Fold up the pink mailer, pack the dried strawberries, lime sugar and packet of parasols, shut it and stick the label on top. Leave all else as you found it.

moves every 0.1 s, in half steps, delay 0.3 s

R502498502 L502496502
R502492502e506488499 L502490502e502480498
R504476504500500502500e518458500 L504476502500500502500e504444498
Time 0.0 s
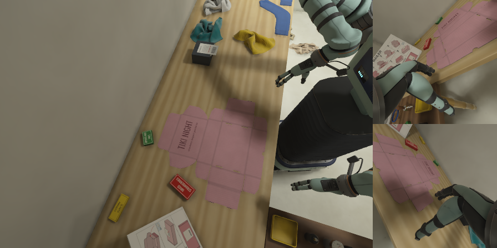C565 R595661368500600500400500495080t513490603i518589604m503590605e604606441 L596684268500600500600500504081t513510603i518411604m503411605e681650228

R506458503e526438501 L504458502e506418497
R506446501e530430501 L506446501e502406500
R504452502e524440500 L506452501e500414502
R502460502e520448500 L504458502e498420502
R500460502e520448500 L500458502e498416504
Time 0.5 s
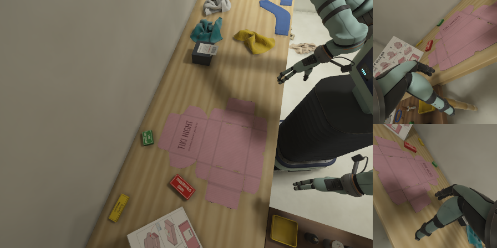C565 R596653367499600501400499495080t513490603i518589604m503590605e610594441 L596675268499600500600501504081t513510603i518411604m503411605e682634228

R498462502e516454500 L500462502e497420506
R500464502e514456499 L500462502e497420506
R502462502e516450498 L502460502e495412509
R500466504e516450496 L504464502e494438505
R500480504e510462495 L504476500e496478498
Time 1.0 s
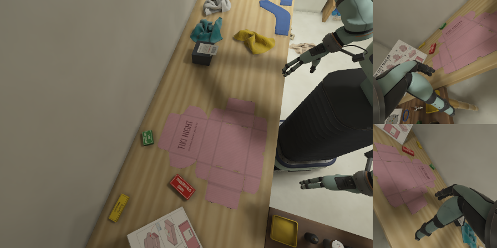C565 R596643367500600501400500495080t513490603i518589604m503590605e615580441 L596665268500600500600500504081t513510603i518411604m503411605e682612229

R500494502500500498500e504484496 L502492500500500498500e494498499
Re500498500
hold
L500494504
hold
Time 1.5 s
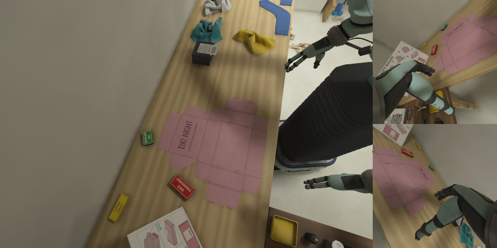C565 R595639367501600501400501495080t513490603i518589604m503590605e617572440 L596661268501600500600499504081t513510603i518411604m503411605e681604230

B501501499
B503507496
B507517491
B511526485
B515535480
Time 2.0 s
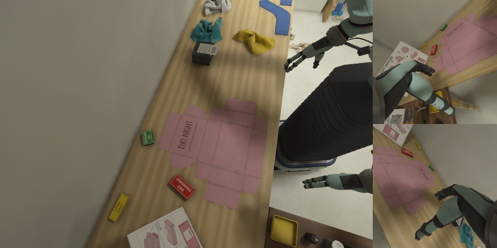C565 R595638368500600500400500496080t513490603i518589604m503590605e617571439 L595660268500600500600500503081t513510603i518411604m503411605e680604229

B519543475
B523549471
B525554468
B526558467
B527559466
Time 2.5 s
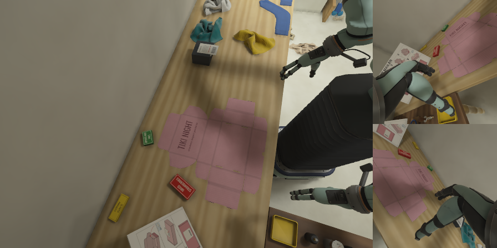C565 R587639355500600500400500504080t513490603i518589604m503590605e615572425 L579661256500600500600500495081t513510603i518411604m503411605e660604210

B528560465
B527559465
B526556467
B524552470
B521546473
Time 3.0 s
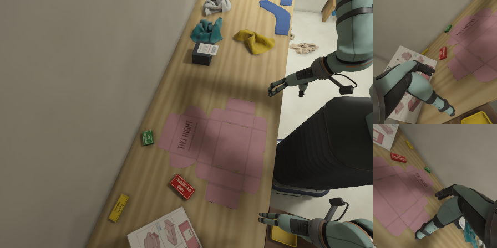C565 R570639335501600501402500519080t513490603i518589604m503590605e609571403 L547661238501600500598499481081t513510603i518411604m503411605e625604183

B517539477
B514531482
B510523487
B505513493
hold
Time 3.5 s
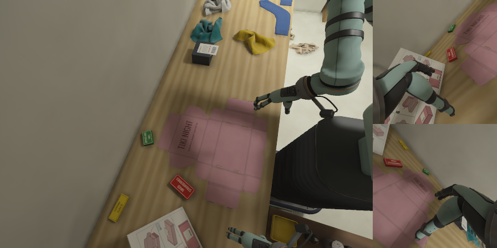C565 R558639324501600501404500527080t513490603i518589604m503590605e603571387 L527661229501600500596500472081t513510603i518411604m503411605e597604167

hold
hold
hold
hold
hold
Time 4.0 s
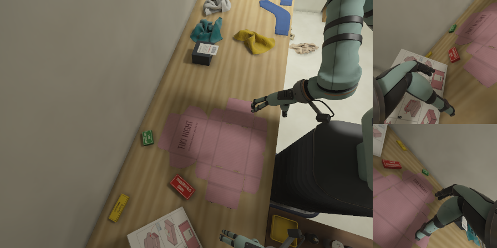C565 R558638324500600500404500528080t513490603i518589604m503590605e602571385 L526660230500600500596500471081t513510603i518411604m503411605e594604165

hold
hold
hold
hold
R502500498498502498500
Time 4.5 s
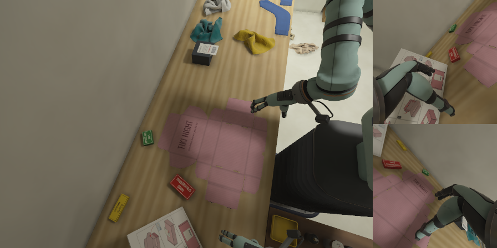C565 R557639323501600501404500528080t513490603i518589604m503590605e602571385 L525661229501600500596500471081t513510603i518411604m503411605e594604165

R501504492493504495500
R501508488487504491500
R502512482481508486500
R504516476474512482500
R503516472468514477500e479554514
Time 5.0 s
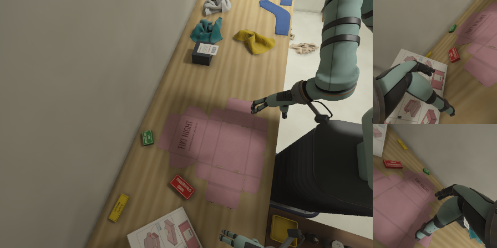C565 R557640321506600493405508531080t513490603i518589604m503590605e601573385 L525661229501600500596500471081t513510603i518411604m503411605e594604165

R503516466461516472500e478570520
R500516462455520468500
R496512460448526465500
R492504461442530460500
R487498465437534454500e492604519
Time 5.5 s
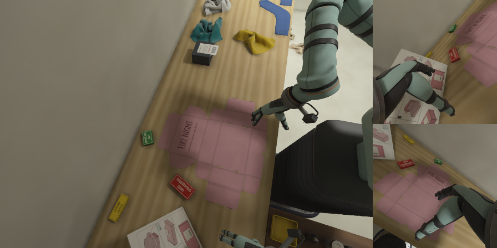C565 R558645311525589462415539536080t513490603i518589604m503590605e595588389 L525661229500600500596500471081t513510603i518411604m503411605e594604165

R475490474431538449500e500618520
R463484490424544443500e512624521
R449482513420550440500e526628520
R434486541415554436500e540632516
R421496578411560434500e554634513
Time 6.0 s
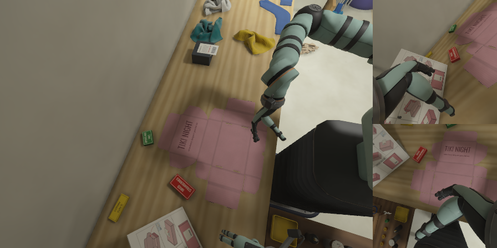C565 R550641301529525407463592513080t513490603i518589604m503590605e595617394 L525661229500600500596500471081t513510603i518411604m503411605e594604165

R415516619409566431500e571634507
R416546665405572429500
R429584712400578427500
R448616748392588426500e611614487
R459606735387590431500e592588479
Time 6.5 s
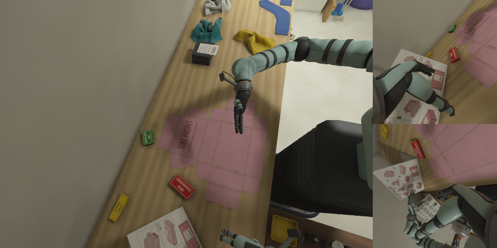C565 R527642327468451419508584446080t513490603i518589604m503590605e611652397 L525661229500600500596500471081t513510603i518411604m503411605e594604165

R449548652398572442500e538546476
R428484545413546452500e484508479
R420444460428526459500e450484483
R427434411439510456500e436472484
R443444395447502451500
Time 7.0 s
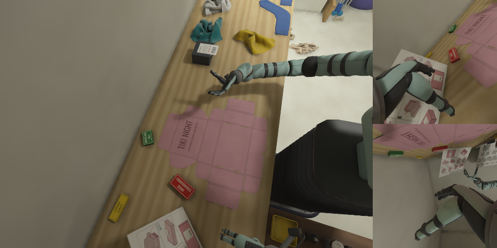C565 R509660377410459515482504402080t513490603i518589604m503590605e626669393 L526660230500600500596500471081t513510603i518411604m503411605e594604165

R462464403452502444500
R479488426460504440500e446462487
R490516461465508435500e458472484
R500538496469512433500e471480487
R513552527471516433500e481486490
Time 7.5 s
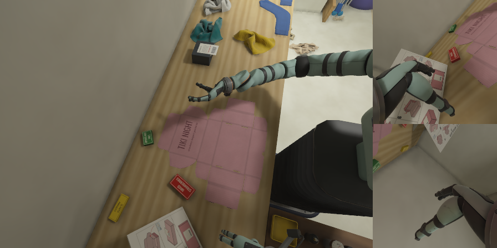C565 R494652355406518530466469411080t513490603i518589604m503590605e611661389 L525661229500600500596500471081t513510603i518411604m503411605e594603165

R524560542473514432500e489494491
R535564549473510434500e493500491
R545562548472506438500e497506492
R552554539470502445500e499508492
R555546531473496452500e501508494
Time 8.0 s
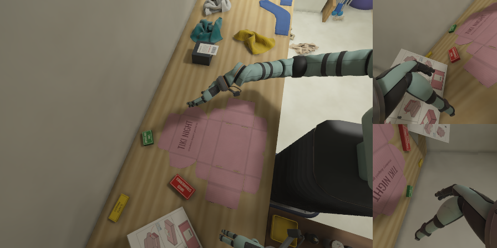C565 R499670361441576526438477425080t513490603i518589604m503590605e607659386 L525661229500600500596500471081t513510603i518411604m503411605e594604165

R553536523474492460500e501506494
R550526515477490468500e501504494
R543518510480488476500e501504494
R537514508482490482500e500502496
R529508505484492485500e500502498
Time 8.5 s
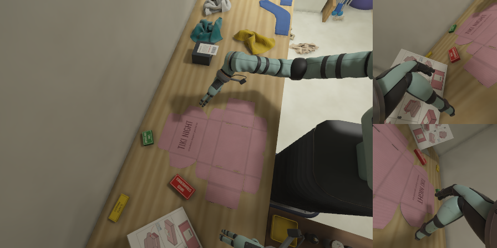C565 R514683368478597502434486426080t513490603i518589604m503590605e608661385 L525661229500600500596500471081t513510603i518411604m503411605e594603165

R522504504489494489500e498500498
R514500503493496495500e498500498
R508498501498498498500e498498498
hold
hold
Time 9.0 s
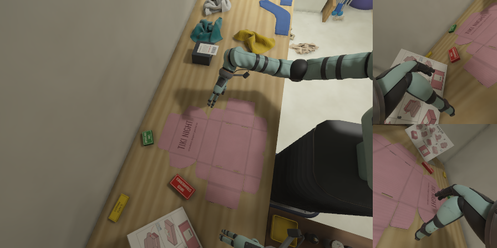C565 R521685368490599488437484424080t513490603i518589604m503590605e608662384 L525661229500600500596500471081t513510603i518411604m503411605e594604165

hold
hold
R502496502
R504494502
R504494502
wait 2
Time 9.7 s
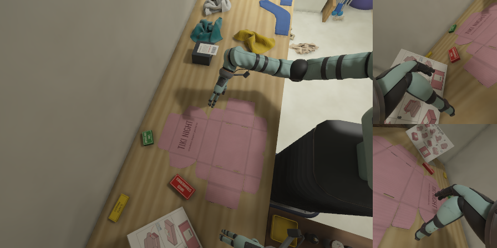C565 R522685368490599488438484423080t513490603i518589604m503590605e609662384 L525661229500600500596500471081t513510603i518411604m503411605e594604165

hold
Li499500500m500507500
Li497500500m500525495
Li496500500m501545478
Li496500500m502543461
Li498500500m500526464
Lm500508482
Lm501502492
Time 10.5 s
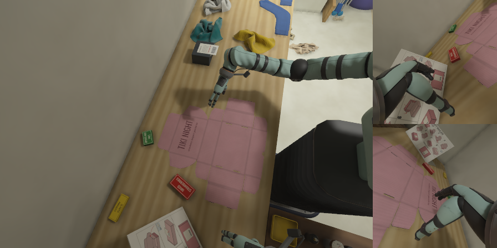C565 R522685368490599488438484423080t513490603i518589604m503590605e609662384 L525661229500600500596500471069t513510603i515411604m505447593e594604165

hold
hold
Ri499500500m500493500 Lm500500499
Ri497500500m500474495
Ri496500500m501455478
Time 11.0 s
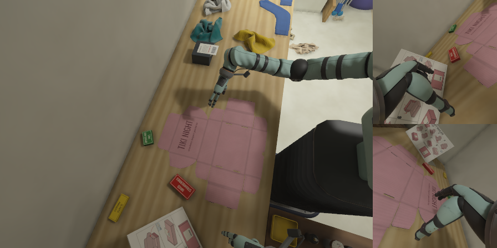C565 R522685368490599488438484423080t513490603i518589604m503590605e609662384 L525661229500600500596500471061t513511603i513411604m505463563e594604165

Ri496500500m502457461
Ri498500500m500474465
Rm500492482
Rm501498492
hold
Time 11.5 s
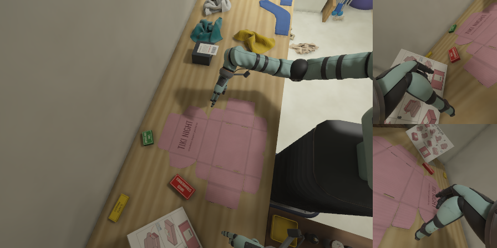C565 R522685368490599488438484423061t513490603i513588604m504538571e609662384 L525661229500600500596500471061t513511603i513411604m505463562e594604165

R502500502t500503501i499497501 L503500506500496500500t500497501i499503501
R502510502t500508501i499492500 L495508533500480500500t500492501i499508501
R502526500t500511497i500488495 L491516567500472500500t500489497i499512495
R502550500t500512492i500488491 L494530597500500500500t500489493i500512491
R502568502t500511487i500489487 L501544612500536502500t500489488i500511487
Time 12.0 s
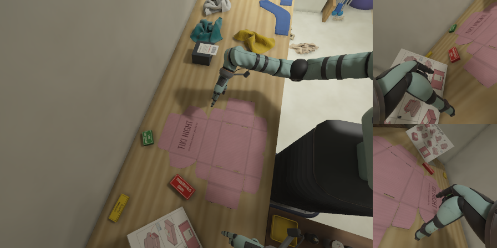C565 R522686369490599488438484423055t513492604i513585605m505536563e609662384 L525662232501600500598499478056t513508604i513415605m505463562e590611166

R502574502t500510489i500490491 L509552616500558502500t500490489i501510491
R504570500t500508495i500496498 L515556615500568500500t500490494i500506497
R504550500t500507499i501495500m500500498 L515556611500572500500t500493498i501504499m500500499
R504530500t500500499i501497499m500500499 L515556611502572502500t500501499i501503499m500500499
Rt500501498i500500498 L513558613502572502500t500498499i500502499m500500501
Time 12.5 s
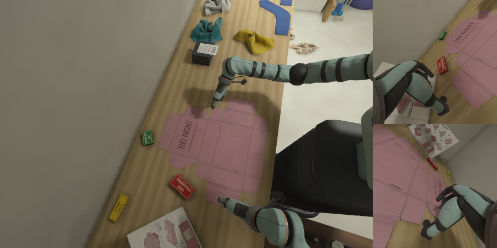C565 R522705368490599488438484423028t513510592i513567592m505536563e610666380 L525675262501600499586499448029t513490592i513434592m505463562e573637181

R502500502i500499499m500500501 L511558613502574502500t501493497i501507497m500500499e467556590
Rt500504499i500497499 L511558611502574500500t501483495i502515494m500500497e469548597
Rt501510498i502488496m500500499 L511558609502574500500t500499500i500502500m500501500
Rt500501500i500499500m499500500 L510558605502570502500i499494502m500500501
Rt500503500i500497500m500500499 L509562590504560502500
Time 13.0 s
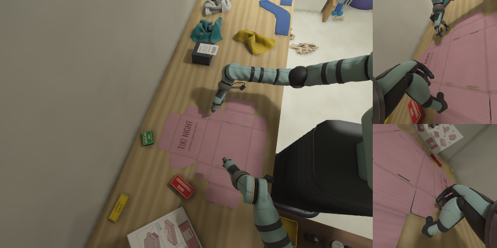C565 R522709369490599488438484424025t513513590i513565591m505536562e610667379 L528690290501600499539499408019t513483590i514440590m505463562e563653204

Rt500497501i499506502m500500501 L505568554502538502500
L504570520502516502500
L502556502
L500538496
L500526496
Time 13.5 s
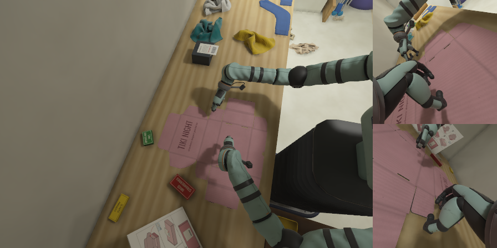C565 R522709369490599488438484424018t513517590i514561591m505536562e610667379 L530708313500600499488499401021t513484591i514437591m505463562e561660227

L502524496
L502524498
Li500500502
Lt501501502i500500503
hold
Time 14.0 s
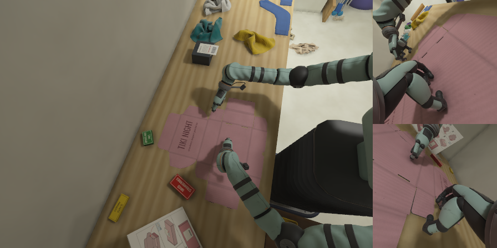C565 R522709368490599488438484423021t514516591i513563591m505536563e610667379 L530714313499600501488501401022t513484589i514437590m505463562e563662229

hold
L502524496i499499503
R498498500 Lt501501502
R496500502 Li499498504
R496500502
Lt501501503
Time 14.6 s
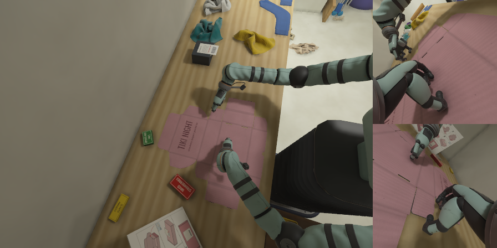C565 R522709368490599488438484423021t514516591i513563591m505536563e609667379 L530714313499600501488500401022t513485590i514437590m505463562e562662229

hold
L502524496498500498500i499497505
R500504500 L502526496i499496505
R500512498 L501528494t501500503
R502520498502500498500 L501530494
R502526498 Li499495505
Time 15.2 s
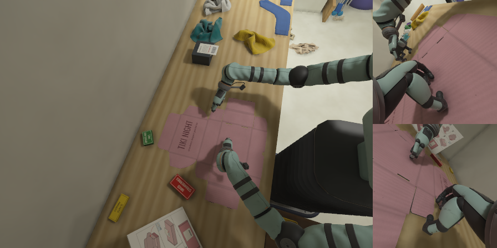C565 R522710369490599488438484423021t514516591i513563591m505536563e609666379 L530714313500600501488501401022t513485590i514438591m505463562e562662230

R500520496500500500500 Li499494505
R497506492496500504500
R497498490493500507500
R497498490491500507500 Lt501499503i498493505
R495496492489500507500
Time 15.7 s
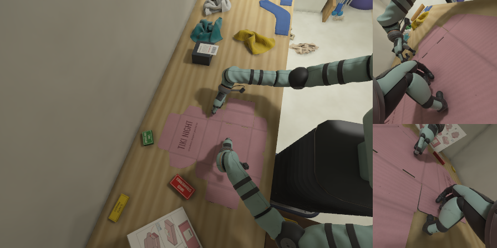C565 R522714367489599487438484424021t514516591i513563591m505536563e609667377 L530714313500600501488501401022t513485590i514438591m505463562e562662230

R495494492487500509500 Li498492505
R497490494485500512500
R498486496485500512500 Li498491505
R495484494487500509500t503503498
R495482492493500507500
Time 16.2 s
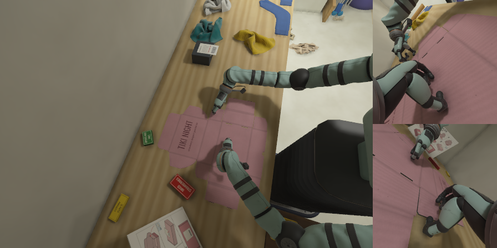C565 R522712366481596477440470426024t512513592i513563591m505536563e611669377 L530714313500600501488501401022t513485590i514438591m505463562e562662229

R495480488t503504497 Li498490505
R492478485504500500500 Lt501498504
R492480481514500497500t503505498
R490482479521500492500t504504499 Li498489506
R490486477529502489500t504504499
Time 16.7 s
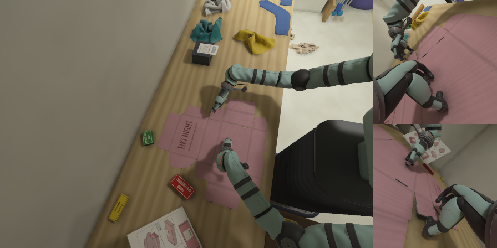C565 R522707366477594473442465427023t512514590i513563591m505536563e612670377 L530714313500600501488501401022t513485590i514438591m505463562e562662229

R489488475533502491500t504504499 Li498488505
R489490473533500491500 Lt502499503
R489492473533500489500 Lt502499503
R495494490516500494500t504504500 Li498488505
R502494516488500503500
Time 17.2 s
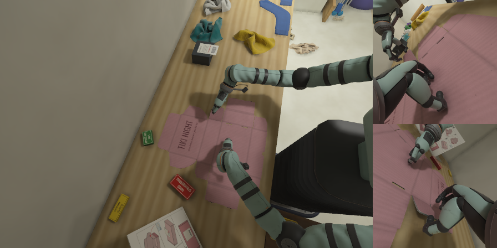C565 R521702362485599500440491421022t513515589i513563591m505536563e610668378 L530714313499600501488501401022t513484591i514438591m505463562e562662229

R505504532471500507500 Li498488505
R506524536467502507500t500499501
R505542530467502507500t498497501 Lt502501503
R500550522469500507500t497497501
R496542504479500506500
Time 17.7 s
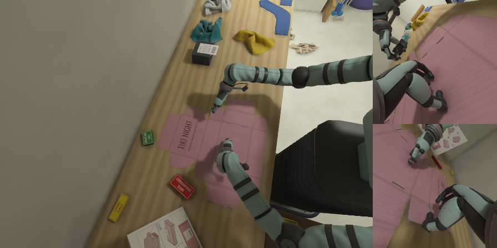C565 R522705366483598488440480423019t516518590i513563591m505536563e612668379 L530714313500600501487501401021t513483591i514437591m505463562e562662229

R490524483
R489502473500500498500 Lt502501502i497488504
R489478473504500496500
R489464471507500493500
R487456467507500493500 Lt503502503
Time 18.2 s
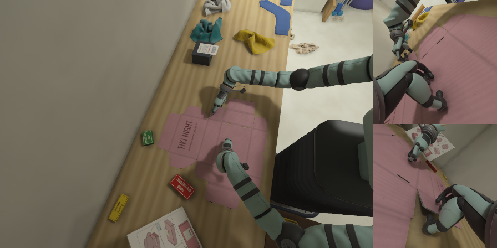C565 R521711364480595476440468426021t514516591i513563591m505536563e610669376 L530714313500600501487501401021t513484591i514437591m505463562e562662229

R484458459505500493500e486496485 Li498487505
R483466451506500495500e484496479
R481478448504500498500
R481490446502500498500t500500499 Li497487505
R483506445502500498500
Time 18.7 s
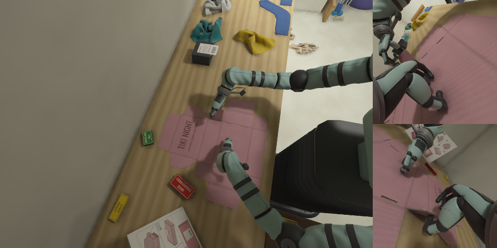C565 R517701352485597482439477424022t513515591i513563591m505536563e608668374 L530714313500600501487501401022t514484590i514437591m505463562e562662229

R483520447502500498500e485490487 Lt503502503i497486505
R483530453502500498500e483486496
R487536465502500498500e485490489 Lt503503503
R489536475e488494481
R492530485
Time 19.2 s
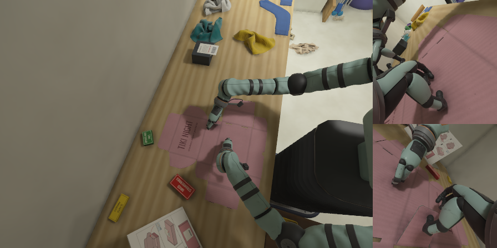C565 R513704339487598484438480424022t513515590i513563591m505536563e603665369 L530714313500600501487501401021t513484590i514437591m505463562e562662229

R495520492500500500500
hold
Rt500500501
hold
Lt503504503
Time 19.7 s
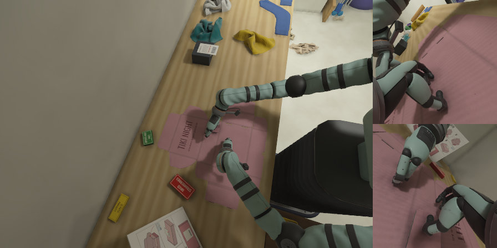C565 R512710334488598485438481424022t513515590i513563591m505536563e601664365 L530714313500600501487501401022t513484590i514437591m505463562e562662229

hold
hold
R498502502
Li497485505
R498502502
hold
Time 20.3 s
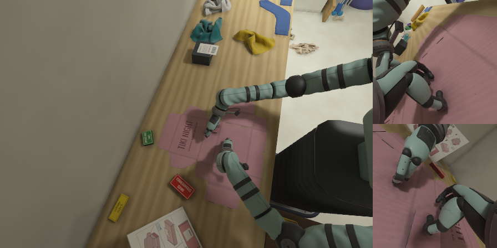C565 R512710335488598485438481424022t513515591i513563591m505536563e601664365 L530714313500600501487501401022t513484590i514437591m505463562e562662229

hold
R501484510
R504468520 Lt503505503
R509456533498500500500t501500499
R512444543496500502500
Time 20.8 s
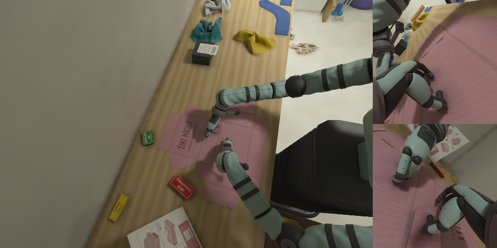C565 R512709335488598485438481424022t513515591i513563591m505536563e601664366 L530714313500600501487501401022t513484590i514437591m505463562e562662229

R517440551496502502500
R525446548496504500500t499500500
R550466519498512498500
R577486482500522498500
R589496463502528498500
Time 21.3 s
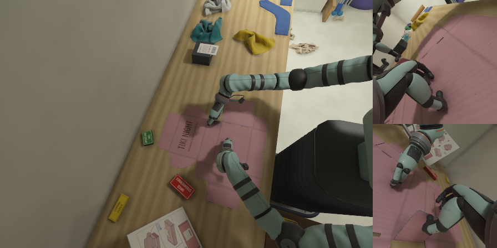C565 R516695346486598483437478425022t514515590i513563591m505536563e607665377 L530714313500600501487501401022t513484590i514437591m505463562e562662229

R590498459502528496500e582554498
R590500457500528496500e577550482
R586504453500528496500e574546473 Li496484505
R577508448500528496500e564542459
R569514443502528496500e559540446
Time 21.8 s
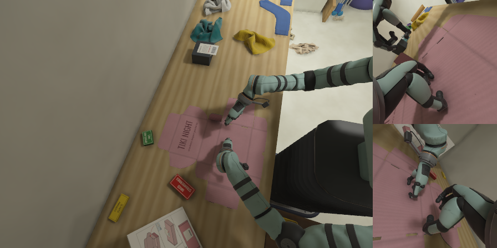C565 R543693337484598489419481445022t513516590i513563591m505536563e629679379 L530714313500600501487501401022t513484590i514437591m505463562e562662229

R558520438502526496500e554536432 Li496484504
R549524431500524496500e542526442 Li497483504
R541530424500524498500e525514465
R532536418500524498500e506506479 Lt504505502
R528538417500522498500e492502481
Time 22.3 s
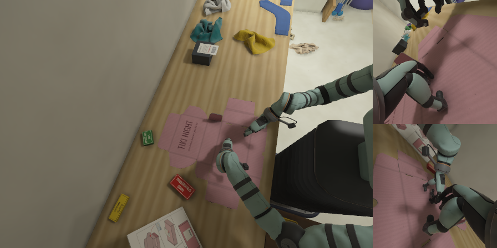C565 R559697321484599494408483465022t513516590i513563591m505536563e644689365 L530714313500600501487501401022t513484590i514437591m505463562e562662230

R524540421500520498500e493504467
R518540440500516498500e502506462
R510538463500510496500
R503538486
R496534502
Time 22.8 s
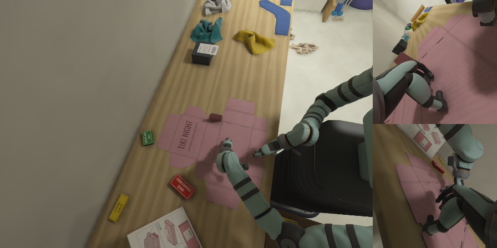C565 R567709299484599498402484485022t513516590i513563591m505536563e645691356 L530714313500600501487501401022t514484590i514436591m505463562e562662230

R491518509498500502500 Lt501504502i498492504
R487504507497500508500 Lt500498500i500502501m500500499
R485498508497500510500 Lt500494499i501506499m500500497
R485498508499500510500 Lt500492499i501507499
R487496507499500514500 L504528496m500500497
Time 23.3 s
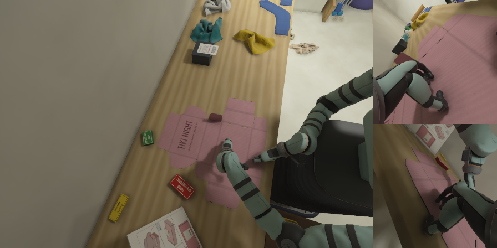C565 R566714298482598498403482486022t513515590i513563591m505536563e646691357 L530714313500600501487501401023t514485590i514437590m505463562e562662230

R487494507498500518500 L504528498t501495501i500503501m500500497
R487492507496500519500t498504499 Lt502498501i500499502
R487490507496500517500 Lt502499502i499497502m500500497
R487486507497500512500t497506498 Lt502501502
R484482506499500508500t496508497 L504524498t502503503i499496503m500500499
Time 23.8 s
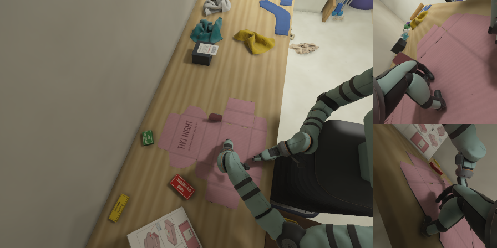C565 R565712299469595496406469487026t516511592i513563591m505536563e647691360 L530715313499600500488500401015t512481588i515443588m505463557e563662230

R481482508500500500500t496509497e482496506 Li499496503m500500501
R479480508497500494500t495510496 Lm500500503
R477482508494500484500t494511496 Li499496503m500500503
R481484508494500477500t494511496 Lt503504503i499496503m500500503
R502484502494500480500t494511495
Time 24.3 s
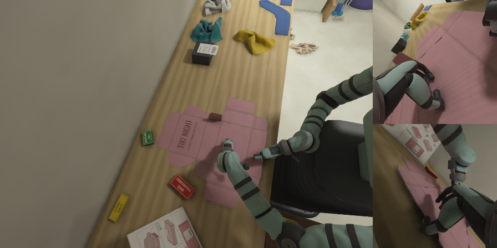C565 R563708300466594494407466488026t518511592i513563591m505536563e646690362 L530715313500600500488500401015t511480587i515442588m505463556e563662230

R524488500497500488500t493511495 Lm500500502
R538500522502502496500t499500500 L502524496
R542512554504506502500t501495503
R538522581507508505500t502494503 L500524496m500500501
R531528591509508505500
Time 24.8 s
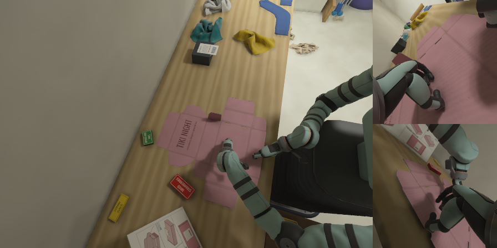C565 R567706302479597491403478489015t511522587i513563591m505536563e648691359 L530715313500600500487500401016t511480588i515442588m505463560e562662230

R520530580508508501500t501498501
R508526562506506499500 Li499495503
R488514537502502502500 L497526494
R470502519500502504500
R473488509501502506500
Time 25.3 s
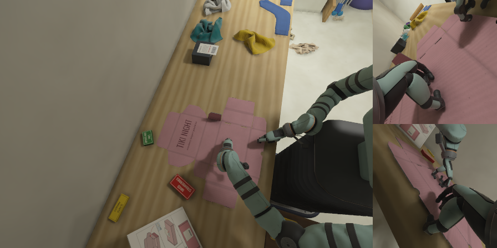C565 R574713324475597498403475495021t513516591i513563591m505536563e662688374 L530715313499600500487500401016t511481588i515442588m505463561e562662230

R480474504501500506500
R473460507500500502500e470498505
R461450510501500494500t498503498
R447452513501500492500t498504497
R439460514499500494500t498506497
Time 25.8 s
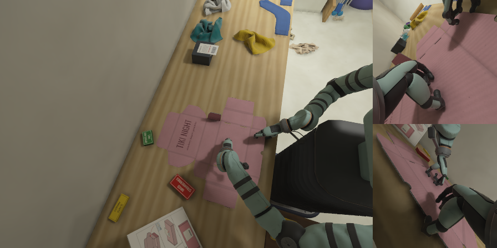C565 R569708326472596498404472495025t515512592i513563591m505536563e658687376 L530715313499600500487500401016t511481588i514441588m505463561e562662230

R433474515500500496500
R427492517502500496500t500507498
R430508519 L504526496
R441512518500500498500t500505499
R457514514e469486509
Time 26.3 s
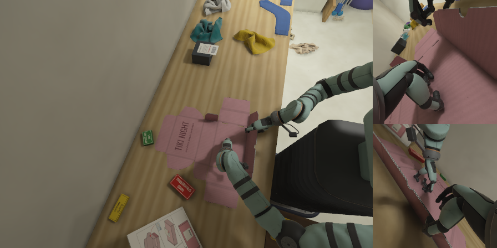C565 R555699330478598499403478495023t514515590i513563591m505536563e642686375 L529715313499600500487500401017t509481588i514440588m505463561e562662230

R469514509e477490508
R482510506500500500500t499502500
R492504503
Rt498501501
hold
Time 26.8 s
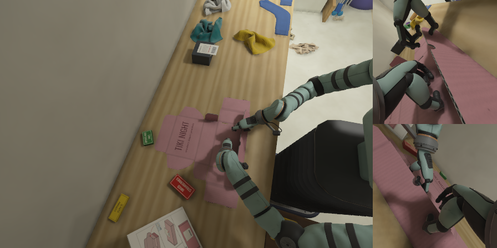C565 R545703333479598499402479495020t514518589i513563591m505536563e635683377 L529715313499600500487500401017t509481588i514440588m505463561e562662230

R500498500t498500501
R512490499500496502500t498500501
R528482499500492502500t498500501
R539492512502492504500t498500501
R545508528503494506500t498500501
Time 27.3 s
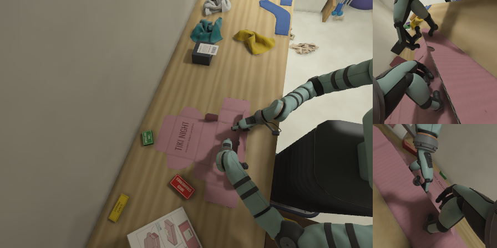C565 R547701333478598499403478493020t514517590i513563591m505536563e636683377 L529715313499600500487500401017t509481588i514440588m505463561e562662230

R541520544505494508500
R534524561507494507500t499500500
R529524567507494507500
R525524566507494505500t500500499e548466554
R509518555506490499500e517460553
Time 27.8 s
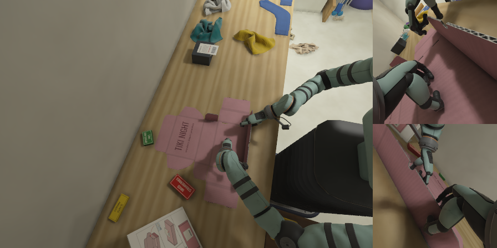C565 R557704342473596501405473487021t512516591i513563591m505536563e650681387 L529715313499600500487500401017t509481588i514440588m505463561e562662230

R490510539505484493500t501500500e485456550
R474500519505476491500e456452547
R464492502503470490500
R463490492503466490500
R467492487503466490500
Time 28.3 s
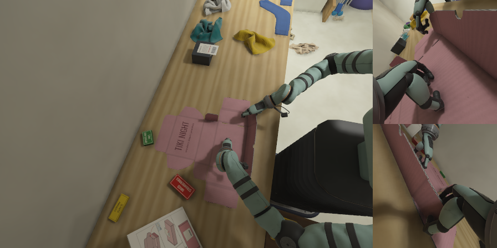C565 R557708355473596503407475473022t513515591i513563591m505536563e651670401 L529715313499600500487500401017t509481588i514440588m505463561e562662230

R468494483501466492500
R470494479501464492500t500501499
R473494474501464492500
R477494474501464490500
R479496472501466490500
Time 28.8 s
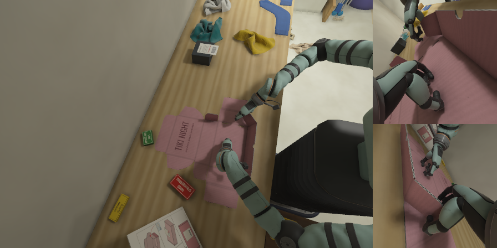C565 R548706350482598498421484441022t513515590i513563591m505536563e633656408 L529715313499600500487500401017t509481588i514441588m505463561e562662230

R483496468501466490500
R488498463499466490500t501500500
R492498459497466488500
R495500454495466486500
R501500454494466484500
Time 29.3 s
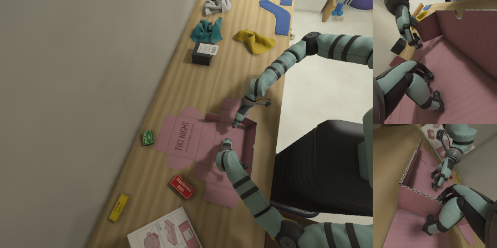C565 R544706341493600494443491418021t514516590i513563591m505536563e618648405 L529715313499600500487500401017t509481588i515440588m505463561e562662230

R509502453494468484500
R516504454492470485500
R524504457492472485500
R530504461495476488500
R527506471495482494500
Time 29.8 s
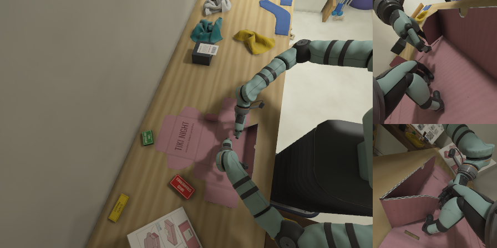C565 R546707330508599489467492406022t514515590i513563591m505536563e607649395 L529715313499600500487500401017t509481588i515440588m505463561e562662230

R522504482498488498500t501500501
R513502491498494498500
hold
R498500500500500500500
hold
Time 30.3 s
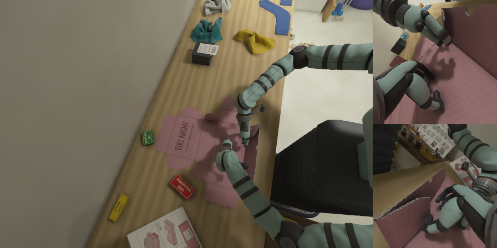C565 R553708323515598487481490402022t514515591i513563591m505536563e606651392 L529715313499600500487500401017t509481588i515440588m505463561e562662230

R498498502
R489494511502504502500
R480488522503510506500
R471478535505516510500t500500499
R466470546505520514500
R469458555503522514500t499500500
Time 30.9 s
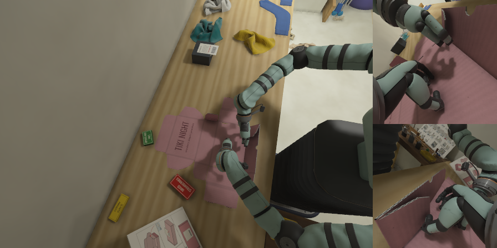C565 R551707324514598488479491403022t515515591i513563591m505536563e606650393 L529715313499600500487500401017t509481588i515440588m505463561e562662230

R474450563501522514500
R477454575499522514500
R482464586495524513500t499500500
R493484593491526509500
R506504598491524507500
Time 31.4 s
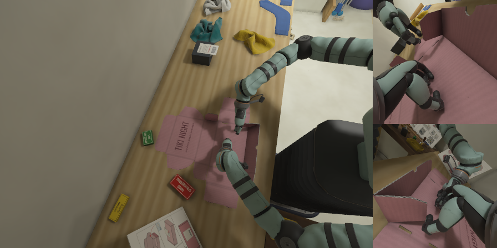C565 R542696341497599489460489409022t514515591i513563591m505536563e613644403 L529715313499600500487500401017t509481588i515440588m505463561e562662230

R512514599492522505500e557502533
R512520597494520505500
R513534587498514500500
R513550575504510498500
R512560559508504495500
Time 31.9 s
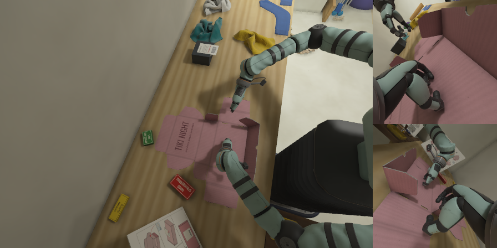C565 R543696365488598484444480420022t514515591i513563591m505536563e628644413 L529715313499600500487500401017t509481588i515441588m505463561e562662230

R510562541508502495500
R506552520506500495500
R502540502
R499520492500500500500
R497504490494502505500
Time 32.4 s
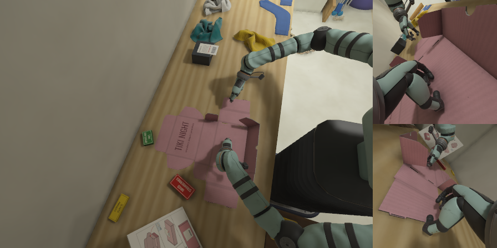C565 R546712382490599488438484423022t513515591i513563591m505536563e631650411 L529715313499600500487500401017t509481588i515441588m505463561e562662230

R497500488493500507500
R497498486491500507500
R497496488487500509500
R497494490485500512500t502501500
R497492490485500512500
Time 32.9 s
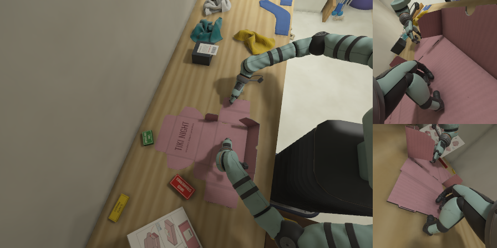C565 R546714380487598484439479424022t512515590i513563591m505536563e633653410 L529715313499600500487499401017t509482588i515441588m505463561e562662230

R497488488485500512500
R497482486489500509500t503503499
R496480484t504505498
R494480480500500502500
R494478479506500499500t505507497e495478511
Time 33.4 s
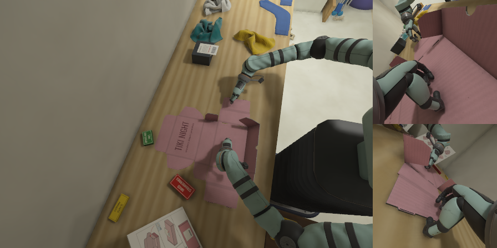C565 R546711380477593472442464427025t511512592i513563591m505536563e636657408 L529715313499600499487499401017t509482588i515441588m505463561e562662230

R491478473516500494500t506508497
R491482471525500491500t507509497
R491486467529500491500t507509497
R491488467531500491500t508510496
R490488465533500491500
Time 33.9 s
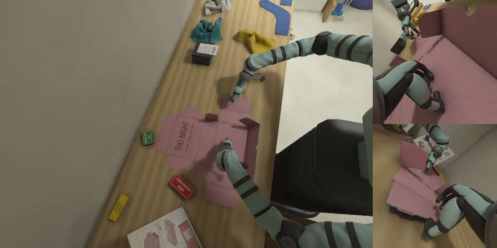C565 R546707379479596481441473424026t511511591i513563591m505536563e634649412 L529715313499600499487499401017t509482588i515441588m505463561e562661230

R490490465533502491500t508511496
R492494465531502491500
R492498465531500491500t507509497
R491500469531500493500t508507498
R493502475525502493500
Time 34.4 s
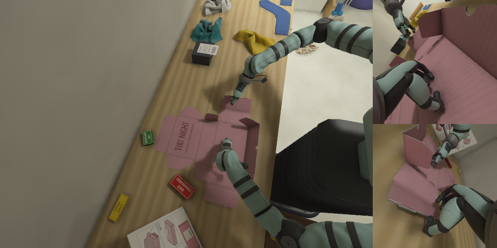C565 R545702375488598514440504420021t513516589i513563591m505536563e625637414 L529715313499600499487499401017t509482588i514441588m505463561e562661230

R497498490502502500500t507504500
R502492504477502506500t506502501
R505488514465502510500t504501502
R506486521463500510500t496496502
R505508530463500510500t494495502
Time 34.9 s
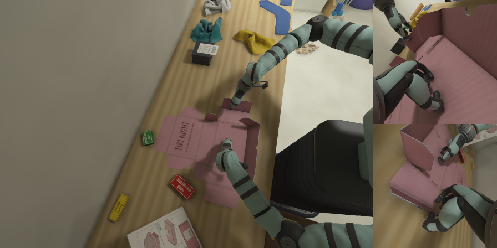C565 R544699371492596529441519421016t518521588i513563591m505536563e622634413 L529715313500600500487500401017t509481588i515440588m505463561e562662230

R506532536465502508500t494495501
R506546540465502508500
R506552538465500508500
R504546522473500507500
R500536502482500504500
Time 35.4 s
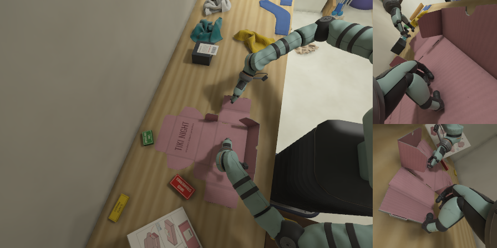C565 R545702378485599495440486421021t514516590i513563591m505536563e633644414 L529715313499600500487500401017t509481588i515441588m505463561e562662230

R498516478492496501500
R496498462498492500500
R496480462504490498500
R497464470508490495500
R497448472513490491500
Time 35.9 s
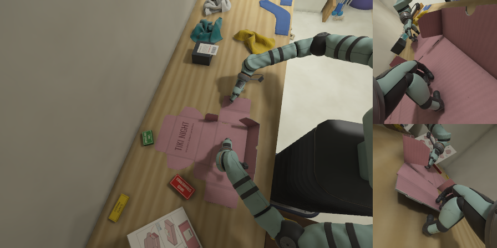C565 R546711378481595476442469424021t514516590i513563591m505536563e633654409 L529715313499600500487499401017t509482588i515441588m505463561e562661230

R497438468517486488500e468438517
R494436458519484488500
R491436447521484486500
R488444439519486488500
R488452435515488492500
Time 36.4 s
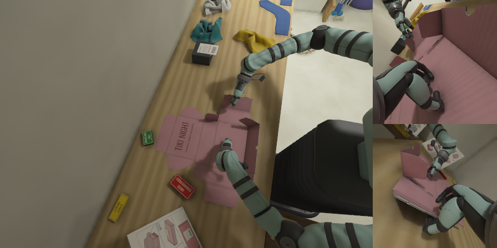C565 R545699370490598485450482416022t513515590i513563591m505536563e626641413 L529715313499600500487499401017t509482588i515441588m505463561e562661230

R485460431
R483466427498496500500
R481476426486498505500t500501500
R481484430479500508500
R484492443479500508500
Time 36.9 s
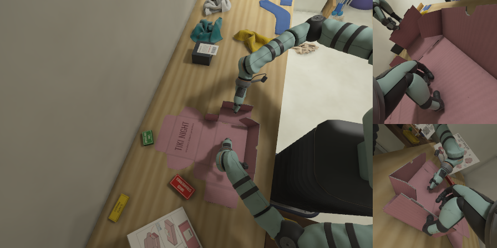C565 R542686353498600497457497410022t513515590i513563591m505536563e613632408 L529715313499600500487499401017t509482588i515441588m505463561e562661230

R488498459483500508500
R494500477490500505500
R497498492
hold
Rt501501501
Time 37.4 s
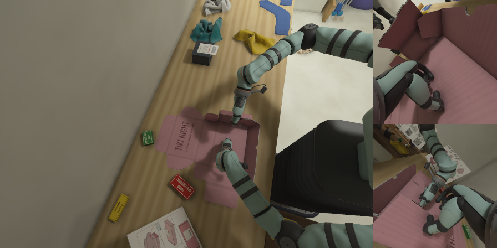C565 R538683336492598482459480411022t513515590i513563591m505536563e610638404 L529715313499600500487499401017t509482588i515441588m505463561e562662230

hold
hold
R500500498t501500500
hold
R500500498
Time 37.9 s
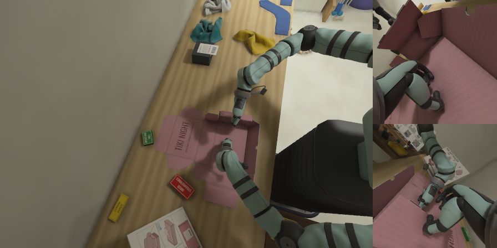C565 R538683336491598481459480411021t514516591i513563591m505536563e610638404 L529715313499600500487500401017t509482588i515441588m505463561e562661230

hold
hold
R501500512502500500500
R507500527506500497500
R513500547510500495500e512476519
R516500565513500493500t500499499
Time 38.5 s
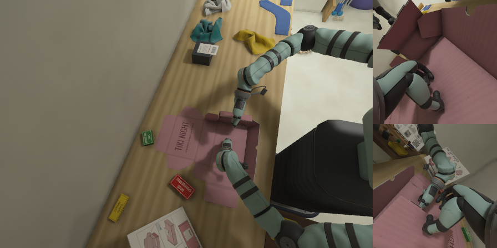C565 R538683337491598482459480411021t514516591i513563591m505536563e611638405 L529715313499600500487500401017t509481588i515441588m505463561e562662230

R517498573516500494500
R519492572514498499500t499500499
R527480572513494507500t499500500
R531472567511492513500
R525474554509494513500t500500501
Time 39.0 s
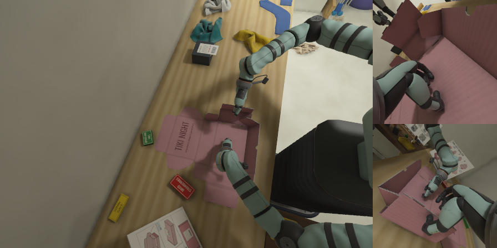C565 R543683354495600494459492409022t514515590i513563591m505536563e617632411 L529715313499600500487500401017t509482588i515441588m505463561e562662230

R516480537505496510500
R508490517502496504500
hold
R498498498500500500500
hold
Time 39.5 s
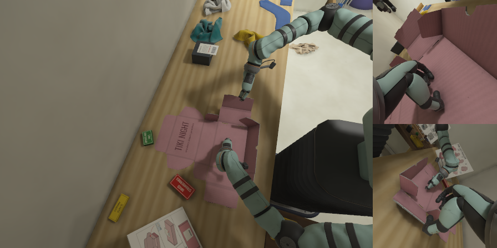C565 R549677367485599500465495407022t514515591i513563591m505536563e627627417 L529715313499600500487500401017t509482588i515441588m505463561e562662230

hold
Rt500499503i500503505m500500503
Rt501493510i500511511m499502517
Rt502483513i502520512m498520535
Rt500479509i503521507m498547537
Rt500482503i504513502m499545524
Rt498490500i503505500m500531509
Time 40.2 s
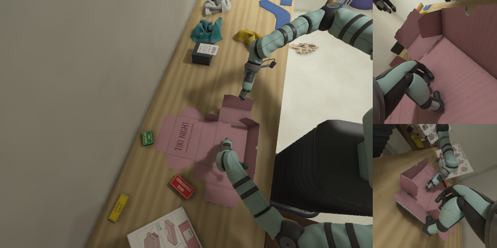C565 R549677367485599500465495407030t514511598i513571600m505536574e627627417 L529715313499600500487499401017t509482588i515441588m505463561e562662230

Rm500516500
hold
Rt499503501i500497501m500498499 L503524494
Rt500509501i500492501m500490500 L505510493t504503502i499496503
R498500496t500514501i500488501m500488500 L505494491t504504502i499495503m500500501
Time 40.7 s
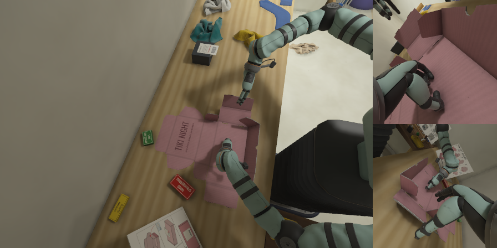C565 R549677367485599500465495407080t513490604i517589604m503587606e627627417 L529715313499600500487499401017t509482588i515441588m505463561e562662230

R492498481502502500500t500513500m500488500 L506464479504492500500t503505502i499495503
R488498459t500510500m500488500 L506434463506482499500i499495502m500500501
R481498434504504502500t500510500i500494499m500488500 L509420445506474499500i500498500
R474502416506506501500t500513500i500491499m500488500 L509418433506468499500
R469506413506506501500t500511500i500490500m500488500 L509422429508466501500
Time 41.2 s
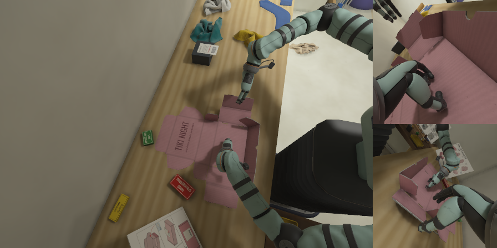C565 R547677363485599501464495407055t513506605i517575606m503572605e625627416 L530707310500600501494501400024t513486590i513436591m505463562e562660222

R468510417504506502500t500510500i500489500m500495500 L513432428508464503500e528482415
R468520423504506502500t500503500i500489500m500496500 L525460431509462507500
R471532427t500504500i500494500 L540486434511462513500
R471544434500502502500t500503499i500497499 L552508437514460521500
R472556442t501513497i500493498m500495499 L558524438514460523500
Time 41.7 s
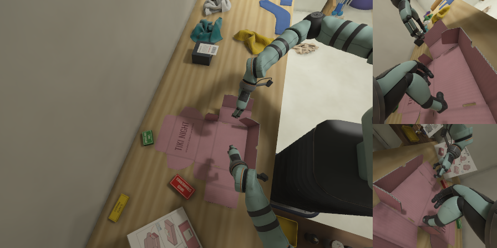C565 R539680343485599506459500409028t513519605i517563606m503559605e609630406 L533690293496600507523508403025t513487590i514435591m505463562e568654198

R480566456t500501500i500499500m500499500 L560530440514460523500e640570456
R485572469 L557528442512460523500e654570473
R493578487 L544522453510468519500e631548487
R500576498m500501500 L531514469505478514500e594528499
R502560504 L517508486501488508500e549516503
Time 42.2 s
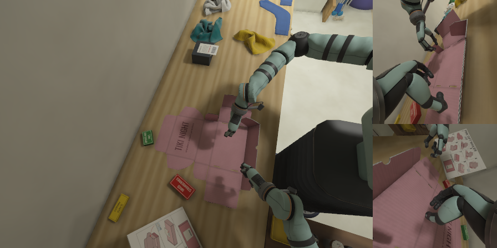C565 R531697327485599507458500409018t513525604i517556605m503555605e600641392 L548695275470594515555530422025t513487590i514435591m505463562e602669183

R502540502
R500530502
R502524502
R502526504502500500500 L500500500
Ri501501501
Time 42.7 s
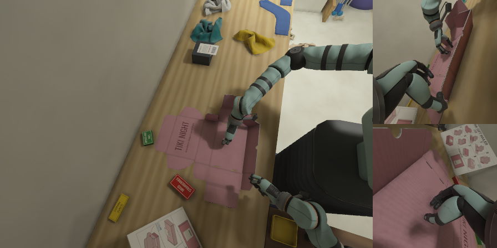C565 R530710326484599507458499409021t513522605i517556605m503556605e601649388 L551697271463592514561535429025t513487590i514435591m505463562e614672182

Ri501502501
hold
Ri502503501
hold
Rt501502500 L496498502
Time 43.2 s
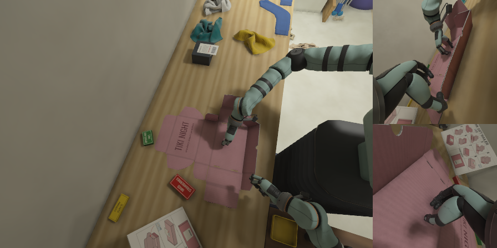C565 R530710326484598507458500409022t512521605i517555605m503556605e600649387 L552697270463592514561535429025t513487590i514435591m505463562e614672182

Rt501502500i502504502
L496498502
hold
hold
Rt501503500i502505502
L492504503502498500500
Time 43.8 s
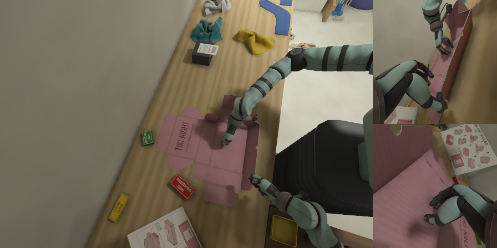C565 R530710326484598507458499409022t513521605i518555605m503556605e601649388 L551697270463592514561535429025t513487590i514435591m505463562e614672182

Ri502506502 L484516506502496502500
L473532507502492500500
Rt501503499i502507501 L461546510503486492500
L453546511500488484500
Rt500503499 L449530513496496478500
Rt500503500i501507502 L453510517494508480500
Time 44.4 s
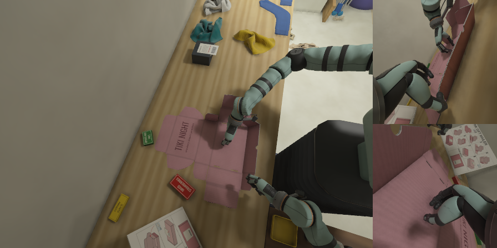C565 R530710326483598506458499409022t513521605i518555605m503556605e601649388 L547702271463592514564536433025t513487590i514435591m505463562e614676187

L462494520493522487500
L470486523491530491500
L476486526493534493500
Ri502508502 L481486528493536495500
L483486530493536495500t501499500
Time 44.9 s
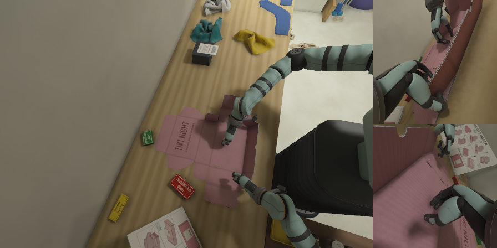C565 R530710326484598507458499409021t513522605i518556605m503556605e601649388 L536707276479597511562522425026t513487590i514435591m505463562e594671190

Rt501504500 L487488533495536492500
L491492535495536492500t500499500
L495494535495534492500
Rt500503499i501508502 L497494534495534490500t500499500
Ri501509502 L504494536495534490500
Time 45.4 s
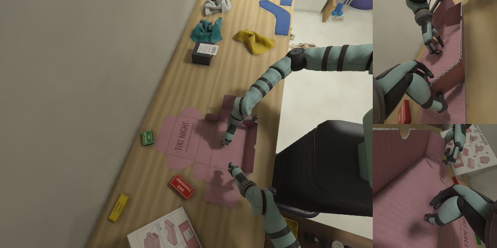C565 R530710326484598507458499409021t513522605i518556605m503556605e601649388 L533704284487599511537515408026t514487591i514435591m505463562e575659193

L510498539497534488500
L514500541497534486500t500498500
L520500540497532486500
Ri502511502 L526502540498532484500
Rt501500500 L532506535498532482500
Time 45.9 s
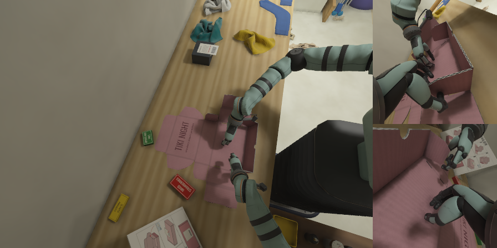C565 R530710326483598506458498409019t513524604i518555605m503556605e601649388 L535704295500600509503509400025t514487591i514435591m505463562e564654203

Ri502512502 L537508528498530482500
Rt500499500 L543510524499526486500
Rt500498501 L540512516501522490500
Ri502512502 L531510509501516494500
Rt500497501 L520508504502510498500t500500499
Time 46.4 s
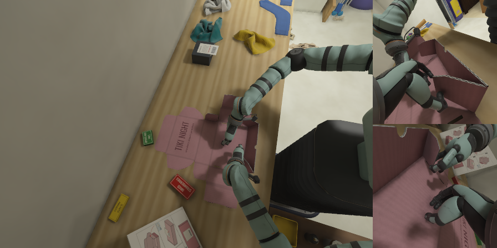C565 R530710326483598506458498409019t513524604i518555605m503556605e601649388 L545706303517598505475509403025t513486591i514435591m505463562e560655215

Ri502513502
Rt500496501 L502500500
Rt500495501 Lt501500500
hold
Rt500494501
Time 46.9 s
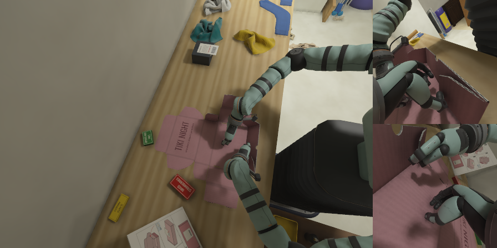C565 R530710326484598506458498409018t513525604i518556605m503556605e601649388 L550707305520598504468511406024t513486590i514435591m505463562e561657217

Ri501513502
Rt500493501i501514502 L500500498t500501500
Rt500492501
hold
hold
Rt500492502i502515503 L485492495498494504500t500500501
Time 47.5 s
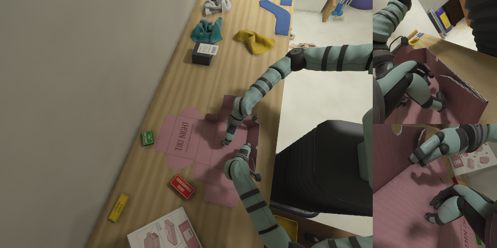C565 R530711326484598506458498409019t513524604i518555605m503556605e601649388 L550708304520598504468511406025t513486590i514435591m505463562e561657217

Rt500492502 L473482491499490508500t500496500i500506499m500500499
L462470482501484510500t501488498i502513496m500500497
Rt500492501i502516502 L453462474503480514500t502480494i503519492
L448454465504478516500t500502501i499496502m500500501
Ri502517502 L448450459505478514500i498490504m500500502
L437460452509478509500
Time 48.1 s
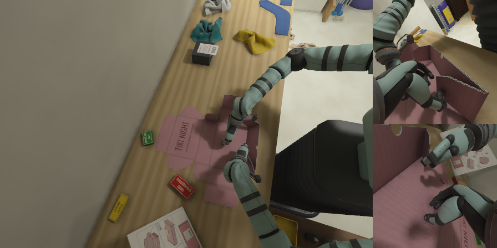C565 R530710326483598506458498409021t512522605i518555606m503556605e601649388 L542702300511599506478509403009t514476588i515447587m505463560e561653211

Rt501495500i502518501 L428478445511476505500m500500501
L435496430510476503500t500502500m500500501
L447508415510478503500
Rt501497501 L457514408508478501500
Rt501503500i500503501m500499500 L463518407506478501500
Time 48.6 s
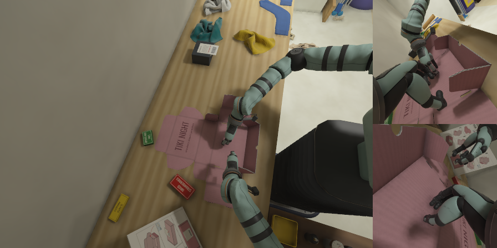C565 R530710326483598506458498409024t512520605i518556605m503556605e601649388 L526693288501599514497515401021t513484591i514437591m505464562e564648198

Rt501511498i500495499m500497499 L467534415502484500500
Rt502517495i500490497m500495498 L473550426498490498500
L480560442494496499500
Rt502511497i500493499 L488562459490498499500
Rt500490503i500505503m500505502 L496552482490500499500
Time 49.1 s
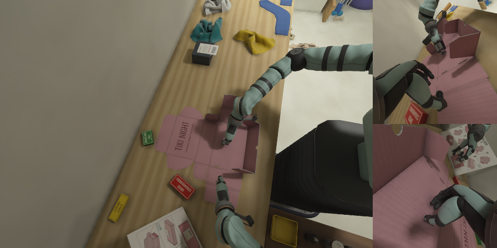C565 R530711326484598507458499409017t511525603i517554604m503554604e601649387 L515702262497598520515520403022t513484591i514437591m505463562e574650188

Ri501508504m500505502 L504536500
Rt499489503i501509504 L507518509502500502500
Rt500490502i501509503 L503504512508500503500
Rt500491502i501508503 L501500512510500501500
Rt500492502i501508503 L503500514510500501500
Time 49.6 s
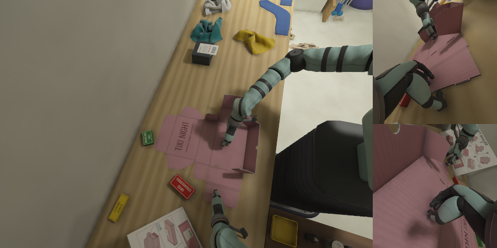C565 R530711325483598506458498409015t513527603i517553604m503556605e601650388 L514714256497599516515516402022t513484590i514437591m505463562e575655190

Rt501492502i502509503 L503498512514500503500
Rt501492502i502510503 L503494512518500502500
Rt501492502i502512503 L503492512518500502500t502499500
Rt501491502 L503488512518498502500
Rt501491501i502514502 L503484514514498501500t503497499
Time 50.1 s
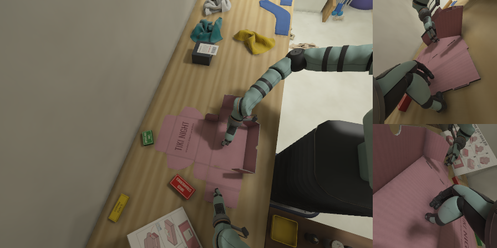C565 R530710325483598506458499409017t512524604i517552605m503556605e601649388 L515713258496597526515526405023t512486591i514437591m505463562e578659190

Rt501490501i502515502 L504480516508500501500t504496498
L504480518500500502500
Rt501490501i502516502 L504480522494500501500t505494497
Rt501490501i502517502 L505480526484500504500t505493497
Rt501491501i502518502 L505482526475500507500
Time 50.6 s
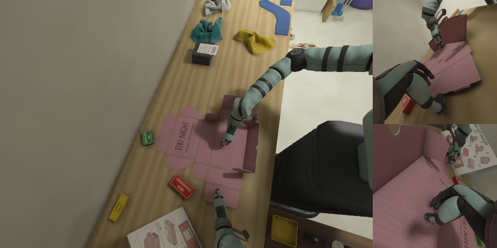C565 R530710325484598507458499409018t513524604i518552605m503556605e601649388 L515710259494593536514536408026t511488592i514437591m505463562e580660189

Ri502519503 L507484527469500507500t505493498e469452493
Ri502519503 L507486529467500507500
Ri502520503 L507488529467500509500
Rt502492502i502521503 L507488529467498509500t505493498
Ri502522503 L507490529467498509500
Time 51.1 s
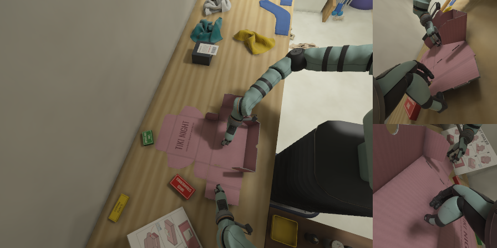C565 R530711326484598508458500409021t512521604i518553604m503556605e601649388 L515705261488598514513516402024t513486590i514437591m505463562e573649187

Rt502492502i502523503 L507492529467500507500t505493498
Ri502523502 L507496525473500507500
Rt502492501i503524502 L504498520480498506500t505493499
L504500518486498503500
Ri503524501 L503502514488498503500
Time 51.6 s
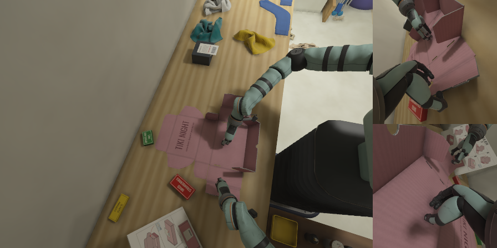C565 R530710326484598507458499409021t512522605i518554605m503556605e601649388 L517701265479596481512483402022t514484589i514437591m505463562e565642192

Ri503525501 L503504512492498501500
Rt502494501 L501504508t504495500
Rt502495501i502524501 L501506506500500500500
Rt502496501i502525501 L500506504
L500504504504500500500t503495501
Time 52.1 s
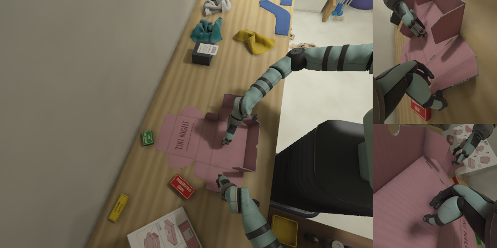C565 R530710326484598507458500409023t513520605i518555605m503556605e601649388 L517700267477593471514474404021t514484589i514437591m505463562e563641195

L500500500514500497500
Rt502497501 L500494496523498494500
Rt502497500 L497488492529498491500
Rt502497500 L493484493531500491500t502497500
Rt502497500 L480490502531500491500t498503500
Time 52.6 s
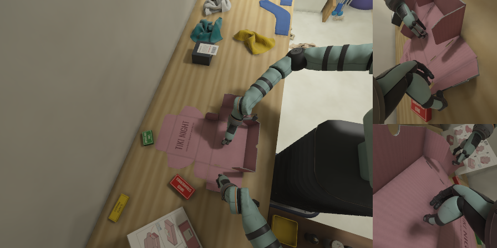C565 R530710326484598507458499409023t513520605i518556605m503556605e601649388 L517699267479596480513482402020t515483591i514437591m505463562e565642192

Rt502498500 L465498515531500489500t497504500
L449506533531500485500t497504500
Rt502499500 L436516546529502485500
L434528549521502488500
L442540546511502489500
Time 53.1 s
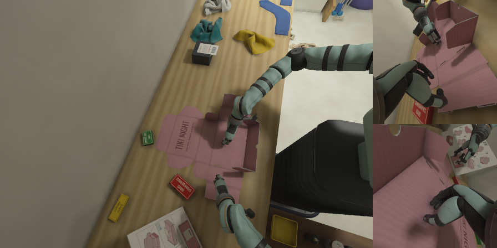C565 R530710326483598506458499409024t513520605i518557605m503556605e601649388 L512697269488599506512507401020t515483591i514437591m505463562e566646194

Rt502500500 L459550536499500494500
Rt502500501 L474554527492500499500
Rt502501501 L487550515492500501500
Ri502524500 L497538506
Rt501501500 L502520504500498500500
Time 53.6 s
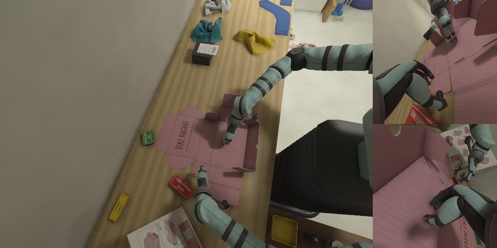C565 R530710326483598506458498409024t513520604i518557605m503556605e601649388 L498708281498598517513518402022t514484591i514437591m505463562e559654216

L501506506506500501500
L501502510510500501500
Ri502520501 L501500510512500501500
Ri502519501 L501498506516500500500
L500496504518500502500
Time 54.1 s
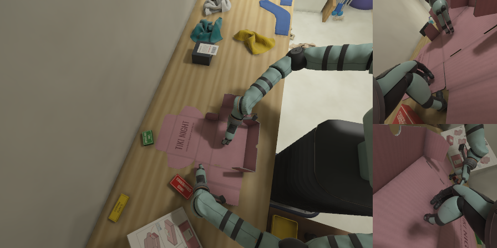C565 R531710327484598507458499409024t513522605i518560605m503556605e601649388 L498714284497598519513519403022t513484590i514437591m505463562e560656220

Ri502519501 L500492504518500502500
Rt501502500 L500488504518500502500
Ri502518502 L500482504514500501500t502498499
L501480508
Rt501503500i502518502 L501480512500500500500
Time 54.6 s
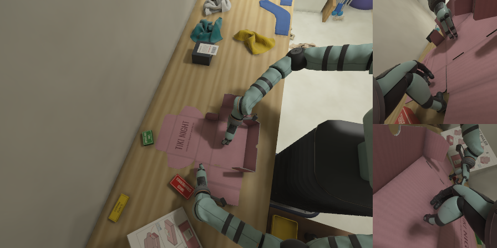C565 R530710326484598507458499409024t513521605i518559605m503556605e601649388 L498712285496595532512532406024t512486591i514437591m505463562e563660218

L502478516494500503500t503497498
Ri502519501 L504480518482500506500t503496498
L504482522475500507500
L507484525469500507500t503496499e475460494
L507486525465500508500e472454503
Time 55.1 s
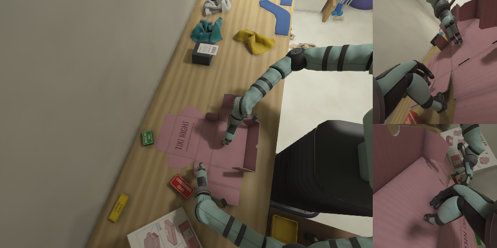C565 R530710326483598506458498409022t513522605i518556606m503556605e601649388 L499707286494594532511533406024t513486591i514437591m505463562e562657215

Rt501502499 L507490525465500508500e473458513
L504490522471500507500
R502526502 L498490500494500501500t504496499
L492494477520500494500t504496500
Rt500499500 L489512467531498491500t501499500
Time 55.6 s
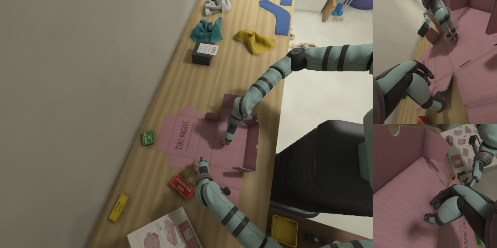C565 R530710326483598506458498409021t513523604i518557605m503556605e601649388 L500702289486599500510501400023t513485590i514437591m505463562e555646216

L489530469533498491500t498502501
Rt499498501 L490544477531500489500
Ri502517502 L490550485527500489500
Rt499498501 L499538506518500494500
Ri502517502 L507516525
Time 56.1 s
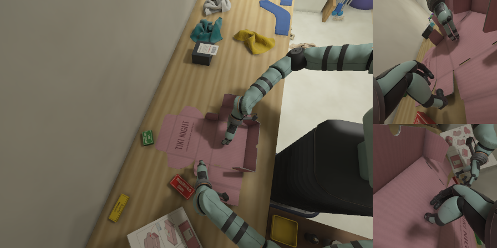C565 R530710326483598505458498409021t513523604i518558605m503556605e601649388 L498706284492597521511522403021t515483590i514437591m505463562e560655215

Rt499498500 L509492531496498500500
Rt499498500 L507470529492498499500
Ri503517501 L505458532490500499500
Rt500499500 L508454537490500499500
Rt500501500 L510460543492500499500e480470504
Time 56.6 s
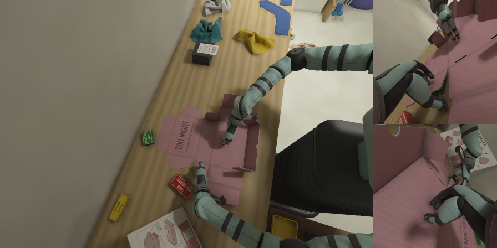C565 R530710326483598505458498409022t513522605i518557606m503556605e601649388 L499710289496595530512530405022t514484590i514437591m505463562e561657218

L511470551t499500500
Ri502517501 L511484555498500498500
Rt500501500 L514496557496500498500
L514510557
Ri502516501 L513522553498500498500
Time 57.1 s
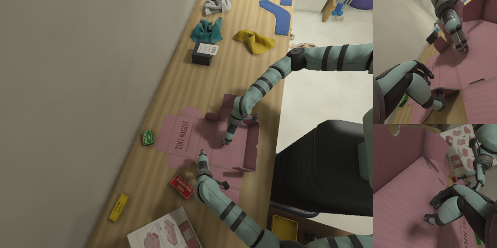C565 R530710326483598506458498409023t513521605i518557606m503556605e601649388 L502701300497597523513523404022t513485591i514437591m505463562e557651221

Ri502515501 L510534543498500498500
L507536533498500500500
L504534524t501500500
Ri502514502 L503528514498500500500
Rt501500500i502513502 L501514506
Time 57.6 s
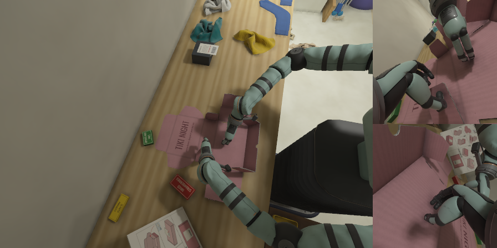C565 R530710326484598506458499409022t512522604i518559605m503556605e601649388 L506707315498598520513520403022t513485590i514437591m505463562e557653233

hold
Ri502513502 L498500498
Ri502513502 Lt500499500
hold
Ri502512502
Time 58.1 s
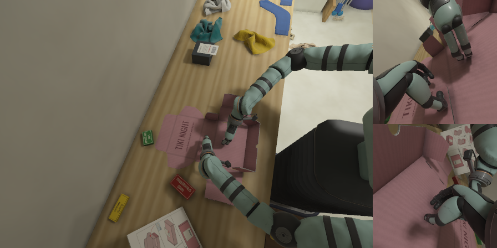C565 R530710326483598506458498409023t512522604i518558605m503556605e601649388 L506711317497598519513519403022t514484590i514437591m505463562e557655236

L498500498
hold
L498500498
hold
Ri502512503
Lt500501500
Ri502512502 L497494494
L497480488
L494464480502500500500
Rt499500500 L491450469504500500500
L488444457504500500500
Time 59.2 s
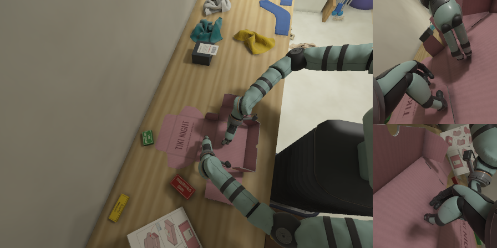C565 R530710326483598505458498409021t513522604i518556606m503556605e601649388 L506709316497598519513519403022t514484590i514437591m505463562e557654234

L485444449504502500500e491472447
L485454453500506502500
L487468467493514507500
L488480479489520509500
L491488487487524511500
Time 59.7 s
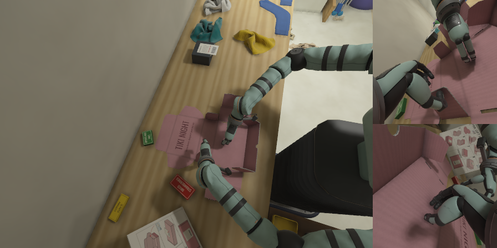C565 R530710326483598505458498409021t513522604i518556606m503556605e601650388 L503696306497598521512522403022t514485590i514437591m505463562e555648221

L491490491485526514500
L491492489483526514500
L489492489483524512500
L491492491485522512500
Rt500499500i502514501 L493494495491516509500
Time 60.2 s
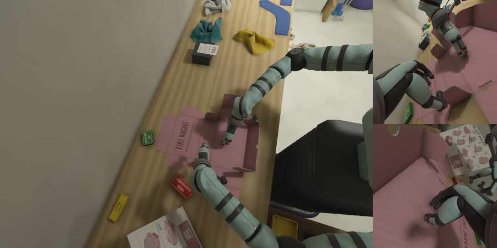C565 R530710326483598505458498409021t513522604i518556606m503556605e601649388 L500691300489599512489510401022t514485590i514437591m505463562e552643224

L496498496496508502500
L498500498498502500500
hold
hold
Rt500498501
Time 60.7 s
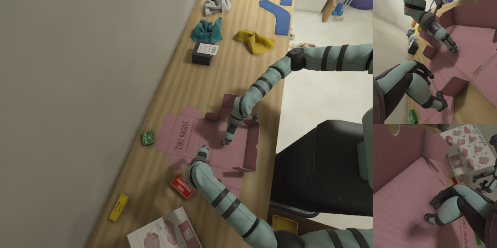C565 R530710326483598506458498409021t513523604i518557605m503556605e601649388 L499690298483598505475500403022t514485590i514437591m505463562e551640227

hold
L500500502
Ri501512502
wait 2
Rt500497501 Lt500500501i500499502m500500501
Lt500504507i500493508m500499510
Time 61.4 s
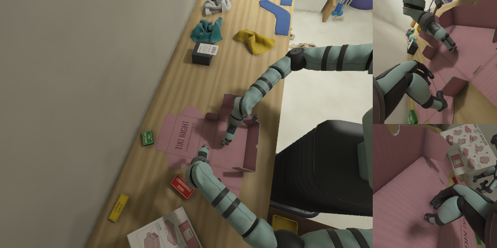C565 R530710326484598506458499409021t513523604i518557605m503556605e601649388 L499690298483598504475500403022t514485590i513437591m505463562e551640227

Lt500513513i501484513m499491527
Rt500496501i502511503 Lt502521512i503480511m498467539
Lt500521506i504485505m499450531
Lt499513500m500462515
Lt498506499i502496499m500478502
Lm500489499
Lm500493500
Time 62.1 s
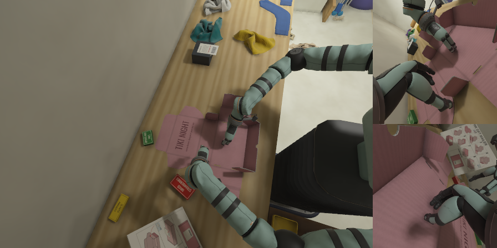C565 R530710326483598506458498409022t512521605i518555606m503556605e601649388 L499690298483598504475500403079t514508604i517414605m504421606e551640227

Ri502514501 Lt500499500i500501500m500502500
L498504500t500493501i500507501m500510500
Rt500498500 L498510500t500488501i500512501m500512500
L500516500t500485501i500513500m500512500
L500518500t500488500i500511500m500512500
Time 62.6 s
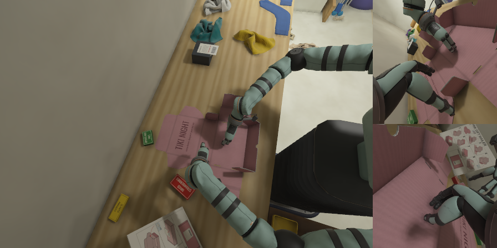C565 R530710326483598506458498409022t512522605i518556606m503556605e601649388 L499690298483598504475500403081t513509604i518413605m504413605e551640227

L498518500t500489500i500511500m500512500
L498518500t500487500i500512500m500512500
L500518500t500488500i500512500m500512500
L500520500t500489500i500512500m500512500
L500518500t500490500i500512500m500511500
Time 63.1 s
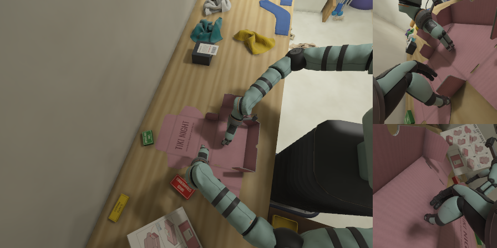C565 R530710326484598506458498409022t512522604i518557605m503556605e601649388 L499695298483598504475500403047t513491605i517431605m504433605e552643228

L500516500t500491500i500506500m500505500
Rt501498501i502513502 L498510500t500496500i500505500m500504500
L498504500t500496500
Lt500496499i500504499m500503499
Rt501497500 Lt500498500i500501500m500501500
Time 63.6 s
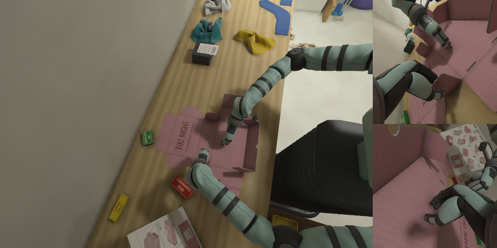C565 R530710326484598506458498409022t512522604i518557605m503556605e601649388 L499700298483598504475500403016t513475605i517447606m504447605e552645229

Lt500499500i500501500m500501500
Lt500496500i500504500m500504500
Lt500495500i500505500m500505500
Lt500495500i500505500m500505500
Lt500495500i500505500m500505500
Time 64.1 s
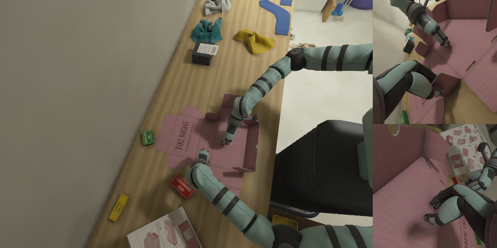C565 R530710326483598506458498409022t513522604i518556605m503556605e601649388 L499700299483598504475500403008t513471605i517451605m504451605e552645229

Lt500498500m500501500
Lt500492497i500505498m500502499
Rt501498501 Lt501486494i499508496m500503497
Lt502483493i499510495m500505497
hold
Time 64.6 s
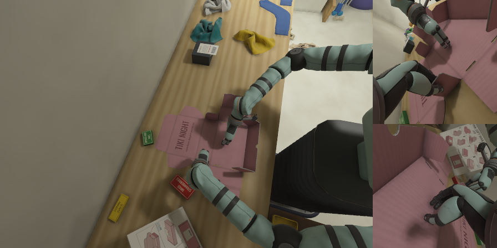C565 R530710326483598506458498409022t513522604i518556605m503556605e601649388 L499700299483598504475500403000t513468605i518456606m504455606e552645229

L500498500i499511495m500506497
L508492497500498502500
L518486494503498506500
L525486491503500508500
Ri502514501 L529486491503502510500
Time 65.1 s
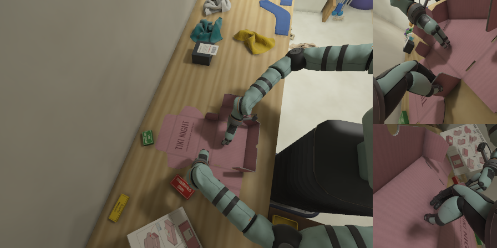C565 R530710326484598506458498409022t513522605i518557605m503556605e601649388 L499700298483598504475500403000t513466604i516456605m503455605e553645228

L531488493503502508500
L533490493503500508500
L533494493503500508500
L533498491503500508500
Ri501512502 L533502491501500508500e511498467
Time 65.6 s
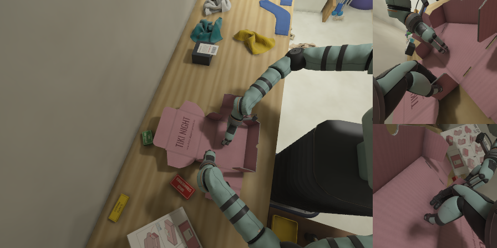C565 R530710326484598507458499409022t513523604i518558605m503556605e601649388 L507697296474596507475500403000t512467604i515456605m503456604e555646216

L533506493501500508500
L533510493503500508500t504483494m501504499
L531514491503502506500
Ri500512502 L529518491503502506500
L527522493501500506500
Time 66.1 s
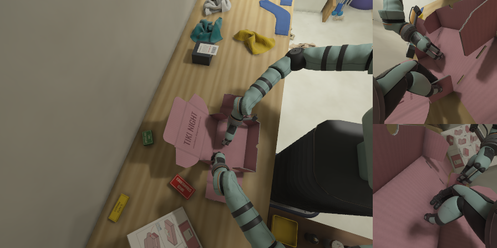C565 R530710326484598507458499409022t513523604i518557605m503556605e601649388 L514698295466594508475500403000t511467604i515456605m503456604e559647207

L523524494501500506500
Rt501496500i501511503 L520522494500500504500
L512516497
L506510499
Rt501500500
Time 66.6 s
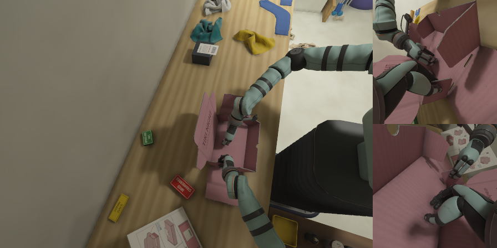C565 R530710326484598506458499409022t512522604i518557605m503556605e601649388 L521703293459591511475500403000t511466605i515456605m504456605e563651202

Rt500502500
R498500500500500500500t499503500i501513501
Ri501514501 Lt505483493m500505498
Ri501507500
Ri500499500
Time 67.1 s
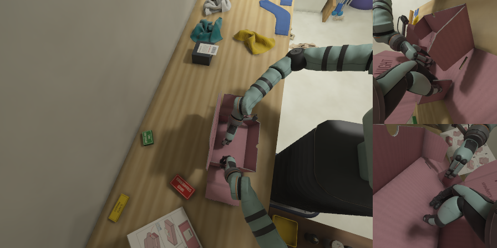C565 R531710326483598505458498409023t513520605i517556606m503556605e601649388 L522704293459590511475500403000t511466605i515456605m504456605e564652202

R504500500i500497499
R502496500500500500500i500495499
Ri500494499
Ri500495499
hold
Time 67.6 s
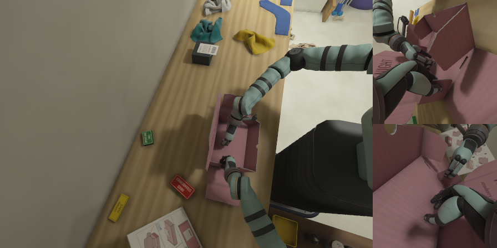C565 R530710325483598505458497409025t512522605i518562606m503556605e601649388 L522703293459591511475500403000t511466604i515456605m504456605e564651202

Rt500499500i500499500m500502500 Lt505485494
Rt500494500i500505500m500506500 L502510498t505487495i502509497m500504498
L502518498t505490496i502507497m500503499
L500526498t504491497i501506498m500502499
L500530500t503492497i500505498
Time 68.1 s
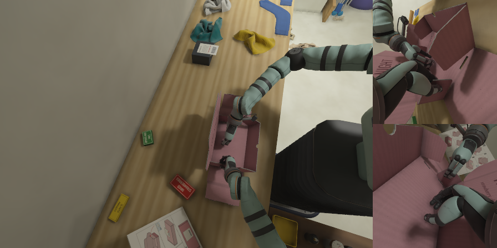C565 R530710326483598505458497409025t512520605i518558606m503559605e601649388 L522704293459591511475500403000t512466604i516456605m504456605e564652202

R502510502502500500500 L500532500i500504499
R504522504506500497500 L500532498t502492498
R507504505 L500524498t502493498
R509476505t501500500
R515440505500504500500 Lt500493497i499504498
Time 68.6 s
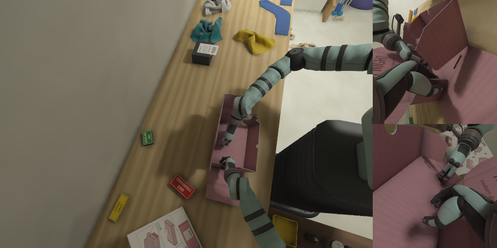C565 R530710326484598506458499409034t512516604i518563605m503562605e601649388 L522710293459591511475500403000t513467604i518456606m504455605e565654203

R527412505500508500500 L500514498498500500500t500493498
R542410502500512500500 L500514496
R554418501500514500500 Li500503499
R574440497496518500500 Lt502493498
R594468491494522503500
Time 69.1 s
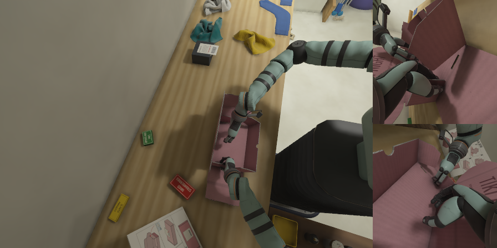C565 R535697327484598508454500411034t513516604i518563605m503562605e603641396 L522710293459591511475501403000t512468605i518457605m504456605e565655203

R605488488492526503500
R609494485492526503500
R599510484494522503500
R583530484496514502500
R555546489498506500500
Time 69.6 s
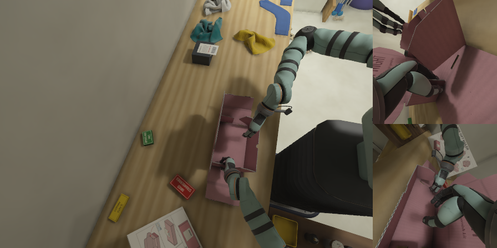C565 R558686325482598507437494422034t513516604i518562605m503562605e615642406 L522710293459590511475501403000t512468605i518457605m504456605e565655203

R525558493
R498548500
R478524504500500500500
R467506507
R461502510 L500514496498500502500
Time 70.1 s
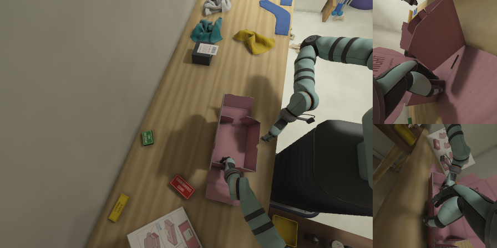C565 R574697323482598506430491429034t513516604i518562605m503562605e624654405 L522710293459590511475501403000t512468605i518457605m504456605e565655203

R461506512 L500514496501500508500
R463510512m499504502 L500514496501500514500
R473514509 L500514496504500518500
Rm500503502 L500516496504500520500
L502516496504500522500
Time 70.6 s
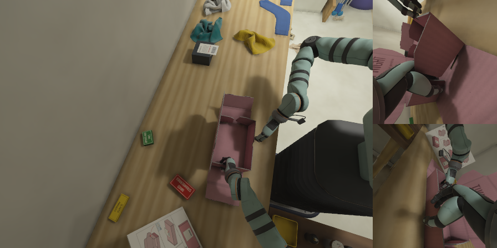C565 R565698325480598505431490429033t513516604i518562605m503561605e621651405 L522710293453587513475501403000t512468605i518457605m504456605e567656202

L501516494502500522500
Rm500502500 L499516494502500516500
hold
Rm500501499 L500514496
hold
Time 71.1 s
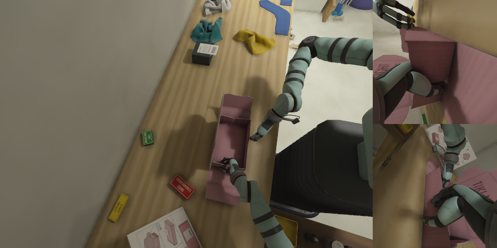C565 R563699325481598506430491429034t513516604i518562605m504563606e620652405 L522710293439578516475501403000t512469605i518457605m504456605e573662200

Rt500499500i500501500
R511494505m499502500 L500514496498500502500
R523490514500498500500 L500514496498500500500
R531482533500492500500m499500500 L498514496498500498500
R530472555502488498500m500499500 L498514496498500498500
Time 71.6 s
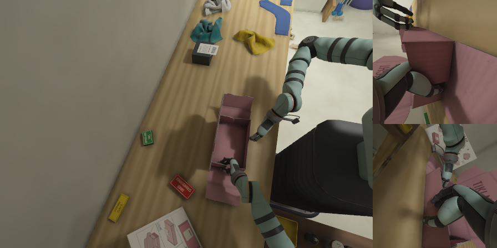C565 R563699325481598506430491429034t513516604i518563605m504563605e621651405 L522710293439577516475501403000t512469605i518457605m504456605e573662200

R514460577502484496500 L498514496498500498500
R495450595502480496500 L498514496498500496500
R482444604504480496500
R474442607504482496500
R468448608502488498500
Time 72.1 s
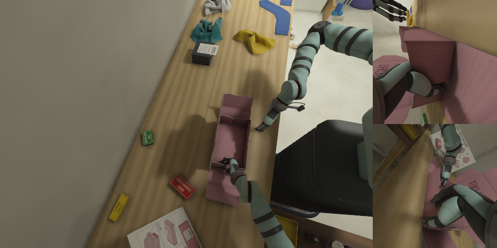C565 R569691343482598505440493420035t513515604i518563605m503563605e631632418 L522710293441579516475501403000t512469605i518458605m504457605e572660200

R460458608
R454478603500494500500
R451500597502488498500
R447532578506472495500
R447564553507454493500
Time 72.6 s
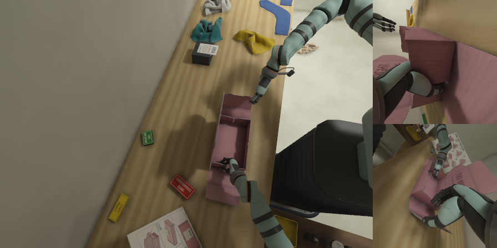C565 R559679373483599504449495414035t513515604i518563605m503563605e638614422 L522710293441579516475501403000t512469605i518458605m504457605e571660200

R456558506506458495500
R472530459504478498500
R481506434
R485494429
R485488429m501500500
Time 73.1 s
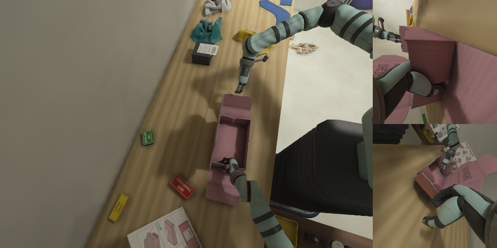C565 R547691381486599503475499403035t513515604i518563605m503563605e625627416 L522710293441579516475500403000t512469605i517458604m504457604e572660200

R483484431
R485484431
R485486433
R486490437e466494479
R486494439m500502500e468494479
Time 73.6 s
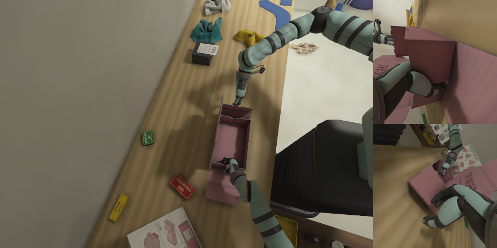C565 R544688365486599504475500403035t513515604i518563605m504562605e616626412 L522710293441579516475501403000t512469605i518458604m504457604e572660200

R489502445
R489512453
R492520465
R496530476i500505501
R497538486500500504500i500506501
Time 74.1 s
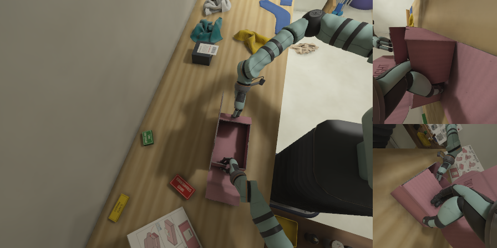C565 R540688348486599504475500403033t513515604i518559605m504564605e608626407 L522710293441579516475501403000t512469605i518458604m504457604e571661200

R499540494503500508500
R502544500504500516500i499503500
R502542502504500522500t501502500
R504538504506500521500t501503500i500499500
R504532504506500520500t501506499i500494499m500498500
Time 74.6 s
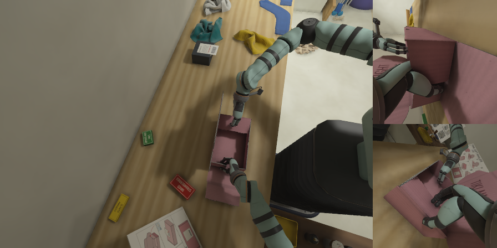C565 R539696344482598505476500403038t512513604i518565606m504564605e608632404 L522710293441579516475501403000t512469605i518458605m504457604e571661200

R502520502503500512500
R502508500t500505500
hold
Rt500503500
Lt501491497
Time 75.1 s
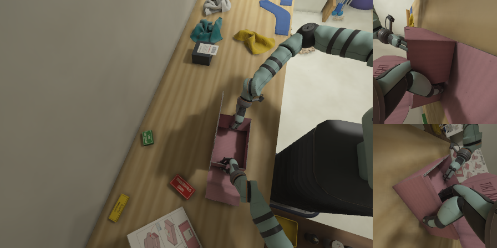C565 R539704345467594508476500403033t513517604i517562605m504562605e611637406 L522710293441579516475501403000t512469605i518458605m504457604e571661200

R500500500498500502500t500511498i500494500m500497500 Lt502480492i499509496m500504498
R500502502498500504500t500512497i500493499m500497499 Lt505468484i498517491m500509496
R502502504496500504500t501514497i500492499m500496499 Lt507461475i498523485m501512493
R502500502494500505500t501514497i500492498m500496499 Li498524485
R502500502494500505500t502513497i500491498
R502502502494500505500t502514497i500489498m500496500e509502505 Li498523486
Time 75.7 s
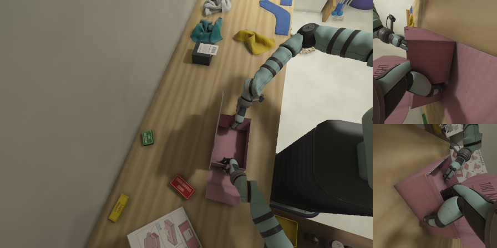C565 R540705346465593507476498403027t512520604i517559605m504559604e613638406 L522710293441579516475501403000t512467604i517458604m502458604e571660200

R502504504494500505500t502514496i500488497m500495499
R502504504492500505500t503515497i500487497
R502506504492500505500t503516496i500486496m500494498
R503508506493500507500t504516496i500486496m500493498
R501506508493500507500t504517495i500484495m500492497
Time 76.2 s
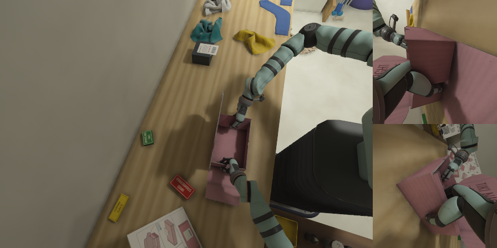C565 R540705347460592501476491403021t511524603i517558605m504557605e616639408 L522710293441579516475501403000t512467604i517458604m502458604e571660200

R501506508492500505500
R503506508492502505500t505516495i499483495m500490497
R503506508492502505500t505516495i499482494m500490496
R503504508492500503500
R503504510494500503500t506515494i499481493m500489495 Lt506463476i498524485
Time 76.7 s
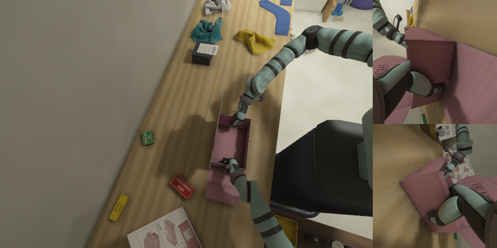C565 R540706348455589495476483405015t510529602i518557605m504557605e620644409 L522710293441579516475501403000t512467604i517458604m502458604e571660200

R503502508496500502500
Rt506514494i499480492m500487494
R500500504
Rt507514494i500479491
hold
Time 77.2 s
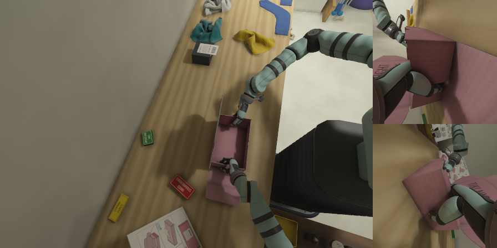C565 R540707349453588491476478405011t510533601i517556605m503557605e623647409 L522710293442580516475501403000t512467604i517458604m502457604e571660200

Rt507516494i498479491m501486494
R502500504
Rt507517493i498478491m500486494
R503502506t508518492i501478490m500486493
R503506508
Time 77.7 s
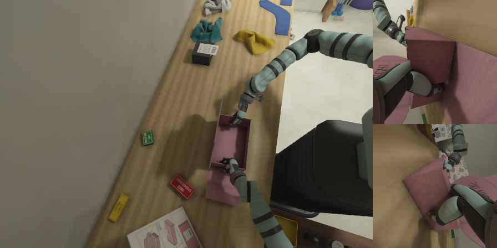C565 R540707349453588491476478405009t510533601i516555605m504556604e623647409 L522710293442579516475501403000t512467604i517458605m502457604e571660200

Rt507519491i492480490m500487493
R504506504500500500500
hold
Rt507518491i494481490 Lt506463477m502512492
hold
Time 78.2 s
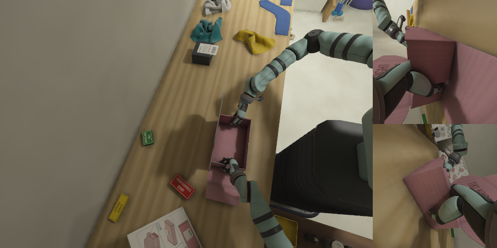C565 R540707349452588492476478405003t512536600i523550603m503552603e624648409 L522710293442580516475501403000t512467604i517458604m502457604e571660200

Rt508518491i496480490m502487493
hold
hold
R500508502t509512496i500486494m499491496 L498514496498498498500t504468482i498520488m501510494
R500512500t509504499i501491496m499494497 L498512496498498496500t503475488i499516492m501507496
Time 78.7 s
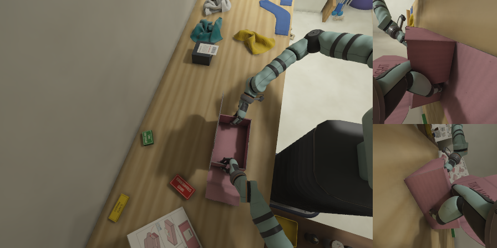C565 R541707349453588491476478405003t511536600i517550604m505552603e624648409 L522710293442579516475501403000t512467604i517458604m503457604e571660200

R500516498t508499501i501495498m499496498 L498512496495500494500t502481492i499512494m501505497
R500520498t505498501i500497499m500497498 L498512496495500494500t501484494i499510496m501505498
R500524498t500502499i500499500m500501501 L498512496497500494500t501486495i499508496m500503498
R500526498t499505499i500497500m500499501 L498514496497500494500t500488496i499507497m500503499
Rt499504499i500498500 Lt501489497i500506498
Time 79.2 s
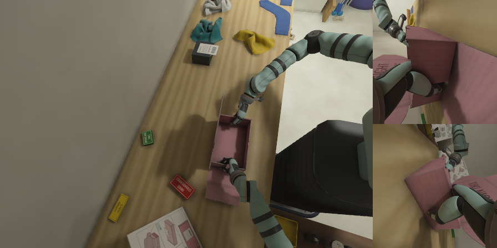C565 R540708349453588491476477406006t514532602i517550603m504552602e624649408 L522710293443581515475501403000t512467605i518458605m504457604e570660201

Rt500503500i500499500m500499501 Lt501490497m500502499
Rt500502500 Li500505498
Lt502490497
Rt501506499i500497500m500498500 Lt502487495i500506497
Rt502518493i500489496m500494498 Lt504475489i500514493m501507497
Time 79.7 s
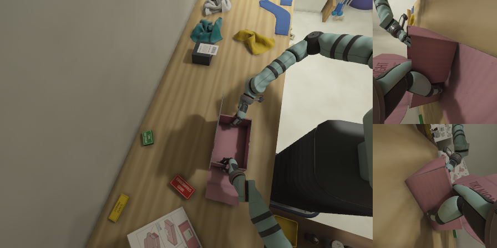C565 R541709348454588490475477406007t513530603i517549604m504551604e623649408 L522710293445582515475501403000t511469605i516458605m503457604e570659201

Rt504529484i499481491m500490495 Lt506464479i499522487m501511494
Rt505531481i499480490m500490495 Lt507462476i499524485m501512493
Rt505532481i498479490m501488495
L498512496
Ri498479489
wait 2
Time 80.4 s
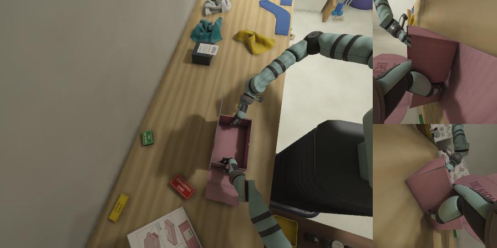C565 R541709349454589491475477406003t512532603i518547604m504549604e623649408 L522710293445582515475501403000t511467604i517458604m502457604e570659201

R498528500t504527486i499483492m499491496 Lt505468482i499520488m502510494
R498530500t503520491i499488494m499494497 Lt504475488i499516492m502508496
R498532500t502514494i500492496m499496498 Lt503481492i500512494m502506497
Rt502511496i501494497m500497498 Lt502484494i500510496m501504498
Rt502509497i500495498m500497499 Lt502486495i501508496m500503498
Rt502507498i500496499m500498499 Lt503488496i502507497
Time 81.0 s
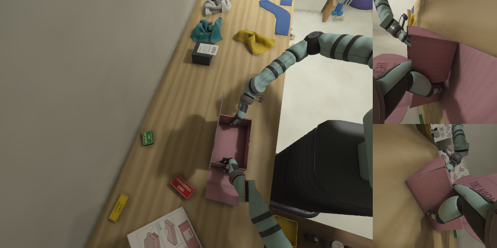C565 R541709348455589490475477406004t512532603i517548604m503550604e623649408 L523710293445582515475501403000t511467604i515458604m504457605e570659201

Rt502506498i500497499 Lt502489496
Rt502505499 Lt501490497i500506498m500502499
Rt502512496i500493498m501496499 Lt502482494i500510496m500505498
Rt504524488i499485493m501492496 Lt505470485i499518490m500509495
Rt506533480i499479488m501488494 Lt507461476i498524485m500512493
hold
Ri501479489 Lt507462476i498524485m501512493
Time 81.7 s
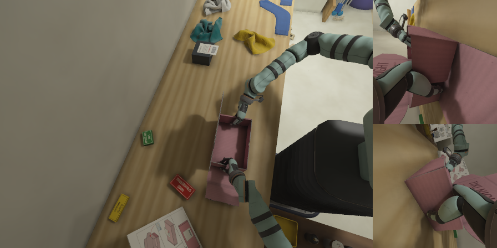C565 R541709348455589490475477406004t512532603i517548604m504550604e623649408 L522710293445582515475501403000t512468605i518458605m504457604e570659201

hold
R498530500t506532481
hold
hold
R498524498t504521490i500487494m499493497 L496510498t504475488i499516492m502508496
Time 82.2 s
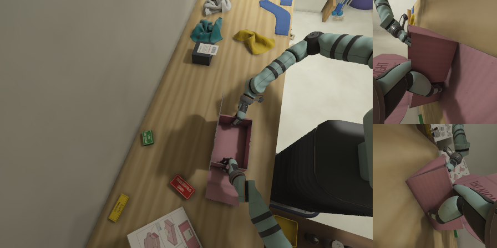C565 R541709349455589491475477406003t511533602i517548604m505550604e623649408 L522710293446583515475501403000t511467605i517458604m502458604e569659201

R498518498t501504499i500498499m500499500 L496506498t501495499i500503499m500501500
R498512500t500499500i500501500m500501500 L496502498t500501500i500499500m500499500
R498504498t500499500i499501500m501501500 L498498498t500501500i500498500m499498500
R498488498504498500500t500499500i499502500m500502500 L500490498498500496500t500501500i500497500
R498468498507498493500t500498500i500502500m500503500e477454508 L504476498497498490500t500501500i500497500m500497500
R500440496513498485500t500491500i500508500m500507500 L510450497496496480500t501506499i500492500m500492500
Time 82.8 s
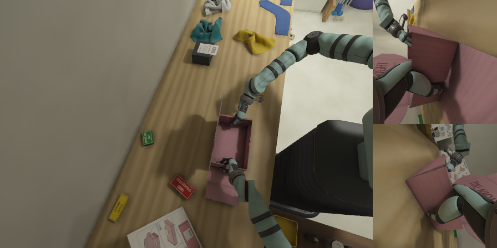C565 R541709349454589491475478406007t512531603i518549604m504551605e623649408 L522710293446583514475501403000t511470605i517457605m502457605e569659200

R501422494518500476500t500486500i500512500m500510500 L516430494493496471500t501511499i500487500m500487500
R501422486517502472500t501489501i500509501m499508500 L519424492493496467500t501514499i500484500m501484500
R495434474516504474500 L515428488493494467500t501510500i500488501
R489462451508508481500 L505446465499488468500
R483486429501512488500i501501500 L494466438507484469500
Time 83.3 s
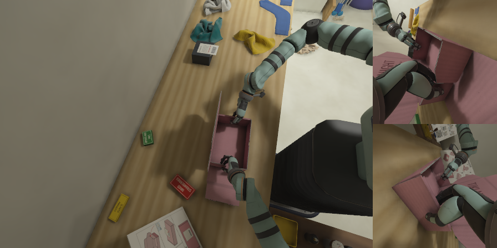C565 R540696348468595501474492404026t512520603i517559605m505560605e613629410 L525698292461592509478501402019t512477604i517446605m502446605e563647199

R482500419499514490500 L485480413515480470500
R484512423497514492500 L480492399520476474500
R491538445498510496500 L478502400520476478500
R497562470e481538468 L477512410518478480500
R501574490 L473530432517478488500
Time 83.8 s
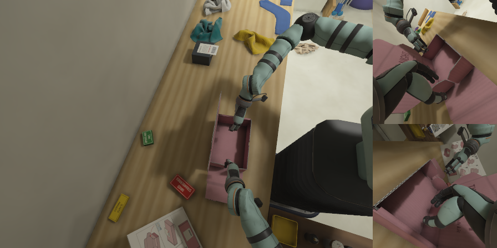C565 R536690332483598507464500407033t513516604i518562605m504562605e599625398 L524688276487598512493511401036t513485605i517437606m503437605e568638186

R500572498 L471544455518480494500
R502556500 L477544470514486499500
R504538500 L486532481508492501500
R504528500 L495516492504494502500
R504524504
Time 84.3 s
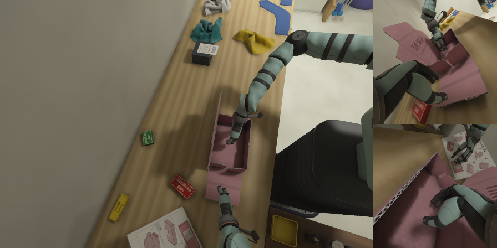C565 R535708326484599507461500408033t513516604i518562605m504562605e597636392 L517695257496596528515528405036t513485605i517437606m503437605e577645180

R505524506i500502501 L500498502
hold
R503524506502500498500t502503500i501500501m500499500
Rt502509499i501497500m500498500
Rt502514498i501494499m500496499
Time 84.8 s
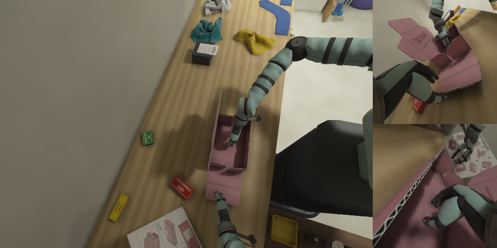C565 R535711325483598506461499408033t511516604i517561604m504562605e597638391 L516699255494595531518531407036t513485605i517437606m503437605e578648181

hold
Rt502513498 L498496504
Rt502506499i500496500 L498494504
Rt502501501i500498501m500501501
Rt502498501i501499501m500502501
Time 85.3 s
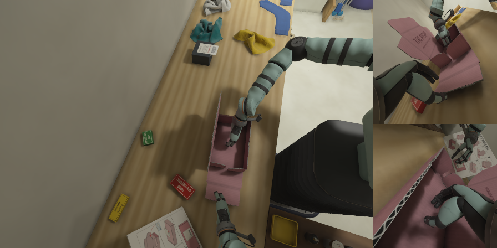C565 R535711325483598506461499408023t511523603i517560604m504559604e597638391 L516699255494595531518531407036t513485605i517437606m503437605e578648181

Rt502497501i501500501
Rt502496501m500502500
Rt502495501i501501501 L500508502
Rt502494501 L498524500
L496538504
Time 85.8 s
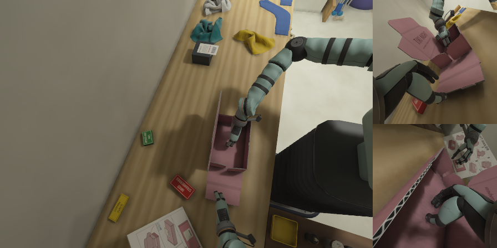C565 R535711325483598506461499408023t511524603i517560604m504560605e597638391 L515698256494595531518531407036t513485605i517437606m503437605e578647181

L497544512
Ri501502502 L504532524498502500500
L513508535498506500500
L518486536498510500500
L513470531494510499500
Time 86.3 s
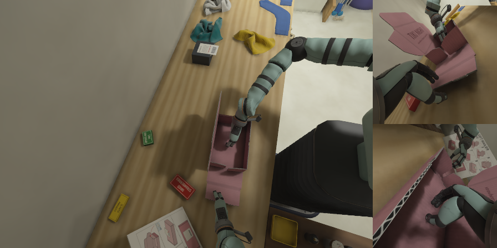C565 R535711324483598505461498408024t511523603i517559604m504561605e597638391 L515708258495595531518531407036t513485605i517437606m503437605e578653185

L511456529488510499500
L511444531482512498500
L512436539478514498500t501498500
L515434549476516498500
L518440557476516498500
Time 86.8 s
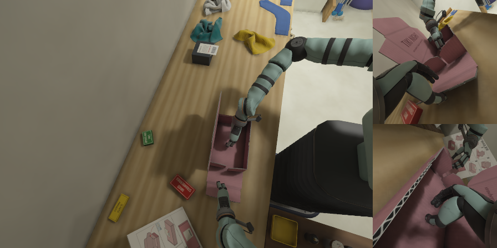C565 R535711324483598505461498408025t511522603i517559604m504561605e597638391 L520697267498598520507520402037t512486605i517437606m503437605e572647186

Rt501495501 L518446563480514498500
L521454568488510499500t501498500
L519462572
L519470574506502499500t501497500
L519478574518502498500
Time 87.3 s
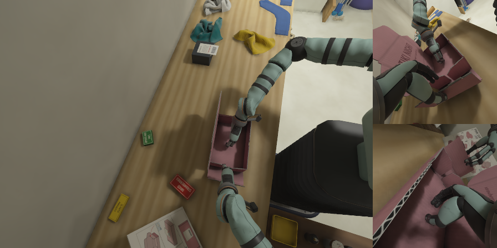C565 R535711324483598505461498408025t511522603i517559604m504561605e597638391 L524684280500600503496503400036t512486605i517437606m503437605e560636196

L517486567524500498500
L511492553522500500500t501498499
L508498535516500500500
L504500516t501498499e500506504
hold
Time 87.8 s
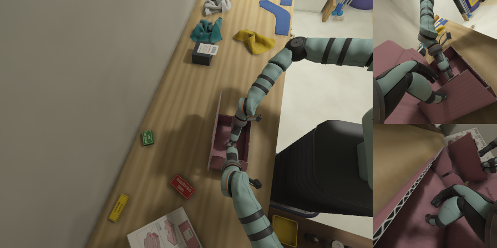C565 R535711324483598505461498408025t511522603i517559604m504561605e597638391 L529679300501598519494519402035t513484604i517437606m503437605e557640204

L500498502
Lt501499500
hold
hold
L500500502t500500501
L500502502
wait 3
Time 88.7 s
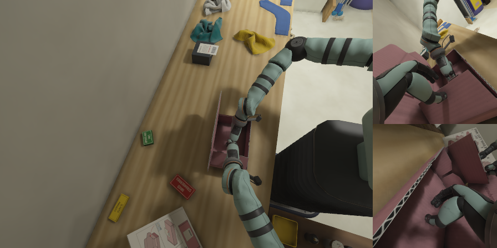C565 R535711324483598505461498408026t511522603i517559604m504561605e597638391 L529679301501598521495521402035t513484604i517437606m503437605e557641204

L497500488496500500500t500501500
L491500471492500499500
L487500447486500499500
L483498427484500502500
L484494415485502508500
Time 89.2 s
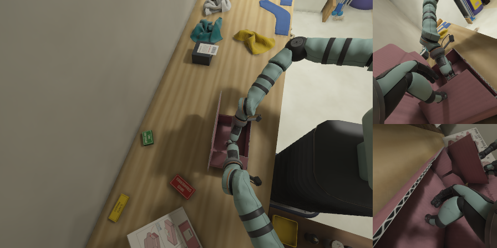C565 R535711325483598505461498408026t511522603i517559604m504561605e597638391 L529679298501598519495519402035t513484605i517437606m503437605e557639203

L485492411487506513500
L489490409494510517500
L489492407498512518500
L483504411499512512500
L476520420498510504500
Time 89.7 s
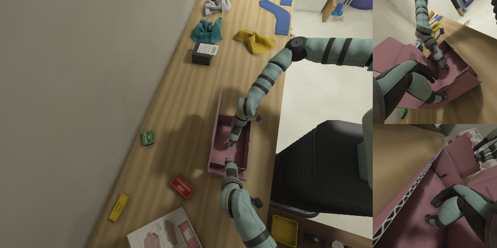C565 R535711324483598505461498408026t511522603i517559604m504561605e597638391 L524678273492599507490506401036t513485605i517437606m503437605e564632189

L472542440494510501500
L476558464492508501500
L491550507492504501500
L505530546494502501500
L510508565
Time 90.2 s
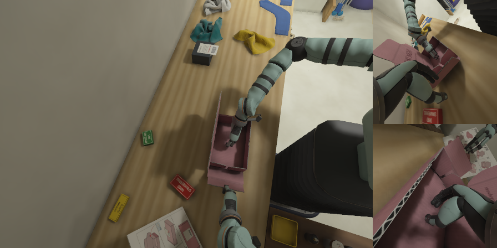C565 R535711324483598505461498408026t511521603i517559604m504561605e597638391 L519685255487599506480503402036t513485605i517437606m503437605e570634182

L515494571m500500501
L517486573
L517484571
L515484569m501500500
L515484567m501499500
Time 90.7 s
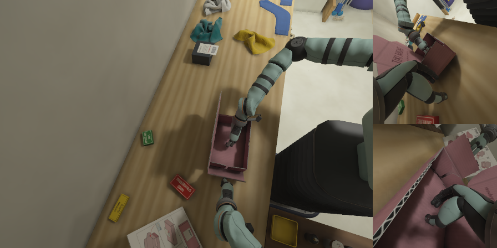C565 R535711324483598505461498408026t511521603i517559604m504561605e597638391 L520690268487599503479500402036t513485605i517437606m503437605e564638191

L514490563e477498536
L514496561
L513504555
L511512547
L508522535i501497500
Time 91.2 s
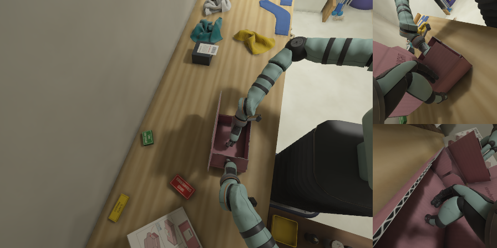C565 R535711324483598505461498408026t511521603i517559604m504561605e597638391 L524687285486599503479500402035t513485605i517437606m504438605e558638201

L507532525i501494501m499499500
L503540514501500506500i501492501
L502544504501500512500i501492501
L502544498504500518500m500501500
L502544496504500522500
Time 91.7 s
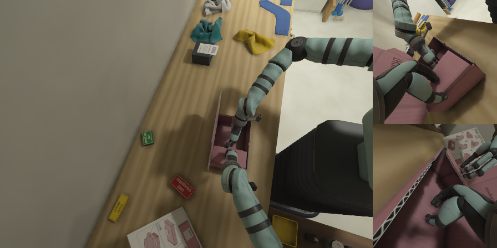C565 R535711324483598505461498408026t511522603i517559604m504561605e597638391 L527693295485599503479500402035t513485605i518438605m503436606e557643207

L502540496504500520500t500498500
L502532498504500518500i500501500
L500518498t500498500i499502500
L500506500500500504500t500497499
Li499503499
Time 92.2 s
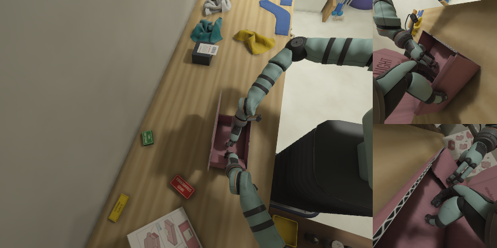C565 R535711325483598505461498408026t511522603i517559604m504561605e597638391 L527703294470595507479500402039t513486605i518433606m503436605e562651204

hold
hold
Li500503500
Lt501486498i500508499m500505499
L500500498502500502500t502476494i500515497m500509497
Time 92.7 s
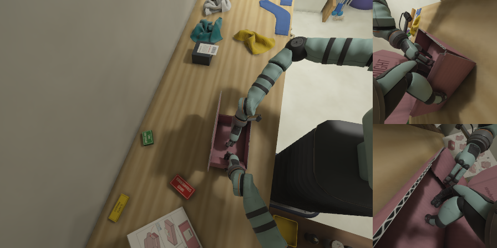C565 R535711324483598505461498408026t511522603i517559604m504561605e597638391 L527704294467594508479501402037t513485604i517435605m503437605e563651203

L500500496506500503500t503471491i500518496m500510497
L502500500506500501500t503471489i500516495m500508497
L502500504506500501500t504471487i499513496m501505498
L502500504508500501500t505471485i499513495m501504498
L502500504508500501500t505472486
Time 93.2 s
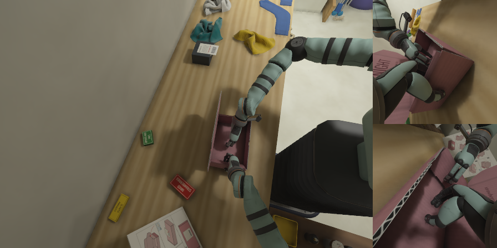C565 R535711324483598505461498408026t511521603i517558604m504561605e597638391 L526705293465593510479503402017t513475603i518447603m503446603e564652201

L502502504510500501500t505468484i500519493m500511498
L502504502510500501500m500511497
L502506502510500501500
L502506500510500501500t506470484i498517492m500510495
L502506500508500501500t507471485
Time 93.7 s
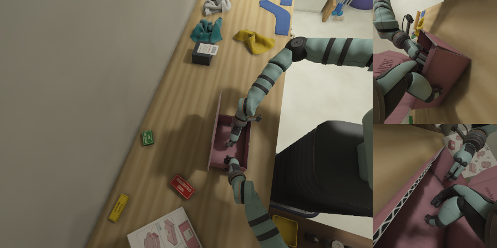C565 R535711324483598505461498408026t511521603i517558604m504561605e597638391 L526705292463591518479511403009t511470602i519450604m504449603e567654199

L502506500508500501500
L502506498508500501500
L502508498508500501500
L502506496508500501500t507475487m500512494
L502506498506500499500
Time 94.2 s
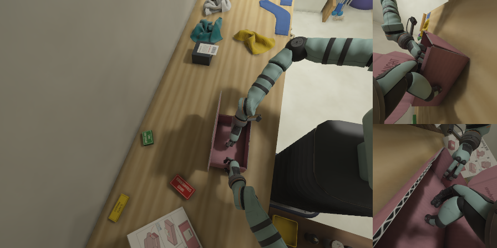C565 R535711324483598505461498408026t511521603i517559604m504561605e597638391 L526706291462589525479519404005t512467601i522451604m504449604e570655196

Lt507478488i495517491m501513493
hold
hold
hold
hold
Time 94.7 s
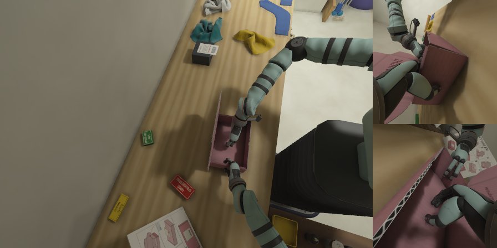C565 R535711325483598505461498408026t511522603i517559604m504561605e597638391 L526706290461587529480523405003t510464600i514450603m504448604e572656195

L498508500t509485493i503512495m499510495
L500512502t509492497i503507497m499508496
L500516502t508498500i502504499m500506497
L500520504t507501501i500502499m500505497
L500520504t505502501i500501500m500504498
L500520502t502501501i500499501
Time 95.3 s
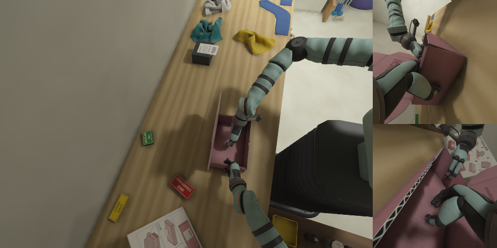C565 R535711325483598505461498408026t511521603i517559604m504561605e597638391 L526707290461587529479523405005t512466601i517450603m503448603e572657195

L500522502t501498500i500500501m501505499
L500524502t498496499m501501502
hold
Lt499496499m500501501
hold
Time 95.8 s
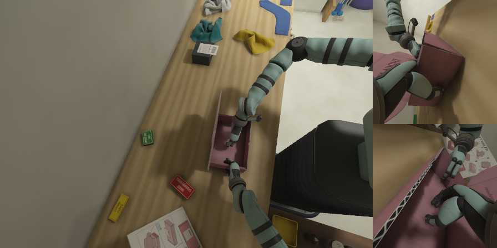C565 R535711325483598505461498408026t511521603i517560604m504561605e597638391 L526708291462588529480523405009t515470603i517449604m504450603e572658196

hold
hold
R501520506 L498514500t501493498i500503499m500503499
R500518504 L498510500t501488496i500506498m500504498
R500514502 L498504500m500505498
R500512504 L498498502
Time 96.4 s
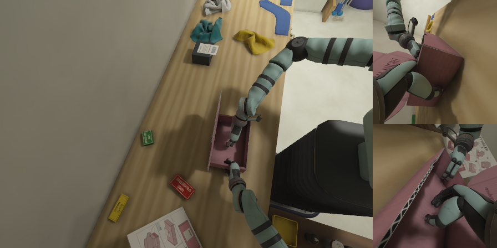C565 R535711325483598505461498408026t511521603i517559604m504561605e597638391 L527709291463588529480523405007t513470603i517450604m504449605e572657196

R501510512504502498500 L497496512500502504500t501489496
R502508524504506498500 L494492525500506504500t501488496i500506498m500505498
R506508540502510500500 L492492543500510504500i500505498
R508508556502512500500t501498501i500504501m500501501 L490494559502512504500
R508508562502512500500 L491494567502514502500t500487495
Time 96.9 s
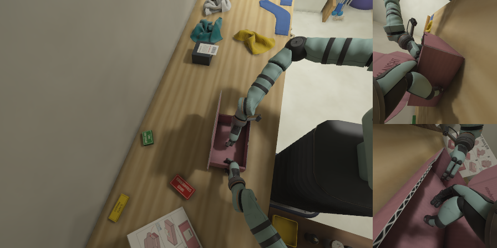C565 R535710327484599507458499409029t512518604i517559605m504561605e597638392 L525708293463588530477522405006t514469603i517452604m504450605e571657197

R508508560502514500500i501505501m500501500 L493494567500514502500t500486495m500505498
R508508560502514498500i501505501 L492494565500514502500
R508508558502514498500t501497501i501506501 L490494565500514502500
R508508558502514500500t500497500i501506501 L491494567500512502500
R508508560502514500500t500496500i501507501 L491494569500512502500
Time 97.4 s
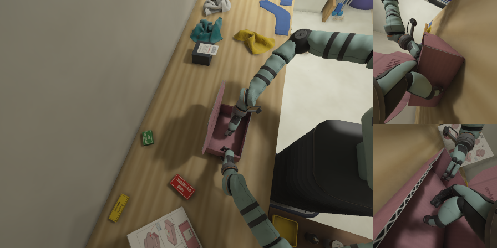C565 R536710341485599508448499415030t513518604i518559605m504562605e604636400 L523708309467588534466523409006t514470604i518452604m504450605e564660213

R508508560500514500500 L493494569500514502500
R506508558500514500500i500508501e518494516 L493494569502514500500
R506508558502514500500 L491494569502514500500
R508508556502512500500 L493494567500512502500i500504499
R507508548502512498500i500509501 L496494557500510502500
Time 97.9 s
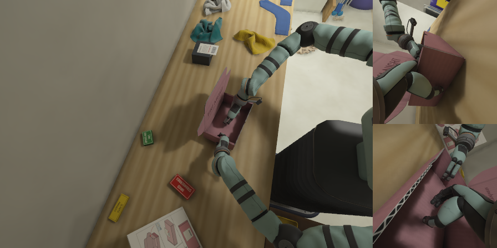C565 R537710358486598510436499423032t513516604i518560605m504563605e610633406 L519708328472588539453523415006t513470604i518452604m504451605e561660233

R506508538502510498500 L498494544500508502500
R502508524i501509501 L501494526
Ri501509501
hold
hold
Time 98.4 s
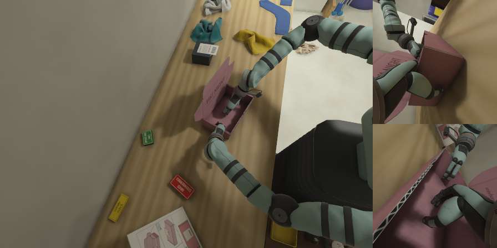C565 R538710367487599511431499428033t513516604i518561605m504563605e615632410 L517708338474588540447522418006t513470604i518453604m504451605e560657250

Rt500499501 L502498500500500500500
Lt501485494
Ri500510502
hold
R502504502 L502496502t500491497i500503499m500503499
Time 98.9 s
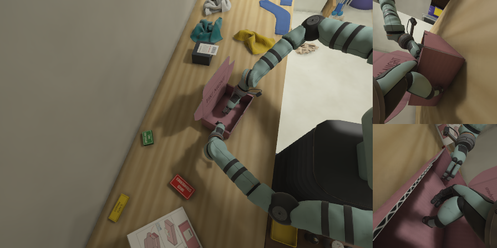C565 R538710367487599512431500428033t513516605i518562605m504563605e615632410 L517708338475588540447522418006t513469604i518452604m503450605e560657250

R502492502t499500500 L502494504t500499500i500501500m500501500
R500470502t500501499 L505494506502502502500t500501500i500499500m500499500
R505440506i500500499 L504494502t500502500i500499500m500499500
R513420511i500493498 L504486498498500500500t500502500i500498500m500498500
R522410518500502500500i500492499 L504472496490500499500t500502500i500497500m500497500
R531414525498504498500 L502452498480502498500t500508500i500492500m500492499
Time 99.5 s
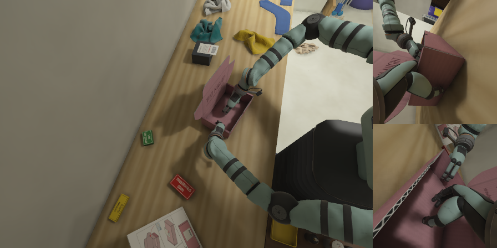C565 R538704368488599512430500428038t513516605i518570607m504563605e616628412 L517708339475588541446523419009t513472604i518451604m503449605e560657250

R544428536496506496500 L500432502471504495500t500513500i500486501m500487500
R559444544495510494500 L495422494467502495500t500517500i500482501m500484500
R569458551493514493500 L487426473472502497500t500519500i500480500m500483500
R572464557491516493500 L475436448482502500500t500519500i500481500m500482500
R567462564491518493500 L462448417494500505500t500519500i500482499m500482500
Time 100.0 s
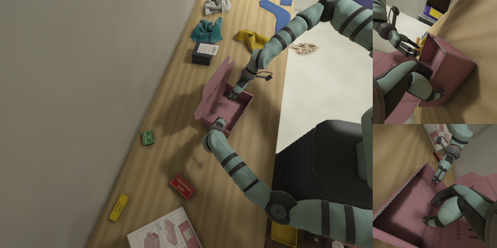C565 R546685376489599511428500431034t513516604i518563606m504563605e630613419 L517696339478594526445510417030t513481604i518440605m503438605e554644252

R557458569493518493500 L451458394503498508500t500514499m500487500e484482417
R547452572493518495500 L445462387507498507500e490484417
R542450576493518495500 L443464389507498507500
R540454578493518495500 L445468391505498508500
R535458569496514496500 L443470393503498506500
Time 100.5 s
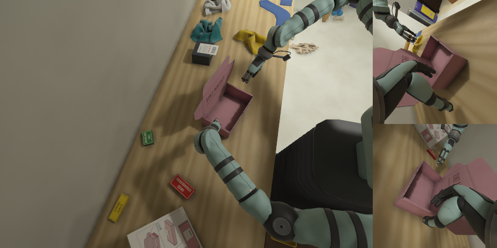C565 R563674394496600505418499443034t513516604i518562606m504563605e651603423 L507681319474595516446500416081t513508604i518413605m503413606e549636235

R525468548498510496500 L441474393503496506500
R517482526498506498500 L441474393505496508500
R507490509 L444476397505496508500
L453480412
L468486439500498504500
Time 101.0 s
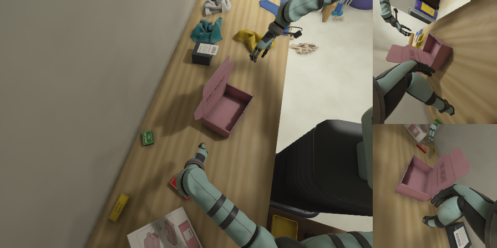C565 R573664411500600500411500455034t513516604i518562606m504563605e662597422 L489673287467592521448500415081t513509603i518413605m503412605e550633220

L483490466
L495494486i500499500
hold
hold
R502498498
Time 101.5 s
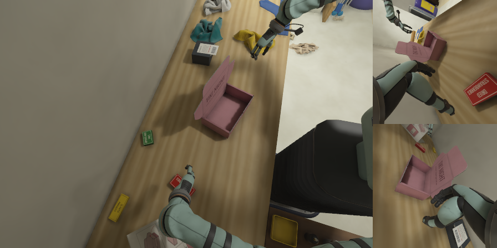C565 R573664412500600500411500455034t513516604i518562606m504563605e662597422 L480670272464591521449500414081t513509603i518412604m503412605e549631218

hold
hold
R504496498 L504496496
R506494497 L506494495
L504496496
hold
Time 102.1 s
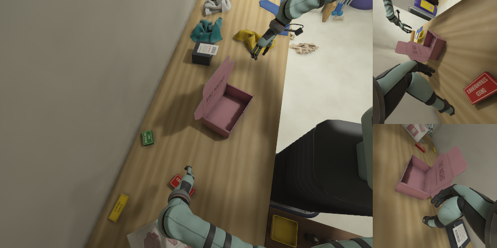C565 R573664411500600500411500455034t513516604i518562606m504563605e662597422 L480670272464591521449500414081t513509603i518412605m503412605e549630217

hold
R500498498
R500504498 L504504500
R502516498500500498500e494524503 L502518500e496532504
R502534498e496544504 L502534498e494562505
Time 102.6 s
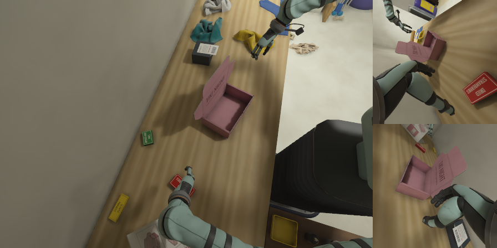C565 R573664411500600500411500455034t513516604i518562606m504563605e662597422 L480670272464591521449500414081t513509603i518412605m503412605e550630217

R500548498e494554505 L500550498500500498500e494574503
R498550500e494552505 L498552500e494572503
R502548500e494548503 L502550500e494570499
R504538498e496540500 L504538498e493562495
R504532498e494536501 L504532496e493556493
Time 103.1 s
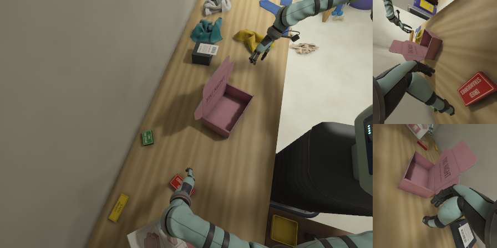C565 R573675411501600500411501455034t513516604i518562606m504563605e661607422 L480681272465591521449500414081t513509603i518412605m503412605e549646217

R504532498e494534501 L504532498e491556493
R502528498e494528499 L502526500e491556493
R502516498e495518494 L502514498e491546491
R502502500500500502500 L504500498500500502500e496522496
R504494498 L504492498e500504502
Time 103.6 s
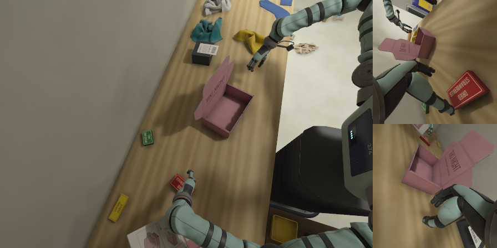C565 R573686411501600500411501455034t513516604i518562606m504563605e661616422 L480693272464591521450500414081t513509603i518412605m503412605e547662214

hold
hold
hold
R500500500 L492518499t500493501i500505501m500503500
L486536497t500491501i500507501m500505500
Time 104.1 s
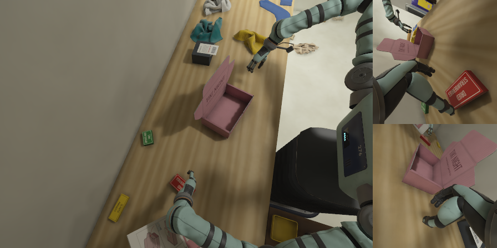C565 R573686411500600500411500455034t513516604i518562606m504563605e661616421 L481692272463591521450500414081t513509603i518412605m503412605e547665213

L484552498502502500500
L486562497t500495500i500504500m500505500
L492558499t500495500i500504500m500505500
L500544500t500495500i500504500m500505500
L504524498t500494500i500504500m500505500
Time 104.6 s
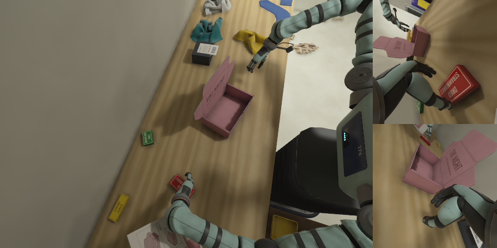C565 R573686411500600500411500455034t513516604i518562606m504563605e661616421 L477705271464591522449501414068t513500605i518420606m503418605e546668218

L504506498t500495500i500504500m500505500
Lt500495500i500504500m500505500
Lt500496500i500504500m500505500
Lt500501500i500504500m500499500
Li500504500m500499500
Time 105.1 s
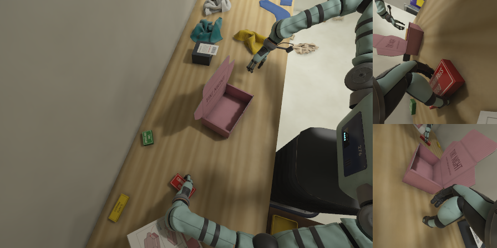C565 R573686411500600500411500455034t513516604i518562606m504563605e661616421 L477710271464591522449500414056t513494604i518426606m503425605e547671220

Lt500497500i499500500m500501500
Lt500491500i500502500m500503500
hold
Li500504500m500503500
hold
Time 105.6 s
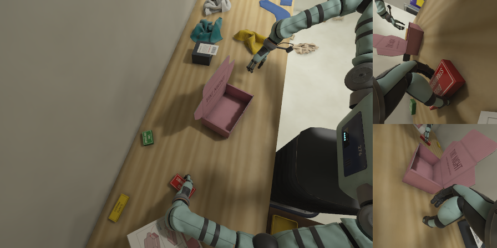C565 R573686411500600500411500455034t513516604i518562606m504563605e661616421 L477710271464591522449500414054t513493605i518427606m503425605e547671220

Lm500504500
L502494498
L502482498
L504464500
L513444507500498500500
L526430516500496500500
L548432533500494500500
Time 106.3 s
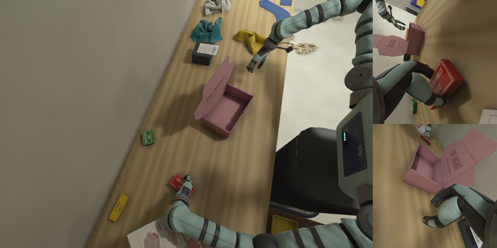C565 R573686411500600500411500455034t513516604i518562606m504563605e661616421 L477706272464591522449500414054t513492605i518428606m503426606e546669219

L569442549500492500500
L582454558500490500500
L587462564502488500500
L591472565502488498500
L595482567502488498500
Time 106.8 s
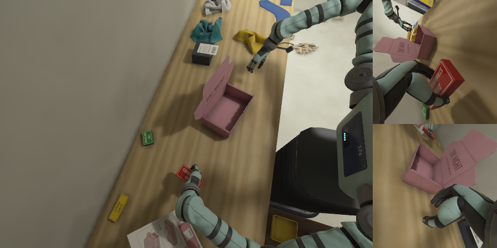C565 R573686411500600500411500455034t513516604i518562606m504563605e661616421 L491690282462591518455499411054t513492605i518428606m503426606e549669211

L597488569502488500500
L599492571502488500500
L600494573502488498500
L599494571502488498500e489512549
L599494569500486500500e488514559
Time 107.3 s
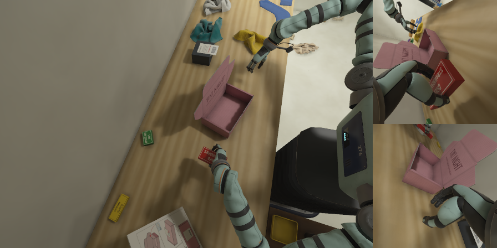C565 R573686411500600500411500455034t513516604i518562606m504563605e661616421 L516686301459590514467499406054t513492605i518428606m503426606e550671211

L599494569500486500500e487508572
L595494565502488498500e487504576
L584494558502490498500e491502575
L562494542502492500500e496502561
L539494524
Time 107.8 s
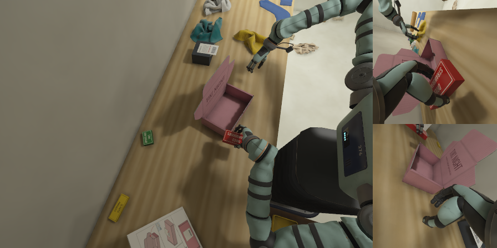C565 R573686411500600500411500455034t513516604i518562606m504563605e661616421 L543685320458591508479499402054t513492605i518428606m503426606e546672228

L519496508500498498500
L506498499
hold
hold
B501500499
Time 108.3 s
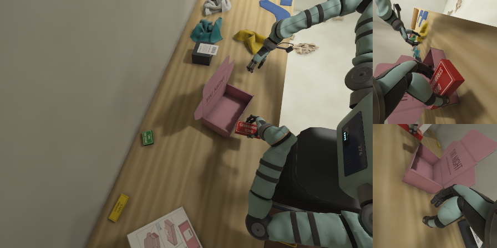C565 R573686411500600500411500455034t513516604i518562606m504563605e661616421 L553685327458591507483500401054t513492605i518428606m503426606e545672237

B505501491
B514503475
B524504459
B531505446
B536506438
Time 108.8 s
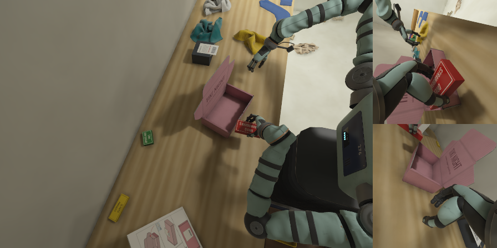C565 R576686415500600500408500460034t513516604i518562606m504563605e663616421 L551684332459591509478500402054t513492605i518428606m503426606e541672241

B537506435
B536505438
B531504446
B523504458
B514503474
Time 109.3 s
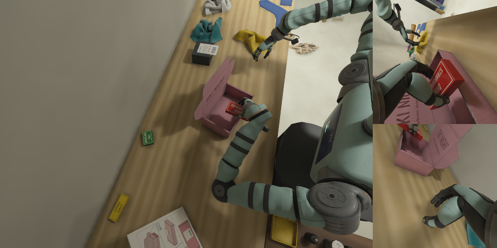C565 R587686434500600500402500482034t513516604i518562606m504563605e674616419 L544685359462591518456500410054t513492605i518428606m503426606e514672272

hold
L503494494
hold
hold
hold
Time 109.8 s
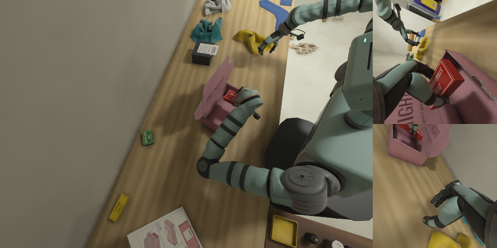C565 R592686438500600500401500489034t513516604i518562606m504563605e679616417 L544685366463591520450500413054t513492605i518428606m503426606e507672284

hold
hold
hold
hold
hold
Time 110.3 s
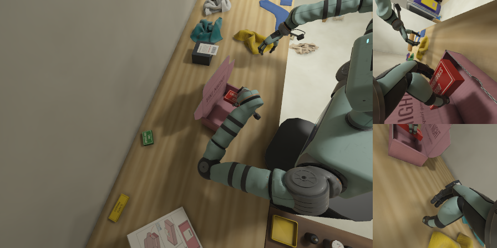C565 R592686438500600500401500488034t513516604i518562606m504563605e678616417 L544685366464591520451500413054t513492605i518428606m503426606e507672284

L497500512
L493506527
L489520531
L489536527502502500500
L491554515
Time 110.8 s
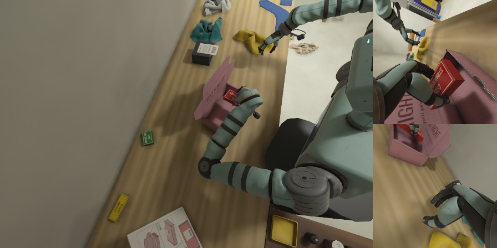C565 R592686438500600500401500488034t513516604i518562606m504563605e678616417 L543686370464591520451500413054t513492605i518428606m503426606e508673286

L494568503
L498570498
L500560498
L502542498
L500526498
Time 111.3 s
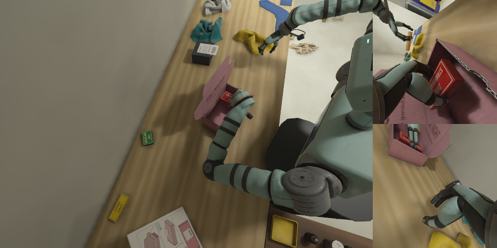C565 R592686438500600500401500488034t513516604i518562606m504563605e678616417 L541704374464591521450500414054t513492605i518428606m503426606e512682283

L500510498
hold
hold
hold
Lt499493499m500503499
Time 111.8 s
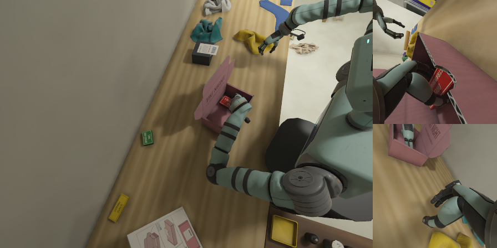C565 R592686438500600500401500488034t513516604i518562606m504563605e678616417 L541709374464591521450500414054t513492605i518428606m503426606e514686281

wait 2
L500496496
hold
L500496498
Lt500495500i500503500m500502500
Lt500498500i500501500m500501500
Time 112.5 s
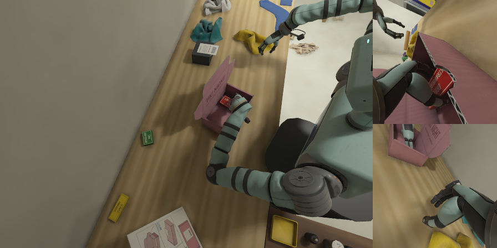C565 R592686438500600500401500488034t513516604i518562606m504563605e678616417 L541709374464591521450500414053t513492604i518428606m503425605e514686281

Lt500501500i500499500m500499500
Lt500501500i500498500m500499500
Lt500502500i500498500m500498500
Lt500502500i500497500m500497500
Lt500507500i500495500m500494500
Lt500512500i500489500m500490500
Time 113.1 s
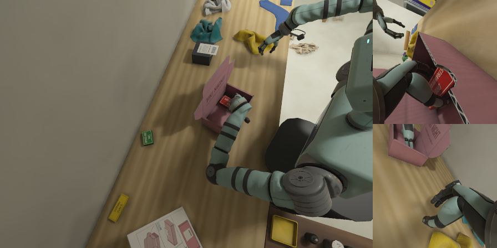C565 R592686438500600500401500488034t513516604i518562606m504563605e678616417 L541709374464591521450500414057t513494604i518426606m503424605e514686281

Lt500514499i500489499m500489500
Lt500509499m500493500
Lm500498500
hold
hold
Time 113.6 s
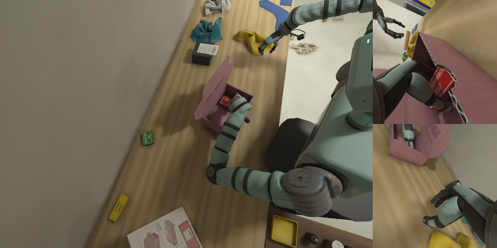C565 R592686438500600500401500488034t513516604i518562606m504563605e678616417 L541709374464591521450500414081t512508604i518414605m503412605e514686281

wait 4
L500494498
hold
L502494496
L502492496
L502484498500502500500
L504468496500504500500
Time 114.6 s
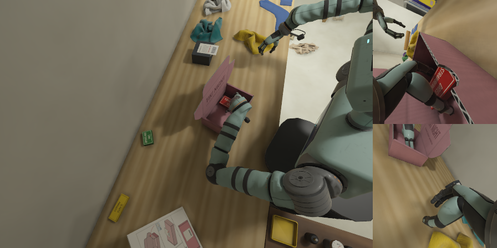C565 R592686438500600500401500488034t513516604i518562606m504563605e678616417 L541708374464591521450500414081t512509603i518414605m503412605e514685281

L505438493500508500500
L503412492500510500500e476454518
L496410478500510498500
L484424461498506496500
L463452433493496491500
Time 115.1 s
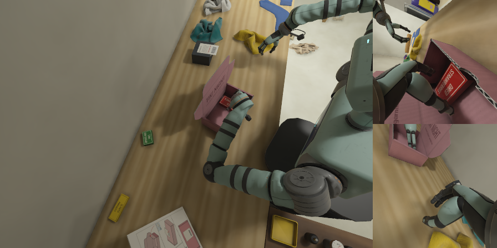C565 R592686438500600500401500488034t513516604i518562606m504563605e678616417 L542696373465591523445500416081t512509603i518414605m503412605e510678284

L447476409490490485500
L437490396490486485500e477486390
L435494394490484485500e486486383
L432494400490480485500e494478382
L424494407492474485500e503472385
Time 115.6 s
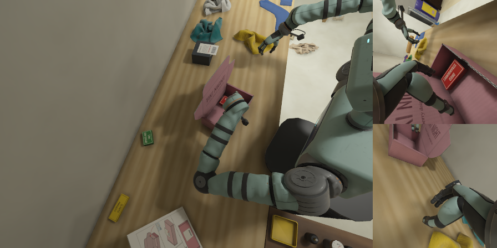C565 R592686438500600500401500488034t513516604i518562606m504563605e678616417 L531684354473595517448501414081t512509603i518414605m503412605e501669266

L417496412494464484500e511470390
L411496416494456484500e518470402
L404496425494450484500
L399498436497444486500
L395500450499440488500
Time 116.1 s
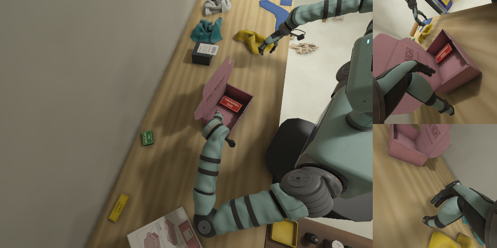C565 R592686438500600500401500488034t513516604i518562606m504563605e678616417 L510683329484599506475502403081t512509603i518414605m503412605e503662235

L394502464499436490500
L392504481499434492500
L391506493501432494500e488506523
L392506503502430498500e484514540
L395508510502428498500
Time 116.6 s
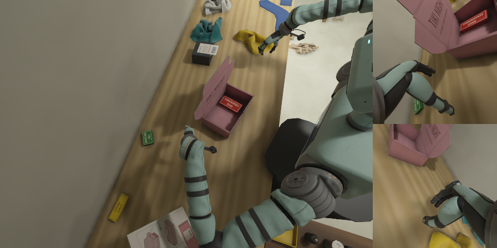C565 R592686438500600500401500488034t513516604i518562606m504563605e678616417 L482684317496600499531500405081t512509603i518414605m503412605e506655225

L399510520502426500500
L404514526502426500500
L409514535502426502500
L414518541500426502500
L420520544498426502500
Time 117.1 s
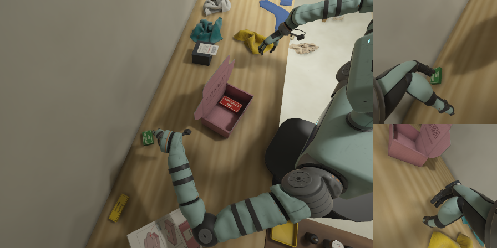C565 R592686438500600500401500488034t513516604i518562606m504563605e678616417 L454687321501600500583499445081t512509603i518414605m503412605e500658240

L428518543498428504500
L447514535498446504500
L468508521498464504500
L485502510500482504500
L496500500500494504500
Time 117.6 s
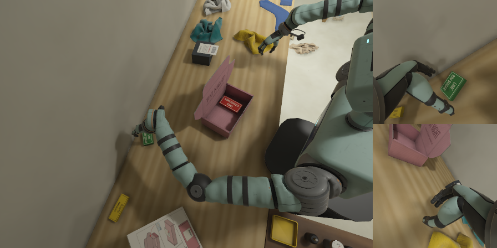C565 R592686438500600500401500488034t513516604i518562606m504563605e678616417 L432692332502600500600498508081t512509603i518414605m503412605e498657271

hold
hold
hold
hold
hold
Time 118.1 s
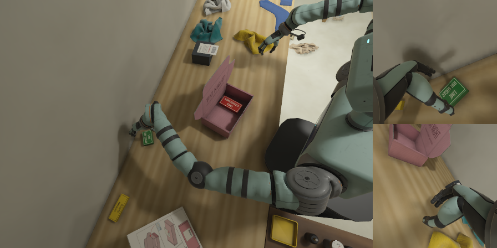C565 R592686438500600500401500488034t513516604i518562606m504563605e679616417 L431693333500600500599500514081t512509603i518414605m503412605e499656276

L504498498
hold
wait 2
L502516496t500491501i500504500m500505500
L499536494i500504500
L499554492i500502500m500505500
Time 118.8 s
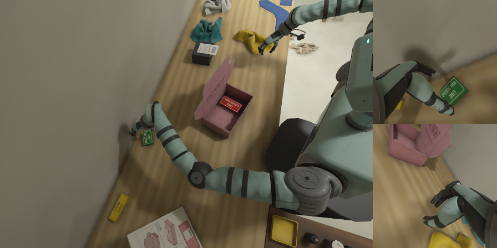C565 R592686438500600500401500488034t513516604i518562606m504563605e679616417 L431693333500600500599500514081t512509603i518414605m503412605e499657275

L499562492t500495500i500499499m500505500
L499554494t500495500i500497498m500505500
L502540496t500495500i500496498m500505500
L502520498t500494500i500492498m500505500
Lt500495500m500505500
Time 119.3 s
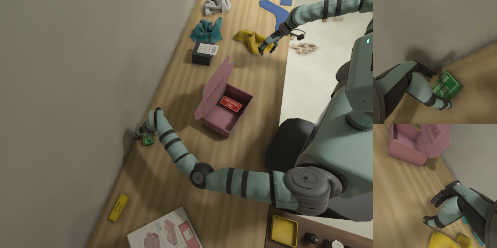C565 R592686438500600500401500488034t513516604i518562606m504563605e679616417 L430708332500600500599500514065t513498604i517421607m503421605e500662276

L502498498t500495500m500505500
Lt500495500m500505500
Lt500496500m500505500
Lt500496500m500505500
Lt500496500m500505500
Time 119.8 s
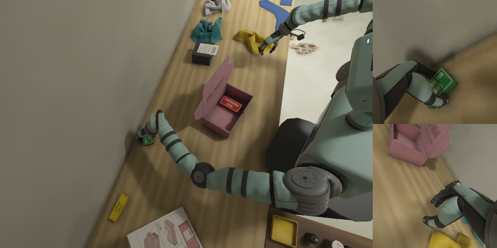C565 R592686438500600500401500488034t513516604i518562606m504563605e679616417 L430710332500600500599500514059t513491604i517413605m503427605e501664276

Lt500498500i500502501m500501500
Lt500494499i500504501m500501499
hold
Li500503501m500503500
Lm500505500
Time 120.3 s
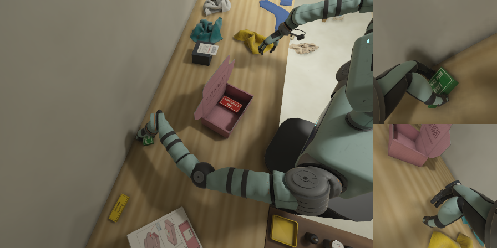C565 R592686438500600500401500488034t513516604i518562606m504563605e679616417 L430710332500600500599500514053t513488604i517416606m503429605e501664276

hold
hold
Li500501500
Lt499495500
hold
hold
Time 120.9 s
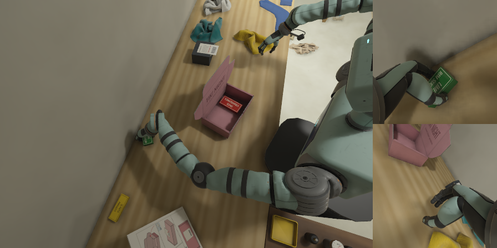C565 R592686438500600500401500488034t513516604i518562606m504563605e679616417 L430710332500600500599500514051t513488604i517419607m503429606e501664276

L502480498
L504460496500502500500
L513442491500510500500
L526432481500522500500
L545438465500544498500e487490409
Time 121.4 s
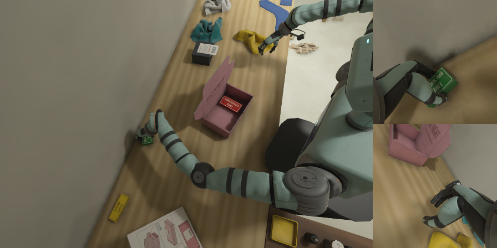C565 R592686438500600500401500488034t513516604i518562606m504563605e679616417 L430706332500600500599500513051t513487604i517419606m503429606e500662275

L564452454500562498500e494490382
L575460450500570498500
L582462452500572498500
L588468457500574498500
L595470466500574498500
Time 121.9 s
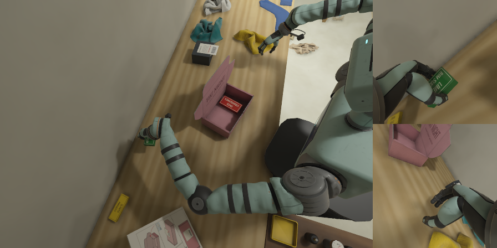C565 R592686438500600500401500488034t513516604i518562606m504563605e679616417 L444692324499600500595501469051t513487604i517419606m503429606e499660249

L604476474500574498500
L611482481500574496500
L615484489500574496500
L616488499500572498500
L616490515500570498500
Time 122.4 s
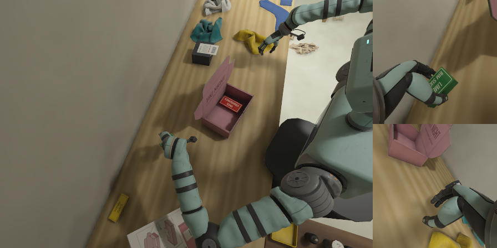C565 R592686438500600500401500488034t513516604i518562606m504563605e678616417 L474685315499600499547500412051t513487604i517419606m503429606e505654226

L613492529500568496500e492526523
L609496547500566496500
L605498564502564498500
L600498575502556498500
L595498583500548498500
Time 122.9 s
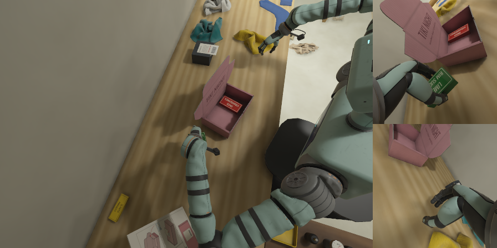C565 R592686438500600500401500488034t513516604i518562606m504563605e678616417 L501684321499600499491499400051t513487604i517419606m503429606e505657228

L587500590500540498500
L580500597502530498500e495526629
L573502603502522500500e505524630
L569502606502516500500e515516627
L562502602502512500500e524510618
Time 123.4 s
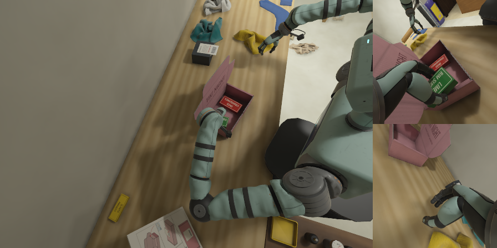C565 R592686438500600500401500488034t513516604i518562606m504563605e678616417 L526685345500600499451499413051t513487604i517419606m503429606e499664258

L557502591502510500500
L543500566502506500500
L526498542502504500500
L514498519
hold
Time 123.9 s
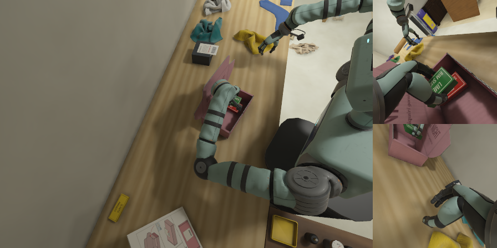C565 R592686438500600500401500488034t513516604i518562606m504563605e678616417 L542686371500600499441499419051t513487604i517419606m503429606e505665287

hold
hold
L500496498t499495500m501506499
hold
hold
L498496496
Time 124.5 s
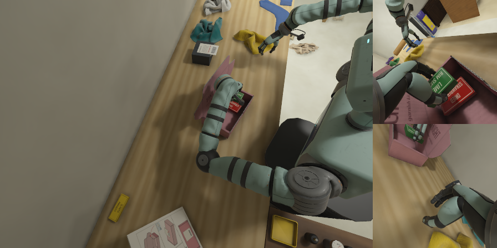C565 R592686438500600500401500488034t513516604i518562606m504563605e678616417 L542687373500600500441500419051t513487604i517419606m503429606e506665290

hold
hold
hold
L496518502500498500500
L492542505
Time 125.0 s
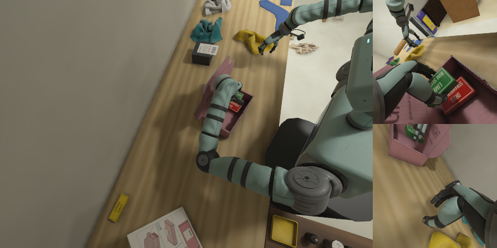C565 R592686438500600500401500488034t513516604i518562606m504563605e678616417 L542686373500600500441500419051t512488605i517419606m504429606e506665289

L492560503
L494568501
L500554498
L500532498
L502512498
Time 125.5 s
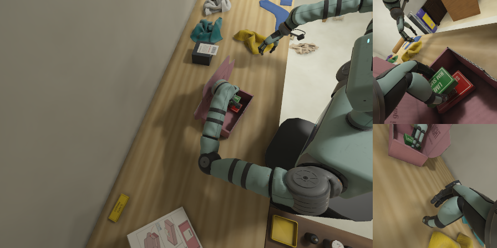C565 R592686438500600500401500488034t513516604i518562606m504563605e678616417 L540699374500600499442500419051t512488605i517419606m504429606e508673288

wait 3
Lt500497500m500502500
Lt499500500m500501500
Lt500501500i500499500m500499500
Lt500502500i500498500m500498500
Lt500502500i500497500m500498500
Lt500503500i500497499m500497500
Lt500512500i500496499m500491500
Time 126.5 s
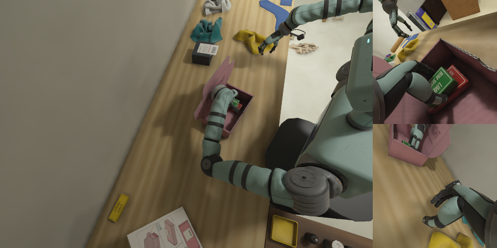C565 R592686438500600500401500488034t513516604i518562606m504563605e678616417 L541704374500600500442500419055t512489605i517417606m504428606e510675287

Lt500512500i500496499
Li500497499
Lt501504499i500498499
L500488496i500499500
L502474496i501500500e498494504
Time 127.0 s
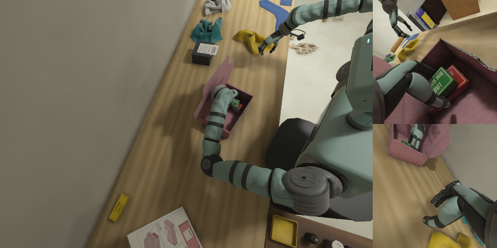C565 R592686438500600500401500488034t513516604i518562606m504563605e678616417 L541704374500600500442500419073t512501605i518412605m504419606e510675287

L503450494t500501500i500501500
L505422489i500503500
L495420470500496500500i500504500
L476442442500492500500i500503500
L458466418500490500500i500502500
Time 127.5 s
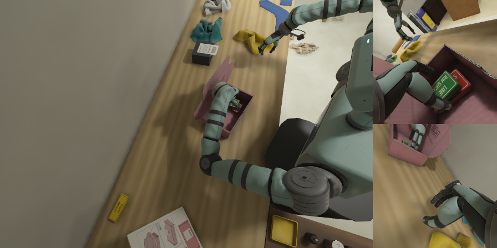C565 R592686438500600500401500488034t513516604i518562606m504563605e678616417 L541694373500600500442500419074t513503604i518415605m504419606e507670288

L446482401500488500500e474496398
L439490393500486500500e483498385
L435492394500484500500e490490380
L432492400498478502500e498484382
L426494405498472504500
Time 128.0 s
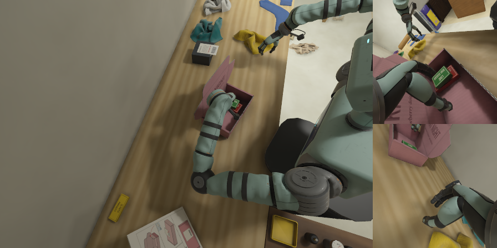C565 R592686438500600500401500488034t513516604i518562606m504563605e678616417 L529685351499600501451500413072t513503604i518418605m504418606e500665265

L419496412501466506500
L413496416501460510500
L408496421499456512500
L404498427499452514500e529472425
L401500431498448516500e526476441
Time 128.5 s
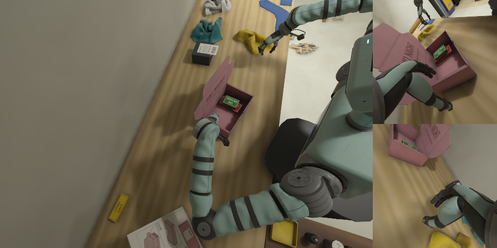C565 R592686438500600500401500488034t513516604i518562606m504563605e678616417 L508683326494600501477500403072t513503604i518418605m504418606e503658233

L399500436496446517500e520474458
L398500440496446517500e515478470
L396500444494444519500e507484485
L394502444492444519500e500492498
L392502444490444519500e493500511
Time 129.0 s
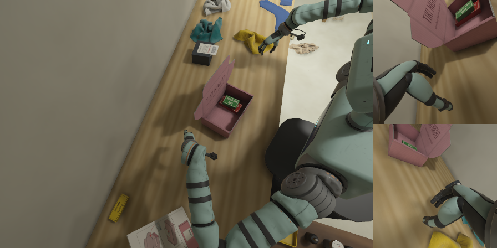C565 R592686438500600500401500488034t513516604i518562606m504563605e678616417 L481684308482598493525498403072t513503604i518418605m504418606e509650218

L394504444490446519500e491508515
L396506442490450517500
L397508438489452513500
L401510433489456511500
L403512433489460511500
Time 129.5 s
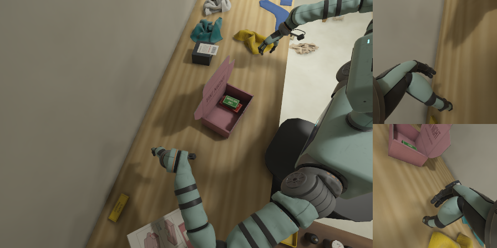C565 R592686438500600500401500488034t513516604i518562606m504563605e678616417 L448685291476593472573498431072t513503604i518418605m504418606e508650220

L403512431489462509500
L409514429491464507500
L417514430493470507500
L423514431494476505500
L431512434496480502500
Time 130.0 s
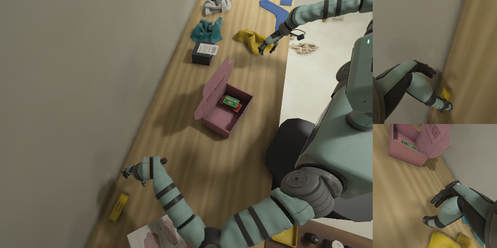C565 R592686438500600500401500488034t513516604i518562606m504563605e678616417 L422688271483589457592499462072t513503604i518418605m504418606e504654228

L446510445498486502500
L464508459498492502500
L480504476498496502500
L493500491
hold
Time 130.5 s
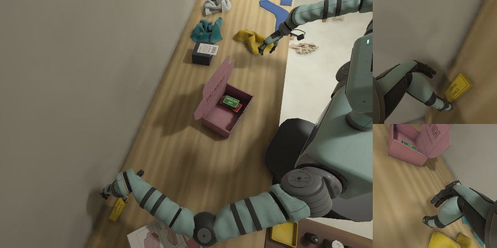C565 R592686438500600500401500488034t513516604i518562606m504563605e678616417 L407692257489588453597499476072t513503604i518418605m504418606e500654237

hold
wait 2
L504498500
hold
hold
L502516496500498500500t500497500i500503500m500502500
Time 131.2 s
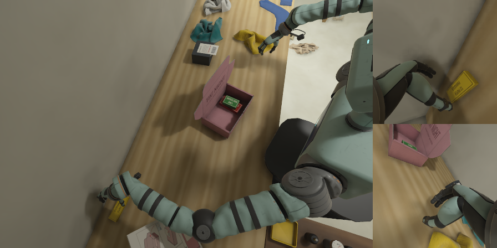C565 R592686438500600500401500488034t513516604i518562606m504563605e678616417 L406692256488587453597500476072t513503604i518418605m504418606e500655238

L499536490500496500500t500495500i500506500m500504500
L497554490500496500500t500495500m500504500
L497562490500496500500t500495500i500506500m500504500
L501554494t500495500i500506500m500505500
L504540498t500495500i500506500
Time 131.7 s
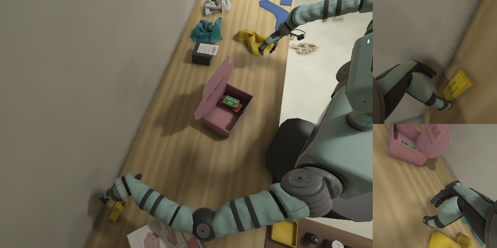C565 R592686438500600500401500488034t513516604i518562606m504563605e678616417 L406702255490587452598500478063t513498605i518424605m504422606e500657240

L504522500t500495500i500505500m500505500
Lt500496500i500505500m500505500
Lt500496500i500505500m500505500
Lt500496500i500505500m500505500
Lt500496500i500505500m500505500
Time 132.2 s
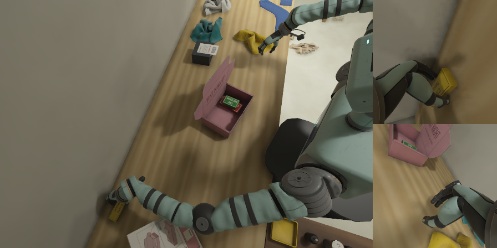C565 R592686438500600500401500488034t513516604i518562606m504563605e678616417 L406710254490587452598500479049t513492605i518432605m504429606e501661242

Lt500496500i500505500m500505500
Lt500496500i500505500m500506500
Lt500501500i500499500m500506500
Lt500497500i500501500m500501500
Lt500492499i500504499m500501499
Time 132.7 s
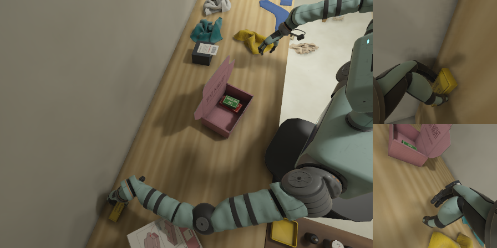C565 R592686438500600500401500488034t513516604i518562606m504563605e678616417 L406710254490587452598500479039t513488605i518438605m504436606e501661242

Lt500491499
Lt500491499i500505499m500503499
L502494498
L502480498t500493499
L504462502
L511444509502502500500
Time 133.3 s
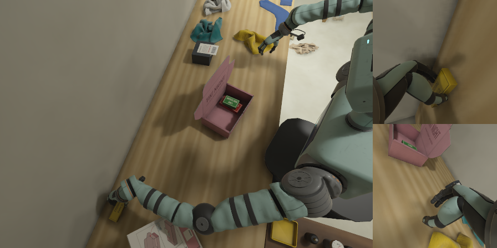C565 R592686438500600500401500488034t513516604i518562606m504563605e678616417 L406709254490587452598500479038t513487604i518439605m504436606e501661242

L522436518500506500500
L542444536500510500500
L557460553500516500500e510488461
L568468562500520500500
L573472565502524500500
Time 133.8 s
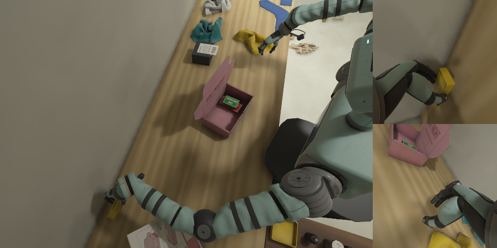C565 R592686438500600500401500488034t513516604i518562606m504563605e678616417 L412695261487587453596500473037t512487604i518438605m504438605e502658236

L579474565502530498500
L585476564500534498500
L591480563500540498500
L592482561502544498500
L596484559502548498500
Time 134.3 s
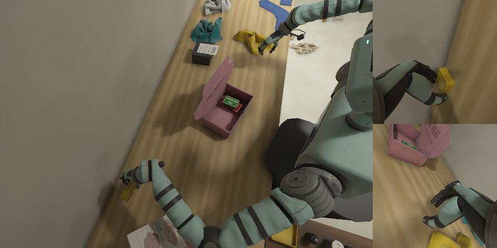C565 R592686438500600500401500488034t513516604i518562606m504563605e678616417 L432689279474587458585500448036t512487604i518438605m504438605e506654225

L600486556500550498500
L604490552500554498500
L603490548502556498500
L605490544502558498500
L607492542500560498500
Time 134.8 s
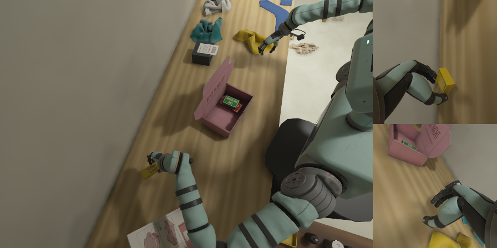C565 R592686438500600500401500488034t513516604i518562606m504563605e678616417 L458685295458587474552500414036t512487604i518438605m504438605e510649216

L607494542500562498500
L605494544502560498500
L601496548502556498500t501493499i499506499
L598496553502554498500
L594498559502548498500
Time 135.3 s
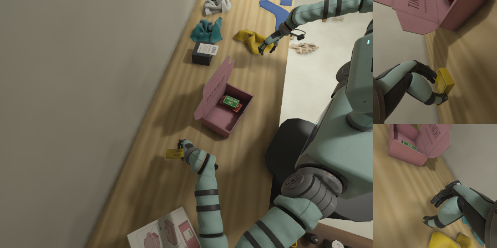C565 R592686438500600500401500488034t513516604i518562606m504563605e678616417 L487684308451587500499499400036t512487604i518438605m504438605e513644211

L593498563500542498500
L587498570500536498500
L584500574502530498500
L576500581502520498500
L571500585500512500500e474552625
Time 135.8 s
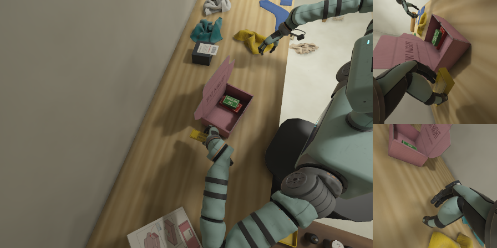C565 R592686438500600500401500488034t513516604i518562606m504563605e678616417 L509684324455587518462499407036t513487604i517438605m504438605e506654224

L565500586500506500500
L558498581
L542498558
L526498536
L512496515
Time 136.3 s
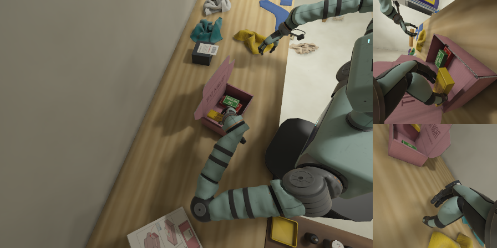C565 R592686438500600500401500488034t513516604i518562606m504563605e678616417 L529685349457588522453499412036t513487604i517438605m504438605e500665257

hold
hold
hold
hold
hold
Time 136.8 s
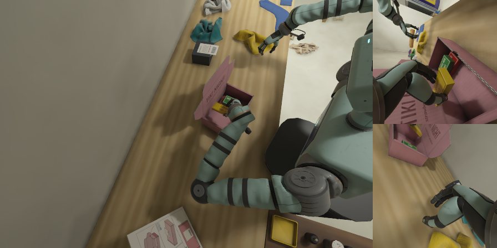C565 R592686438500600500401500488034t513516604i518562606m504563605e678616417 L531685352457588522453500412036t513487604i517438605m504438605e500666264

L500498496
hold
hold
L500496496
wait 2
L496518498
L492544501
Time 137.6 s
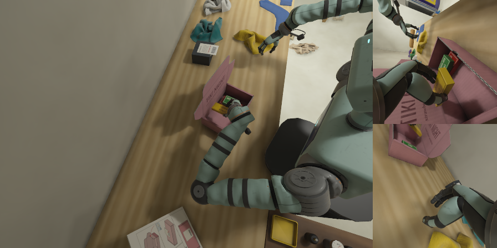C565 R592686438500600500401500488034t513516604i518562606m504563605e678616417 L531685352457588523453500412036t513487604i517438605m504438605e500666263

L492566501
L496580500
L498568498
L500550496e523540484
L502534498e517530490
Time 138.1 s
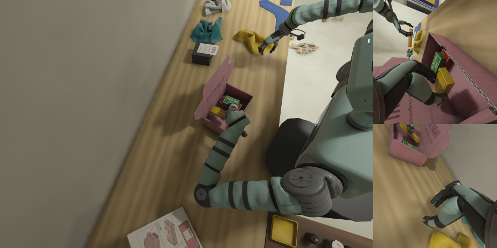C565 R592686438500600500401500488034t513516604i518562606m504563605e678616417 L529699353458588522453500412036t513487604i517438605m504438605e504675260

L502522498
L500510498
Lt500494499i500505499m500500501
Lt500495500
Lt500494499
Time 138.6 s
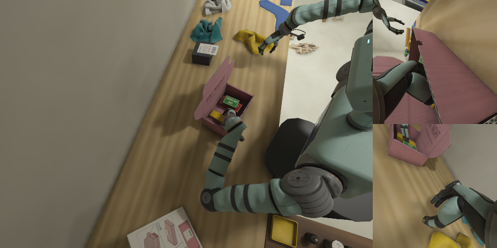C565 R592686438500600500401500488034t513516604i518562606m504563605e678616417 L529708353457588523453500412036t513487604i517439605m503438605e508682257

R498496496500498500500t500497500i500503499m500503500 Lt500495500i500504500m500501500
R487496489502490502500t500491500i500509499m500509500 Lt500498500i500501500m500500499
R472494479507480505500t500486500i500514500m500514500 L500496498t500501500i500499500m500499500
R450492461511464509500t500483500i500517500m500517500 Lt500501500i500499500m500498500
R430492445516450515500t500482499i500515500m500517500 L500496498t500502500i500498500m500497501
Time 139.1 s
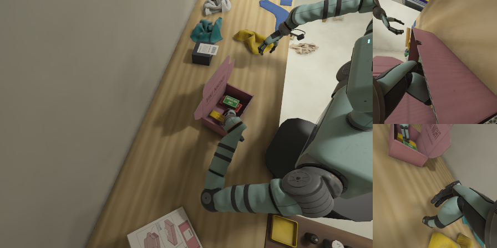C565 R591686437499600500401499485040t513513604i518565605m504566605e678617418 L529708353457588523453500412037t513487604i518438605m503438605e508682257

R421492435518442516500m500512500 L500496498t500502500i500498500m500497500
R422490427520438516500i500506499 L500492498t500505500i500493500m500493500
R428492419520436516500 L502484496t500510500i500488500m500488500
R431492414518436516500 L504472496t500515500i500484500m500484500
R435492412518436518500e424550522 L506444495t500517499i500482499m500483500
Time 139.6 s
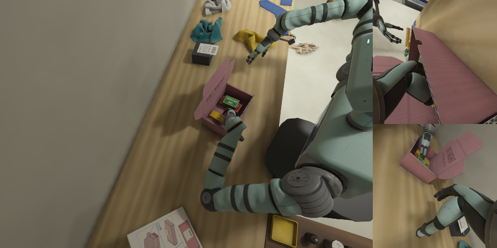C565 R570685421482598512423494436080t513491603i518586605m503588605e668630426 L529708353457588522453500412047t513492604i518433606m503432605e508682257

R439492416518440516500 L505420493502502500500t500511499m500488500
R453494430515450513500 L499414488500506500500
R467494449511464511500 L486420479498512498500
R485494471505480506500 L458446464496528496500
R497496490500494502500 L431468449495542494500e494454414
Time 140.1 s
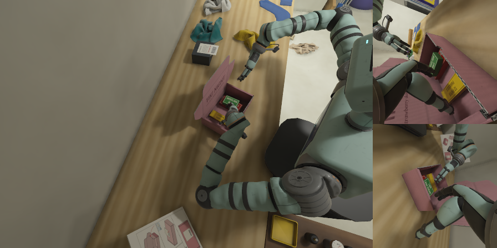C565 R553683400462592512468499405080t513491603i518588604m503588605e648643431 L529690351458588524450500413081t512509604i518412605m503412606e502672260

L418480444495546494500e504466417
L422486447495544494500e504472441
L442490462497532494500e503486468
L464494477500520496500
L483496488498510498500
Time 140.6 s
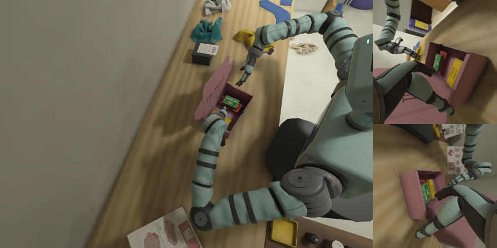C565 R552683398460591511474500404080t513491603i518588604m503588605e644644431 L511683339473590533422500438081t512509604i518412605m503412606e500659242

hold
hold
hold
hold
hold
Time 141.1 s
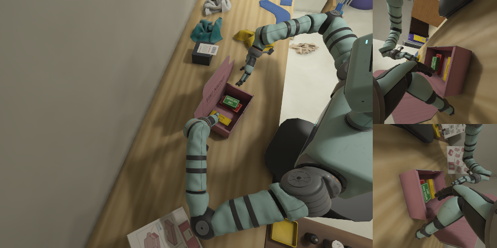C565 R552683398460591511473500404080t513491603i518588604m503588605e644645431 L508683336477591534418501443081t512509604i518412605m503412606e500658240

L502498500
L502500500
R502496500
L502498500
hold
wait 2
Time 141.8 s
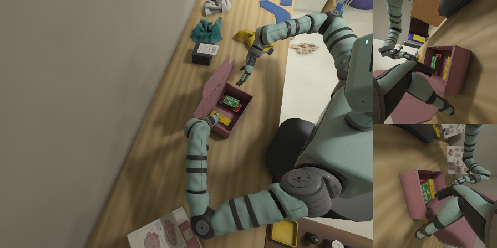C565 R552683398460591511473500404080t513491603i518588604m503588605e644644431 L508683337477591534418500443081t512509604i518412605m503412606e500658240

R502492498 L502492498
R502478498e497500494 L504476498502500502500e504476500
R504460498502500502500e499492488 L504460498e508454499
R506448497e499480486 L504448496e510444501
R504446498e495478488 L504446496e508448503
R500454498e493478489 L502454500e509456505
R498462500e495478488 L498460502e509460505
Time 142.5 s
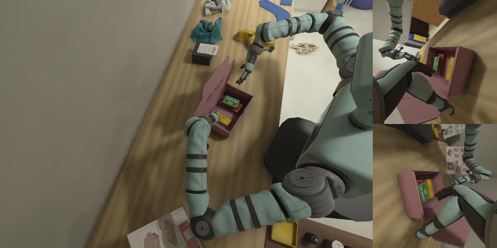C565 R552677398459591511474500404080t513491603i518588604m503588605e645642429 L508677337476591535418500443081t512509604i518412605m503412606e502649239

R500468500e497480488 L498468500e509464505
R500480500500500498500e497488486 L500482498498500500500e510472503
R502494500 L502494498
R502500498500500500500
hold
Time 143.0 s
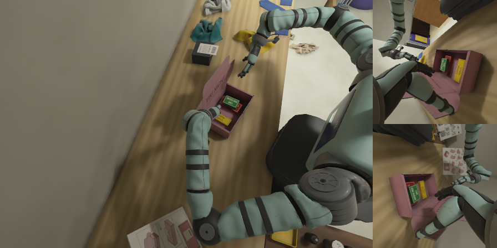C565 R552666398460591511473500404080t513491603i518588604m503588605e644636426 L508666337476591535418500443081t512509604i518412605m503412606e504638239

hold
hold
hold
hold
hold
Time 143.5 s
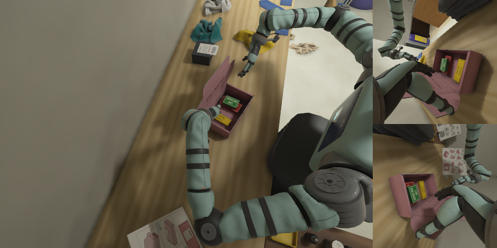C565 R552666398460591511473500404080t513491603i518588604m503588605e644636426 L508666337476591534418500443081t512509604i518412605m503412606e504638240

hold
hold
hold
hold
hold
hold
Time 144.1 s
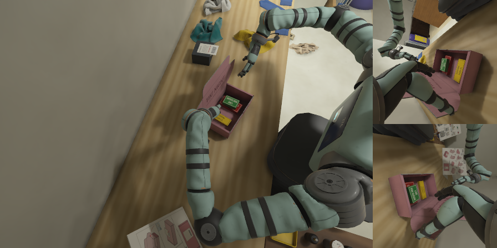C565 R552666398460591511473500404080t513491603i518588604m503588605e644636426 L508666337476591534418500443081t512509604i518412605m503412606e504638240

hold
hold
L502498500
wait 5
R500496500 L500496500
R489496507500498500500 L489496507500504500500
R476498516500494500500 L476498516500506500500
R461498528500492502500 L461498528502508500500
R449498531500490502500 L453498537502512502500
R453498511502492502500 L472498539500510502500
R463496488 L496496539500504502500
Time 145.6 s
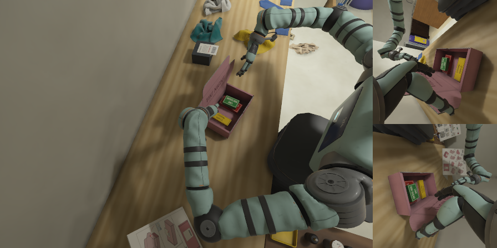C565 R548666401459591509477500403080t513491603i518588604m503588605e638637425 L504666340478591535416500446081t512509604i518412605m503412606e504639245

R475496472502506502500 L517494530502496504500
R489496467502512504500 L528496521504488504500
R501498472505522508500 L529498509505478506500
R510500477505532510500 L526500497507470507500
R516500478505534512500 L523502492509466507500
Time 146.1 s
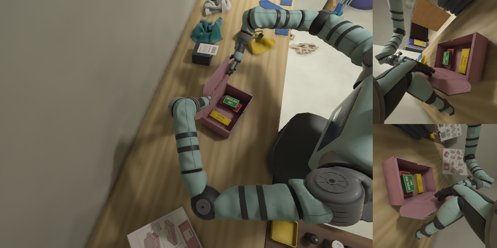C565 R537667399458590511477501403080t513491603i518588604m503588605e629638423 L501666350477590537415500447081t512509604i518412605m503412606e503640254

R518502478505534512500 L525502491509466507500
R516504478503532512500 L527504491509466507500t502498501
R516504476501532512500 L527504493511466507500t503498501m499499499
R512504477499534508500t503503501m498501500 L526502495509466505500t504497501
R506502475497536506500t504503501 L524502502508464501500m498498499
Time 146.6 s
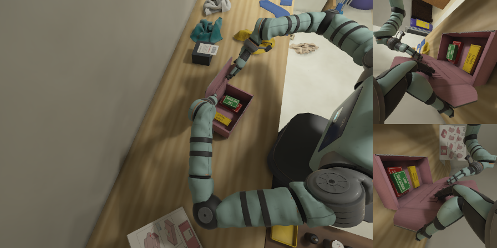C565 R540667395456585527451502413080t510489603i518588604m505588605e638639425 L507667349461586534433498426081t510511603i518412605m505412606e504641247

R499502470496536504500t505503501 L527502509506464497500t505497501
R493500467496534504500m497503500 L530502517506466497500m497497500
R487498465496526504500t505502501 L528500523504472498500t505498501
R485500465498516502500t505502501 L529498525502482498500m497496500
R487500467500504500500m498503499 L528498523500496500500
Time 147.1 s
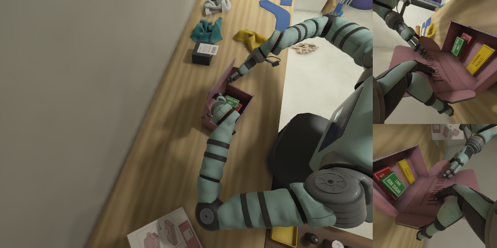C565 R541668387462583540424496435080t511490603i518588604m504587605e636644423 L514668350449583524462504407081t512509603i518412605m504413605e505646250

R489500473502496500500t504503500m499503499 L524500518500506502500
R494498482502494500500m500501499 L515500509500506502500m500498500
Rt502504500m501500500 Lm501500500
R502498498t503503500 Lm502501500
Rt502503500m501499500 Lt501498500m502502500
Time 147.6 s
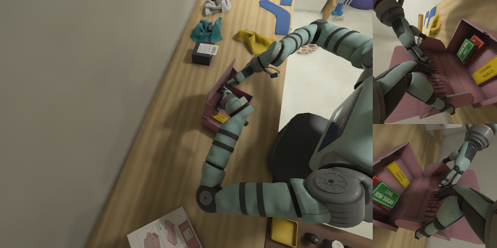C565 R538668380463583542421496438080t515491603i518588604m502590605e628646421 L520668355449583522466504406081t514509604i518412605m502410605e506649259

Rt502503501m501499500 Lt500498500
Rt499502501 Lm500501500
R504496500t498507503i500493501m500496501 L500494498t498496501i500505500m500504500
R513486505498500500500t497506502i500488501m500490501 L497486486500500498500i500511501m500509500
R523474514496500498500t498503501i500486501m500488500 L493476473498500496500t499497501i500514500m500513500
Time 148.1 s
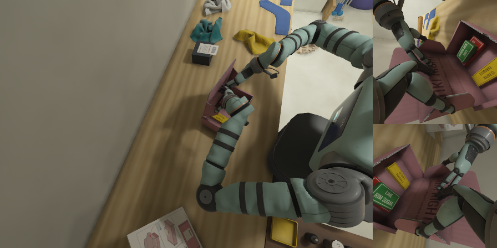C565 R538669380463583542422496438080t516493603i518588604m503589605e629646421 L521668355449583523466504406081t515509603i518412605m504411605e506649259

R539460526495500494500t499499500i500495500m500489500 L487460453497500494500i500505500m500513500
R550450537491502493500i500496500m500496500 L480448442495500488500i500505500m500505500
R546454542483504488500m500495500 L476454444492498479500t500498500i500501500m500500501
R534466543474504480500t500511501i500494500m500498499 L469466453491496469500t500487502i500509500m500502500
R519478546463506475500t501527500i499485499m500492499 L462480466488494459500t500497500i500502500
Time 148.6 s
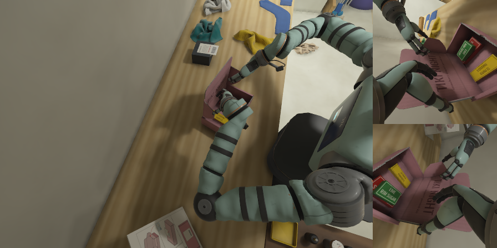C565 R546661386465586538422496438066t513496605i518574606m503575605e637638425 L517661346453586521466504406068t513506604i518425605m504426605e503640249

R509488545457508472500t500502499i499500500m500499500 L459490476485492451500t500494500
R507492546455508470500t500496499i500505500 L460494480485490447500t500497500i500501500e499490494
R508494543455508468500t500493499i500507500m500502500 L462494480487490447500t500482500i500512499m500507499
R508496541457508470500t500501499i501503500m500501500 L464494479487492449500t500501499i500499500m499500500
R504496540457510472500i500501500 L464496481487492449500t500501499m500499500
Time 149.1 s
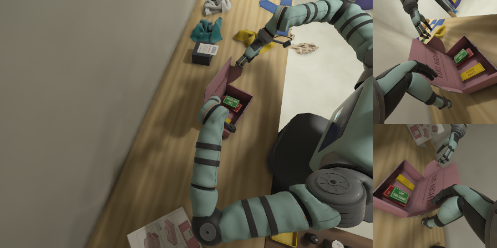C565 R552656398492600502416494446054t513504605i517570606m503572605e644628427 L507657336495600507475505403055t513496605i518430605m504428605e503632241

R491506533455516476500 L466506499491486451500t500504499
R472516525458522480500 L468516519493478454500
R457528512462526484500 L473528537496474458500
R449534497467526487500 L487534548500472464500
R455536476473522493500 L509536549501476474500
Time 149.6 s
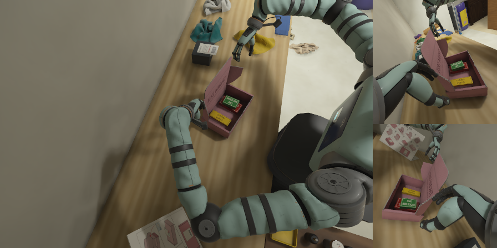C565 R549659406511591461408494461052t513507604i517572605m503572605e638630426 L499659337541591502492505400053t513493604i518429605m504429605e502633245

R466534459482518498500 L527534546500484484500
R478526460490512499500 L532526535501490490500
R487518469494506499500 L526518524501494494500
R492508483 L515508511502496498500
hold
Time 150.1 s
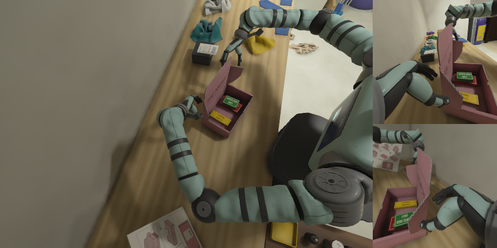C565 R539667400509581442403494477052t513507604i517572605m503572605e630638423 L502667348557581509509505401053t513493604i518428605m504429605e503641253

R502496498
hold
hold
hold
L502496498
hold
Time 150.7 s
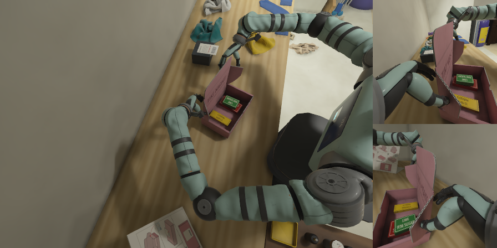C565 R538669398508581441403494478052t513507604i517572605m503572605e629639423 L503668350558581511510506401053t513493604i518428605m504429605e504643253

hold
R499500488500506500500 L511500505500494498500
R496504478498512500500 L519504510500488498500
R495504472498510502500 L525504512502490502500
R495502468502504504500 L529502513505496506500
R503502468505500512500 L532504503511500509500
R513506471506498520500 L533508491519502514500
R524508474509496527500 L532510483526504518500t500498500
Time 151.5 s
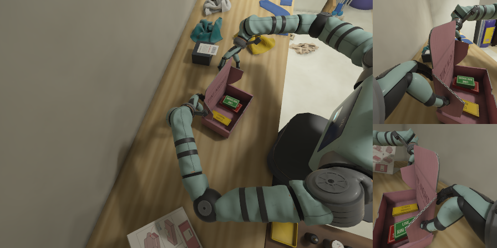C565 R537670393504580441402493484054t512505604i517572605m503572605e631640423 L507669352557581515516507402054t513495604i518428605m504429605e504644252

R532512475511496531500t501503501 L532512477526504520500
R534516477511496533500 L532516477526504522500
R532518477511496533500t501503501 L532518479526504522500
R528522479511496533500 L530522479526506522500t501497500
R526524481513494533500t501505500i500497500m500498500 L526526479526506522500
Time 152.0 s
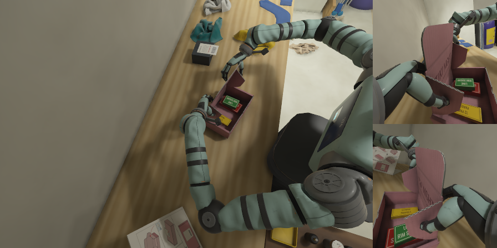C565 R541673386487584448406473480054t512505604i517572605m503572605e642648422 L515673349544584530511528405054t512494604i517427605m504429605e509652241

R527524485515492531500t501507500i500496500 L520526480522508524500t501497501
R527526491517488526500m500498500 L514526479516514524500
R528526501518482518500i500495500m500498500 L505526473510520523500t501498501i501502500
R527522509521478512500m500498500 L499522470504522524500i501503500
R525524512523476510500t500505499i500494500m500497500 L497524472502522524500t500500499
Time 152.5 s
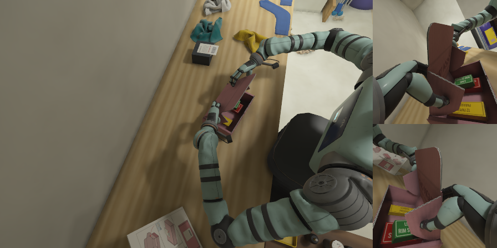C565 R549680382463583458421449467050t513508605i517572605m503570605e655660416 L521680344528583548494551414054t513493605i518426605m504429605e518663232

R523528508525478512500t499495500i501501500m500503500 L500526478503522526500t499501499i500503500
R518530500525482514500 L506530483505518530500i500504500
R514532497526484516500 L509532489507514529500
R510530495524488516500 L509530491507512527500t500501500i499504500
R508526495521490512500 L507526493504510524500i499505500
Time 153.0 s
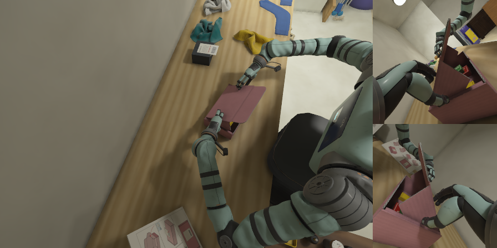C565 R554687385461586468435449444048t513511605i518573605m503570605e658664413 L521687338518586547467550420052t513492604i518427605m504429605e522666229

R506514495513494507500i500498500 L504514496501506514500
Ri500497500 L502502498500502504500
hold
Ri500497500
R500494500i500497500
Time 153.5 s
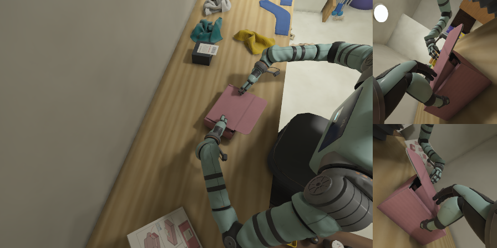C565 R556694384454586479446454430053t512507605i518574605m503572605e660668410 L522693336505586550451546426053t513493604i517428605m504429605e525669228

R502476498i500497500 Li501504501
R500458498498502498500
R491456495491508493500i500501500
R483462492483516486500 Li501503500
R473478489472526481500
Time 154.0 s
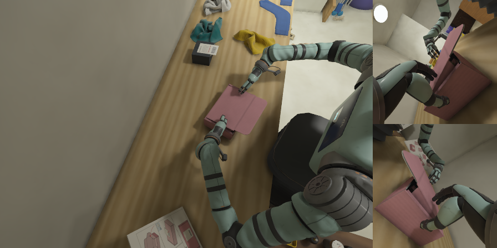C565 R556689384454586478445454431052t512507605i518571605m503572605e659665412 L522693336505586550451546426052t513493604i517429606m504429605e524669228

R467492487466534477500 Li501502500
R467498487463536473500
R466500485463536473500
R466500485463536473500
R467500487461536474500
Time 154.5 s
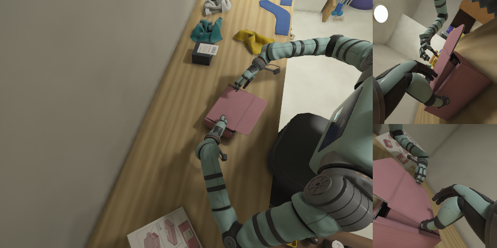C565 R549685381465587466421452461052t512507605i518572605m503572605e653662416 L522693336505586550452546426052t513493604i518429606m504429605e524669228

R467502487461536474500 Li501502499
R469502487463536473500
R468500485463536473500 Li501501499
R468500485463536473500
R467502487463536473500 Li500501500
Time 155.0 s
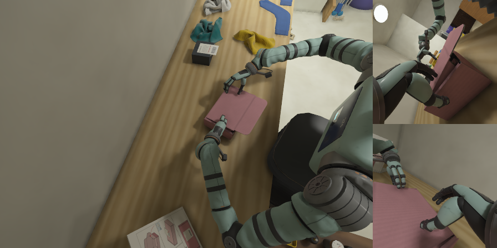C565 R538686377472578445404472510052t512507605i518572605m503572605e645662416 L522693336505586550452546426053t513493604i518429605m504429605e524669228

R469502487463536473500
R468502485463536473500
R469504487463536473500 Li500502501
R475506488468530477500
R483512490474524480500
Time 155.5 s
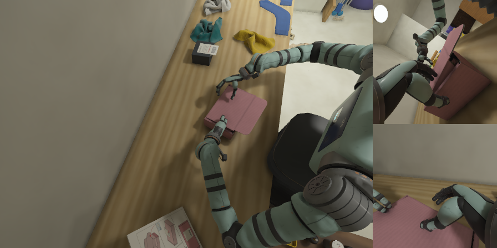C565 R530687373469565430410503543052t512507605i518572605m503572605e636667411 L522693336505586550451546426053t513493604i518428605m504429605e525669228

R493520493485516487500 Li500501500
R501528494 L502496500
R508526495502500502500 L508474501496502502500
R510520495505500508500 L518450502490502503500
R508510495 L547456505475502507500
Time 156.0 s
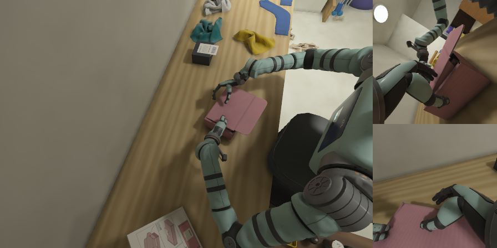C565 R525692370465556425421526556052t512507605i518572605m503572605e631672406 L522693336505586550451546426053t513493604i518428605m504429605e524669228

R506504495t497500499 L577472506459504512500i500499500
L589482507451504515500e447452574
Rt496499499 L591486507449504515500e452460599
Rt495499500 L593486507449504513500
Rt494499500 L591486507449502513500
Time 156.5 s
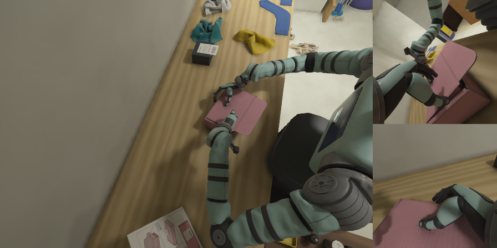C565 R526694369463556426421522556052t516507604i518572605m503572605e634674404 L536685337498597524446519418053t513493604i518429605m504429605e512657237

L581494506455502512500
Rt493500500 L566506501465502510500
Rt492500500 L542522498480502506500
L520536496
Rt492500499 L508542495500502502500
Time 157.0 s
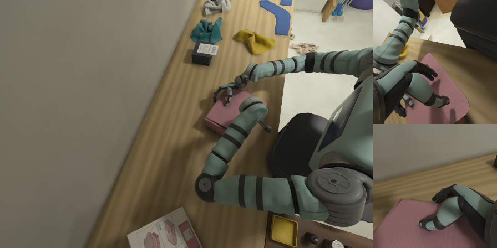C565 R526694370463555426421522557052t516507605i518572605m503572605e633674404 L559685337485597480444475421053t513493604i518428605m504429605e506644270

L504540496502502504500
L502538496505500506500e515538484
L502542496505502506500m500498501
Rt496500500 L502544496505502508500m500497502
L502544496505502510500m500495502
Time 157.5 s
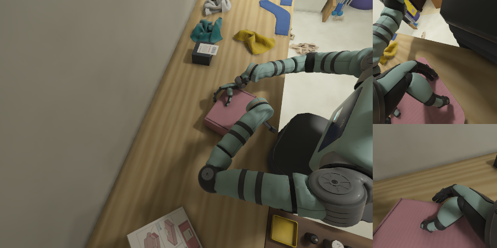C565 R526694369463556426421522557053t511506604i518572605m503572605e634674404 L561696336481596482444474421051t513493604i518428605m503431604e509652271

L502538498505502508500m500495502
L502530498505502506500m500494502
Rt497500500 L500516498505502506500m499496501
hold
Lm498500500
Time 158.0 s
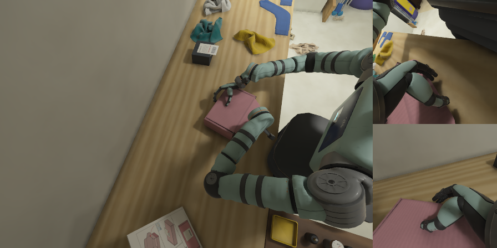C565 R526694370463556426421522557053t512506604i518572605m503572605e634674404 L561706336474596487444474421054t513493604i518428605m505426606e512660268

hold
R500498498 L498496500m498501500
R498496500495500490500t497500500 L496488502m498502500
R496494502486500479500t498500500 L496480502500500502500
R496490502482500476500t501500500 L496474502502500504500m499502499
R496490502482498476500t503500500m500497500 L494470503m499502499
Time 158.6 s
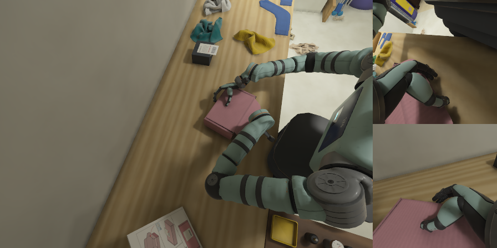C565 R526694370464555425421526556053t510506605i518572605m503573605e632673405 L561705336473596488444474422054t513493604i518428605m503426606e512660268

R496492502484498476500 L490468505502498504500
R496492500486500477500m499494500 L487468507502500504500
R498494500486500479500m499493500 L485468510504500504500
R498494500486500479500m499491500 L483468512m497501500
R500494498490500485500m498490500 L481472512502498502500m497502500
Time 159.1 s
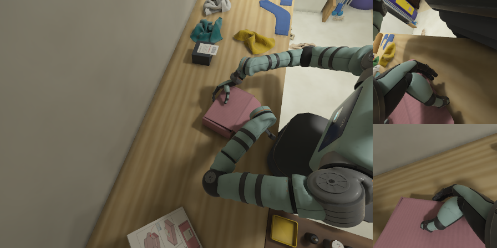C565 R525693371476550417429549550055t512506605i518572605m504577605e625666409 L560699337470595489443474422053t513493604i518428605m504427605e510655270

R502496498495500492500m498489499 L479474512
R504498496498500496500m498488499 L479476514
Rm498488499 L481478512e496490504
L481482512498496498500
Rm499489498 L481488512495496494500
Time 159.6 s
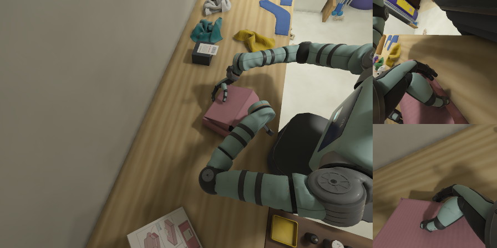C565 R524692371481545413436562546055t512506605i518572605m504576606e621663409 L555692340469595492443474422053t513493604i518428605m503428605e508650271

R504498496502500504500 L483490512495496492500
R504500496505500506500t498502500 L485492510497496494500m498500500
R505500493507500507500t497503500 L490494505498496496500
R507500493509500511500t495504500m500494499 L496496502
R507502493509500513500t493505500m500496499 L498496502502498500500m499499500
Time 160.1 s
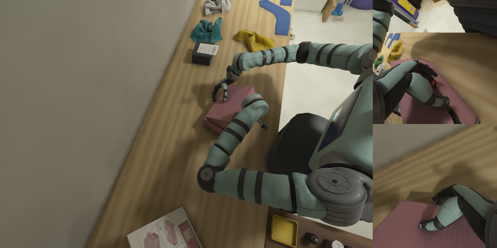C565 R524692371481545413435561546054t516504604i518572605m503570605e622663409 L551690343473595488443474422052t513493604i518428605m503429605e507648272

R507506493509500513500t492505500m501497500 L498496500
R507506491511500513500t490506500m501499500e515522486 L500496500502498502500
R505508489513500513500t488506499m501500500e515522486
R505508489511500513500t486506499m500501500 L502492498502500502500m499499500
R503506492509500511500t485506499m500502500 L504492496504500502500m499499500
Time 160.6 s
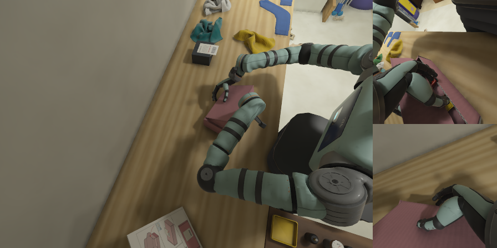C565 R525692371475549416429550550052t520505604i518572605m503567605e626666409 L550690344473595487444473422053t513493604i518428605m503429605e507648272

R503504494507498509500t487506499 L503492494
Rt489505499m500502501 L504492496502498502500
R504502500504500504500t490505499 L504494498
Rm500502500
Rm500501500
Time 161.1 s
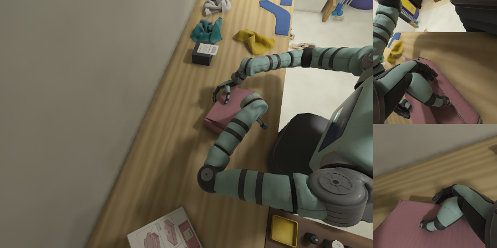C565 R525693370472552419425541552051t512507604i518572605m504570605e628669407 L551689343472595489444474421053t513493604i518428605m503427605e507647272

Rt493503500m500501500 L502496500m500501500
hold
Rt494502500
L506492495502502504500
L515480488507504507500
Rt495502499 L517464492508502499500m501500500
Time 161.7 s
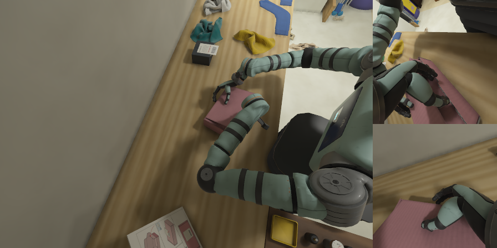C565 R525693370471552420425540553051t511508605i518572605m504572605e629669407 L551689343471595489444474421053t513493604i518428605m503428605e507647272

Rt495501499 L513446509510498483500
Rt496501499 L501452526509496469500
Rt496500499 L482476540508498463500
L474500541507498467500e513540485
Rt497500499 L479516532506498475500e515540490
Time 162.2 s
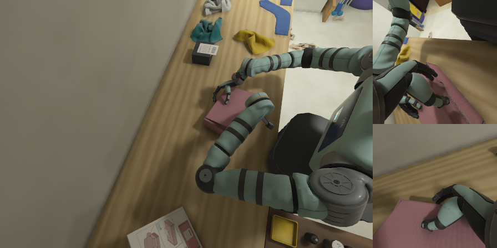C565 R526693370471552420425540553051t511508605i518572605m504572605e629669407 L554680345481598496443486419053t513493604i518428605m504428605e506644271

L488524517503498486500e511532493
L497528506
Rt497500500 L502528500
Rt499500501 L502528498
Rt503499501 L502526498
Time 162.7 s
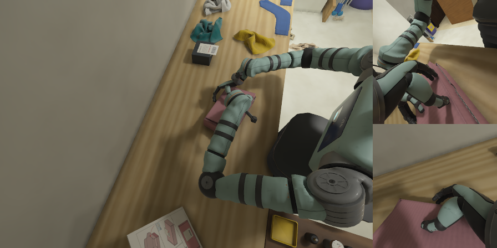C565 R526693370471553420425540553052t510507604i518572605m504572605e629669407 L550684352501600500442500418053t513493604i518428605m504428605e509653268

R500498498t504499501 L500522498i499500500
L500518500
Rt502500500 L502516500
L502512498
hold
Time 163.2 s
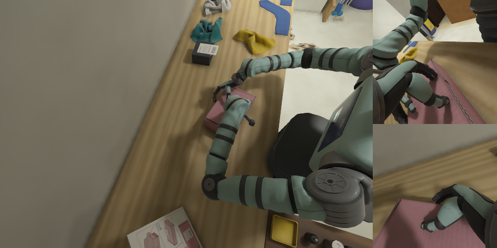C565 R525693370471553420425540553053t512506605i518572605m504572605e629670407 L550692352500600500442500418053t513493604i517428605m504428605e511657267

hold
Lm499500500
hold
Re497490506
Re496472520
Re493458529
Re492462525
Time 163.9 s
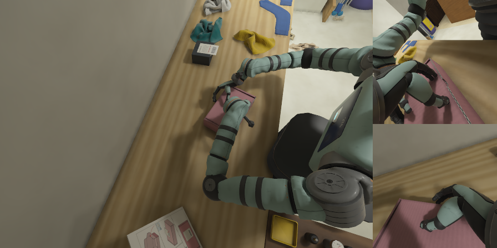C565 R525693370471553420425540553052t513507605i518572605m504572605e629669408 L550693352500600500442500418053t513493604i517428605m503428605e511658266

hold
Lm501500500
hold
hold
R503482506t500504500i500495500m500495500 L502480500t500495500i500504500m500504500
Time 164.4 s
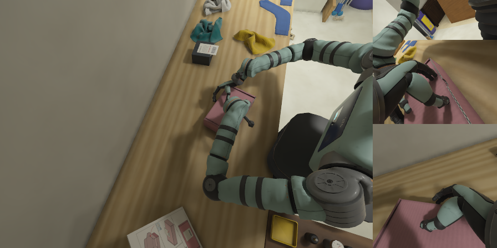C565 R525693370471553420425540553052t513507605i518572605m504572605e628662412 L550693352500600500442500418053t513493604i517428605m503428605e511658266

R506468516t500505500 L500462496t500489500i500510500m500510500
R509458531506500503500i500495500m500495500 L490452481t500488500i501512500m500512500
R513454551517500506500t500504500i500495500m500495500 L474450464t500489500i501512500m500512500
R515468575534502515500t500504500i500495500m500495500 L456462438t500490500i500511500m500511500
R519490593548502521500t500504500 L439480416t500492500i500506500m500505500e491478404
R520504601555502527500m500499500 L430488406t500497500i500505500m500505500e500480394
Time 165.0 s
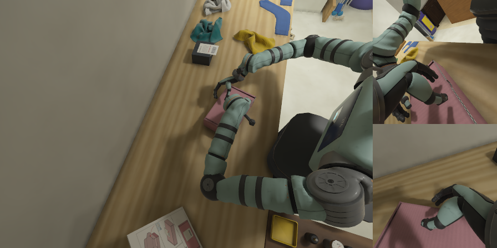C565 R527687376470555422424536555043t513511605i518567605m504567605e630656417 L548685350500600500442500418033t513483604i518438605m504438605e507652263

R520508605559502528500t501514497i500491498m500495498 L428488407t500497500m500502500
R521510606559504526500t500503500i500498500m500499500 L430490406t501493498i500507498m500503499
R521512606559504526500t500499500i500501500m500501500 L431490408t500499500i500501500m500501500
R521514606559502528500i500504501m500502501 L433490412t499500500i500499500
R521514606559504528500 L440490422t499502501
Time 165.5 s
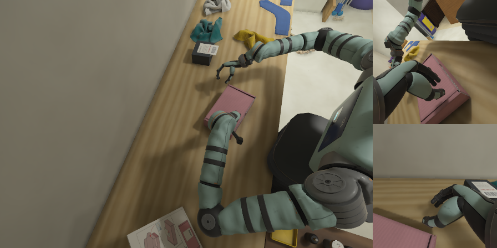C565 R531687407452578460423485562025t513522603i518558604m504560604e644656419 L528680324500600500442500418013t513474604i518449605m504448605e507644234

R521514606561504528500 L456492442
R521516606561504528500 L472496463
R520516603557504527500 L488498481
R519516591551504523500 L497498494
R515514567536504519500
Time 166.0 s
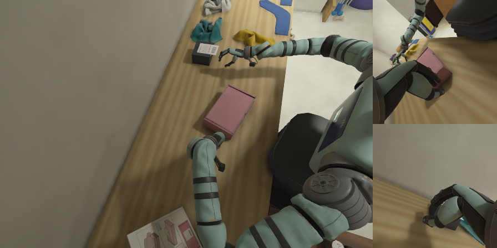C565 R536691438431573505435436540033t513517604i518562605m504562605e653666412 L514678306500600500442500418014t512474605i518448605m504448605e513635218

R510508539523502512500
R506502518
hold
hold
hold
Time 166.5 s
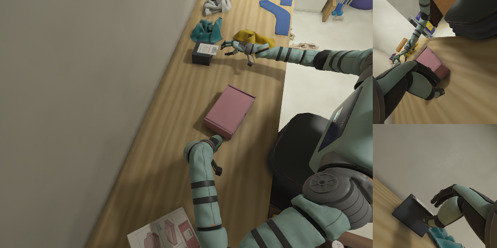C565 R539694455423558526445418518033t513517604i518562605m504562605e648675406 L514678306500600500442500418014t512474605i518448605m504448605e513634217

R486498503t500503500i500497500m500497500 Lt500496500i500502500m500503500
R471500511500498502500t500505500i500495500m500495500 Lt500494500i500504500m500505500
R461500514i500495500m500495500 Lt500494500i500505500m500505500
R459500516500498500500t500504500i500495500m500495500 Lt500494500i500505500m500505500
R465498513t500504500i500495500m500495500 Lt500495500i500505500m500505500
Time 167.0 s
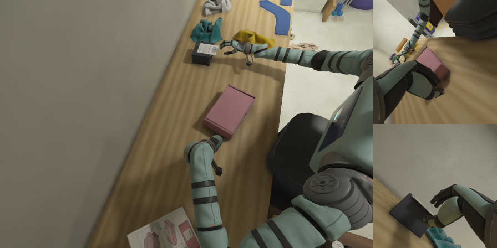C565 R536694456422557526446418518028t513519604i518560605m504560605e644674406 L514678306500600500442500418009t512471605i518450605m504450605e513634217

R477496508i500495500m500495500 Lt500495500i500505500m500505500
R490496501t500504500i500495500m500495500 Lt500497499i500502499m500501499
Ri500495500m500495500 Lt501492497i499505498m500503499
Rt500504500i500494500m500495500 Lt501488495i499508497m500504498
Rt499504500i500494500m500495500 Lt501495499i499504500m500502500
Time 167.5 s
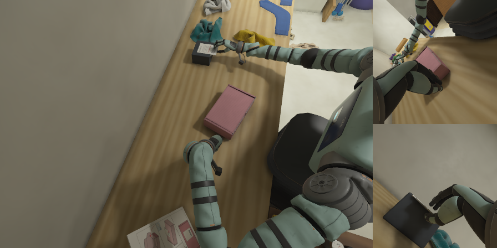C565 R527694459422557525445418518015t513524604i518552605m504552605e633671407 L514678306500600500442500418000t512465605i518456606m504457605e513634217

R502496500t499504500i500494500m500494500 Lt501496499
Rt500504500i500495500m500494500
Rt500504500 Lt501496499i500503499
Ri500498499m500499499
Rt501505498i499496498m500497498 Lt501496499
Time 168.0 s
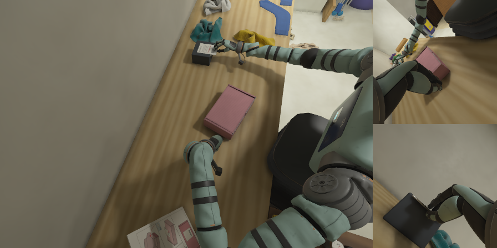C565 R527694459422557525445418518003t513529605i518545606m504545606e634671407 L514678306500600500442500418000t512464605i517456606m504458605e513634217

Rt501508497i499493497m500496497 Lt501497499i500502499
Rt501511496i499491497m500494497
hold
Rt501509497 Lt500496498i500503499
hold
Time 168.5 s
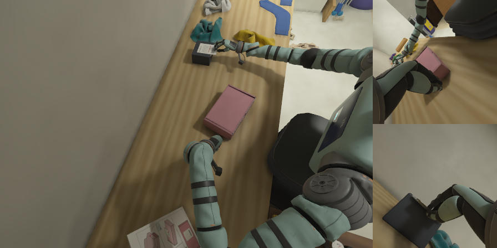C565 R527694459422557525446418518000t512531604i518543606m503544606e633671407 L514678305500600500442500418000t512464605i518456606m504458605e513634217

hold
Lt501495499i499504499m500502499
hold
hold
R502494500 Lt501497499i500502499m500501500
R504484500 Lt501498499
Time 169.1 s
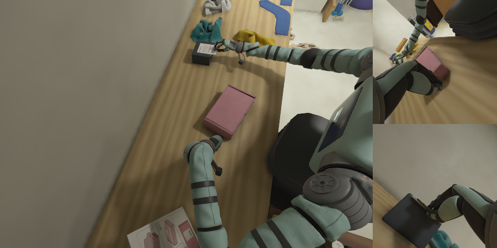C565 R527694459422557525446418518000t513532604i518543606m503544606e633671407 L514678305500600500442500418000t512464605i518456606m503458605e513634217

R506474499 L502498522
R508468497 L504500558500498500500t501496499i500503499m500501499
R512466497 L506500582500496500500
R512464497 L507500588500494502500m500501499
R512458497 L505502590502494502500
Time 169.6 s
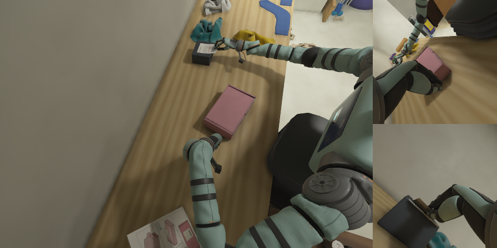C565 R528689459422557525445418518000t513533603i518541605m503542605e636670409 L514679314501600499443500418000t512464605i518457606m503458605e510637223

R514452495 L505502590502494500500
R512444495 L505502588502494502500
R508432495 L505502588502494502500
R506436481 L503500576500494502500
R508454455 L503498554500496502500
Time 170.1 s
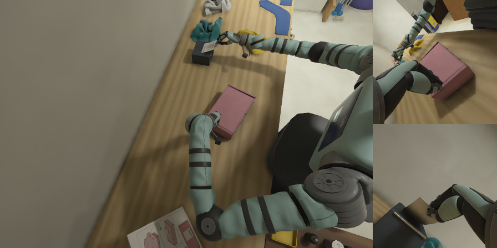C565 R530678459422558525445418518000t513533603i518541605m503542605e643665413 L515680336500600500447500415000t512464605i518457606m503458605e505644246

R511472431 L503498532
R513486412 L501498510502498500500
R515496404
R512498402
R512498402500502502500e512546461
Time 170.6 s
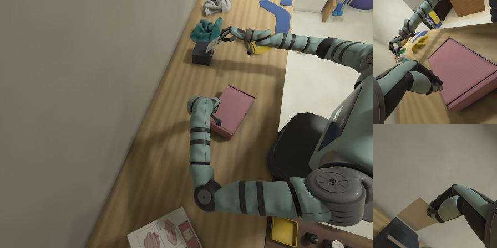C565 R533668445422558525445418518000t513533603i518541605m503542605e651666412 L515681350500600499450500414000t512464605i518457606m503458605e504645259

R512500402500506502500
R512500400501510506500
R514500400501516508500t500508498i499493497
R514500400499522512500
R514500400499528514500e472572342
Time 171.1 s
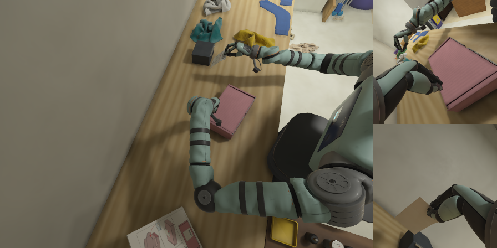C565 R537669415422555530449417521000t513533603i518541605m503542605e654682398 L515681350500600500450500414000t512464605i518457606m503458605e504645259

R512500400500536516500e472552338
R512502400500540518500e475530352 L502498500
R512500400500534516500e483512393
R512502402501526512500e490502443
R513506406503510506500e501500490
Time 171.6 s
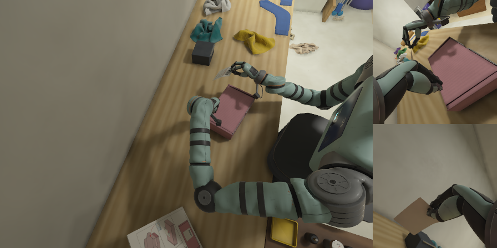C565 R541669389428545553470411535000t512533604i518541605m503542605e648698358 L515681349500600500450500414000t512464605i518457606m503458605e504645259

R515510410502492498500e511500525
R513512426501482492500e517500526
R509510449501482492500e514500515
R507506469501488494500
hold
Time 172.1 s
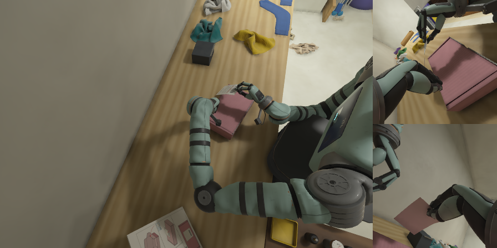C565 R544671367429544555472411535000t512533604i518541605m503542605e650698353 L515681349500600500450500414000t512464605i518457606m503458605e504645259

R502498498
hold
R502498500
hold
hold
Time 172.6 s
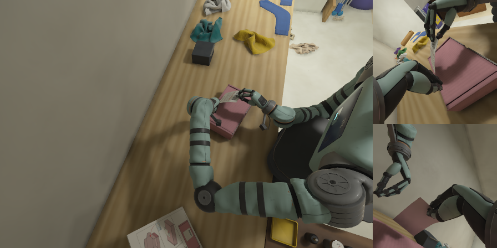C565 R544672363427545551468411533000t512533604i518541605m503542605e651698353 L515681349500600500450500414000t512464605i518457606m503458605e504645259

R502498502t500508497m500498499 Li499502499
hold
hold
R502498500 Li500503499
hold
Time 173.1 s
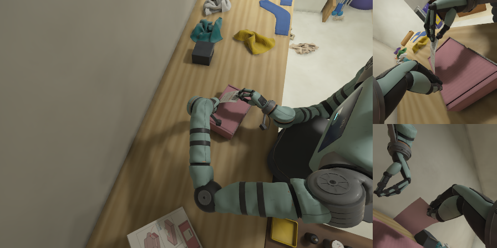C565 R544672363427545551468411533000t512533604i518541605m503542605e651698353 L515681349500600500450500414000t512464605i518456606m503458605e504645259

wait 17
R502508500502498498500
R502518500504496496500
R504522500504496496500
R506524497501498494500
R510524495497498492500
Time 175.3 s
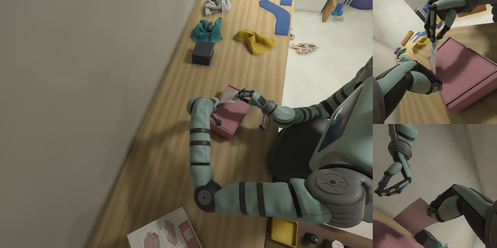C565 R544675363427546551466411531000t512533604i518541605m503542605e652698354 L515681349500600500450500414000t512464605i518456606m503458605e504645259

R513522493495500492500
R515522490493500491500 L504498502
R513522491491500487500 L509500509
R511522493488500483500 L525506532
R510522495488500481500e505500487 L542514556
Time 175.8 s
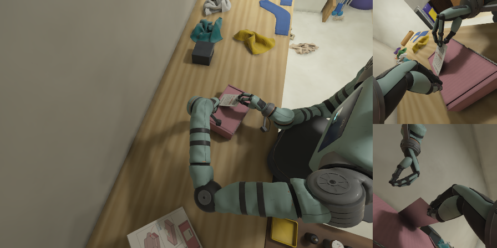C565 R546681362430551549460414532000t512533604i518541605m503542605e656698353 L515681349500600500450500414000t512464605i518456606m503458605e504645259

R510522497486500481500 L549516568
R506518497486500481500 L551516567e521522566
R504508498491500487500 L548516562
L544516556
L527518533
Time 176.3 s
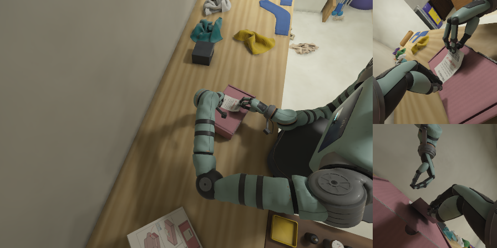C565 R549689360441569542446428542000t512533604i518541605m503542605e657698348 L525685364501600499450500414000t512464605i518456606m503458605e508649273

L513522511
L506520499
L502516498
R502498500 L502508498
L502502500
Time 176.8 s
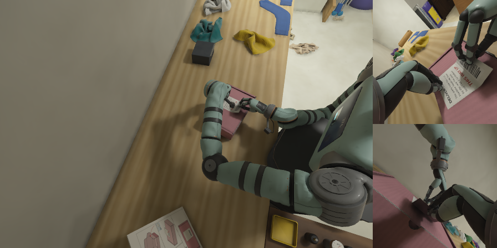C565 R549689359442571540444429543000t512533604i518541605m503542605e657698347 L531691372500600499450500414000t512464605i518456606m503458605e512652281

Lt501494497i499505498m500502499
Lt501491497i499506498m500503499
Lt501490496i499507498
Lt501489495i499507497m501503498
Lt502491497i499506498m501502499
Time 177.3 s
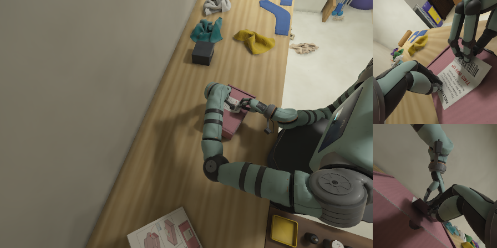C565 R549690359442571541444429543000t512533604i518541605m503542605e657698347 L531692372500600500450500414000t512463604i518457605m503459605e512653281

R502496502 Lt502491497
Lt502489496i499507497m500503498
Lt502492498i499505498m500502499
hold
Lt502491497i499506497
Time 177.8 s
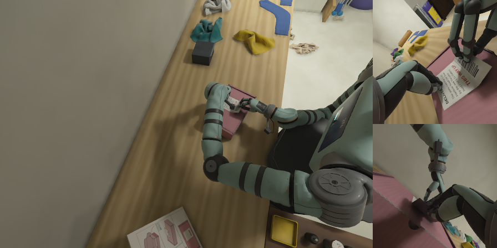C565 R549689360442571540444429543000t512533604i518541605m503542605e657698347 L531692372501600500450500414000t512462604i518457606m504459605e512653281

Rt500505499i500497499m500499500 Lt501494498i499505498
Rt499500500i500499500m500499500
Rt500499500i500501500m500501500 Lt502493498i499506498
Rt500498500i500502500m500502500
Rt500498500i500505501m500503500 Lt502494498
Rt500497500i500505500m500503500 Li499505498
R500498500t500491500i500515500m500511500
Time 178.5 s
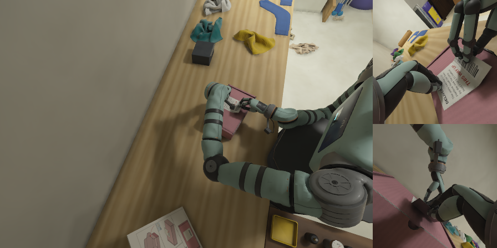C565 R549689360442571541444429543000t512531604i518541605m503543605e657698347 L532692372500600500450500414000t512462604i518457606m504458605e512653281

Rt500487500i500512500m500511500
Rt500487499i500512499
Rt500490499 Li500506498
Ri500503500m501502500
Rt500496500
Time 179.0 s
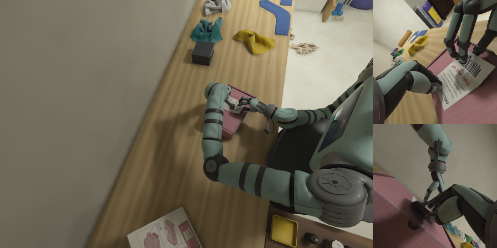C565 R549689360442571541444429543019t512521604i517552605m503554605e656698348 L532692372501600500450500414000t512462604i517457606m504458605e512653281

R504494498 Li499505498
R502490500t500499501
R508488495t500500501
R519490486t500503501 Li499506498
R528494481t500506500
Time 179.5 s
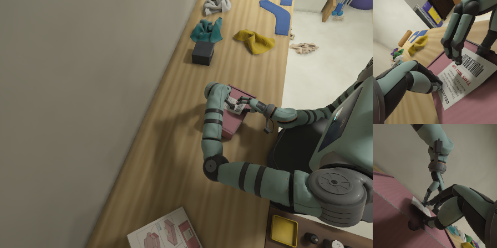C565 R549689360442571541444429543030t513514604i518556605m504557605e656698348 L532692372501600500450500414000t512462604i518457606m504458605e512653281

R534496479500498500500t500507500
R538496476500490498500 Li500505498
R542498476502482496500e545492532
R540500478502478496500
R534500483500476496500
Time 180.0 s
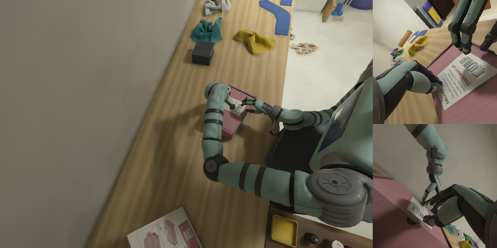C565 R555688355442571539443430543024t513520605i518556605m504557605e664697346 L532692372501600500450500414000t512462604i518457606m504458605e512653281

R523500488500482496500
hold
R504498498
hold
hold
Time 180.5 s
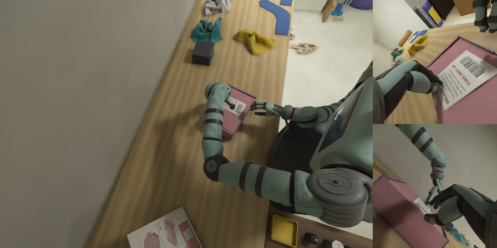C565 R563688351438573529434432531022t513522605i518556605m504557605e673695355 L532692372500600500450500414000t512462604i519457606m504458605e512653281

R500498500
hold
R498498498
Li499506498
hold
hold
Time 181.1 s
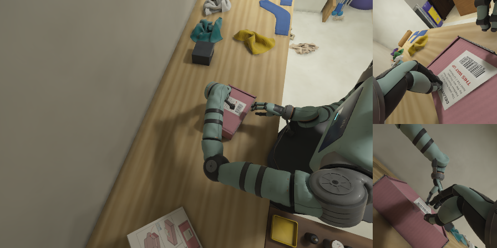C565 R563688350438573529434432531022t513522605i518556605m504557605e672695354 L531692372500600500450500414000t512462604i519457606m504458605e512653281

R502512500 L502502496t501494498i499505498
R504528500
R504544498500498500500 L504504496
R504556498e513494511 L505504493
R500550500e505496510 L517504486
R496536502e499500506 L530504477t502494498
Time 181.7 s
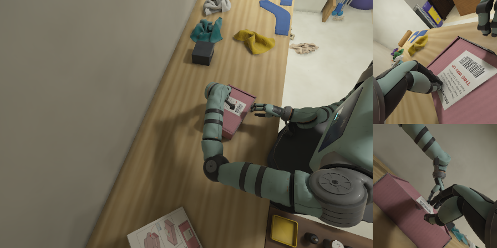C565 R563693350438573529434432531022t513522605i518556605m504557605e675694355 L532692372500600500450500413000t512462604i519457606m504458605e512653281

R494524503 L535506472
R494516503 L539506470
R496508502 L539506470i499505498
L539508472
R498498502m499502501 L539506472500500500500
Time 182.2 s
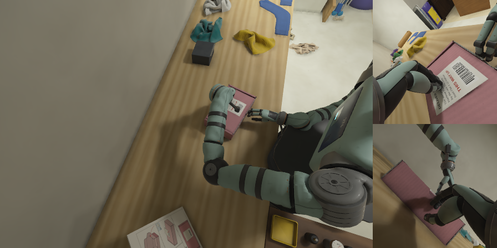C565 R562704351438573529434431531021t513522605i518556605m504556605e675694356 L539692367500600500450500413000t511462604i518457605m504458605e511655277

L537504472t502493497
L534504475
L528504479
Rm500503501 L517504488t502491497i499507498m500503499
Rm500504501 Li499507497
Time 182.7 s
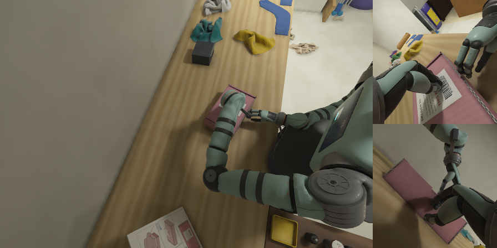C565 R562705351438573529434431530021t513522605i518556605m503555605e675694356 L548693360500600501450500413000t512462604i518457605m504458605e511657272

hold
Lt502494498i499504498m500502499
R500496502t500498500i500503500m499507501 L502500498t502495498m500501499
R511490505t500492500i500508500m499514501 L502484498t501507502i500493502m500490503
R523480510t500487500i500513500m499521500 L499464494t501530503i502471503m499474504
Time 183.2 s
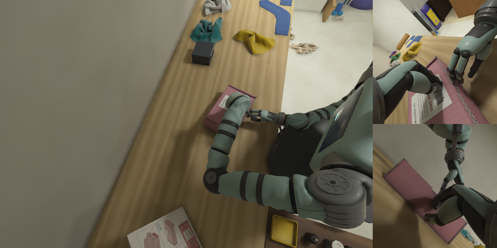C565 R562705351438573529434431530021t513522605i518556605m504555605e675694357 L550693358500600500450500413000t511462604i518458605m503459605e511657272

R540468518t500483500i500516500m500524498 L486452477500496500500t500544500i501463501m500459501
R549462531500498500500t500482500i500518500m500527496 L468452457500492500500t501539498i499464497
R536462557500492500500t500481499i500518499m501515499e536468575 L449460435500488500500e479474426
R516462585500486500500t500486499m501506501 L438470420500488500500m501489497e485476405
R506462600500484500500i500507499m500499502 L431476414498486500500t500504499e490470397
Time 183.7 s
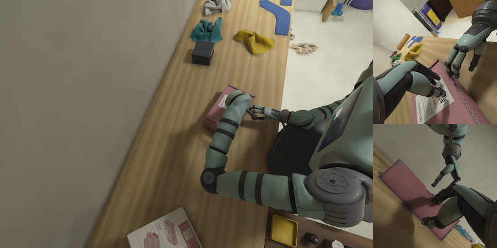C565 R568700354438573528434432531055t513507605i518572606m503579605e683691360 L548686355500600500452500412054t512494607i519427608m503428609e507651267

R502464604502484500500m500498501 L429478415498486500500m500496499
R504466604502484500500 L431476414498486498500
R506468602500486500500 L433476414498486498500
R512486599500496500500 L436476418500486500500
R517504589e520460518 L440478426500488500500
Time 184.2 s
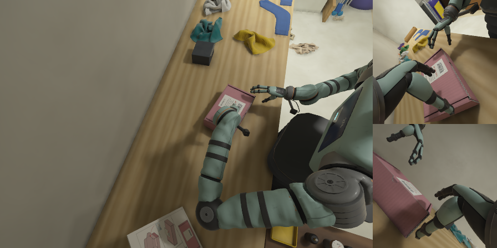C565 R572691379435573519430432521080t513491604i518588605m503589605e688673392 L530678333500600500463500407081t513509604i518412605m503412605e506642239

R513508551502504502500e512484503 L456484446498492500500
R506502516e502500498 L473490467498494500500
R500500502e498504498 L486496485
Re498504500
hold
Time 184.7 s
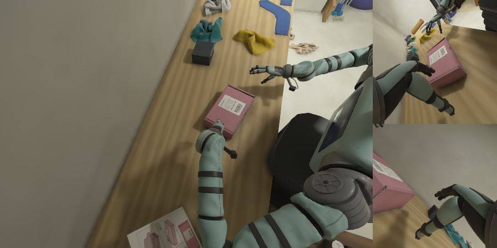C565 R574689400434573517429432518080t513491604i518588605m503589605e692663399 L515673315500600500473500404081t513509604i518412605m503412605e511631220

hold
L504496498
hold
R504498498
R504498496
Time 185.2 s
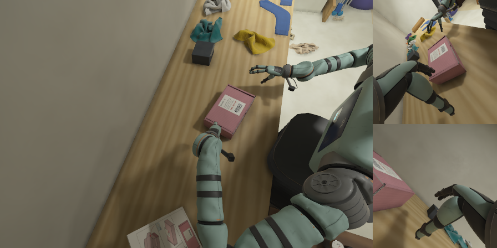C565 R574689400434573517429432519080t513491604i518588605m503589605e692663399 L514673314500600500474500403081t513509604i518412605m503412605e511631220

hold
hold
R502496500
hold
hold
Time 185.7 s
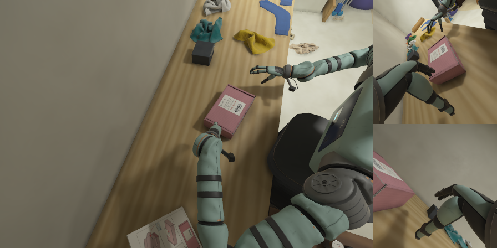C565 R574689400434573517429432519080t513491604i518588605m503589605e692663399 L514673314500600500474500403081t513509604i518412605m503412605e511631220

hold
hold
hold
hold
hold
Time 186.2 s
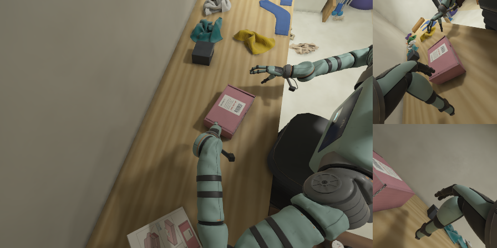C565 R575689400434573517429432519080t513491604i518588605m503589605e692663399 L514673314500600500474500403081t513509604i518412605m503412605e511631220

hold
hold
hold
hold
hold
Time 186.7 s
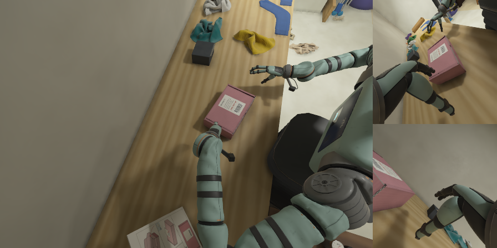C565 R575689400434573517429432519080t513491604i518588605m503589605e692663399 L514673314500600500474500403081t513509604i518412605m503412605e511631220

done
